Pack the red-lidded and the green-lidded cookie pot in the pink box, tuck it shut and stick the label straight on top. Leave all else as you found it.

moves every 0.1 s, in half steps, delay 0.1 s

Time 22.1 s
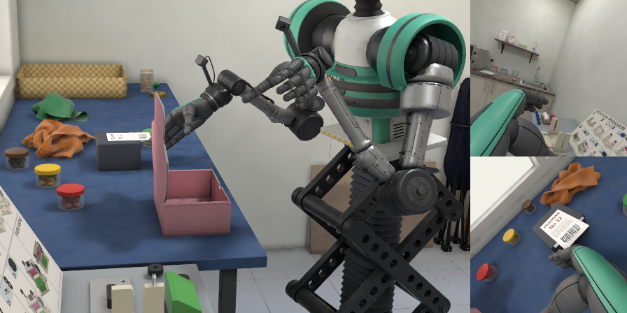C517 R462612670469547417422538551096t515488623i521606624m504606625r487607622l472604602e554618748 L513558549427538443458540581096t515512623i521394624m504394625r487393622l472396602e592615586

hold
R495490495502498502500t500503501i500498501m500499500r500498500l500499501
R489478484505494503500t500511503i500494502m500497501
R477464470511486506500t500504501i500498501m500499500
R462452456515480507500t500498500i500501500m500499500
R447452448518476509500
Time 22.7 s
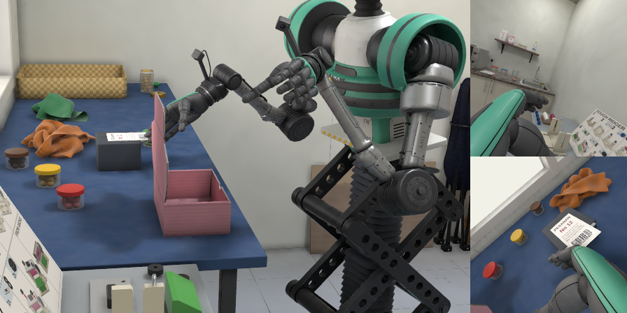C517 R459607666473551418418532547094t515494625i521602626m504604626r487605622l472603603e546619747 L513558549427538443458540581096t515512623i521394624m504394625r487393622l472396602e592615586

R436460444520474511500
R429474443520474513500e399468469
R427484441518474511500t500499500e409464467
R425496440518474511500
R422504438518474511500
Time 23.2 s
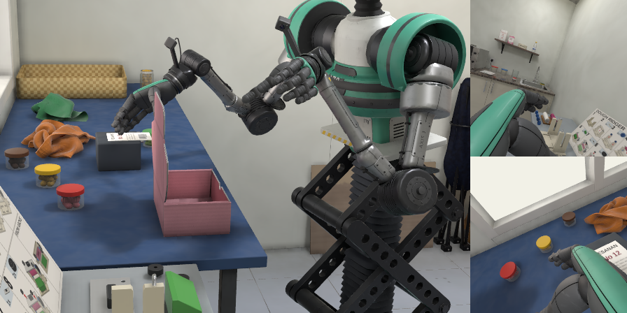C517 R442599651486562423406518531096t515489624i521604625m504604626r487605622l472603603e519612738 L513558549427538443458540581096t515512623i521394624m504394625r487393622l472396602e592615586

R424510436520474509500
R427516431520474509500
R432520424518472509500
R437524419518472509500
R445524418518474509500
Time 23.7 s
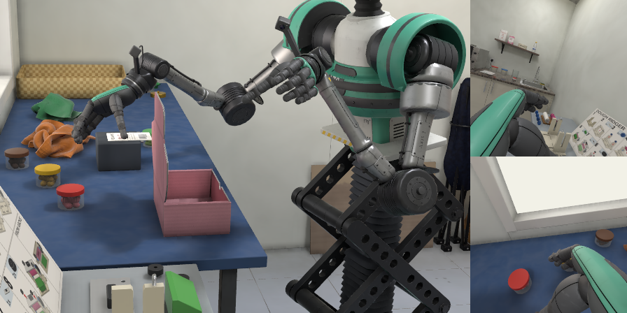C517 R423604633499574433401507508096t515489623i521604625m504604626r487605622l472603603e502602723 L513558549427538443458540581096t515512623i521394624m504394625r487393622l472396602e592615586

R453524417516476509500
R465520427514480508500
R476516445511484506500
R486510468507490505500
R496506487
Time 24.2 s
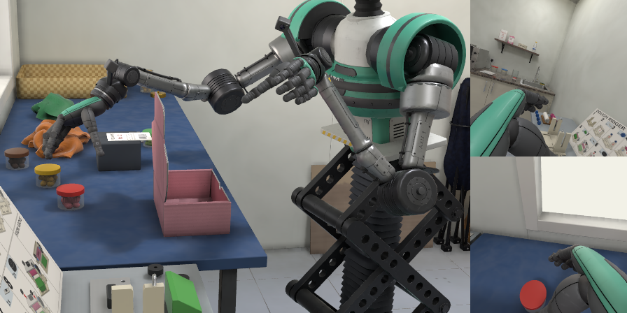C517 R414609616507583444401501490096t515489623i521604625m504604626r487605622l472603603e494590705 L513558549427538443458540581096t515512623i521394624m504394625r487393622l472396602e592615586

R501502496
hold
hold
hold
R501520496t500505501i500495501m500497500r500497500l500499501
R502544489t500510501i500489501m500492500r500491500l500495503
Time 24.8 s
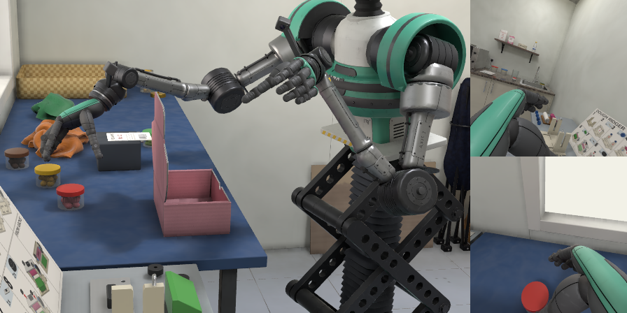C517 R413609615506583444401500489096t515489623i521604625m504604626r487605622l472603603e494589703 L513558549427538443458540581096t515512623i521394624m504394625r487393622l472396602e592615586

R503568483t500513501i500487500m500489500r500488500l501492504
R504574477i500490499m500489499r500488500l501490504
R505566473i500490500m500488500r500488500l500490504
R505546473i500488500m500488500r500488500l500491502
R503522483t500502498i500488500m500488500r500488500l500489501
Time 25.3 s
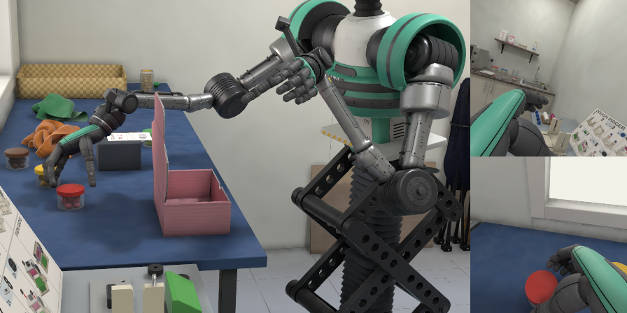C517 R414625610507583444401500489069t515504626i521587625m504589625r488588622l473591608e497591699 L513558549427538443458540581096t515512623i521394624m504394625r487393622l472396602e592615586

Rt500507499i500503500m500489500r500495500l500488500
Rt500510500m500495500r500495500l500496500
Rt500499500i500498500m500501500r500495500l500496500
Rt500504500i500490499m500498499r500495500l500496500
Rt500511500i500487499m500495499
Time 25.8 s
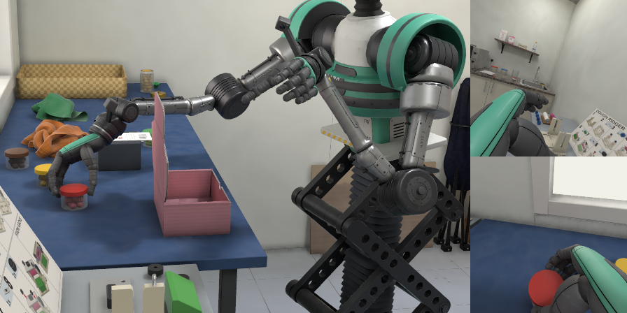C517 R415628608506583444401500489058t515508625i521583626m504579626r488576622l473579609e497591697 L513558549427538443458540581096t515512623i521394624m504394625r487393622l472396602e592615586

Rt501517499i500490499m500494499
hold
Rt501518499i499489499m500493499r500497500l500498500
Rt501517498i499489498
Rl500498500
Rt500518498r500497499
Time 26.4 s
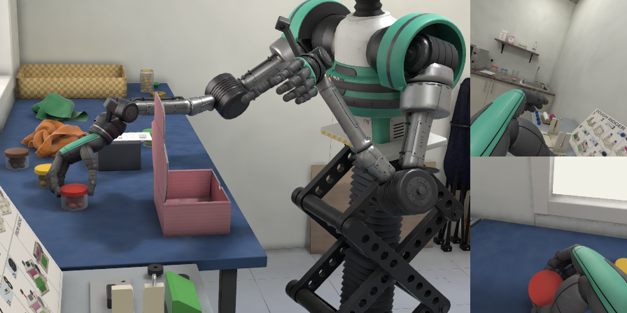C517 R415628608506583444401500489053t515509625i521577626m504577625r488571622l472573609e497591697 L513558549427538443458540581096t515512623i521394624m504394625r487393622l472396602e592615586

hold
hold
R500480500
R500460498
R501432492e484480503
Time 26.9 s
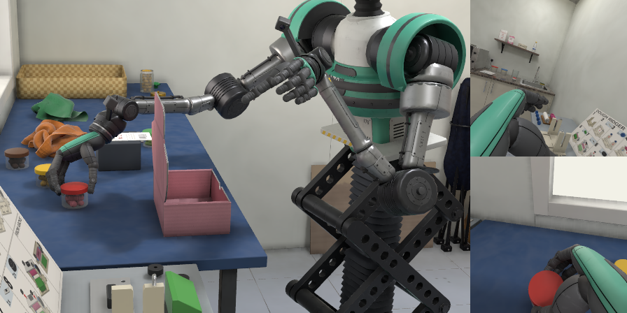C517 R414625608506583444401500489053t515508624i521576625m504577625r487570621l472572609e497591697 L513558549427538443458540581096t515512623i521394624m504394625r487393622l472396602e592615586

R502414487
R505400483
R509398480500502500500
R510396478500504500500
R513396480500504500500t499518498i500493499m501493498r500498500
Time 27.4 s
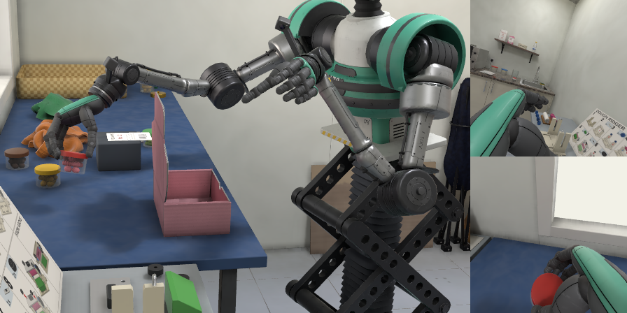C517 R416602604505583444400500490039t515517624i521570624m504574625r487570621l472572609e494584695 L513558549427538443458540581096t515512623i521394624m504394625r487393622l472396602e592615586

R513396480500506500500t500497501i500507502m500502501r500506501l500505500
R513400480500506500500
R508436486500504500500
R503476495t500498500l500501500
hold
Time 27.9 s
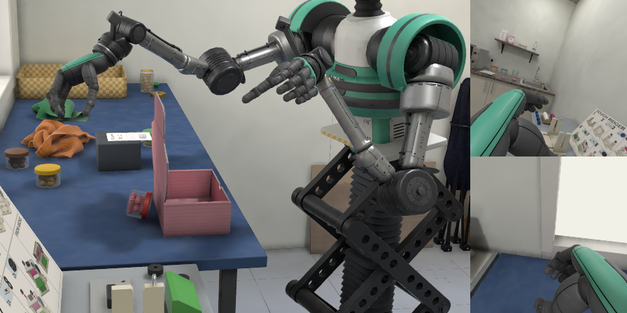C517 R418580599503583444400500494040t515519624i521574626m504574625r487575622l472577609e491574689 L513558549427538443458540581096t515512623i521394624m504394625r487393622l472396602e592615586

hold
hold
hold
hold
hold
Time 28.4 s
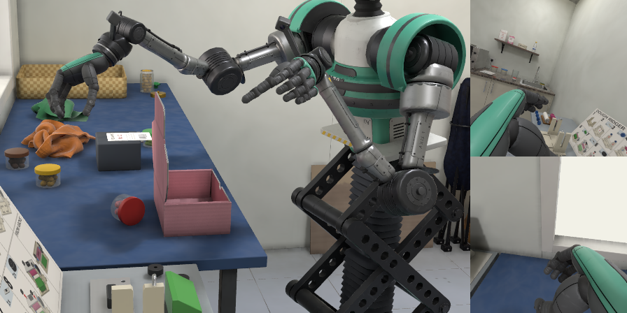C517 R418581599503583444400500494040t515519624i521574626m504574625r487575622l472577609e491574689 L513558549427538443458540581096t515512623i521394624m504394625r487393622l472396602e592615586

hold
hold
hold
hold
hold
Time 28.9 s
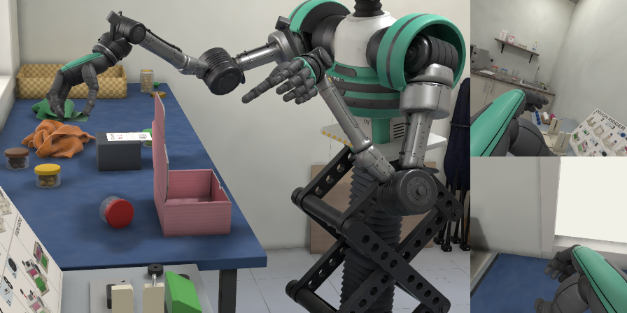C517 R418581599503583444400500494040t515519624i521574626m504574625r487575622l472577609e491574689 L513558549427538443458540581096t515512623i521394624m504394625r487393622l472396602e592615586

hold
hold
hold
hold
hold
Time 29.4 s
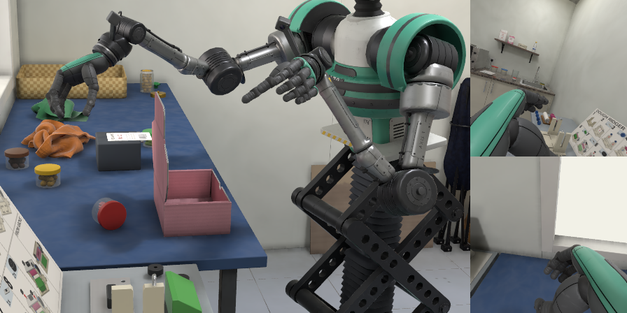C517 R418581599503583444400500494040t515519624i521574626m504574625r487575622l472577609e491574689 L513558549427538443458540581096t515512623i521394624m504394625r487393622l472396602e592615586

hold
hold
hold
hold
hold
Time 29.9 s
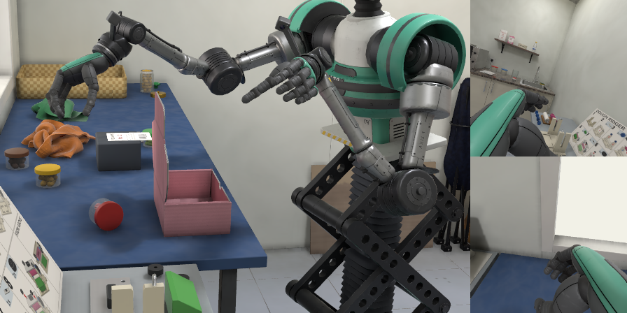C517 R418581599503583444400500494040t515519624i521574626m504574625r487575622l472577609e491574689 L513558549427538443458540581096t515512623i521394624m504394625r487393622l472396602e592615586

R501502508501494504500t500495500i500505500m500506500r500505500l500505500
R501506516504488510500t500489500i500511500m500511500r500511500l501509500
R498510527504480513500t500485500i500515500m500515500r500515500l501511500
R498514535505474517500t500486500i500514499m500514499r500514500l500512497
R499516539505470519500m500509500
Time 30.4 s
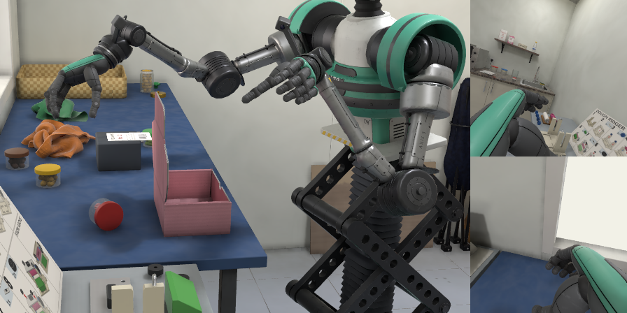C517 R418582603503584446402493484066t515507624i521588626m504587626r487588622l473588609e491577693 L513558549427538443458540581096t515512623i521394624m504394625r487393622l472396602e592615586

R499518539506470521500
R499516541506470521500l500502500
R499516541505470519500
R499516541505470519500
R499518539506470521500
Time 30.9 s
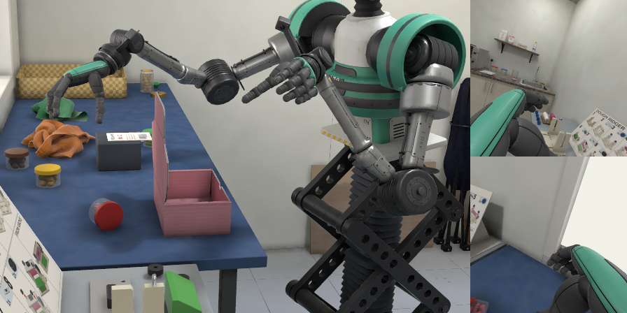C517 R417587614500588452412477458078t515500624i521594625m504594626r487594622l472595607e490584706 L513558549427538443458540581096t515512623i521394624m504394625r487393622l472396602e592615586

R499518541506468521500
R499516541505468519500
R499516541505470519500
R499516541506470521500
R499518541506470521500
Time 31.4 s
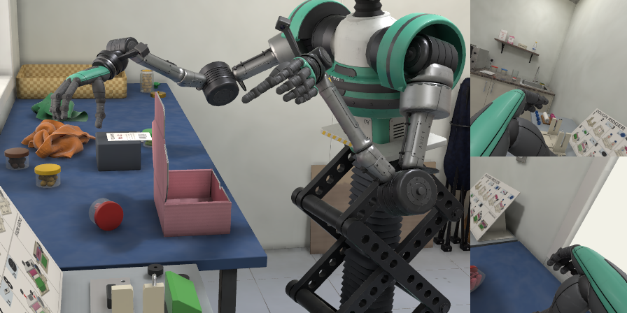C517 R417591625495590456433464435078t515500624i521594625m504594626r487594622l472595607e491587716 L513558549427538443458540581096t515512623i521394624m504394625r487393622l472396602e592615586

R499518541506470521500
R499518541506470521500
R499516541506468521500
R499516541506468521500
R501518540507470519500
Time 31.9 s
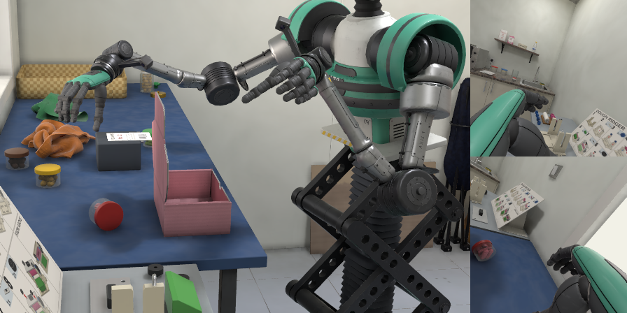C517 R416596635489590458462458418078t515500624i521594625m504594626r487594622l472595607e492588724 L513558549427538443458540581096t515512623i521394624m504394625r487393622l472396602e592615586

R499518541507470519500
R499516541506470521500
R499518541506470521500
R499518541508470521500
R501516538508470521500
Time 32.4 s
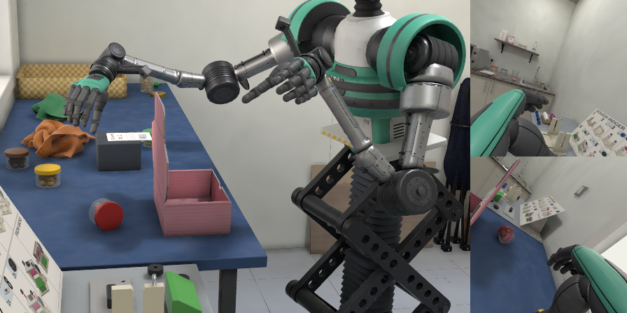C517 R416601645484590460490458410078t515500624i521594625m504594626r487594622l472595607e492588728 L513558549427538443458540581096t515512623i521394624m504394625r487393622l472396602e592615586

R501516538505472519500
R499512533505476515500
R498508523504482511500
R500504510
R501502504
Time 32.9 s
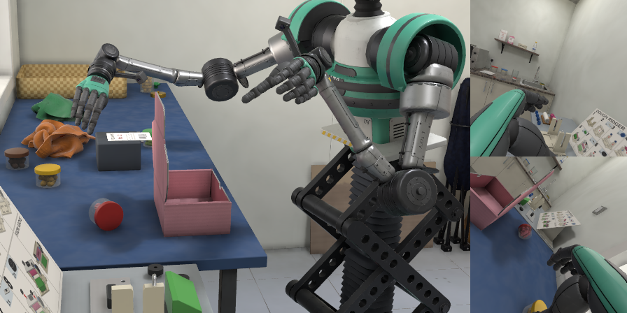C517 R416604654478589460517463409078t515500624i521594625m504594626r487594622l472595607e491587729 L513558549427538443458540581096t515512623i521394624m504394625r487393622l472396602e592615586

R500500502500500500500
hold
hold
B500500501
B500498508
B500495521
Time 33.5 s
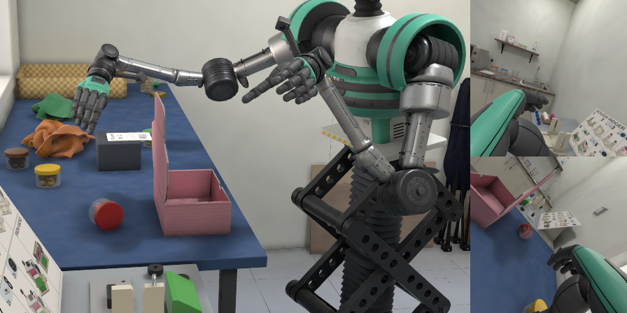C517 R415604654478589460519464409078t515500624i521594625m504594626r487594622l472595607e491586729 L513558549427538443458540581096t515512623i521394624m504394625r487393622l472396602e592615586

B500492536
R500500500 B501489550
B501487561
B501485569
B501484573
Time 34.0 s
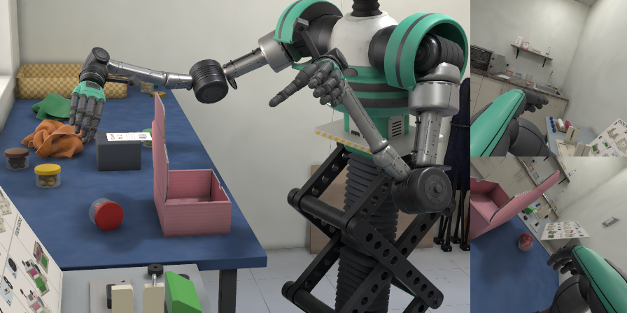C517 R418604633484589457531463412078t515500624i521594625m504594626r487594622l472595607e482586719 L530558543435538434447540574096t515512623i521394624m504394625r487393622l472396602e602615591

B502484575
B502484574
B501485568
B501487559
B501490547
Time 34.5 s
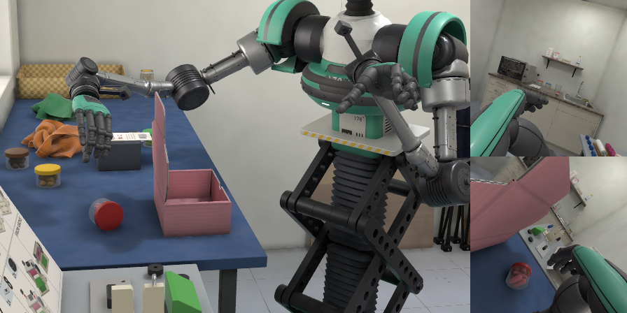C517 R430605596496589455553464424078t515500624i521594625m504594626r487594622l472595607e470586695 L561558538455538419429540558096t515512623i521394624m504394625r487393622l472396602e619615603

B501493534
B500496519
hold
hold
hold
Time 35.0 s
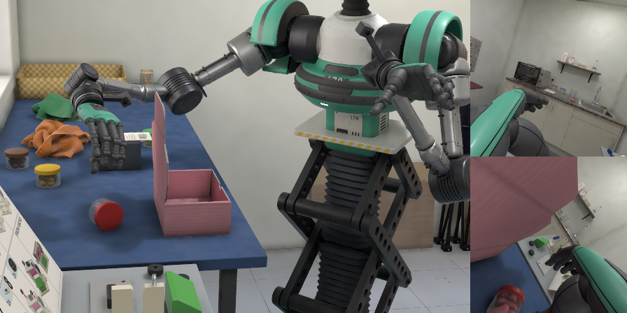C517 R437605582501589454561464430078t515500624i521594625m504594626r487594622l472595607e467586685 L574558539464538415423540550096t515512623i521394624m504394625r487393622l472396602e625615610

hold
hold
R500520498t500501500i500498500r500496499l500497501
R500544498t500506501i500495501m500499500
R501568496t500503500i500496500m500498499r500499500l500499500
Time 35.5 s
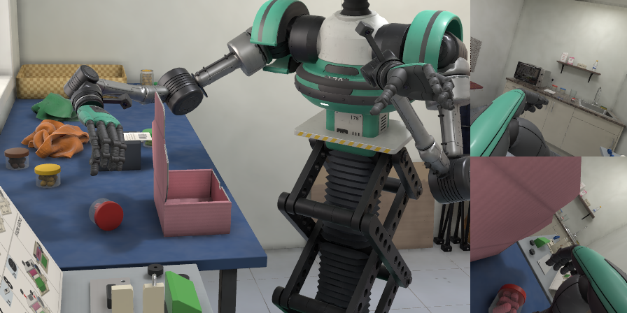C517 R437607582501589454561464430077t515501624i521592625m504594626r487592622l473593608e467587685 L574558539464538415423540550096t515512623i521394624m504394625r487393622l472396602e625615610

R501576494500502502500t500503500m500499499r500499500l500499500
R501572496t500509500i500495500m500498500
R500558498t500501500i500499500
R500548498t500498500i500501501m500497501l500498501
R502540498i500503500m500498500
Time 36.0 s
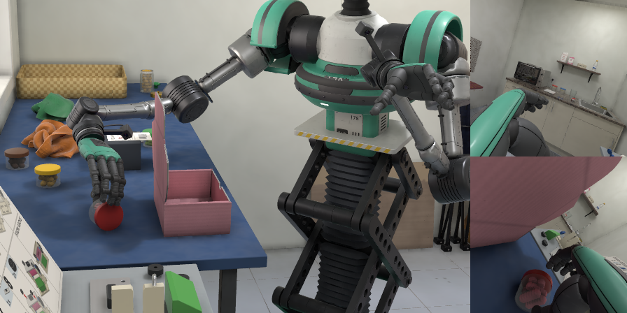C517 R437625581500589455561464429066t515508625i521587625m504591625r487590621l473591608e470591684 L574558539464538415423540550096t515512623i521394624m504394625r487393622l472396602e625615610

R500522500
Rl500501500
R500498500
Rl500502500
hold
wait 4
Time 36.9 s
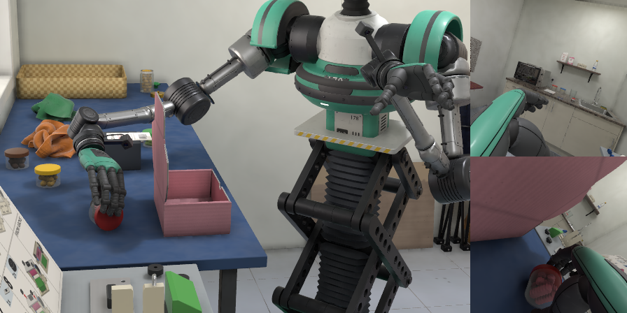C517 R437629581499589455561464429070t515505625i521590625m504589625r487590621l473590609e472592682 L574558539464538415423540550096t515512623i521394624m504394625r487393622l472396602e625615610

Rt500505500i500494500m500494500r500494500l500495500
Rt500510500i500489500m500489500r500488500l500490500
Rt500511500i500488500m500488500r500488500l500491500
Rt500510500i500488500m500488500r500488500l499494498
Rt500509500i500495500m500495500r500495500l499499499
Rt500498500i500495500r500496500l500496500
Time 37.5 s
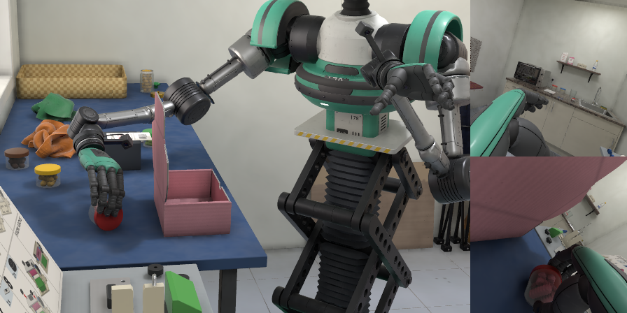C517 R437629581499589455561464429045t515515625i521576625m504576625r487576621l473578609e472592682 L574558539464538415423540550096t515512623i521394624m504394625r487393622l472396602e625615610

Rt500504499i500498500r500499500l500494500
Rt501512498i500495499m500497499
R500500500t501519497i500493499m500496499r500498500
Rt501517497
Rt501518497i500490498m500493499l500497500
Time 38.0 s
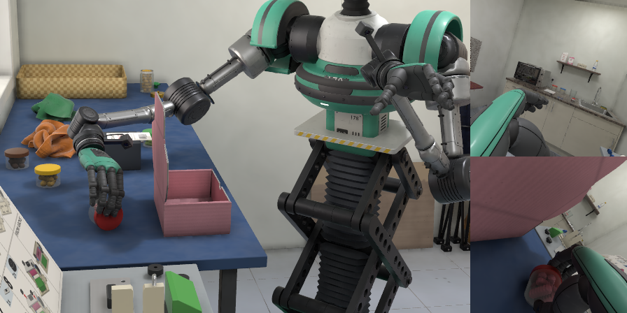C517 R437629581499589455561464429042t516517624i521574625m504574625r487575622l472572609e472592682 L574558539464538415423540550096t515512623i521394624m504394625r487393622l472396602e625615610

Rt500517497i500489498
Rr501497499
hold
hold
R501478504
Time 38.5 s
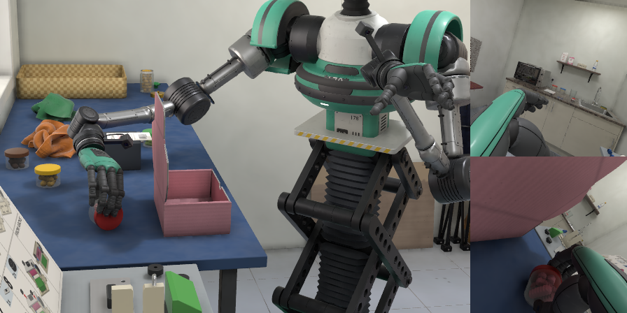C517 R437629581499589455561464429041t516517624i521573625m504573625r488574621l472569609e472592682 L574558539464538415423540550096t515512623i521394624m504394625r487393622l472396602e625615610

R500460512
R500458547
R496470584500502498500
R492480609
R487486614500502498500e490506609
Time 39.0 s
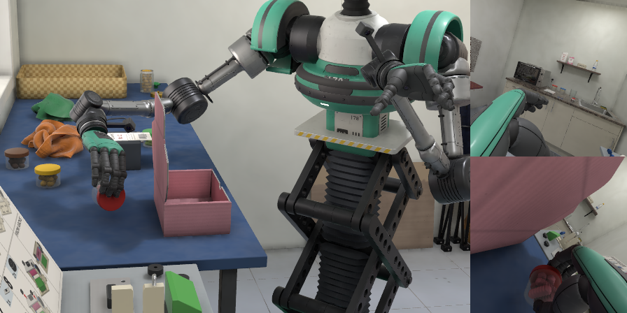C517 R437621593499589455560464428041t516517625i521573625m504573625r488574621l472569609e470594693 L574558539464538415423540550096t515512623i521394624m504394625r487393622l472396602e625615610

R481492615e494498605
R477496614500502500500
R479500615
R487504616
R507506614502502498500
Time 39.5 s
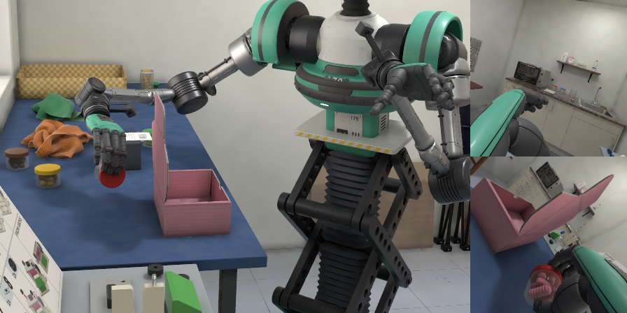C517 R432620622498589454559464428041t516517625i521573625m504573625r488574621l472569609e469595720 L574558539464538415423540550096t515512623i521394624m504394625r487393622l472396602e625616609

R529506609
R553504598
R572502589t499518496i500491498m501494498r500498500
R585502579
R591502572
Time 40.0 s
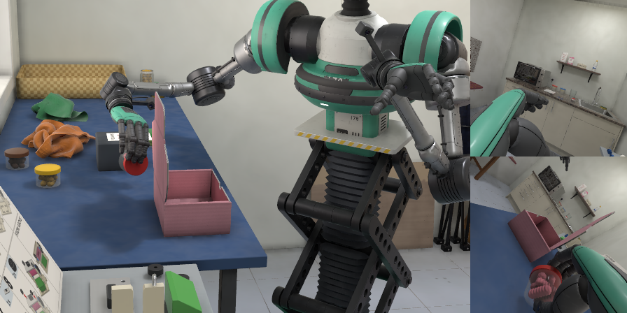C517 R442621646498589455558464427041t516517624i521573625m504573625r488574621l472569609e481594745 L574558539464538415423540550096t515512623i521394624m504394625r487393622l472396602e625616610

R594502565
R591504559
R573504546
R552502534500498498500
R527502518
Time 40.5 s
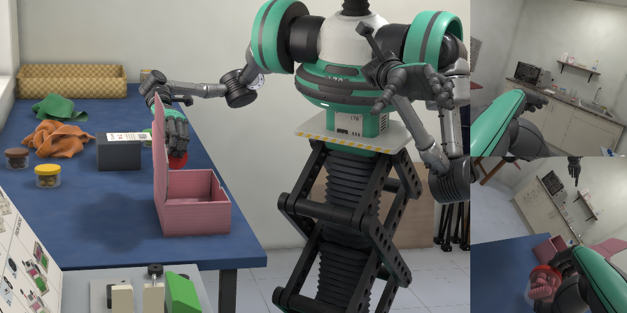C517 R466621663498589455558465427041t515516624i521573625m504573625r488574622l472569609e505598759 L574558539464538415423540550096t515512623i521394624m504394625r487393622l472396602e625616609

hold
R500500500
hold
R500502500
R500516500
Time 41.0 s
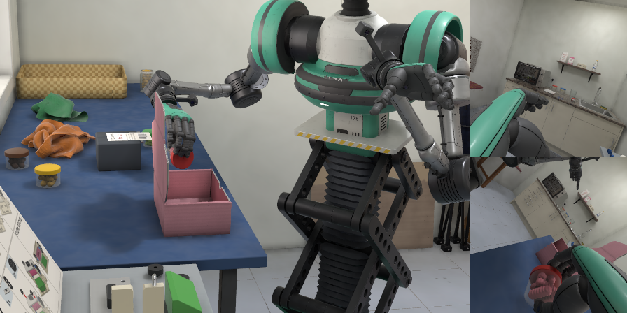C517 R469621664499589455558464427041t515516624i521573625m504573625r488574622l472569609e509598760 L574558539464538415423540550096t515512623i521394624m504394625r487393622l472396602e625616609

R500530500
R500534500
R502528500e506500501
R500516502e503496504
Rt501519497m500495499
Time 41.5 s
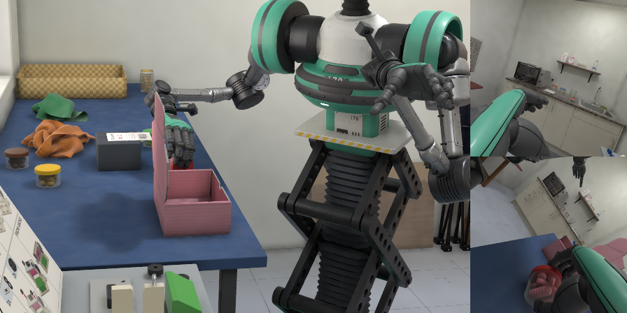C517 R469628664499589455558464427041t515516624i521573625m504573625r488574622l472569609e510599760 L574557539464538415423540550096t515512623i521394624m504394625r487393622l472396602e625616610

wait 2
Rt501514498i500494499m500496499
Rt500505500i500498500m500498500r500499500
Rt500499500i500501500m500501500r500501500l500501500
Rt500499500i500501500r500502500l500502500
Rt500499500i500502500m500502500r500502500l500503500
Rt500498500i500502500m500502500r500503500l500503500
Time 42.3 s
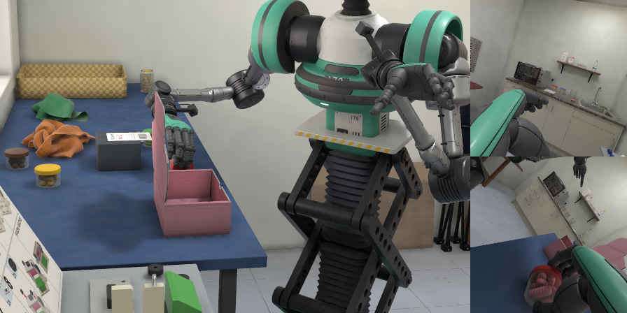C517 R469629664498589455558464427045t515515625i521574625m504575626r488575622l472570609e510599760 L574558539464538415423540550096t515512623i521394624m504394625r487393622l472396602e625615610

Rt500495500i500506500m500507500r500506500l500507500
Rt500491500i500511500m500511500r500511500l500517500
Rt500487500i500515500m500515500r500514500l500519499
Rt500491500
Rl500505498
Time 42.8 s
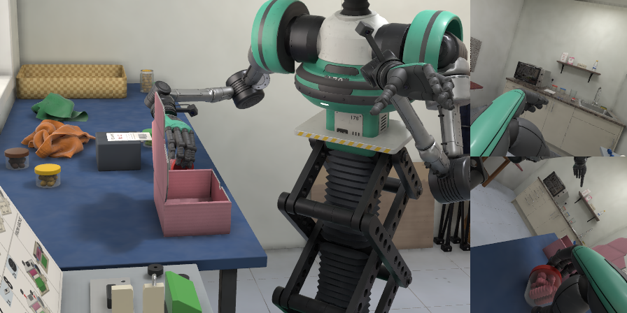C517 R469629664499589455558464427066t515505625i521587625m504587626r488587622l472589609e510599760 L574558539464538415423540550096t515512623i521394624m504394625r487393622l472396602e625615610

hold
R500496500
R500482498l501499501
R500462498
R495440493l501499500
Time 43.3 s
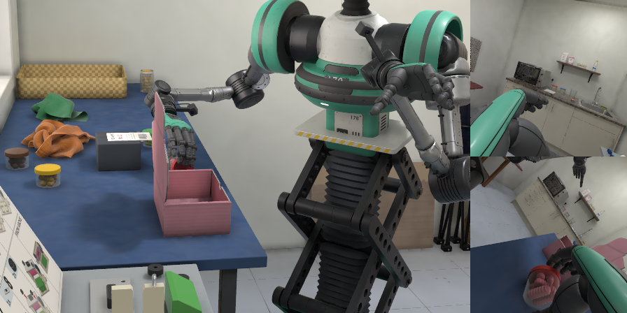C517 R468627664499589455558464427076t515501625i521592625m504592626r488592622l472593607e510599760 L574558539464538415423540550096t515512623i521394624m504394625r487393622l472396602e625615610

R489426484l500501500
R478424469
R473430462
R474446464
R481462473e458482489
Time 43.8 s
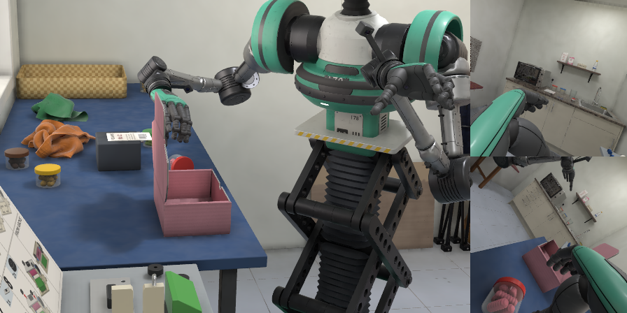C517 R465610659499589455558464427076t515501625i521592625m504592626r488592622l472594608e499596758 L574558539464538415423540550096t515512623i521394624m504394625r487393622l472396602e625615610

R491480485
hold
hold
hold
R500500500
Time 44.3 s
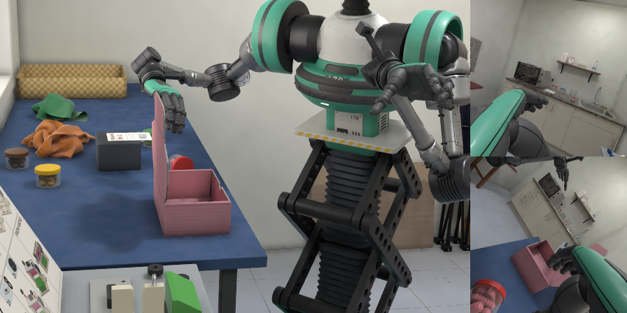C517 R462605655499589455558464427076t515501625i521592625m504592626r488592622l472594608e493594756 L574558539464538415423540550096t515512623i521394624m504394625r487393622l472396602e625615610

hold
B500502497
B499507489
B497514478
B496522466
B495530454
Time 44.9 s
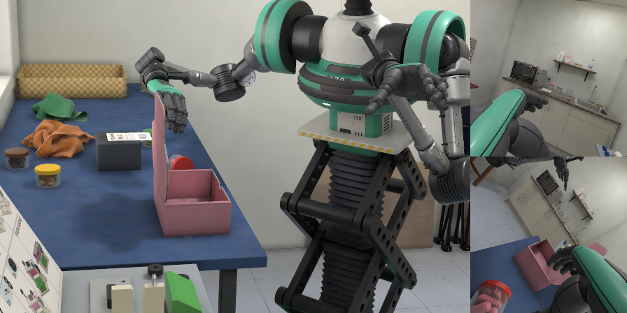C517 R464605658497589455555464425076t515501625i521592625m504592626r488592622l472594608e498594757 L571558538460538416426540553096t515512623i521394624m504394625r487393622l472396602e625615607

B495537444
B495542435
B495546428
B494549423
B493552421
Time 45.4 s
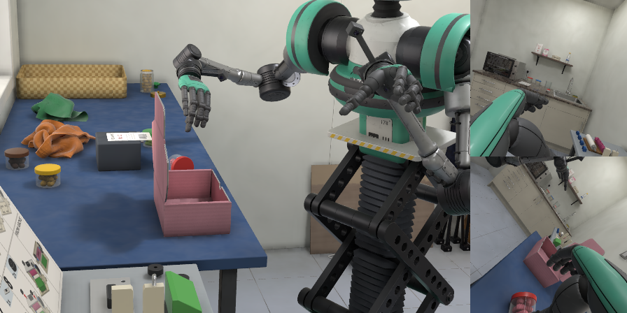C517 R479605675487589457537464414076t515501625i521592625m504592626r488592622l472594608e531594763 L557558533443538427439540569096t515512623i521394624m504394625r487393622l472396602e625615590

B494552419
B494552419
B494550422
B494547427
B495543433
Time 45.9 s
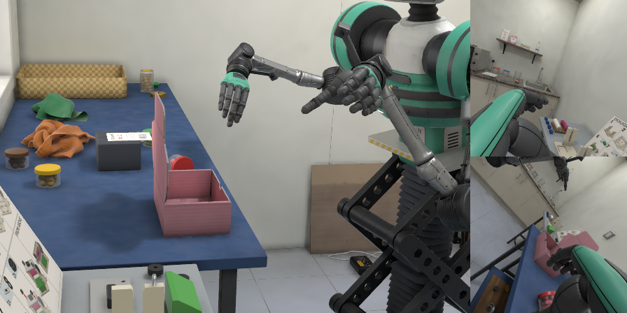C517 R504605690475589462511464407076t515501625i521592625m504592626r488592622l472594608e579594760 L537558532424538447461540583096t515512623i521394624m504394625r487393622l472396602e618615567

B495538441
B495532451
B496524462
B497517473
B498509485
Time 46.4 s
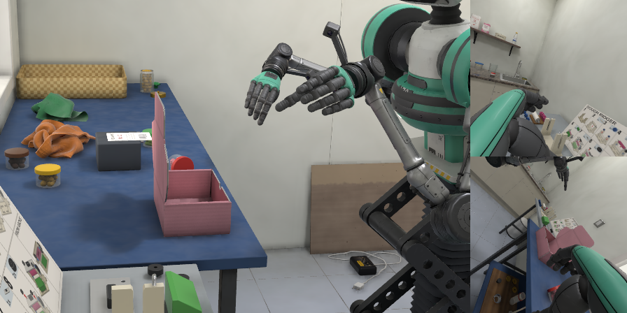C517 R521605695468589468494464407076t515501625i521592625m504592626r488592622l472594608e610594750 L525558534416538462477540589096t515512623i521394624m504394625r487393622l472396602e610615553

hold
hold
hold
hold
hold
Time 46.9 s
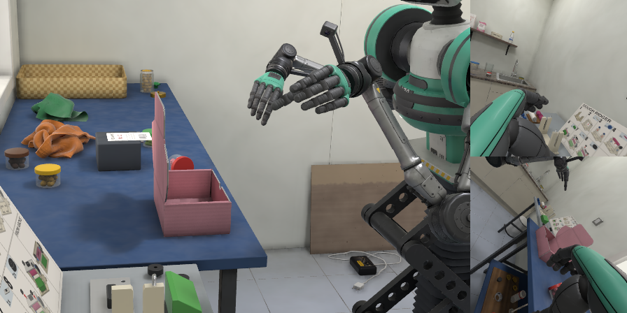C517 R522605696468589468492464407076t515501625i521592625m504592626r488592622l472594608e614594748 L523558535415538463479540589096t515512623i521394624m504394625r487393622l472396602e609615552

R487500486502504502500t500497500i500504500m500504500r500504500l500503499
R469502471507510505500t500491500i500510500m500509500r500510500l500508496
R449504452511516506500i500506501m500509500
R434506436516522509500i500505500
R425506428518526511500
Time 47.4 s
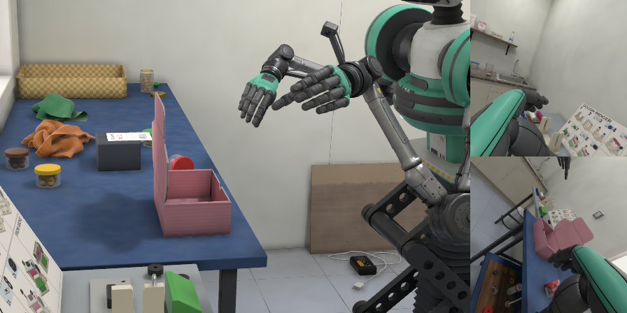C517 R514606689463590476485469406094t515492624i521601626m504601626r487602622l473599605e609592750 L523558535415538463479540589096t515512623i521394624m504394625r487393622l472396602e609615551

R424506426518528513500
R434504436516526511500
R447506448514524512500
R454506455515524514500e433504479
R456506455517526513500
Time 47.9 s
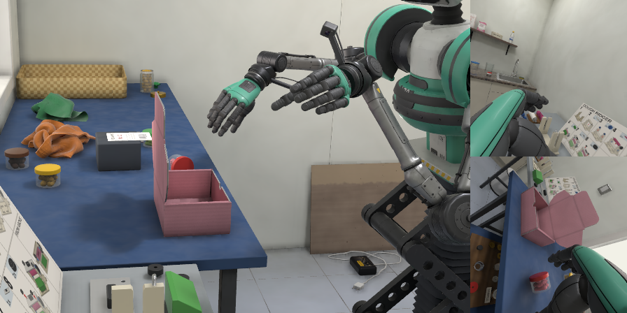C517 R497608674453588500466482408095t515492624i521602625m504602626r487602622l473599605e587577755 L523558535415538463479540589096t515512623i521394624m504394625r487393622l472396602e609615551

R457506453518528513500
R462508458520528513500
R467508463521528515500
R472508466519528515500
R474508468519528515500
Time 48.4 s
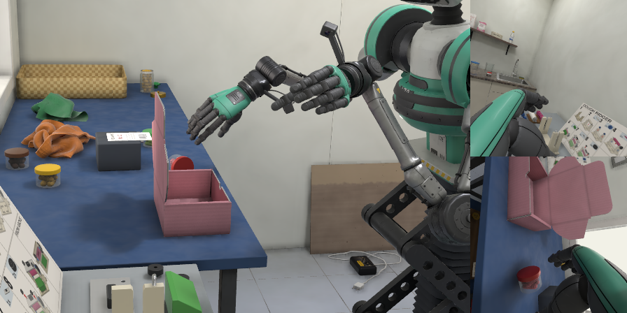C517 R487610665447580527446492416095t515492624i521602625m504602626r487602622l473599605e573593740 L523558535415538463479540589096t515512623i521394624m504394625r487393622l472396602e609615552

R474508468520530513500
R472508468520530513500
R472508468520528513500
R473510470520528513500
R475508472520528513500
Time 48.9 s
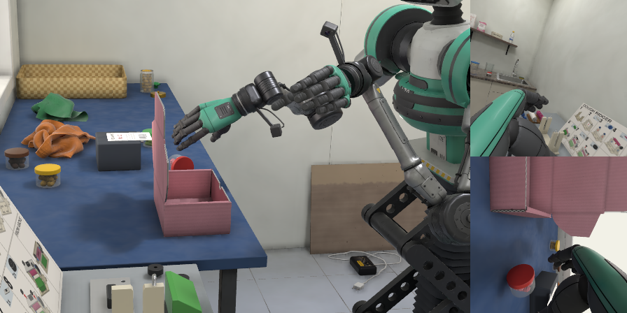C517 R479612658450567554426499433095t515492624i521602625m504602626r487602622l473599605e563602720 L523558535415538463479540589096t515512623i521394624m504394625r487393622l472396602e609615551

R478508475516524511500
R482506481514518510500
R488504488509512507500
hold
R500500498
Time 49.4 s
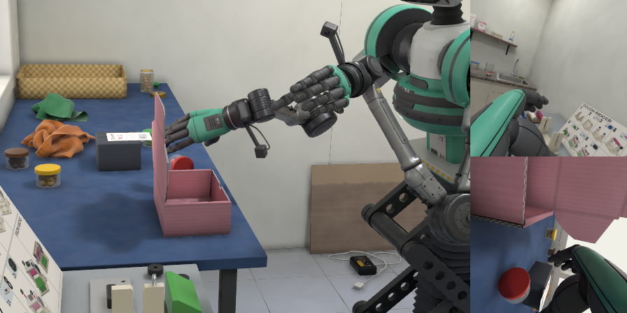C517 R475613654456556570415500447095t515492624i521602625m504602626r487602622l473599605e556604705 L523558535415538463479540589096t515512623i521394624m504394625r487393622l472396602e609615551

hold
hold
R497518509500498500500t500505500i500497500m500496500r500495500l499495502
R493538519500496500500t500511500i500491500m500490500r500490500l499490504
R491560528500496500500t500512500i500489500m500489500r500489500l500488503
R487568531500496500500t500511500i500490500m500489500r500489500l500488501
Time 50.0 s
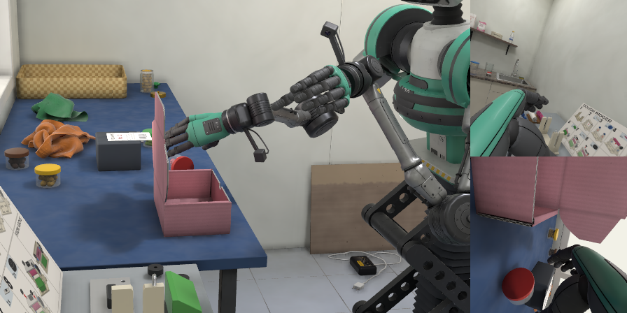C517 R474617655455556570416500446085t515497625i521597626m504598626r488597622l473591608e558604707 L523558535415538463479540589096t515512623i521394624m504394625r487393622l472396602e609615551

R486562527500496500500t500512500i500490500m500488500r500488500
R489546520t500512500i500490500m500488500r500488500l499495498
R494526511t500511500i500490500m500488500r500489500l499500499
Rt500498500i500501500m500498500r500495500l500498500
Rt501504499i500500499m500499499r500499500l500502500
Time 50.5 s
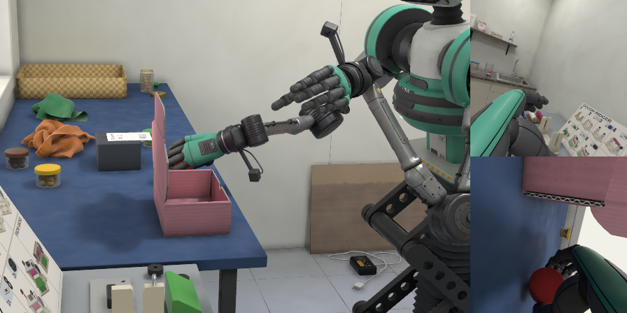C517 R471630661453555569417500444054t514513625i521582626m504581626r488578622l472578609e562606711 L523558535415538463479540589096t515512623i521394624m504394625r487393622l472396602e609615551

Rt502512499i500497500m500498499
Rt502518498i500492500m500496499r500501500l500502500
Rt502515498m501495499
Rt502516498i499490499m501491499r500498500l500497500
hold
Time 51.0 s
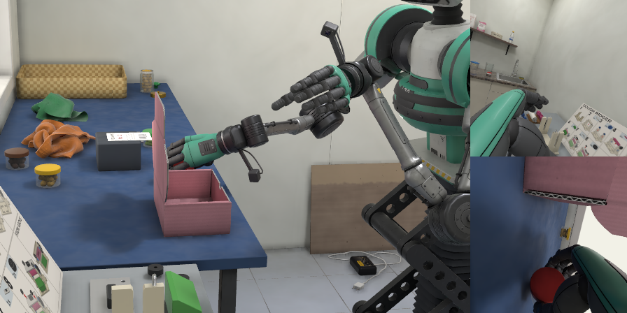C517 R471630661453556569417500444052t515515624i521582626m504582625r488577622l472580609e562606711 L524558535415538463479540589096t515512623i521394624m504394625r487393622l472396602e609615551

hold
R500480498t501516498
R501458496496502499500
R505440481487506498500e483490487
R512438463477512498500e481494471
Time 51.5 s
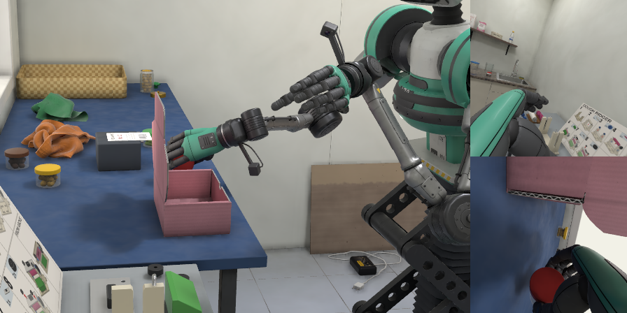C517 R471625661454557568417499445052t516514624i521582626m504581626r488575622l472577609e561606711 L523558535415538463479540589096t515512623i521394624m504394625r487393622l472396602e609615551

R514442451471516497500
R516452449469518497500
R514458451467518498500
R514460453467518498500
R513462455467518498500
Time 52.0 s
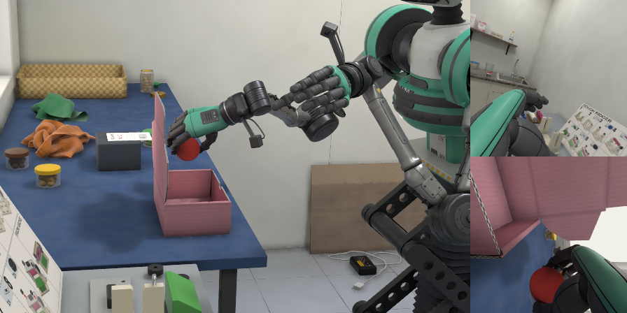C517 R475613648465575556410488459052t516514624i521582626m504581626r488575622l472577609e557605700 L523558535415538463479540589096t515512623i521394624m504394625r487393622l472396602e609615551

R513466457467518498500
R511470460467516498500
R509472460467516498500t499517498e491492469
R509476460469518497500e484484478
R508480462469518497500e483482485
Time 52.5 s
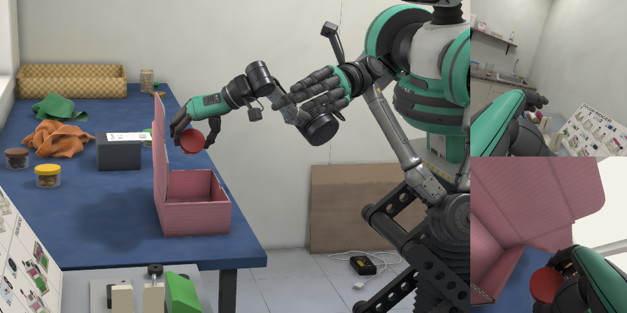C517 R478605636474590535404481478052t515514624i521582626m504581626r488575622l472577609e555605689 L523558535415538463479540589096t515512623i521394624m504394625r487393622l472396602e609615551

R508484462467516498500e486486488
R508484462465516498500e488488490
R508486462467516498500e490490488
R505490461467516498500e492490489
R505494461467516498500e492490491
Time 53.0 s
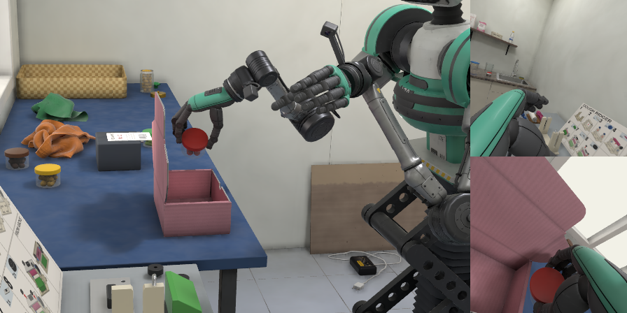C517 R481602625480597511402480499052t514514625i521582626m504581626r488575622l472577609e552601685 L523558535415538463479540589096t515512623i521394624m504394625r487393622l472396602e609615551

R505496459467518498500e494492491
R505500457465516498500e496494490
R504502455465516498500e496496490
R502506453467516498500e496496490
R502508451467516498500e498496488
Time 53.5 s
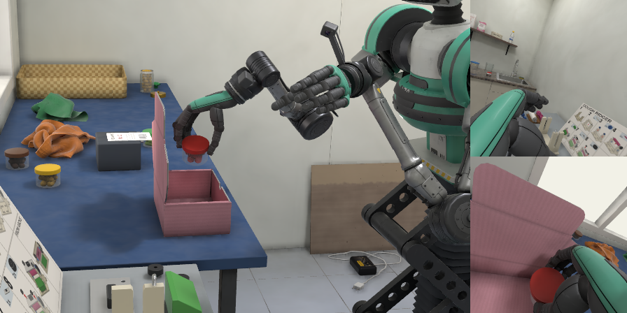C517 R482602613481597483403485520052t514514625i521582626m504581626r488575622l472577609e550599683 L523558535415538463479540589096t515512623i521394624m504394625r487393622l472396602e609615551

R501510447465516500500e496494490
R502512443465516500500e494492491
R502516441467516498500e501498480
R502516439469514497500e511506470
R501516449473512498500
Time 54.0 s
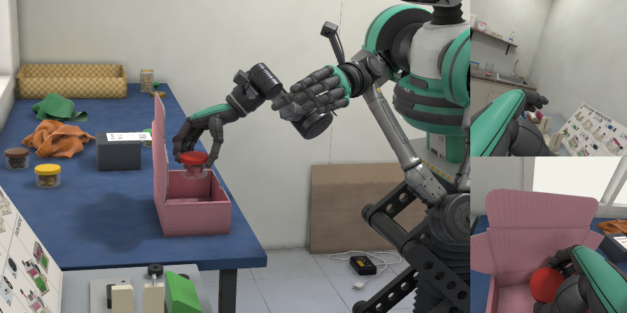C517 R482605597479588458407495537052t514514625i521582626m504581626r488575622l472577609e550598679 L523558535415538463479540589096t515512623i521394624m504394625r487393622l472396602e609615551

R502510463482508501500
R501504482490504502500
R499502494496502501500
R500500500
hold
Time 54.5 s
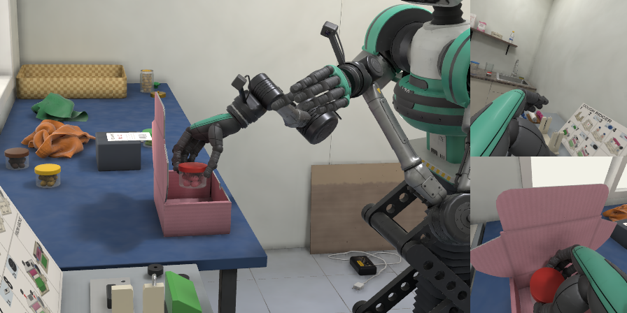C517 R481607590476583449409500542052t514514625i521582626m504581626r488575622l472577609e552600674 L523558535415538463479540589096t515512623i521394624m504394625r487393622l472396602e609615551

hold
hold
hold
R500500502
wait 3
R500514498
R497532494
R496554490
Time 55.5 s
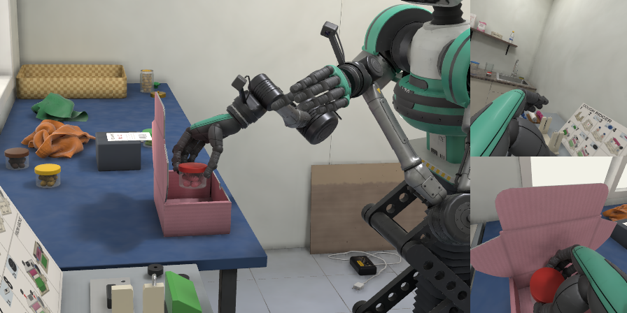C517 R481608590476583449409500542052t514514625i521582626m504581626r488575622l472577609e553600675 L523558535415538463479540589096t515512623i521394624m504394625r487393622l472396602e609615551

R496564489
R496564490
R497554492
R497540494
R499528496e500500500
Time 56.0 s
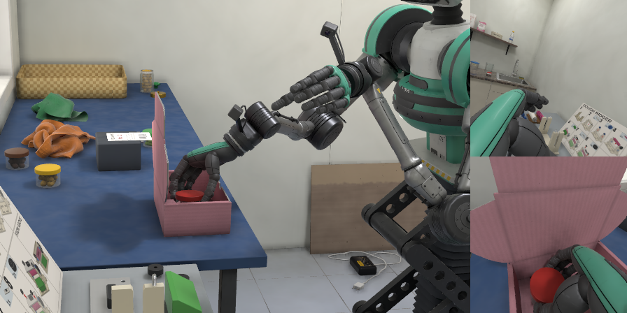C517 R480623587477583449409500542052t514514625i521582626m504581626r488575622l472577609e556604674 L523558535415538463479540589096t515512623i521394624m504394625r487393622l472396602e609615551

R500514498
hold
hold
Rt502517498
Rt501513498i499493499m501494499
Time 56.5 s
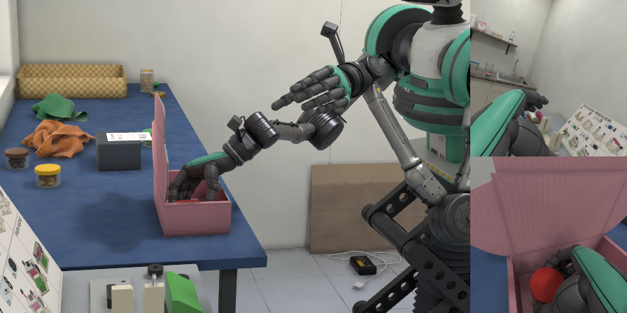C517 R480627587476583449409500542052t514514625i521582626m504581626r488575622l472577609e556604674 L523558535415538463479540589096t515512623i521394624m504394625r487393622l472396602e609615551

Rt500504500i500498500m500498500
Rt499500500i500501500m500501500r500501500l500501500
Rt500499500i500501500m500501500r500502500l500502500
R500498502t500499500i500502500m500502500r500503500l500503500
Rt500498500i500502500m500502500r500503500l500503500
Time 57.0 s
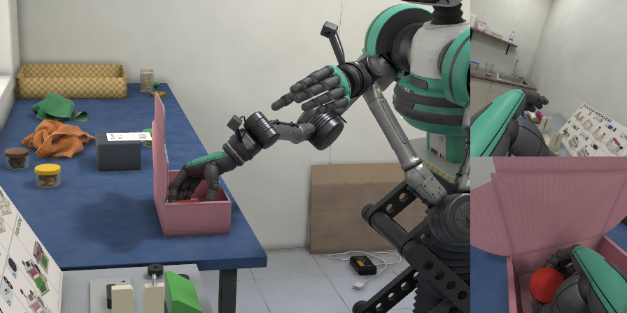C517 R480627587477583449409500542055t514513625i521583626m503583626r488576622l472578609e556604674 L523558535415538463479540589096t515512623i521394624m504394625r487393622l472396602e609615551

Rt500493500i500505500m500505500r500507500l500507500
Rt500489500i500510500m500510500r500515500l500512499
Ri500507500m500508500
Rt501495500i500503500l501505499
R500496500l500503499
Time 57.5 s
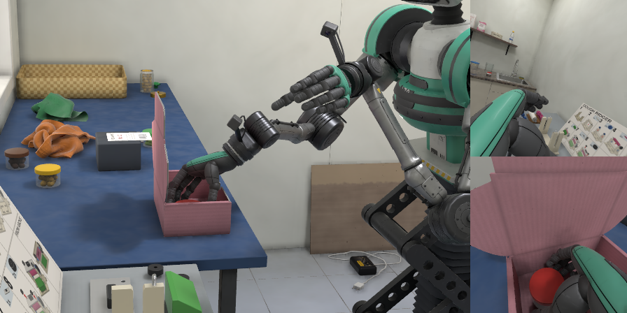C517 R480627587477583449409500542075t514503625i521593626m503592626r487591622l472591608e556604674 L523558535415538463479540589096t515512623i521394624m504394625r487393622l472396602e609615551

R502480502
R503460506
R506436511
R507422515
R506426513
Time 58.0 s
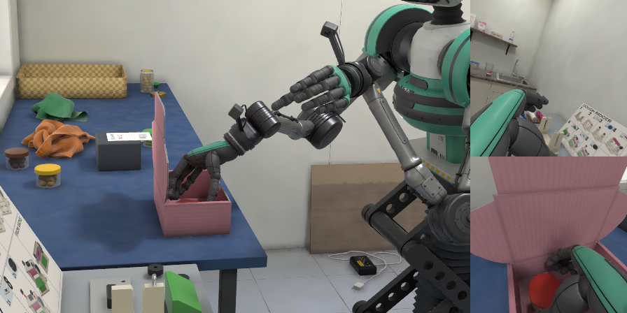C517 R481619588476583449409500542077t515501625i521593626m503593626r487593622l472594607e555603674 L523558535415538463479540589096t515512623i521394624m504394625r487393622l472396602e609615551

R504444510
R505470503
hold
R500498500
hold
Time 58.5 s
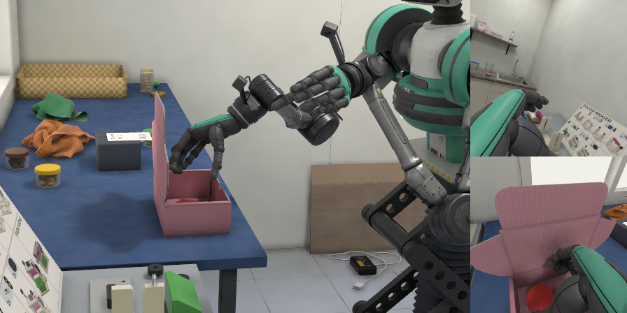C517 R482607590477583449409500542077t515501625i521593626m503593626r487593622l472594607e553601674 L523558535415538463479540589096t515512623i521394624m504394625r487393622l472396602e609615551

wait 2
R499500520500502500500t500493500i500507500m501507500r500507500l500506497e486492525
R498498545502506498500t500489499i500511499m501512499r500510500l500508496e480490548
R496498574502508498500r500509500l500508496
R496498594501510496500i500504499r500506500
R494496607503510495500m500501500
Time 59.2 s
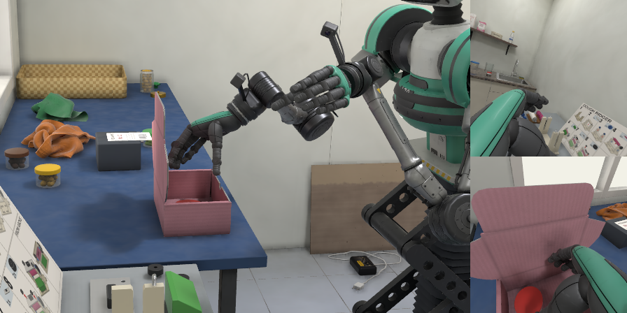C517 R481607598475583451411500545096t515491624i521603625m504603625r487602622l472600605e551600682 L523558535415538463479540589096t515512623i521394624m504394625r487393622l472396602e609615551

R493496611503512495500
R489498612503512495500
R487500612505514495500
R484498610505514495500
R480498609505514495500
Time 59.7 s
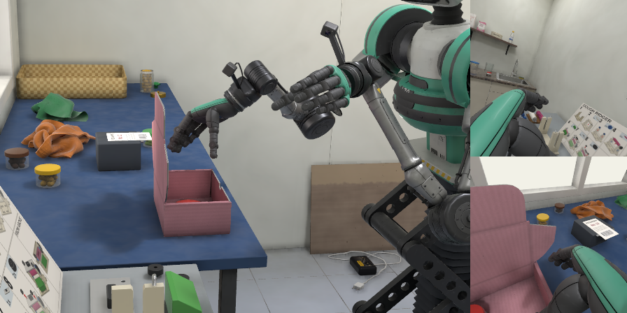C517 R479607628473586456416502554096t515490624i521604625m504604625r487605622l472603603e555603700 L523558535415538463479540589096t515512623i521394624m504394625r487393622l472396602e609615551

R476500610505516495500
R474502610505518495500e511488553
R470502609505518495500e509486551
R468502607505518493500e505484544
R465504605505518493500e504484538
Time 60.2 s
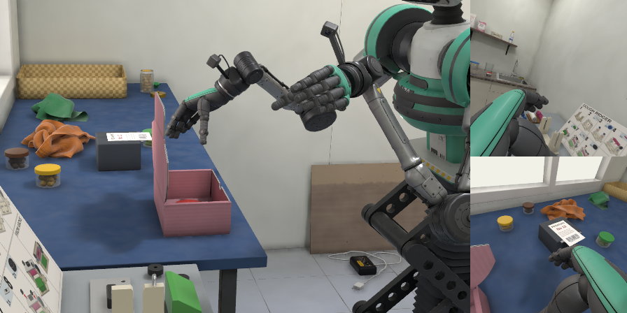C517 R473607657471588463425503566096t515490624i521604625m504604625r487605622l472603603e558601714 L523558535415538463479540589096t515512623i521394624m504394625r487393622l472396602e609615551

R463502604505518495500
R461504602505518495500
R459504604505518495500
R459504604506518497500
R459504604508518497500
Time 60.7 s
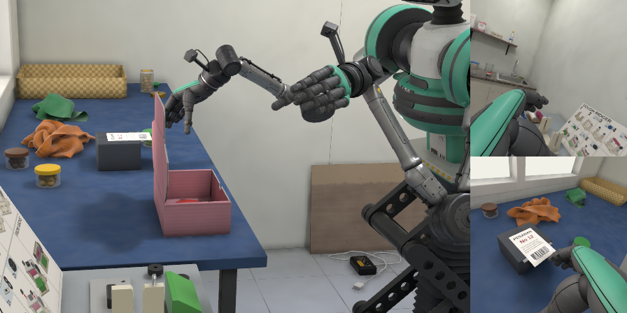C517 R463608684471591471437504577096t515490624i521604625m504604625r487605622l472603603e559597722 L523558535415538463479540589096t515512623i521394624m504394625r487393622l472396602e609615551

R461502604508518497500e491474520
R463502606505518495500e489472520
R467502605506516497500
R469500605506516497500
R471498604506514497500
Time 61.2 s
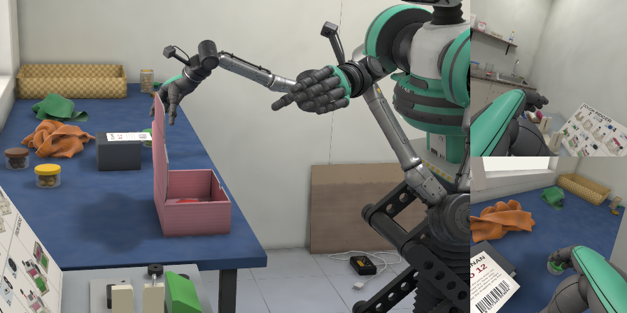C517 R453610712471594481449502586096t515490624i521604625m504604625r487605622l472603603e557591727 L523558535415538463479540589096t515512623i521394624m504394625r487393622l472396602e609615551

R476498599504512497500
R481500580504510499500
R487498557504508499500
R493498530
hold
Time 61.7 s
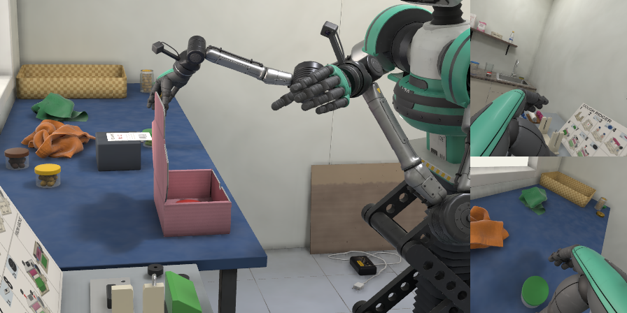C517 R447610735472595487458500591096t515490624i521604625m504604625r487605622l472603603e554586728 L523558535415538463479540589096t515512623i521394624m504394625r487393622l472396602e609615551

hold
hold
hold
hold
R502520500t500507501i500492501m500494500r500495500l500496502
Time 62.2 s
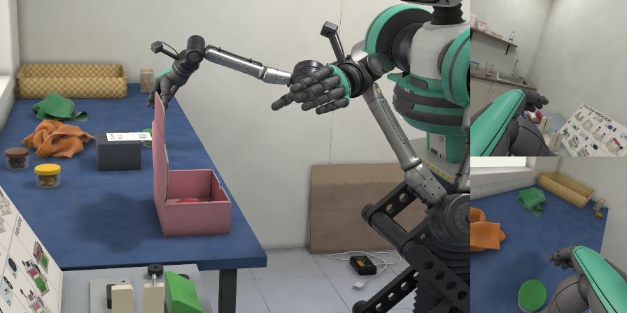C517 R447610736472595487459500591096t515490624i521604625m504604625r487605622l472603603e554586728 L523558535415538463479540589096t515512623i521394624m504394625r487393622l472396602e609615551

R502542502t500513501i500486501m500489500r500490500l500492504
R500568500t500513500i500487500m500488500r500489500l500492504
R494576499t500510500i500489500m500488500r500489500l500493503
R487568494t500510500i500489500m500488500r500489500l500491503
R480546491t500513500i500488500m500488500r500489500l500490502
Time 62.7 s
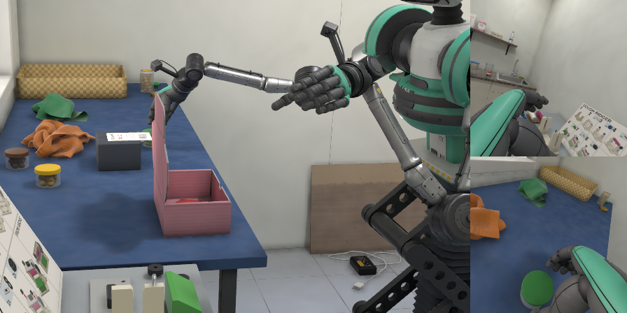C517 R446624736472595487459500591067t515506625i521586625m504589625r487591622l472593608e555589727 L523558535415538463479540589096t515512623i521394624m504394625r487393622l472396602e609615551

R485522493t500511500i500490500m500488500r500489500l500488501
Rt500501500i500499500m500501500r500492500
Rt501507500i499496500m500502500
Rt501514498i499492499m500500499
Rt501516498i499490499m500497499
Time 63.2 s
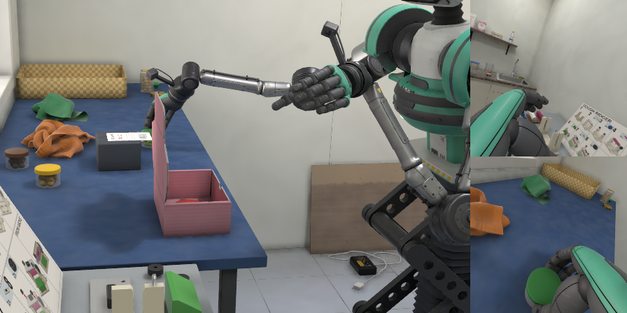C517 R444628735472595487459500591055t515512625i521582626m504581625r488578622l472579609e553590724 L524558535415538463479540589096t515512623i521394624m504394625r487393622l472396602e609615551

Rt501517497i500488498m500495499r500499500l500499500
Rt501517498i500486499r500497500l500497500
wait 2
R503484495e501492508
R508466486e504492513
R525458459500494500500
R544466427500490500500
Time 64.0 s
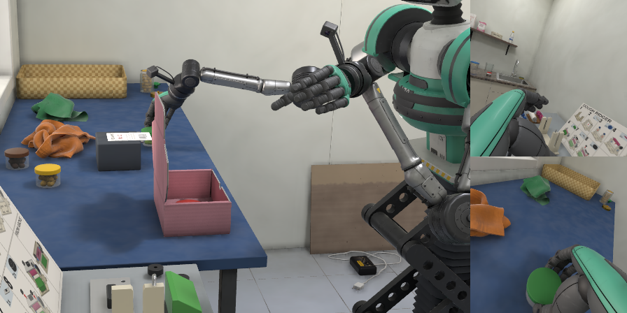C517 R444625734472595487459500591053t514512624i522581626m504580625r488575622l472576609e554589725 L523558535415538463479540589096t515512623i521394624m504394625r487393622l472396602e609615551

R553470408500488500500
R552472400500486498500
R547474397500486498500t503517498i499487498
R543474393500488498500e502512487
R538474392500488498500e492508479
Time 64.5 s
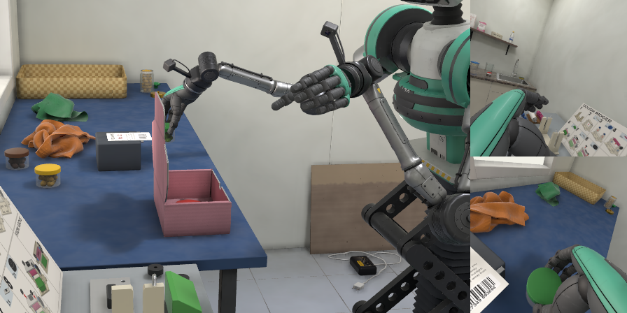C517 R456617711473595485449499586053t515512624i521581626m504580625r488575622l472576609e559594727 L523558535415538463479540589096t515512623i521394624m504394625r487393622l472396602e609615551

R534472391500488500500e487510470
R532474389500490500500e483510460
R530476389498490498500e478508455
R528474390498492498500e475504449
R525478388500492500500
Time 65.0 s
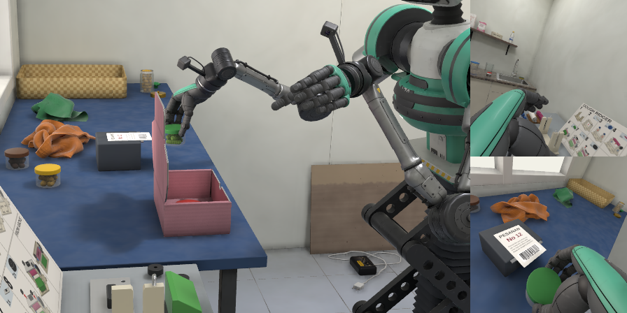C517 R465610683475595482442500581053t516512624i521581626m504580625r488575622l472576609e556597719 L523558535415538463479540589096t515512623i521394624m504394625r487393622l472396602e609615551

R523478386500492500500
R523480388500492500500
R523482388500492500500
R522484389500494500500e478490429
R521488387500494500500e479486426
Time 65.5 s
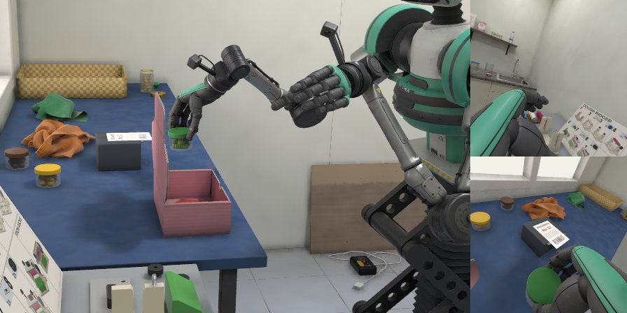C517 R471605654476595481436500577053t516512624i521581626m504580625r488575622l472576609e549597702 L523558535415538463479540589096t515512623i521394624m504394625r487393622l472396602e609615551

R521490387500494500500e485486423
R523496386498494500500e490488420
R525500388498496500500e496486419
R526506392500496500500e501486421
R525508398500496500500e506484426
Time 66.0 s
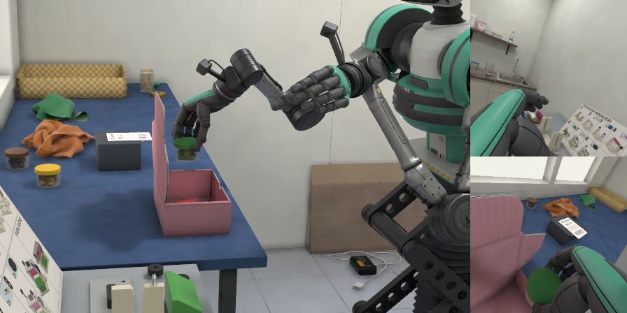C517 R477604624477595479433500574053t516512624i521581626m504580625r488575622l472576609e546593681 L523558535415538463479540589096t515512623i521394624m504394625r487393622l472396602e609615551

R523510419e506486442
R517506442e502484463
R509504472
R503500491
hold
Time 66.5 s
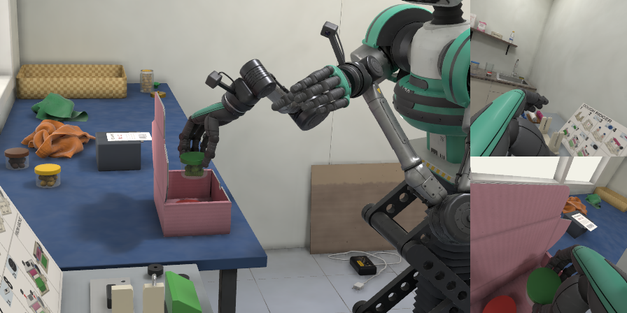C517 R482606605477595479432500573053t516512624i521581626m504580625r488575622l472576609e546590668 L523558535415538463479540589096t515512623i521394624m504394625r487393622l472396602e609615551

hold
R500516500
R500536500t501518498
R498556500
R498566500
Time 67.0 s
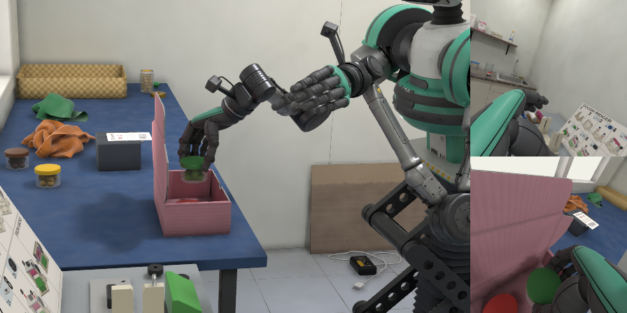C517 R482609605478595479432500573053t515512624i521581626m504580625r488575622l472576609e547591668 L523558535415538463479540589096t515512623i521394624m504394625r487393622l472396602e609615551

R500566500
R500558498
R500544498
R500530500
R500514500
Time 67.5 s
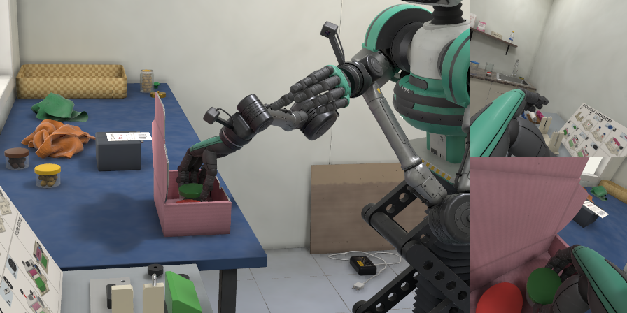C517 R481625604478595479432500573053t515512624i521581626m504580625r488575622l472576609e551596669 L523558535415538463479540589096t515512623i521394624m504394625r487393622l472396602e609615551

hold
hold
Rt501513499i500490499m500497500
R500498500t500504500i500497500m500499500
Rt500499500i500501500m500501500r500501500l500501500
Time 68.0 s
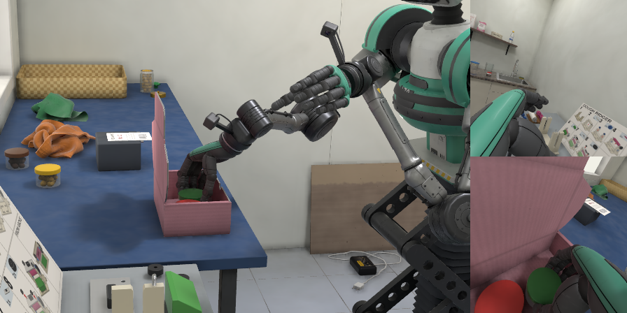C517 R481627604478595479432500573053t515512624i521581626m504580625r488575622l472576609e551597669 L523558535415538463479540589096t515512623i521394624m504394625r487393622l472396602e609615551

Rt500499500r500502500l500502500
R502498500t500499500i500502500m500502500r500503500l500503500
Rt500498500i500502500m500503500r500503500l500503500
Rt500495500i500505500m500506500r500507500l500507500
Rt500491500i500509500m500510500r500516500l501512499
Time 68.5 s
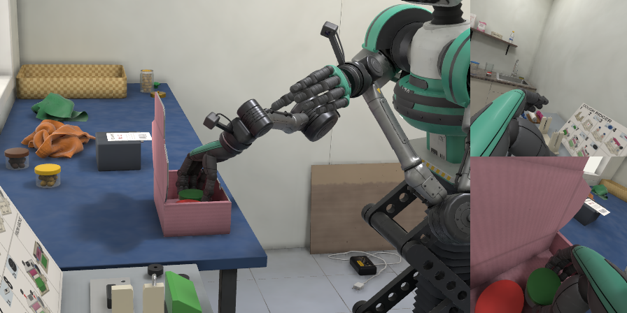C517 R481626604478595479432500573059t515509624i521584626m504583625r487578622l472580610e551597669 L523558535415538463479540589096t515512623i521394624m504394625r487393622l472396602e609615551

hold
R500496500t500496500r500508499l501505499
R500480502l500504499e491492506
R503460504
R505436505
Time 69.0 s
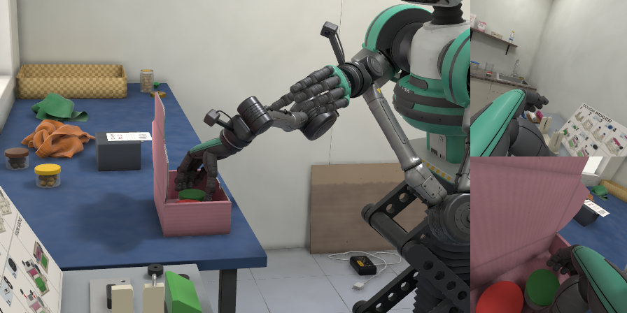C517 R481624604478595479432500573076t515501625i521592626m504592625r487593621l473592608e551596669 L523558535415538463479540589096t515512623i521394624m504394625r487393622l472396602e609615551

R507420505
R507426505
R505444503
R502470502
hold
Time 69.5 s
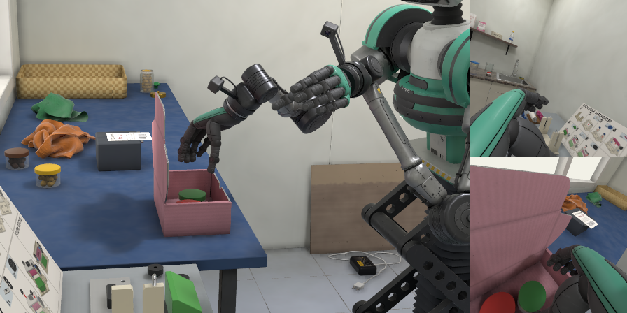C517 R483607606478595479432500573076t515501625i521593626m504592625r487593621l473593608e547592669 L523558535415538463479540589096t515512623i521394624m504394625r487393622l472396602e609615551

hold
hold
R499492508500496502500t500505500i500495500m500494500r500494500l500494501 L493502505499506496500t500495501i500505501m500506500r500506500l500504502
R498482514502492502500t500511500i500490500m500489500r500488500l500489501 L483506509497512492500t500489501i500511501m500511500r500511500l500508504
R498470525502486502500t500511500i500489500m500488500r500488500l500488500 L474510515496518487500t500489501i500512501m500512500r500512500l500507504
R497462529502482502500t500511500i500489500m500488500r500488500e486494539 L467512520493522481500t500488500i500512500m500512500r500512500l500505502
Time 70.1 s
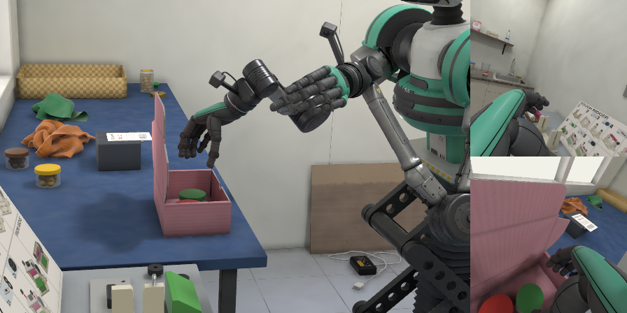C517 R483605607477595479430499571066t515506625i521587626m504586625r487587621l473586610e547591671 L522558536415540466484541590091t515506624i521401626m504400625r488399622l472400604e609615551

R494458536503480504500t500510500i500490500m500495500r500495500e484492547 L461514523492526479500t500488500i500511500m500512500r500512500l501506503
R490454538503478504500i500495500m500495500r500495500l499497500e484490549 L457514524492528479500t500488500i500511500m500512500r500512500l501507503
R486456539505476503500t500503500i500496500e482484552 L457516524494528479500t500488500i500511500m500512500r500512500l500511502
R482458538505474503500m500499500e484480551 L457514524494528479500t500489500i500511500m500511500r500511500l500514501
R479462534505474503500t501506499i500495499m500498500e488484547 L457514524492528479500t500497500i500502500m500501500r500505500
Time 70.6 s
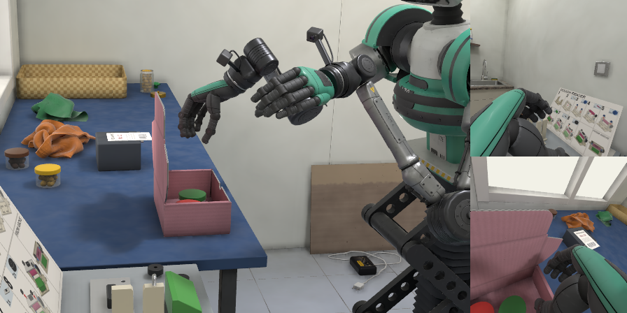C517 R481594616479595477418495557040t515519625i521575626m504574625r487575621l472576609e543589682 L512563542417553482512547587053t515488624i521419626m504419625r488419622l473412609e607613548

R477464532503476504500t500501500i499500500m500499500 L459516521492528477500t501483497i500509498m500504499r500504500l500507500
R475468531503476504500i500501500 L459516521492528477500t500499500i500502500m500503500l500501500
R472470527503476504500 L457514524494528479500t500496500i500504500m500503500l500502500
R471474523505476503500 L456516526494528479500t499505501i500498501
R471476521505476503500 L457516524492528479500i500499500
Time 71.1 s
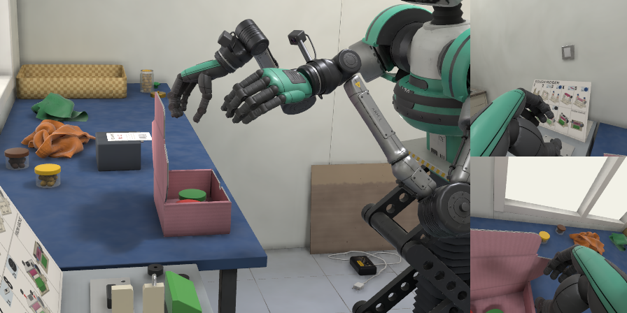C517 R475586624481595476407490536037t515521625i521573625m504573625r487574621l472576609e540585693 L501568549427569498543547577036t515477624i521428625m504426625r488426622l472423609e601608544

R471480519503476504500 L457514522492528479500
R472484517503476504500 L455514524494528479500t500501500
R472488513505476503500 L455516524494528479500
R473488509503476504500 L455516524492528479500
R474492504502476502500 L455516524492528479500
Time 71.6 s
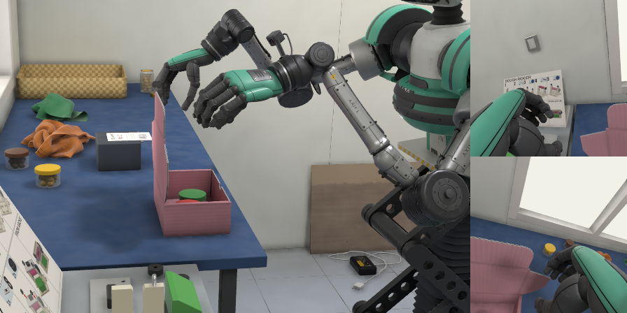C517 R467581629483596476402487515038t515520625i521573625m504573625r487574621l472576609e539582699 L490573556444582510569540560038t515480624i521427625m504426625r488427622l472424609e592602543

R476496500503474504500 L456516526494528479500
R479498495505474503500 L456516526494528479500
R483500493505476503500 L456516526492526479500
R486502490503478504500 L455514524493526481500
R490506490503482504500 L457514524495526481500
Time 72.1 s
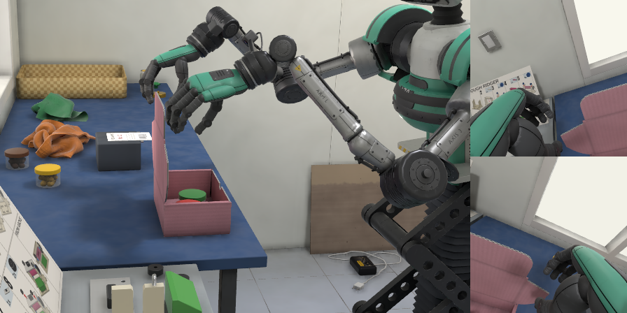C517 R461580628486596476402484491038t515520625i521573625m504573625r487574621l472576609e539580700 L479578563465592516589528537038t515480624i521427625m504426625r488427622l472424609e581593544

R494504491502486502500 L467512520495520485500
R497504492502490500500 L478508514496514490500
R499500496500494502500 L489504508497508494500
hold
R500498500
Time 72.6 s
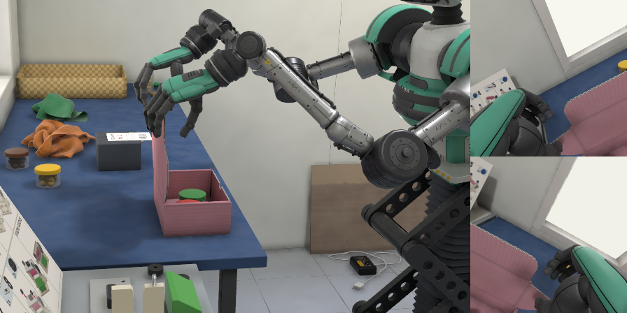C517 R459581626488596476404483479038t515520625i521573625m504573625r487574621l472576609e538579699 L472581567479596517596517521038t515480624i521427625m504426625r488427622l472424609e574586547

hold
hold
R500512498t500503500i500497500m500497500r500497500l500496500 L497514505t500497500i500503500m500503500r500503500l500503500
R497526494t500506500i500495500m500495500r500495500l500494500 L493528509t500495500i500505500m500505500r500505500l500505500
R497540492i500495500m500495500r500495500l501494500 L492540514i500505500m500505500r500505500l500505500
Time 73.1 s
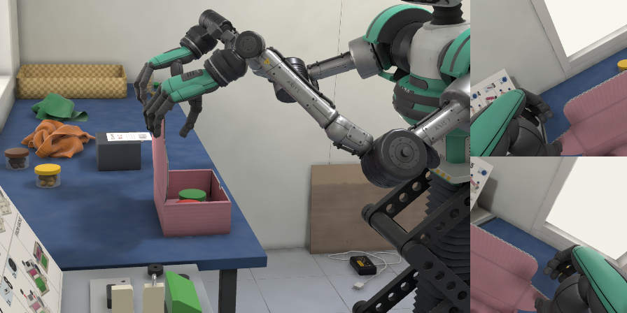C517 R459582626487596476404482479036t515521625i521573625m504572625r487573621l472575609e538580700 L471582567479596516596517521037t515479624i521427625m504427625r488427622l472425609e574586548

R494542491t500505500i500495500m500495500r500495500l501495500e506510501 L492544514t500496500i500505500m500505500r500505500l500505500
R497538492t500505500i500495500m500495500r500495500l500495500e504508501 L492542512t500496500i500505500m500505500r500505500l500505500
R497528494t500505500i500495500m500495500r500495500l500495500 L493532507t500496500i500505500m500505500r500505500l500505500
R499518496t500505500i500495500m500495500r500495500l500495500 L496520503t500496500i500505500m500505500r500505500l500505500
Rt500505500i500495500m500495500r500495500l500495500 L498506500t500496500i500505500m500505500r500505500l500505500
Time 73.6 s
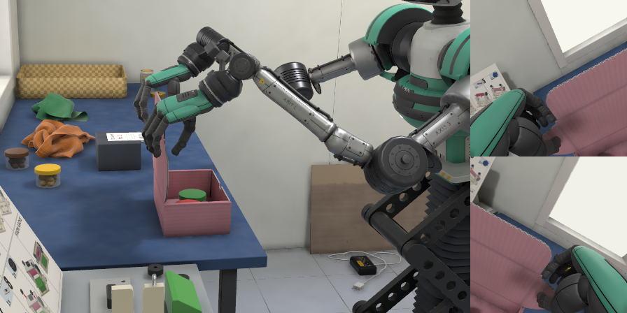C517 R458591624487596476404482479019t515530625i521564626m504564625r487565621l472566609e540583699 L469592570479596516596517521022t515472624i521436625m504435625r488436622l472433609e576590550

Rt500505500i500494500m500495500r500495500l500495500 Lt500496500i500505500m500505500r500505500l500505500
Rt500505500i500494500m500495500r500495500l500495500 Lt500496500i500505500m500505500r500505500l500505500
Rt500505500i500494500m500495500r500495500l500495500 Lt500495500i500505500m500505500r500505500l500506500
Rt500505500i500494500m500495500r500495500l500495500 Lt500495500i500506500m500505500r500505500l501506500
Rt500505500i500494500m500495500r500495500l500495500 Lt500495500i500506500m500505500r500505500l501506500
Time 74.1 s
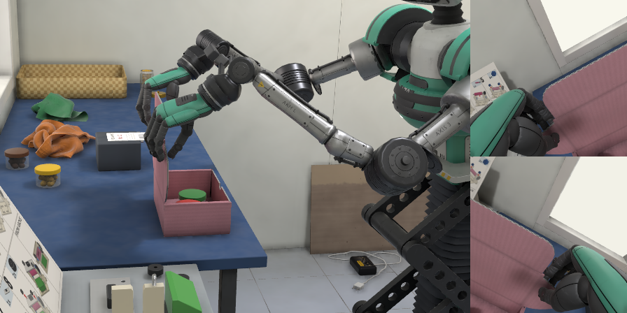C517 R458592624487596476404482479004t515537625i521556626m504556625r487557622l472558609e540583699 L469593570479596516596517521008t515466624i521444626m504443625r488444622l472442609e576591550

Rt500504499i499497499m500499500r500493500l500495500 Lt500495500m500505500r500504500
Rt501511495i499494497m500498498 Lt500496498i500503498m500500499r500505500l500504500
Rt502519491i499490495m500497497r501497499 Lt501488495i499506497m500501498
Rt502521491i499489495m500496497r501497498 Lt502481492i499509495m500503497r501503498
Rl500499500 Lt502481492r501504498
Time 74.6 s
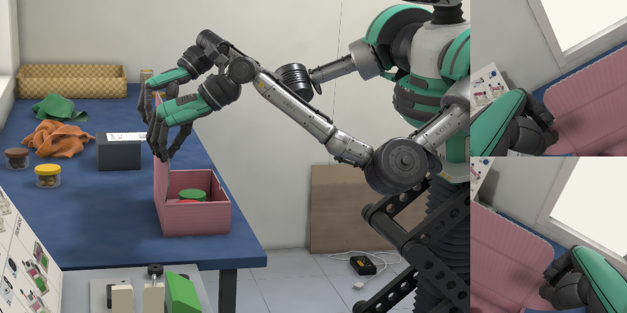C517 R458592624487596476404482479000t516540624i521553626m504553625r487551622l472551609e540583699 L469593570479596516596517521000t515463624i521448625m504447625r487449623l472449609e576591550

Lt502482493i499510496l500501500
Rm500497499r500498499 Li499511496r500503499
Lm500504499
R504500501 L506500501500500502500r501503498
R519502505499500506500 L519502505499500508500t501483493
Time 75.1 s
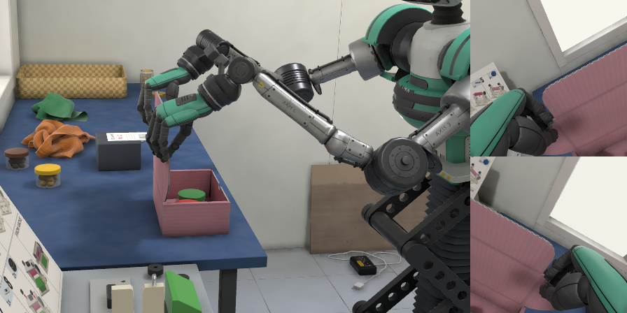C517 R458592624487596476404482479000t516540624i520554626m504553625r487551622l472550609e540583699 L469593570479596516596517521000t516461623i520448625m504448624r487450622l472450609e576591550

R536506508496500513500 L536506508496500515500
R553512513495500521500 L555512511495500519500e560546473
R564522515496500525500t501518493i500488495r501497499 L565520513494500523500
R565532515497498527500 L565532515492502526500
R561540514499494529500 L561538514488506526500m501503498r500502499
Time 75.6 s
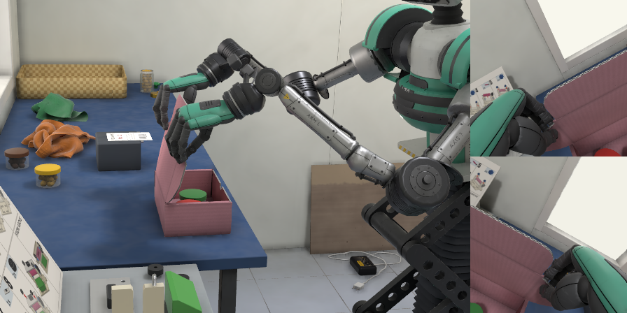C517 R467594626474593474407468480000t516541624i521554626m504553625r487551622l472550609e547591709 L478595572465593514593532520000t516461624i520448625m503449624r488450621l472450609e588600545

R553546511501492530500 L553544511484508527500
R544546509505490530500 L542544511482510525500
R536546506509490529500 L534544508479510522500
R527544503513490528500 L526542508477508520500
R523542502515492526500 L519542507477506518500
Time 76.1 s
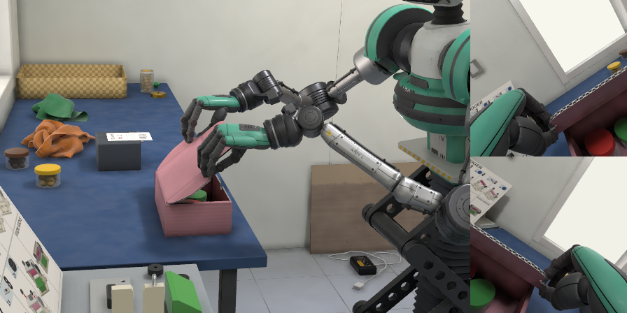C517 R479602628453584472419447475000t516539624i522553625m504553624r488551622l472550609e560599721 L490603575446584506584553510000t515462624i520449625m504448624r488450621l472450609e609609541

R518540501514494524500 L515538507476506516500i500509496
R512534500513496518500i498490496 L511532504480504512500
R508528501510498510500 L507526503487502504500
L502518502494502501500
hold
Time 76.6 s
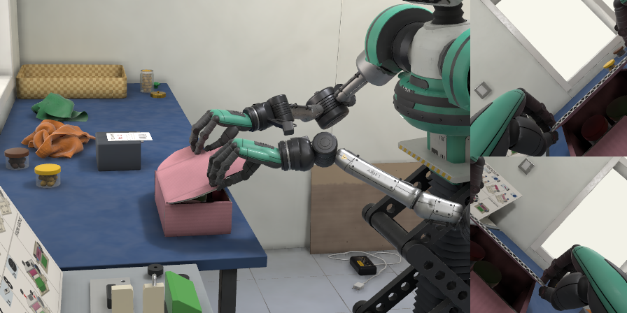C517 R483609629436574478435433463000t515538625i521553625m504554625r488552622l472550609e567603724 L494610576433574494574567493000t515463624i521449625m504447624r488449622l472450609e619613542

R498512500501500496500 Li499508497
hold
R498510500 L498508500503498495500
R496506501494502491500e494496501 L496504499509496494500
R492500501487506486500 L493498497517494493500
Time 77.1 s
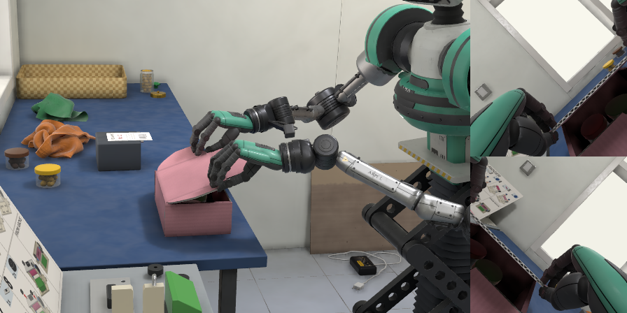C517 R484609629436573479436433463000t515538625i521553625m503554625r488552622l472550609e568603724 L495610576432573494574567493000t515463624i521449625m504447624r488449622l472450609e620613542

R490494502479508481500 L489492496525492492500
R486488500476510478500 L487486494531490491500
R484484499475514474500 L485482494532486488500
R481482497477518473500i499491497m501496499r500495497 L481480493532484486500e465502520
R479480497477520473500t502521491 L479480494532482484500e457502524
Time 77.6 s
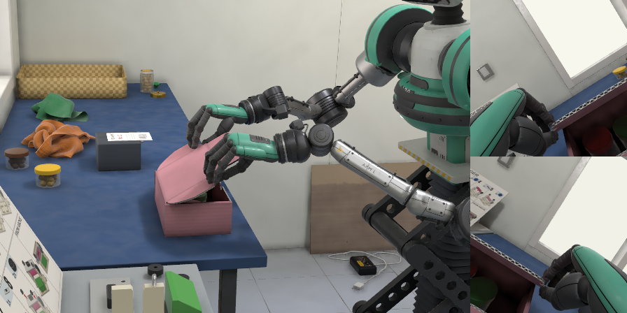C517 R482605629444577470425437479000t515539625i521552625m504554625r488553622l472550609e566604722 L493606576436577504577563512000t515463624i521449625m504448624r487448622l472450609e616614545

R477480496479522473500 L479480494530480485500e452502528
R477480496481522473500 L477480496528478483500t502480493i499506498e449502535
R477480496483524474500 L477480496526476483500e446498538
R477482494487526474500 L477482496524474484500
R476484492490528475500 L475484496520472484500
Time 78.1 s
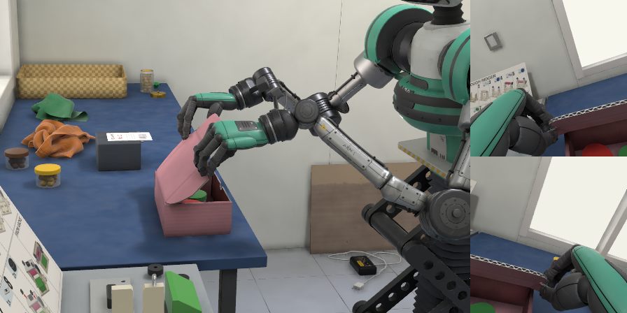C517 R477600628455582465411454504000t514539624i521551625m504553625r487554622l472550609e560605712 L488600574446583514580546540000t514463624i520450625m504448624r487447622l472450609e604614553

R478484492490528477500e470488442 L475484498519470482500t503481492i500506497r501506497
R480484491490530479500e472486444 L478486500519470482500e443474522
R485488493490530479500e476486445 L482488501518470487500e450470504
R488492492489530482500 L486492500518470489500e457470499
R493494493489532484500 L490494502518470489500e460470501
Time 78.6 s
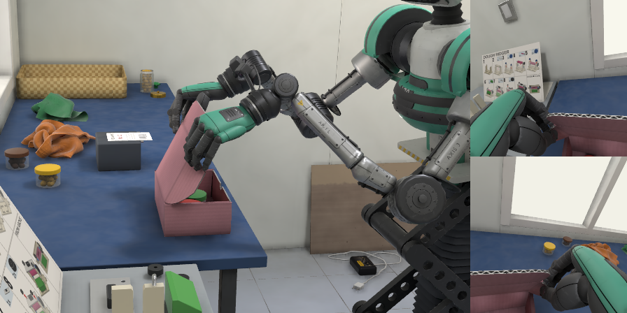C517 R471596627465588467409476533000t514539624i521552625m504554625r486554622l472550609e553602697 L482597574454588515569524568000t515461624i521449625m504448624r487448622l472450609e590609560

R493494493489532484500 L490494504518470489500e460468501
R493494493489532484500e479476461 L490494504516468489500e460468503
R493494493489532484500e473466472 L490494504516468489500e462466502
R493494493487532484500t504520492e474464476 L490494504519470491500e464466502
R495496495485530484500e476468480 L492496503521470492500t503483494i499509497m500505498r501504498e470468503
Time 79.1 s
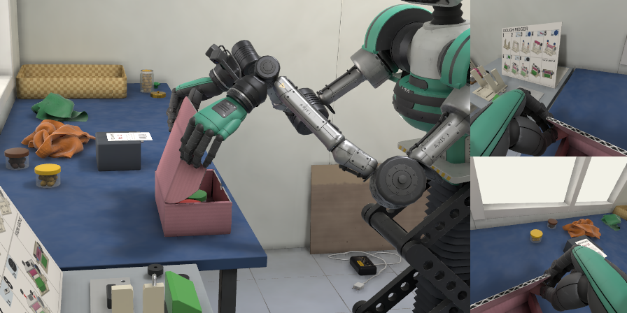C517 R469595625469590468420494559000t514540624i521552626m504554625r486553622l472550609e548597687 L480595574459590517549506587000t515461623i521448625m504448624r487448621l472450609e580601560

R499498496483530487500e483476487 L497498505522470496500e478476502
R504498497480530491500e489482494 L501500506522470500500e486484498
R506500497479530494500e491488497 L503502506523472502500e491488495
R506502497477528494500e492488499 L505502505525472502500e493490495
R506502497476528492500e495492497 L505502505525472502500e493490497
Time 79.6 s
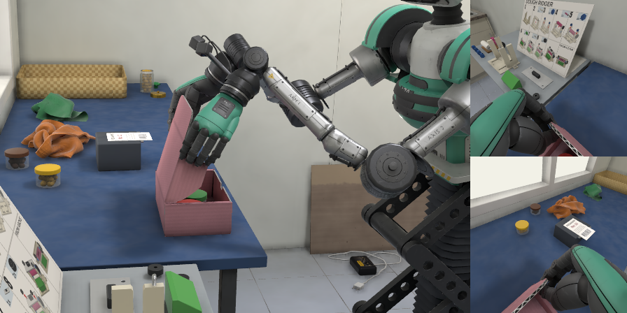C517 R470595625468587461439513578000t515540624i521553626m504554625r487552621l472550609e544592684 L480595574455586523524487596000t515461624i521448626m504448624r488449621l472450609e575596560

R506500497477528494500 L503502506525472504500r500502499e495490497
R506502497477528494500 L503504506523472504500e497492494
R510504496475528498500 L507506507522474508500e503502493
R516510497475524508500 L515512507519476517500e519524495
R522516500477520518500 L522516508515480526500
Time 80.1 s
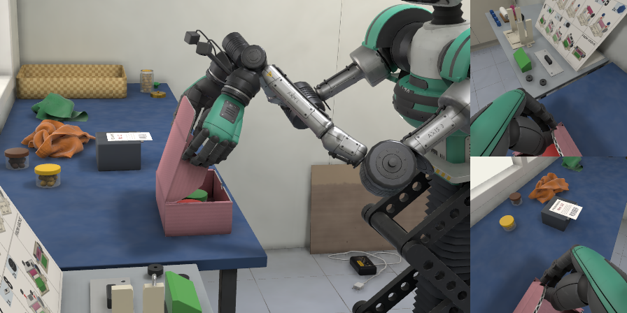C517 R471595624461579453460532586000t515539624i521553626m504554625r487552621l472550609e545592682 L481596576445579527501469595000t515462624i521448626m504448624r488449621l472450609e574594558

R527520502478516524500 L526520510511484531500
R529522501480510528500 L526522510508490533500
R527524503487502531500 L526526508499498533500
R525526504491496532500 L523526506493504532500
R519522503494494525500e532526547 L517520507492506526500
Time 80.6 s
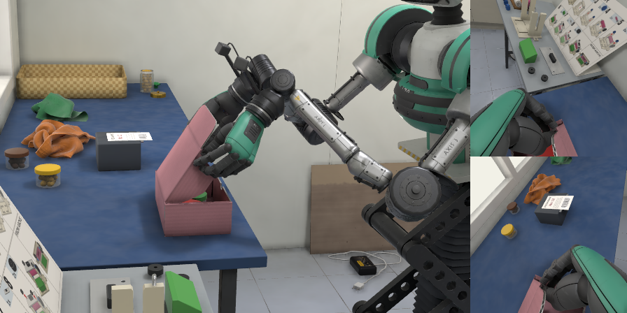C517 R477600625439560447461535585000t515538625i521553626m504554625r487552621l472550609e554604689 L487600577423560524501464593000t515463625i521448625m504447624r488449621l472450609e587606556

R514514500497494517500 L511514506495506519500
R506508499497496509500 L505508505
hold
Lt502481492i500508496m501506497r500501500
L498500502
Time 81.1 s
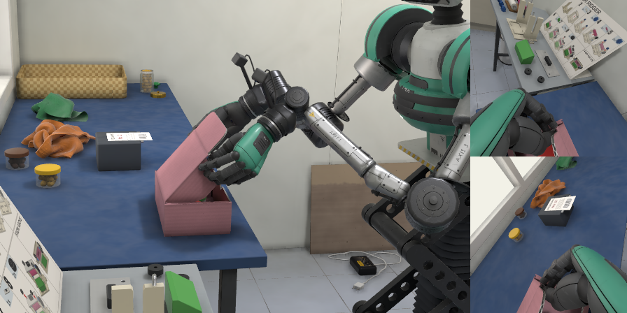C517 R479602626434552445455532584000t515538625i521553626m504554625r487552621l472550609e559608696 L489603578418552523507468595000t516463624i521448625m504447624r488449621l472450609e595610553

Rt502514495i500494497m500498499r501498499 Lt501487496i500505498m500504498
R500500498t500503499i500499500m500499500r500499500 L500498500t500497499i499501500m500501500r500500499
R500500500t500499500i500501500m500501500r500501500l500501500 Lt500501500i499500500m499499500r500499500l500499500
Rt500499500i500501500m500502500r500502500l500502500 L500500500t500501500i499499500m500498500r500498500l500498500
Rt500499500i500502500m500503500r500502500l500503500 Lt500502500i500498500m500498500r500498500l500497500
Rt500498500i500503500m500503500r500502500l500503500 Lt500502500i500497500m500497500r500498500l500497500
Rt500494499i500509499m500507500r500509500l500508500 Lt500506500i500490500m500493501r500491500l500493500
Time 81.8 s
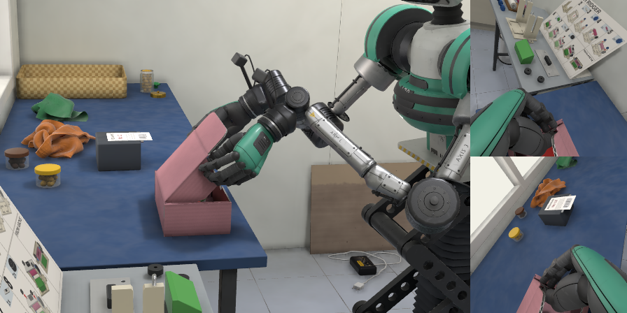C517 R479602626435552444455532583004t515536625i521555626m504556625r487554621l472552609e560608696 L489602577418552524508468594004t515465625i521446626m504445624r487446621l472448609e595610553

Rt500489499i499515499m500512500r499515500l500516500 Lt500510500i500485500m500488501r499485500l499483500
Rt500491500i500511500m500510500r500514500 Lt500508500i500488500m500488501r500486500l500488500
Rr501508500l501509500 Li500494500m500493500l500492500
R504496501r501501500l501504500 L504496501i500499500m500498500r501499500l501495500
R519488505l500502500 L519488505
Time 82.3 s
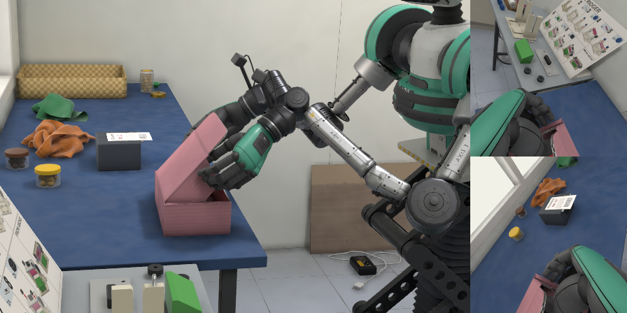C517 R479602626435552444454532583028t515525624i521569625m504568625r487570621l472569609e560608696 L489603578418552524508468594028t515475625i521431625m504432625r487430621l472433609e595610553

R532480509i500499500 L534480506
R538476510r500499500 L540476507e510500488
R534480506 L534478508
R521488503 L519488505
R506496501
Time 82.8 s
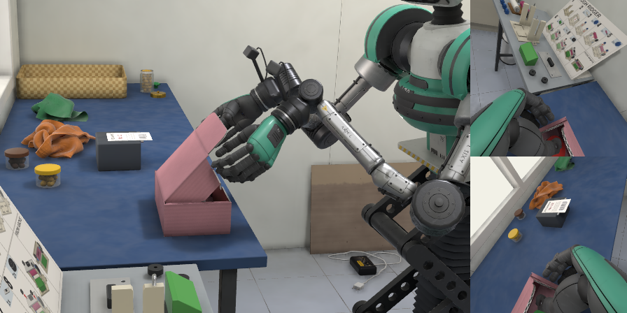C517 R487597627435551444454532583029t515525625i521568625m504569625r487569621l472571609e561609697 L497598579418551524508468594029t515475625i521431625m504432625r488431621l473429610e597610551

hold
hold
R499498518t500502500r500499500l500499500 L507496481t500503500i500497500m500497500r500497500l500496500
R498494537502498502500i500499500m500499500 L514494461498502500500t500508500i500491500m500491500r500491500l500491500
R506492546507496503500t500501500e506494546 L517496446496510501500t500514500i500486500m500486500r500487500l500487500
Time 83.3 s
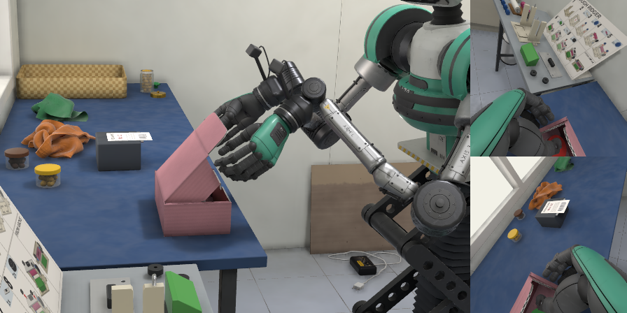C517 R487597629435552444454532583028t515525625i521568625m504569625r487569621l472570609e562610698 L497598578418552524508468594030t515476625i521431625m504431625r488431621l473428610e598611550

R515490538513494506500 L515498445496518503500t500517500i500484500m500483500r500485501l500487500
R524490510522490510500 L505500459494528503500t500518500i500483500m500483500r500483500l500488498
R531492478529486513500 L496504478490534504500t500518500i500483500m500483500r500482500l500488496
R532494464531486513500 L490506488490536504500t500516499i500484499m500484500r500486499l500487494e531478456
R530494462531486513500 L486508492490536504500r500491500e527476459
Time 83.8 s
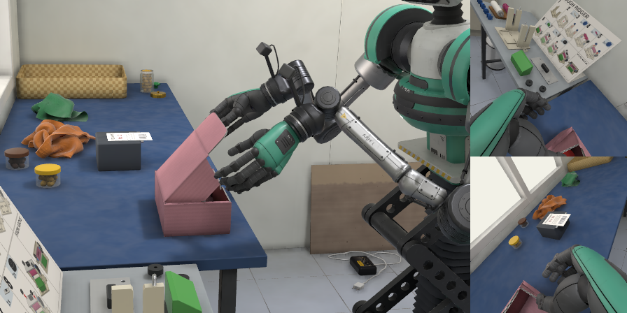C517 R491595635435555447448519583026t515526625i521567625m504568625r487568621l472570609e562608706 L500597568422551535523472593074t515497625i521409626m504409626r488409622l473410609e609608539

R528490463531484513500 L486508492490536504500r500494500l499491496e524474463
R528488463531484513500 L485510493490536504500l499494497e521474466
R526488463529486513500 L484510491490536504500
R524490461529486513500 L482510491490536504500
R522488462531484513500 L478512492490536504500
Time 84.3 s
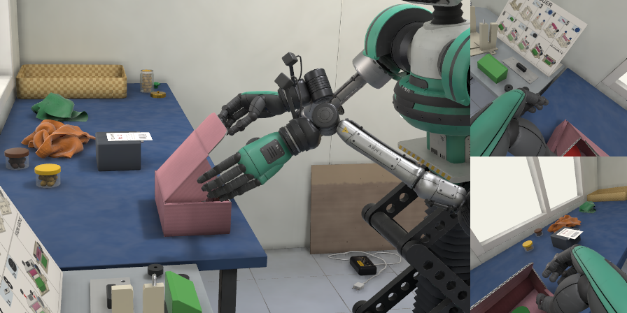C517 R499593624435561455436487576026t515526625i521567625m504568625r487568621l472570609e557605702 L496600566437553556556481581096t515510624i521396625m504396626r488395622l472397603e615601530

R520486464531484513500e475480482 L477514494490536504500
R518486464528484511500e474478480 L477514494490536504500
R516484463528484511500e476478478 L477514496490536504500
R514484461531486513500 L475516494490536504500
R512484463531486513500 L473518495490536504500
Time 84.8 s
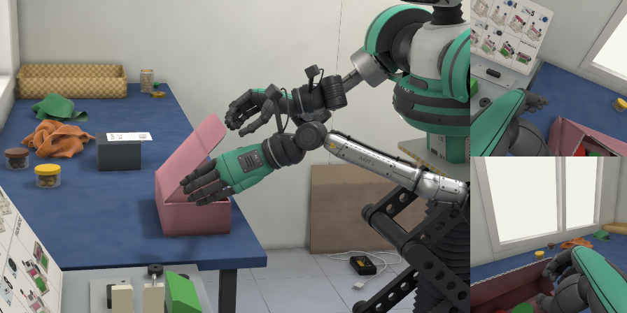C517 R504590615433565463429461559026t515526625i521567625m504568625r487568621l472570609e551600697 L491604565456557569580490559096t515510624i521396625m504396625r488395622l472397603e612595524

R510482464529484513500 L471518497489536504500
R508482464529484513500 L471520499489536504500
R508482462530484511500 L472522501489536504500
R506480462530484511500e478470477 L472522501490536504500
R504480463529486513500e479468481 L472524503489536504500
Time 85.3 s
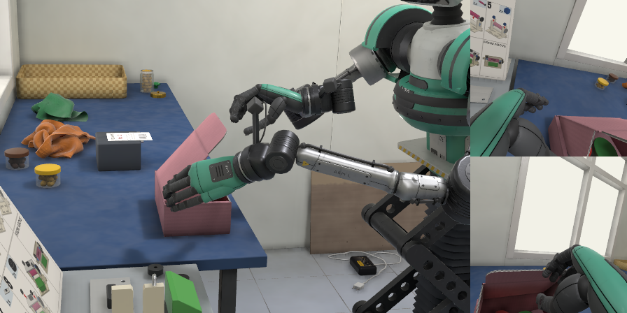C517 R507585605430566472429439535026t515526625i521567625m504568625r487568621l472570609e546595690 L485610565478562575595497531096t515510624i521396625m504396625r488395622l472397603e602592526

R502480463529486513500e482468481 L472524505489536506500
R500480464530484511500e484470480 L475526506489536506500
R498478462530484511500e483470483 L477528510489534506500
R496478464528486511500 L480530512489534504500
R496480466526486512500 L482530513489534504500
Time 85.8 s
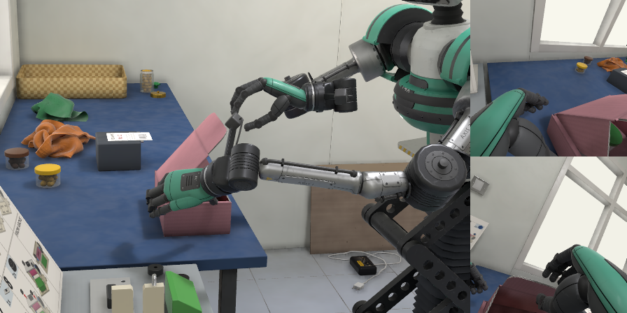C517 R507580595426564481434426507026t515526625i521567625m504568625r487568621l472570609e541586685 L478617566500568573600502498096t515510624i521396625m504396625r488395622l472397603e587590535

R497484472522488510500 L486524513490528504500
R499488480515490507500 L491518510492518503500
R498492490 L497510505494510503500
hold
R500498500500500500500
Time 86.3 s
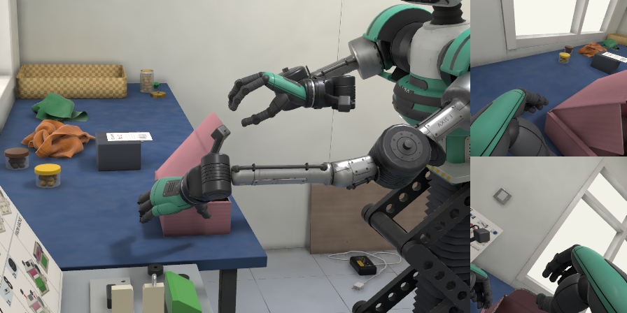C517 R506576589423561484440421488026t515526625i521567625m504568625r487568621l472570609e539581682 L476622569513573567597505476096t515510624i521396625m504396625r488395622l472397603e575584544

hold
R500500500t500503500i500497500m500498500r500498500l500497500 L502500502
R498504500t500506500i500495500m500496500r500495500l500495500 L503504508
R496508499i500495500m500496500l500495500 L507508515
R492514499500500502500t500505500i500495500m500496500r500495500l500495500 L506510521
R489516498t500505500i500495500m500496500r500495500l500495500 L506512521
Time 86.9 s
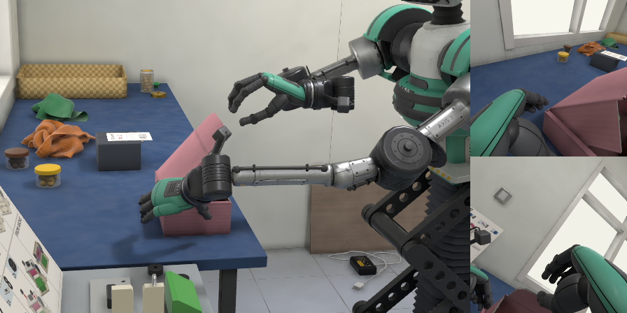C517 R505577589423561485440421488017t515531625i521563625m504564625r487564621l472565609e539582682 L476623570513573567597505476096t515510624i521396625m504396625r488395622l472397603e576585544

R487518498498500502500t500505500i500495500m500496500r500495500l500495500 L508512523
R487516498498500502500t500505500i500494500m500496500r500495500l501495500 L507508519
R489514498t500505500i500494500m500496500r500495500l501495500 L504506511
R489512498500500502500t500505500i500494500m500495500r500495500l500495500e498496500
R491510497t500505499m500495500r500495500l500495500 L500500502
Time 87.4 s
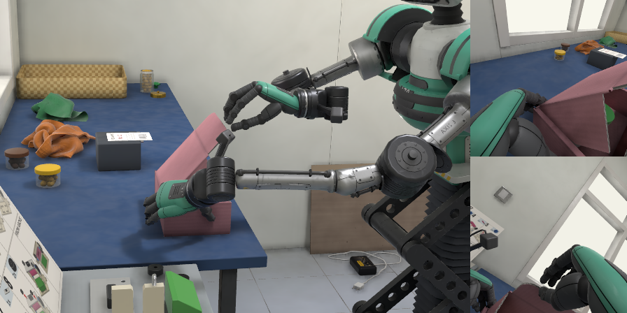C517 R502581588422560484441420488005t515537625i521556626m504559625r487557622l472558609e539583683 L478626575513573567597505476096t515510624i521396625m504396625r488395622l472397603e578588544

R494510499500500502500m500495500l500497500
R502514502498500502500t500503500m500495500
R511520504t501507497i499493497m500500499r500495500l500496500
R515526504500500502500t501508497
R513528504i499494498
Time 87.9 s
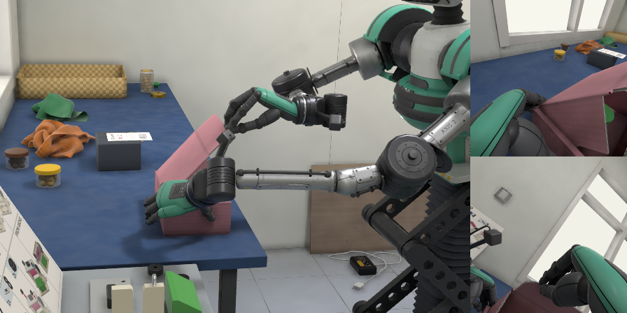C517 R502584588420558484443419489000t515542625i521552626m504552625r487550622l472552609e540584683 L478626575513573567597505476096t515510624i521395625m504396625r488395622l472397603e578589544

R511530502500500502500r500499500
R509532503499500504500 Li501502501
R498534500499500506500i500493497
R486538498499502506500r500501501e504506501
R475548498501502506500i500494498r500501500e504506499 Li502506502
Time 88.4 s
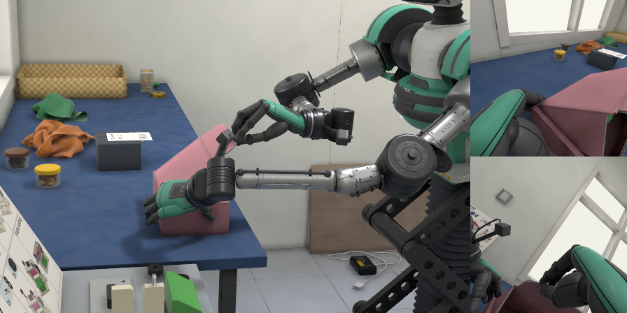C517 R505590589418555483446416489000t515543624i521552626m504553624r487546621l472549609e541587684 L478626575512573567597505477096t515510624i520392623m504396625r488395622l472397603e578588544

R467556496501500504500e504510499 Li503510504
R457560495500500502500e506512499 Li503514506
R452552494 Li504516506
R462538494502500500500i499495498 Li503514505
R473528497501500496500t501506498m500499500r500504500l500504500
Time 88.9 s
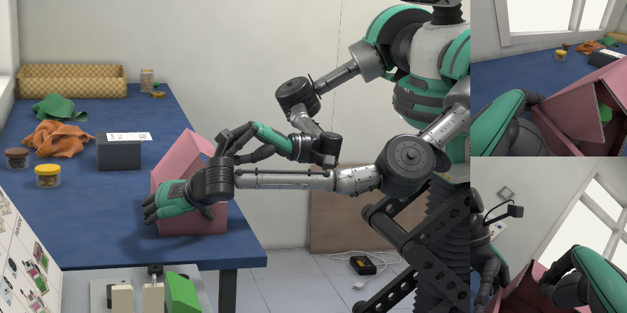C517 R498602588416551483449414490000t515543624i522550626m504554624r487547621l472549609e543589683 L477626575512573567597504477096t515510624i521394624m504395625r488395622l472397603e578588544

R500512502501500494500t502507498i499496498
R529498505502500489500t503508497i499494498 Li500505501
R548480510505500481500t503509497e497498507 Li500501500
R552466509507502470500t503510496i499492497m500498499e495492505 Li499499500
R538456506508502464500t503511496i499491496e493488497 Li499495499
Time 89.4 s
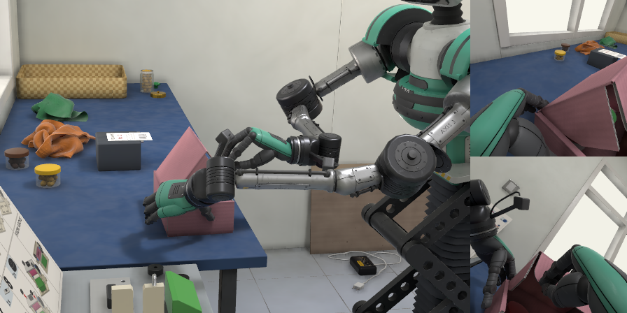C517 R501604588421559484442419488000t514545623i521552626m504554625r487551621l472553609e543590684 L478626575512573567597505477095t515510624i523406628m504395625r488395622l472397603e578589544

R516452501508500464500t503512495i499491496e492484491 Li499493498
R498450498506500464500t502504499i499495498m500499500e490478488 Li499493498
R489450498506500466500t502500500i500497499m500501500e489476482 Li500494498
R487458498505500473500i500497499
R489470498505500479500i500497499
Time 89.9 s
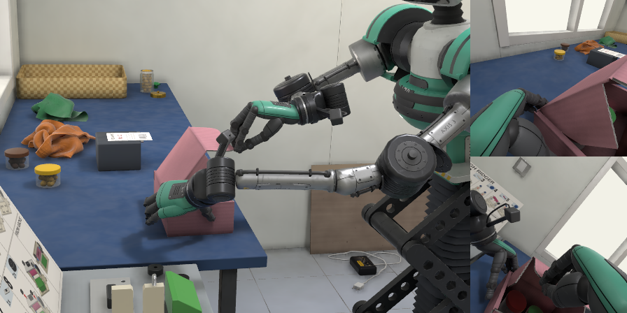C517 R506593589443581489420442484000t513544623i521552626m504554625r487551621l472553609e541586682 L478626575513573567597505476096t515510624i521398626m504395625r488395622l472397603e578588544

R496484499
Li500497499
R500500502500500500500
hold
R500498500
R498498498t501501499i500498499 L502500500
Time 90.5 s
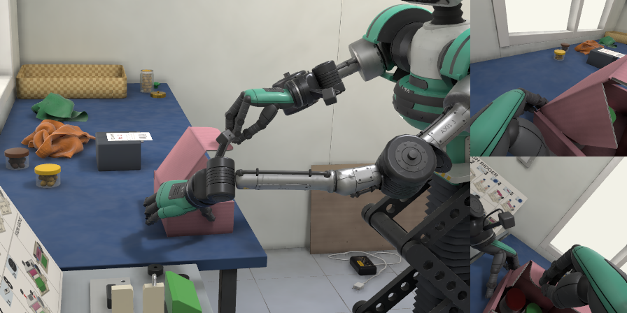C517 R504589589451587490415450483000t513544623i522552626m504554624r487551621l472553609e540584680 L478626575513573567597505476096t515510624i521398625m504395625r488395622l472397603e578588544

R486492498501500494500t501494501i500504501m500505501r500506501l499506501 L506500501500496500500
R469488497504498485500t501482501i502517501m500515501r500512501l499513501 L513500502500492500500
R456482493505496479500t501475501i500524501m500519501r500523501l500521500 L510500500500492500500
R450482492504494477500t500480500i499518500m500515500r500518500
R455492496503496479500i498511499m500509500r500512499
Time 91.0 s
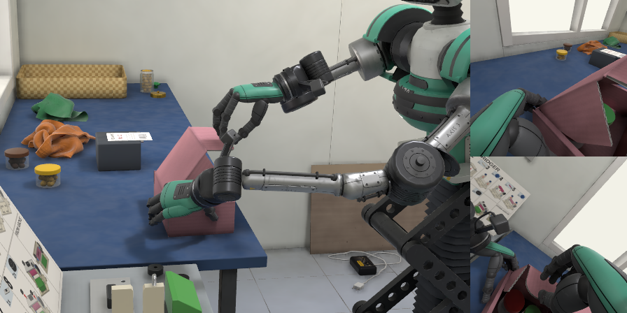C517 R499587588459591492411458481024t514528624i523566627m504568626r487564622l471566610e539582678 L480626575510573567598505480096t515510624i521397625m504396625r488395622l472397603e582591542

R465508498504498485500t500496500i499504499r500505499l501506499
R487526498503498491500t501499500i500501499e500500502
R504540501e504512511
R513548504498500502500e507524517
R513550504497500507500
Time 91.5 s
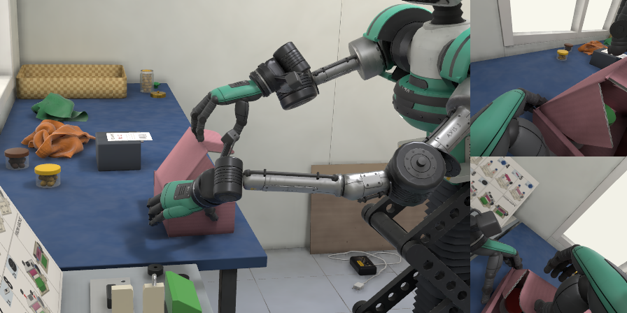C517 R493591587471595493407470477044t514518624i521576626m504577625r487576621l473579609e539580677 L479626575510573567598505481096t515510624i521398625m504396625r488395622l472397603e582591542

R507542503497500517500
R502534502494500523500
R500532500494500523500
R494534499497500517500
R485536496499500506500
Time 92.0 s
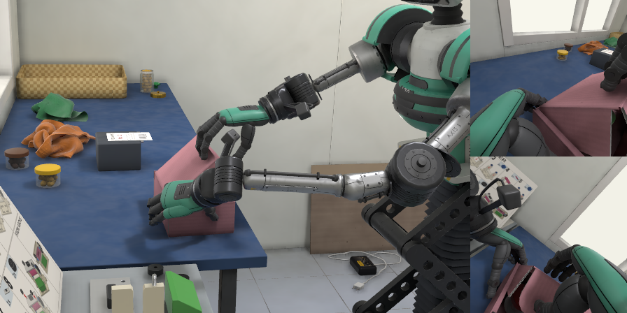C517 R494601588457590490413456479044t515517624i521576626m504577625r487577621l473579609e541587682 L480626575510573567598505481096t515510624i521397625m504396625r488395622l472397603e582591541

R481538497500500498500
R489532498498500502500
R502526502498500511500 Li500498500
R509522503496500515500t501502501
R509518503498500513500e504506510
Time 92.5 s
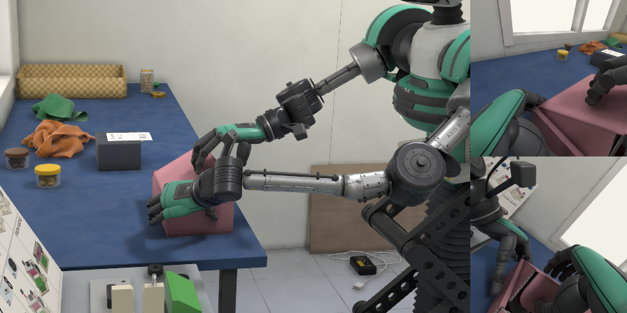C517 R492609587453588489415452479046t515516624i521576626m504577626r487577621l473579609e543590683 L479626575510573567598505481096t515510624i521396625m504396625r488395622l472397603e582591541

R507514503500500500500t501503501m500499500
R502510502503500491500t501503500i499499500 Li500501501
R500506500503500491500 L500500500
Rt501504499m500498499
Rt501506499
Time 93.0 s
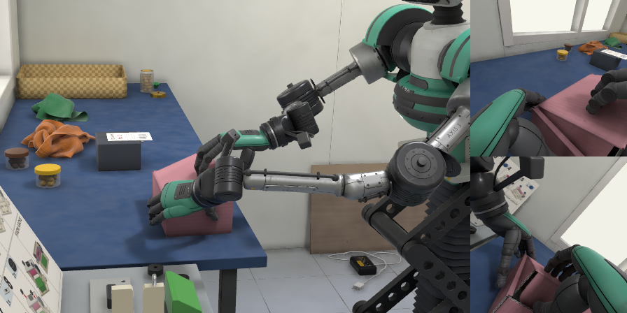C517 R494612588452587489415451479048t515514625i521578626m504578626r487577621l473579609e544591684 L480626575510573567598505481096t515510624i521395624m504396625r488395622l472397603e582591541

Ri500498499m500497499
R500502500500500498500t500504500i500498500m500499500r500499500l500499500
R500500502501500492500t500501500i500499500 Li500502501
R502500502504500485500t500499500i500501500m500501500r500501500l500501500
R504502501506500477500t500499500l500502500
R507508503509500470500
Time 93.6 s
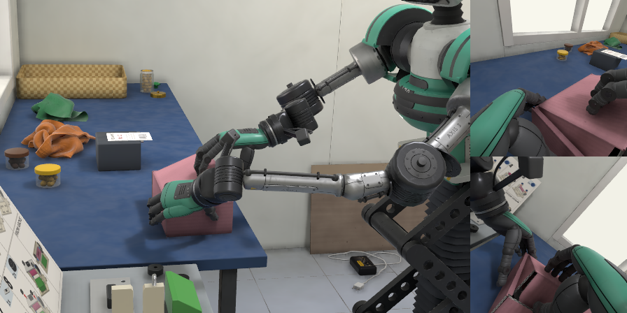C517 R494612588457590489413455479049t515514625i521578625m504579625r487576621l473578609e544591684 L479626575510573567598505481096t515510624i521395624m504396625r488395622l472397603e582591541

R509516503507498470500r500501500
R509526503506500477500
R507534503504500485500
R506536501m500498500e502506502
R504526501m500497500
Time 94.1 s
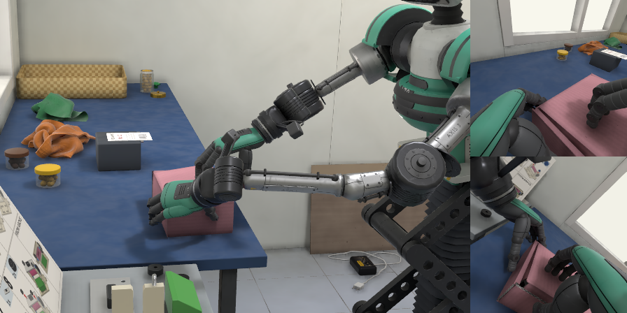C517 R496617588476597494406475476052t515513625i521579625m504581625r487578621l473580609e544591681 L479626575510573567598505481096t515510624i521397625m504396625r488395622l472397603e582591541

hold
hold
R504488501t500502499i500499500r500501500l500501500 L497494492t500495501i500499500m500502500r500503500l500502501
R508470509t500505499i500498500m500499500 L493488485t500489501m500508500r500508500l500506503
R500458535500502502500t501512499i500494500m500498500 L490480475t500487501m500512500r500512500l500508504
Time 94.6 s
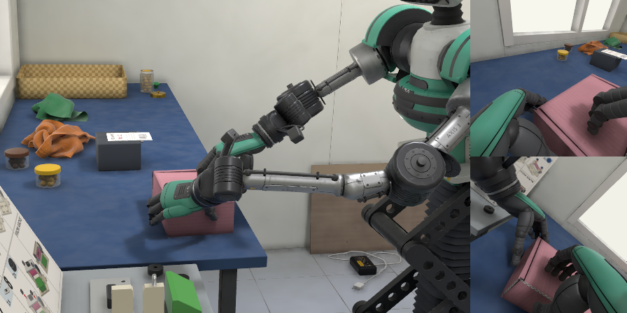C517 R497618589476597494406476476049t515515624i521579625m504579625r487578621l472580609e544591682 L479625574510573567598505481095t515507624i521397625m504397625r488397622l472398604e582591541

R493462566501502504500t500499500i501500500m500499500 L489474473500498502500t500489500m500512500r500512500
R483472590501502504500t500496500i500502500m500499500 L492460489501494506500t500491500m500512500r500512500l501506503
R479482601503502506500i500503500e501492591 L497450509504488511500t500491500m500512500r500512500l501509503
R475488604503502508500t500498500e506488594 L506446523505484515500t500489500m500512500r500512500l500511502e543516468
R475488602503504508500e514486593 L513446526505484515500t500490500m500511500r500510500l500512500
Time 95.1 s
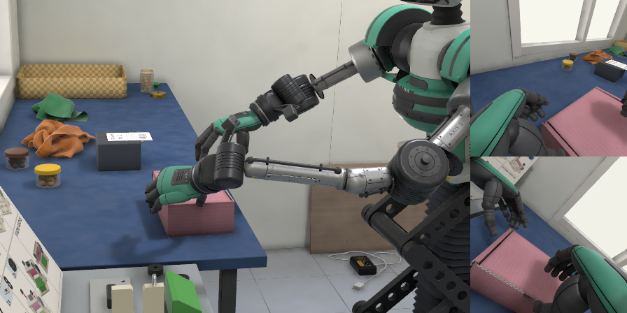C517 R494610609472596496407472477048t515515624i521578625m504578625r487579621l472581609e543590697 L477616572502572569599511487068t515490625i521396625m504417626r488417622l473412610e582589539

R473490600502504510500e519486588 L517452526504484513500m500505500r500505500
R471492600502504512500e525484587 L518460521504486511500t500499500m500503500r500503500l500502499
R469496601505506515500e528484582 L517474517504490510500t500502500i500502501r500498500
R464492599505508517500e531480576 L512482512501494508500t500496499i500506502m500503500r500493500l500494500
R462496598506508521500e535480571 L507492507t500499500i500503501m500501500r500501500l500502500
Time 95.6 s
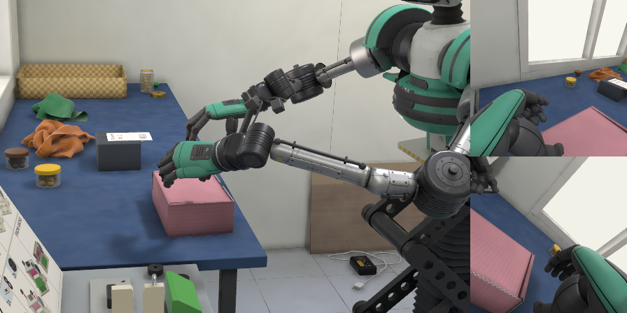C517 R486608635461592500410462480048t515515624i521578625m504578625r487579621l472581609e549586721 L480606578485570570598522499057t515483625i521397625m504425625r488423622l473420609e593592532

R458498597506508523500e538480567 Lt500498500i500506500l500504500
R457502595507508527500e538482558 Li500507499
R457502595507510529500e537482552 Li500508499
R458504597507510531500 Li500509499
R458504597507510531500 Li500511500
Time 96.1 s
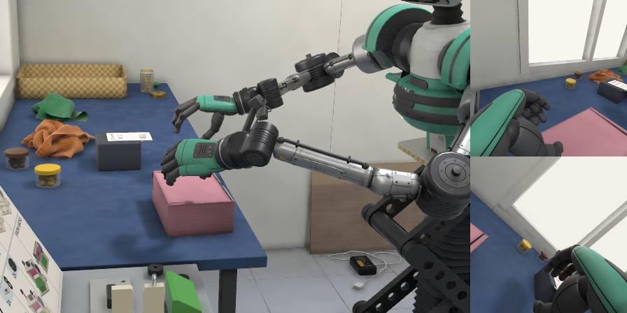C517 R474607661441580508420443484048t515515624i521578625m504578625r487579621l472581609e558580737 L481605578484570570597522500048t515481625i521409626m504426625r488425622l473423609e594593532

R460504596507510531500 Li500512500
R462504596507510531500 Lt500498499i500504500
R465504593507510529500 Lt500488498i500503500m500503499
R469502589506508525500e519486519 Lt500501500i500505500m500499500
R476502571505506519500e513486514 Lm500499500
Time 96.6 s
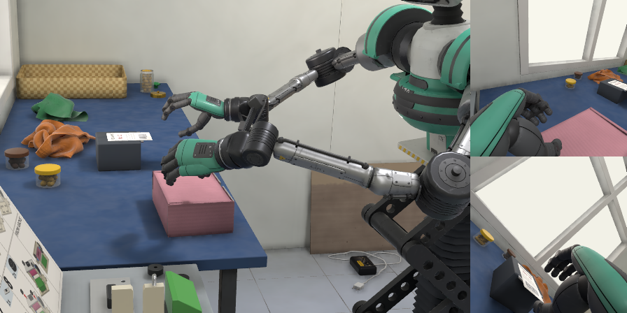C517 R463608686423561519436424486048t515515624i521578625m504578625r487579621l472581609e567578746 L481605578484570570597522500035t515474624i521421625m504427625r488425622l473423609e594593532

R484500551504504513500
R492502526501504508500
R497500509
hold
hold
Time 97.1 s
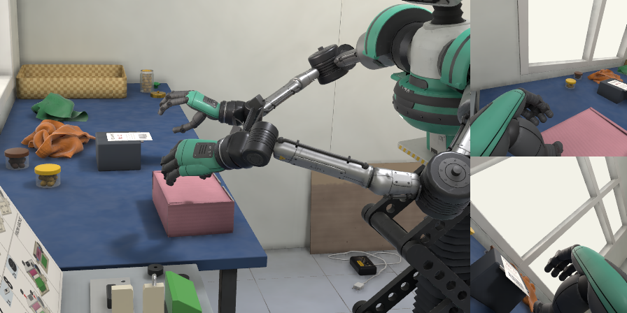C517 R460608695419554522443419487048t515515624i521578625m504578625r487579621l472581609e569576748 L481605578484570570597522500040t515481625i521425625m504426625r488425622l473423609e594593532

R493512497501500504500t500505500i500495500m500495500r500495500l500494500 Lt500495500i500505500m500505500r500505500l500505500
R485524494499500508500
R476540492498500511500i500495500m500495500r500495500l500495500 Lt500495500i500505500m500505500r500505500l500505500
R468544489496500513500t500504500i500495500m500495500r500495500l500495500 Lt500495500i500505500m500505500r500505500l500505500
R461538488498498511500i500495500m500495500r500495500l500495500 Lt500496500i500505500m500505500r500505500l500505500
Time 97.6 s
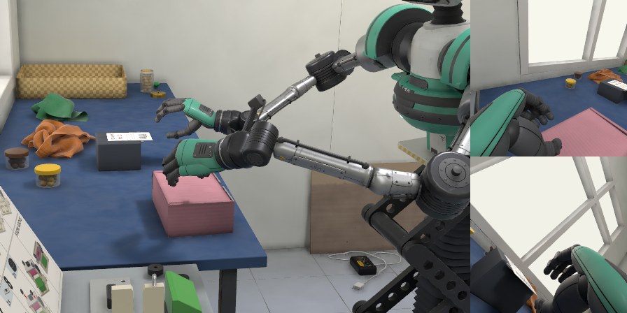C517 R456614694416549522448416487038t515520624i521573625m504573625r487573621l472575609e567580745 L481605578484570570597522500030t515475625i521431626m504431625r488430622l473428609e594593532

R460524489499500506500t500503500i500495500m500495500r500495500l500495500 Lt500495500i500506500m500505500r500505500l500505500
R462510490t500504500i500495500m500495500r500495500l500495500 Lt500495500i500506500m500505500r500505500l500505500
R470502491498500502500i500495500m500495500r500495500l500495500 Lt500495500i500506500m500505500r500505500l500505500
R483498497t500504500i500495500m500495500r500495500l500495500 Lt500495500i500506500m500505500r500505500l500505500
Rt500504500i500495500m500495500r500495500l500495500 Lt499495500i500506500m500505500r500505500l500505500
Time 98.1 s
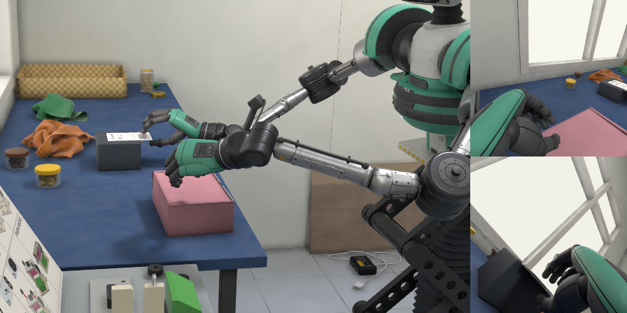C517 R447618692413545521452413489024t515525624i521565625m504565625r487565621l472566609e562588736 L481605578484570570597522500014t516468625i521440626m504439625r488439622l472437609e594593532

R500498500t500504500i500495500m500495500r500495500l500495500 Lt499495500i500506500m500505500r500505500l500505500
Rt499504500i500495500m500495500r500495500l500495500 Lt500495500i500506500m500505500r500506500l500505500
Rt499504500i500495500m500495500r500495500l500495500 Lt500495500i500505500m500505500r500506500l500505500
Rt500505500i500495500m500495500r500495500l500495500 Lt500494500m500505500r500505500l500505500
Rt500505500i500495500m500495500r500495500l500495500 Lt500496499i500503499m500502500
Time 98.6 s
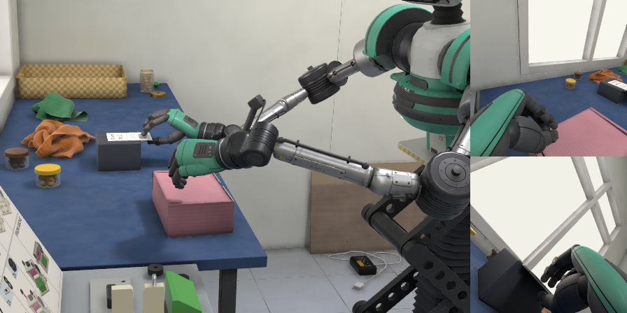C517 R446618692413545521452413489011t515531624i521557626m504557625r487557621l472558609e562588735 L481605578484570570597522500000t515461625i521448626m504447626r488447622l472445609e594593532

Rt500505500i500494500m500495500r500495500l501495500 Lt501492497i500505498m500502499
Rt500505500i500499500m500496500 Lt501495498i500503499
R500498500t500505500i500500499
R500486502t500506500
R502470502t500506499 Lm500501500
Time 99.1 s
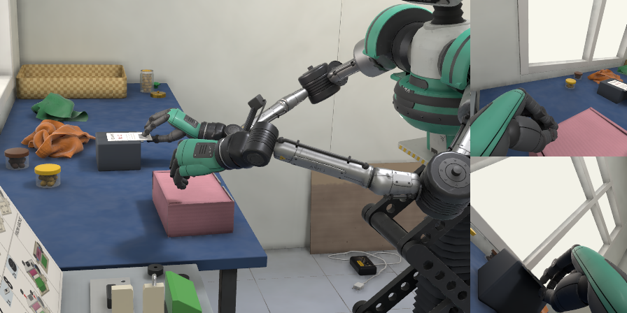C517 R447618691413545521452413489001t515537625i521555626m504551626r487551622l473553609e562588735 L481605578484570570597522500000t514460624i521450625m504450625r488449622l472447609e594593532

R504450501t500505498i500495499m500497499r500496500l500496500e501474520
R509436503t500508496i499493498m500495497 Li500501499
R513426504t501512495i499491497m501494497 Lt501496499
R515426504
R511438502m500496498
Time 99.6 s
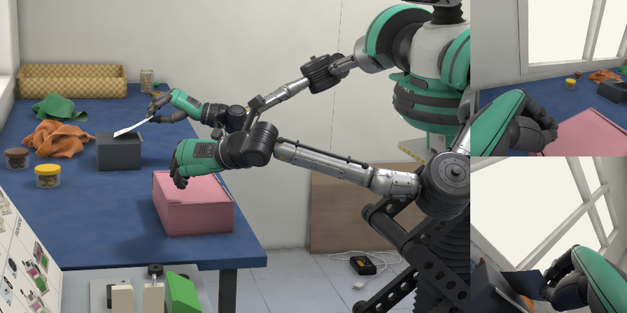C517 R449603692413545521452413488000t515540624i521552625m504550625r487547622l473549609e563582740 L481605578484570570597522500000t514460625i521451625m504450625r488449622l472447609e594593532

R509456503m500496498 Lt501496499i500499500
R504476501
hold
hold
Lt500496498
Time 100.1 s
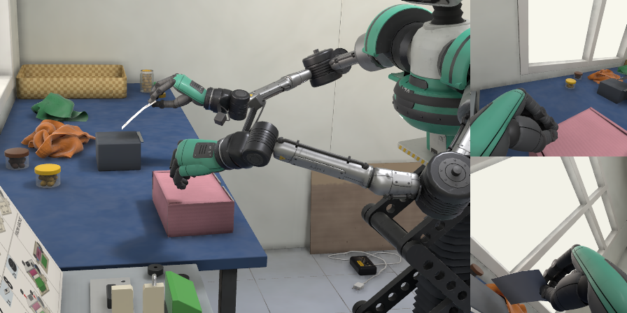C517 R450595692413545521452413488000t515540624i521552625m504550625r487547621l473549609e564578744 L481605578484570570597522500000t514460625i521451625m504450625r488449622l472447609e594593532

Li501499500
hold
R502500498 Lt501495499
R507496483 Lt501495499i500499500
R516492463500500502500
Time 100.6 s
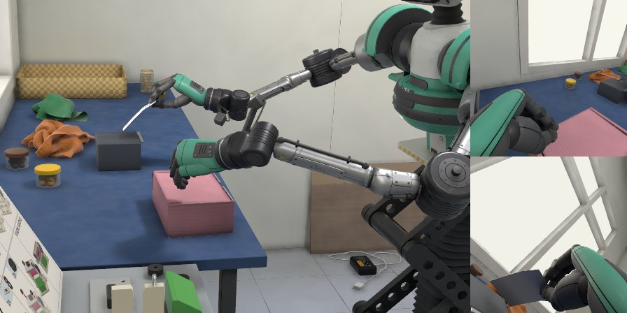C517 R450595692413545521452413488000t515540624i521552625m504550625r487547621l473549609e564578744 L481605578484570570597522500000t514460624i522451625m504450625r488449622l472447609e594593532

R528488436499500504500e485512482 Lt501496499
R534490417499498506500
R539492406499498506500
R540498402499498506500
R541502398499498506500 Li500498500
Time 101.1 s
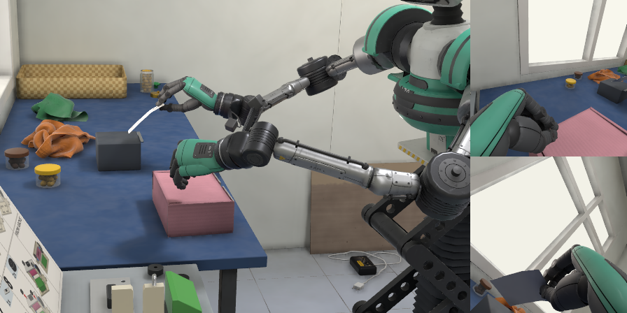C517 R458593673411542520456411489000t515540624i521552625m504550625r487547621l473549609e561583738 L481605578484570570597522500000t514460624i521451625m504450625r488449622l472447609e594593532

R541506398499500506500e475538439
R544508399499500506500e477534435 Lt500497499
R542506400e480534432
R544508401498498502500e484536428 Lt500496498
R544508401499498504500e487534425
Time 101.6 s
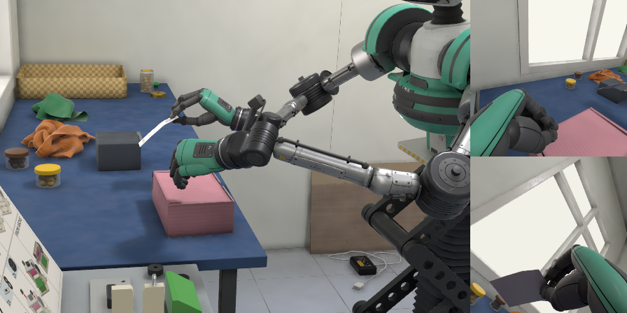C517 R468594649410538519460409489000t515540624i521552625m504550625r487547621l473549609e555593722 L481605578484570570597522500000t514461624i521451625m504450625r488449622l472447609e594592532

R544506401t500511496e488530421 Li500499500
R544506399e492526416
R546504401498500502500e495522414
R546502403499500504500e499518413
R545502405e504514414
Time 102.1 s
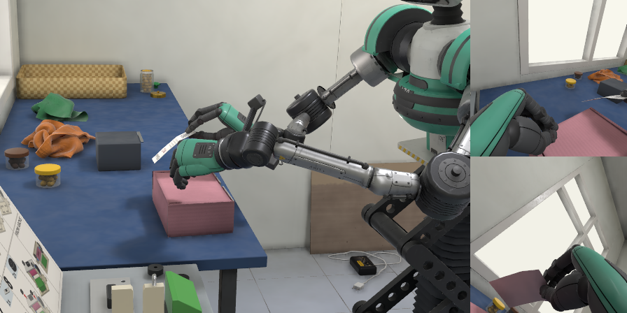C517 R480596621408536519462408491000t515540624i521552625m504550625r487547621l473549609e552601701 L481605578484570570597522500000t514461624i521451625m504450625r488449622l472447609e594593532

R541502410500498502500e506510418
R532502428e507504434
R524502451
R512500476498500500500
R505500493
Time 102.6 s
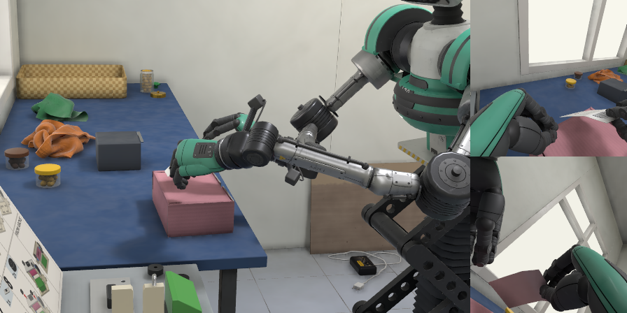C517 R489597602408534518463407490000t515540624i521552625m504550625r487547621l473548609e553603682 L481605578484570570597522500000t514461624i521451625m504450625r488449622l472447609e594593532

hold
hold
R498506500509498503500
R498516500515494506500
R496524501519492507500
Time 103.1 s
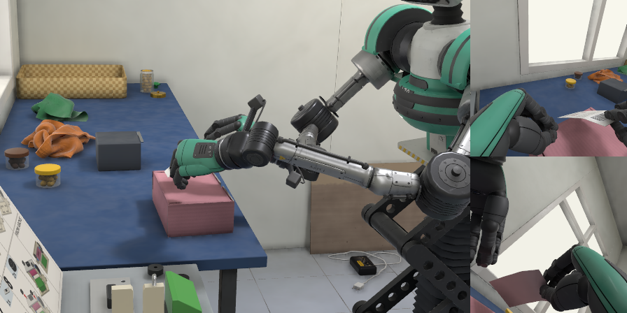C517 R489598602407533519465407487000t515540624i521552625m504550625r487547621l473548609e554603681 L481605578484570570597522500000t514461624i521451625m504450625r488449622l472447609e594593532

R496528501519492505500
R496528501515494504500
R500532500 Li501498500
R504536501502500498500
R509536503501500494500
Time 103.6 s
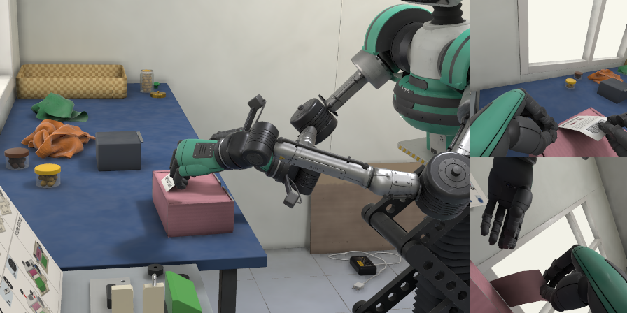C517 R488605602405527517469408474000t515540624i521552625m504550625r487547621l473548609e554603684 L481605578484570570597522500000t514460624i521451625m504450625r488449622l472447609e594593532

R513534504501500494500
R517530503501500494500
R513518502501500496500e503502504
R506506501
hold
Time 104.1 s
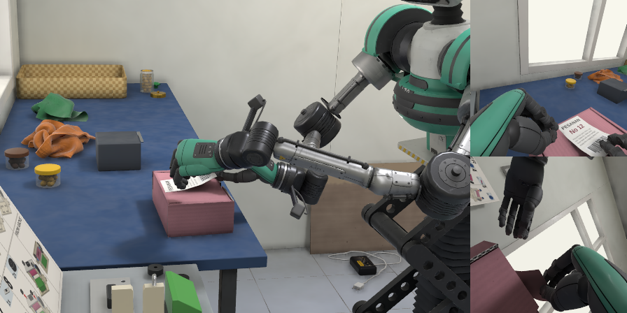C517 R491613602407532518465410473000t515540624i521552625m504550625r487547621l473548609e556606685 L481605578484570570597522500000t514460624i522451625m504450625r488449622l472447609e594593532

hold
R504498501 L497500517
R508498501t499510496m500495497 L490502538
R506500501 L484502562
L479504579
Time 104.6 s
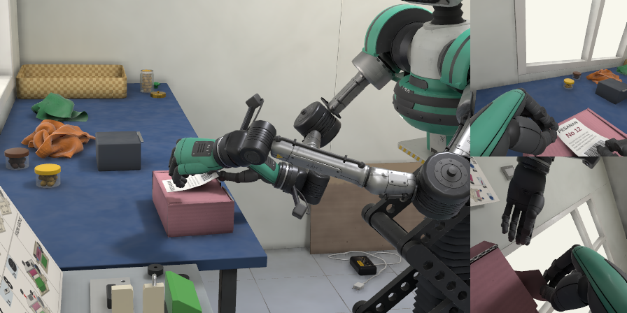C517 R492612602407532518464410474000t515540624i521552625m504550625r487547621l473548609e556606685 L480606583484570570597522499000t514460624i522451625m504450625r488449622l472447609e593593533

L476506587
L478510587i500499500
L482520570
L488536549
L494542523
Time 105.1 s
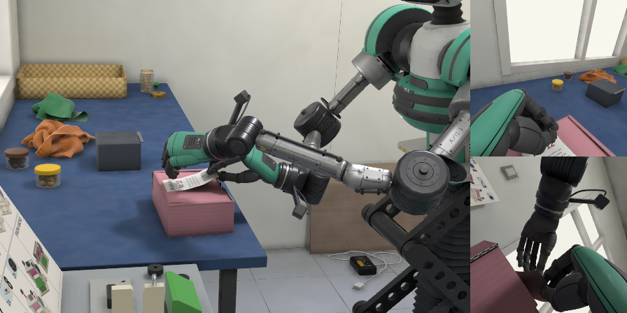C517 R492613602407532518464410474000t515540624i521552625m504549625r487547621l473548609e556606685 L474609603484570570597522499000t514460624i522452625m504450625r488449622l472447609e585595542

L499538506
L500522500
hold
hold
R500498500t499508498i500494498m500497499
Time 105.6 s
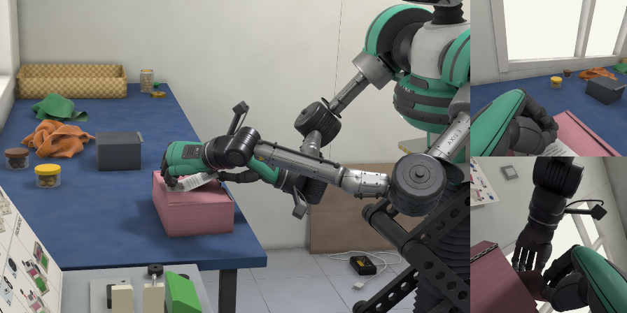C517 R492613602407532518464410474000t515540624i521552625m504549625r487547621l473548609e556606685 L474614605484570570597523500000t514460624i522452625m504450625r488450621l474448609e585597545

R500496500t500503499i500498499m500499499 L502510500
Rt500499500i500501500m500501500r500501500
R500496500t500499500i500502500m500501500r500502500l500502500
R500496500t500498500i500502500m500502500r500503500l500503500 L502508498502500498500
R500496500t500498500i500503500m500503500r500503500l500504500
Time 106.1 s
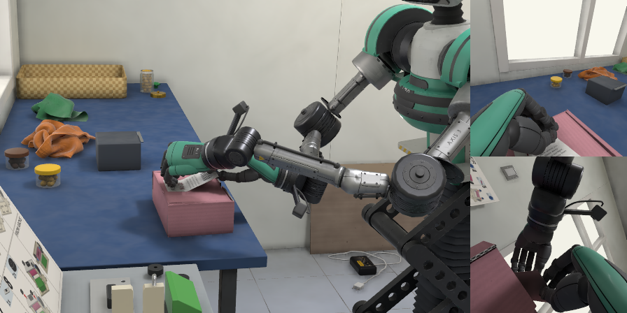C517 R492612602407532518464410474000t515538624i521553625m503550625r487549621l473549609e556606685 L474614605484570570597523500000t514460624i522452625m504450625r488450621l474448609e585597545

R500494500t499494500i500507500m500508500r500507500l500507500 Li500498500
R500494500t499490499i500508500m500511500r500513501l498513501
R500494500t499490499i500507500r500511500l500511500
R502494502t498492500r500507500
R502496502r500503500l501504500
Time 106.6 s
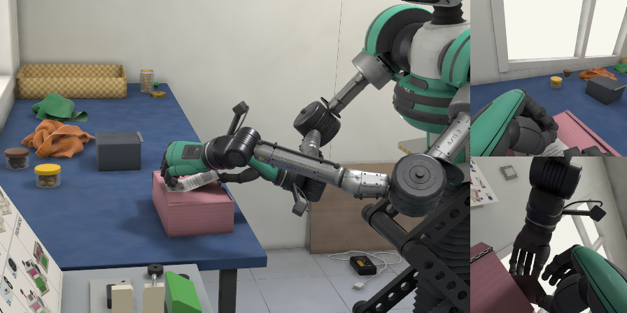C517 R492611602407532518464410474020t517527624i521562625m503562625r487562622l472563609e556605685 L474614605484569570597523500000t514460624i521451625m504450625r488450622l474448609e585597545

Rl500502500
Rt497500500
R500500500t497501500
Rt497502500
R504500501t498502500
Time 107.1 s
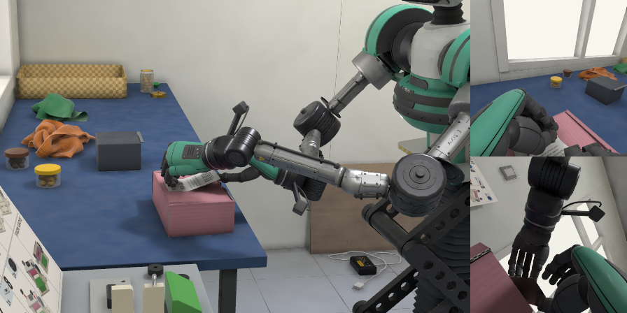C517 R492610603407532518465410474023t515524624i521563625m503563625r487564622l473566609e556605685 L474614605484569570597523500000t514460624i521451625m504450625r488450621l474448609e585597545

R509500503t498503500
R513500504
R517498503t498503499
R521498505
R521500505t501502500 L500508498
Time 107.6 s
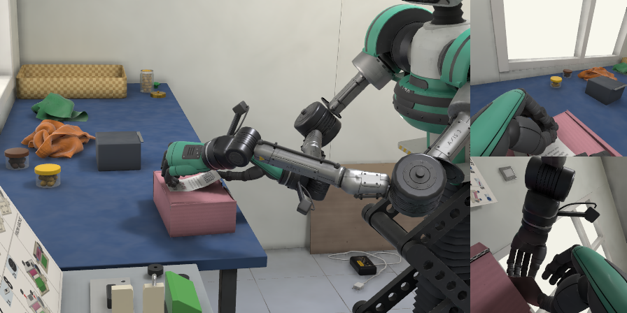C517 R495610603407532518465410474020t513528624i521563625m503563625r487564622l473566609e556606686 L474614605484569570597523500000t514460624i521451625m504450625r488451621l474448609e585597545

R513502504t502502500
hold
Rt501501500
hold
hold
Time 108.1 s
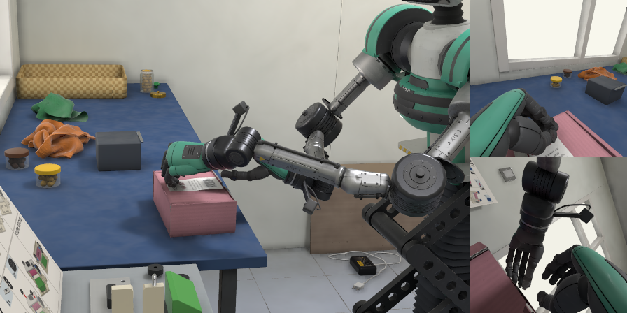C517 R497610604407532518464410474018t515530624i521563625m503563625r487564622l473566609e557607687 L474614605484569570597523500000t514460624i521451625m504450625r488452621l474448609e585597545

hold
R498500498
R498502498
R498502498
hold
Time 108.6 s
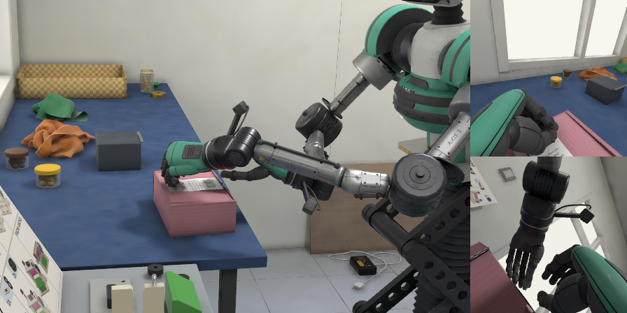C517 R497611604407532518465410474018t515530624i521563625m503563625r487564622l473566609e557607687 L474614605484569570597523500000t514460624i521451625m504450625r488452621l474448609e585597545

hold
R512496512t500496500i500504500m501504500r500504500l500504500
R525492526t500491500i500509500m501510500r500509500l500510500 L500506498
R533486549495498497500t500486500i500514500m500515500r500514500l500513500e501500555 L504490499
R530480566491496493500t500483500i500516500m500517500r500515500l500516500e501494575 L511476502
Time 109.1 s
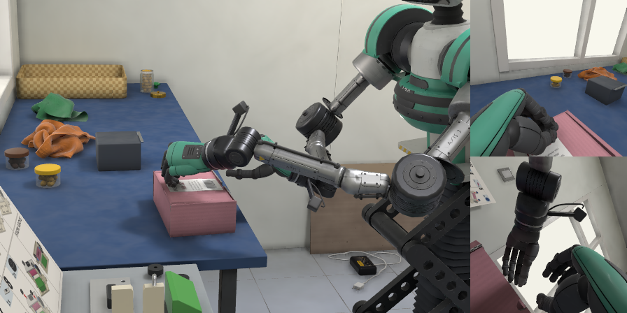C517 R500610606407532518465410474026t515527624i521567625m504567625r487568622l473570609e558607690 L474614605484569570597523500000t514460624i521451625m504450625r488452621l474448609e585597545

R505476576482490491500t500482500i500517500m500517500r500517500l500517499e499484589 L530474509
R477474577476488488500e500474593 L549488514
R460474576473486486500 L542512511
R456474573473486484500t500498500 L521526505
R454476573471486485500 L504528501
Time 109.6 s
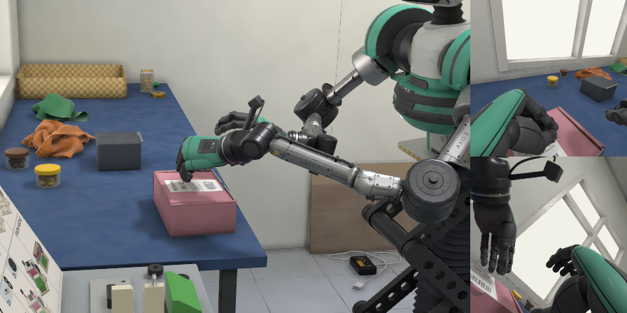C517 R498603626410543501457411486069t515504624i521589625m504589625r487589622l472592608e558602712 L482612607484570570597523500000t514460624i521451625m504450625r488450622l472447609e590599541

R454474573471486487500 L500518502
R454474573471486487500e515442585
R454474573471486487500e518436580 L502506502
R453476571473486486500e523436573 L502492502
R459478566475486486500 L509476505
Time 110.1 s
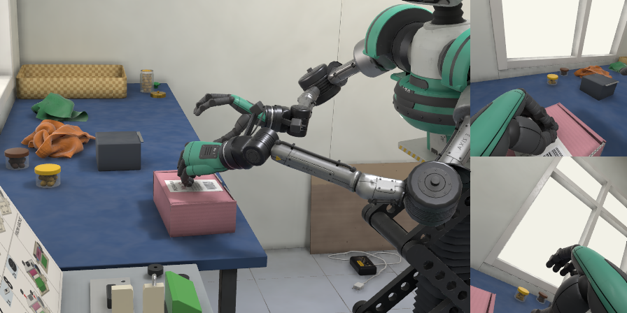C517 R486597644417551477447415503070t515504624i521589625m504589625r487590622l472592608e562589735 L482614607484570570597523500000t514460624i521451625m504450625r488449622l473447609e591600541

R467480554480490489500 L532474511
R478484538485494493500 L553488515e532504476
R489492520491496497500 L544514511
L521528505
L504526501
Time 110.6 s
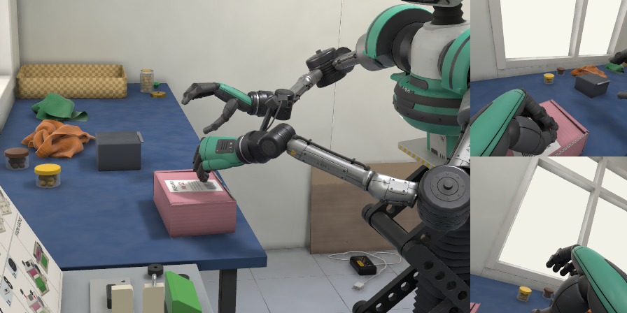C517 R480594654423553463441420510070t515504624i521589625m504589625r487590622l472592608e567578746 L491613610484570570597523500000t514460624i521451625m504450625r488449622l472447609e596600538

L500516500
hold
hold
hold
L500490498t501497499i501497501r500499500l499499500
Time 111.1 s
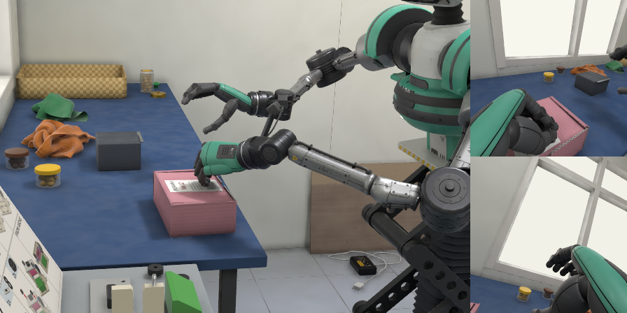C517 R480594654423553463441420510070t515504624i521589625m504589625r487590622l472592608e567578746 L491615610484569570597523500000t514460624i521451625m504450625r488450622l474448609e597601538

L505470491t500506501i502487503m500490502r499495501l497492502
L512444474500494502500t500524501i502471503m499474502r499477502l498478503
L525432455500488502500t500535501i501464501m500465501r500466500l500466500
L540436438499482504500t501529499i499469498m500475499r501473499l501476499
L550446426499478506500m501484498l501487497
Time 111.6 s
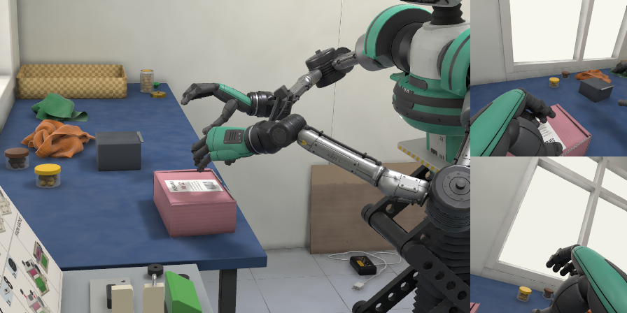C517 R480594653423553463441420510070t515504624i521589625m504589625r487590622l472592608e567578746 L494604603479569569597524506051t514487625i523421629m504421627r487422623l471419611e600599534

L554454422499476506500r500492499l501493498
R500500500 L548458427499478506500
L539468443499482504500m500499500
L528478461498486502500t500500501
L515488479t500499501i499501500
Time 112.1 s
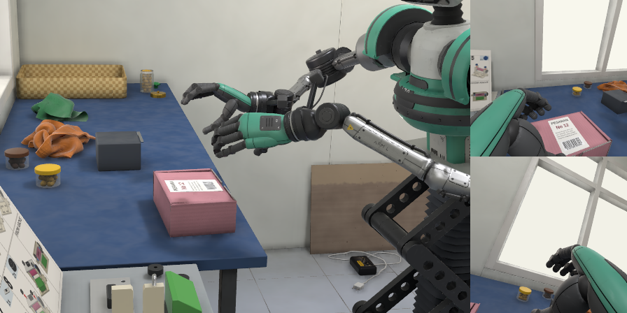C517 R480594653423553463441420510070t515504624i521589625m504589625r487590622l472592608e567578746 L505593585462569562593529524072t515497624i522410626m504410625r488410622l473409609e617594523

hold
hold
hold
hold
L500500500
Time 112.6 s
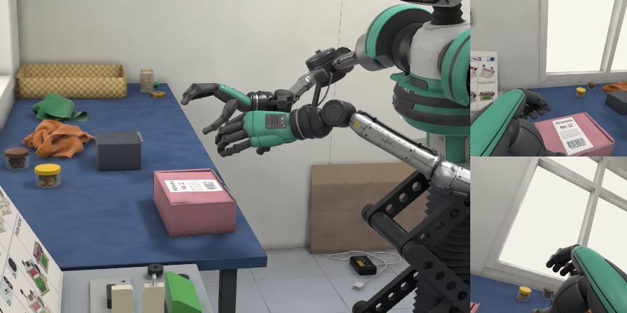C517 R480594653423553464441420510070t515504624i521589625m504589625r487590622l472592608e567578746 L506592583461569561592529526071t515496625i521411626m504410625r488410622l473409609e619593521

hold
hold
hold
hold
hold
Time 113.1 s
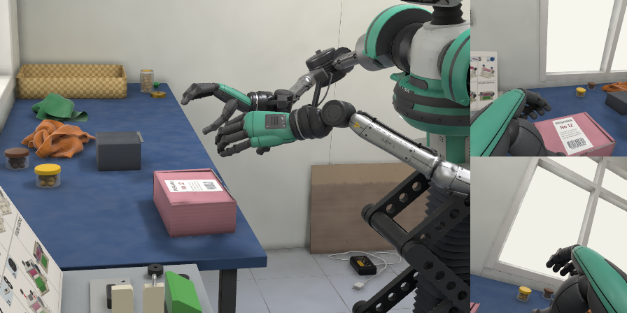C517 R480594653423553464441420510070t515504624i521589625m504589625r487590622l472592608e567578746 L506592583461569561592529526071t515496625i521411626m504410625r488410622l473409609e619593521

done
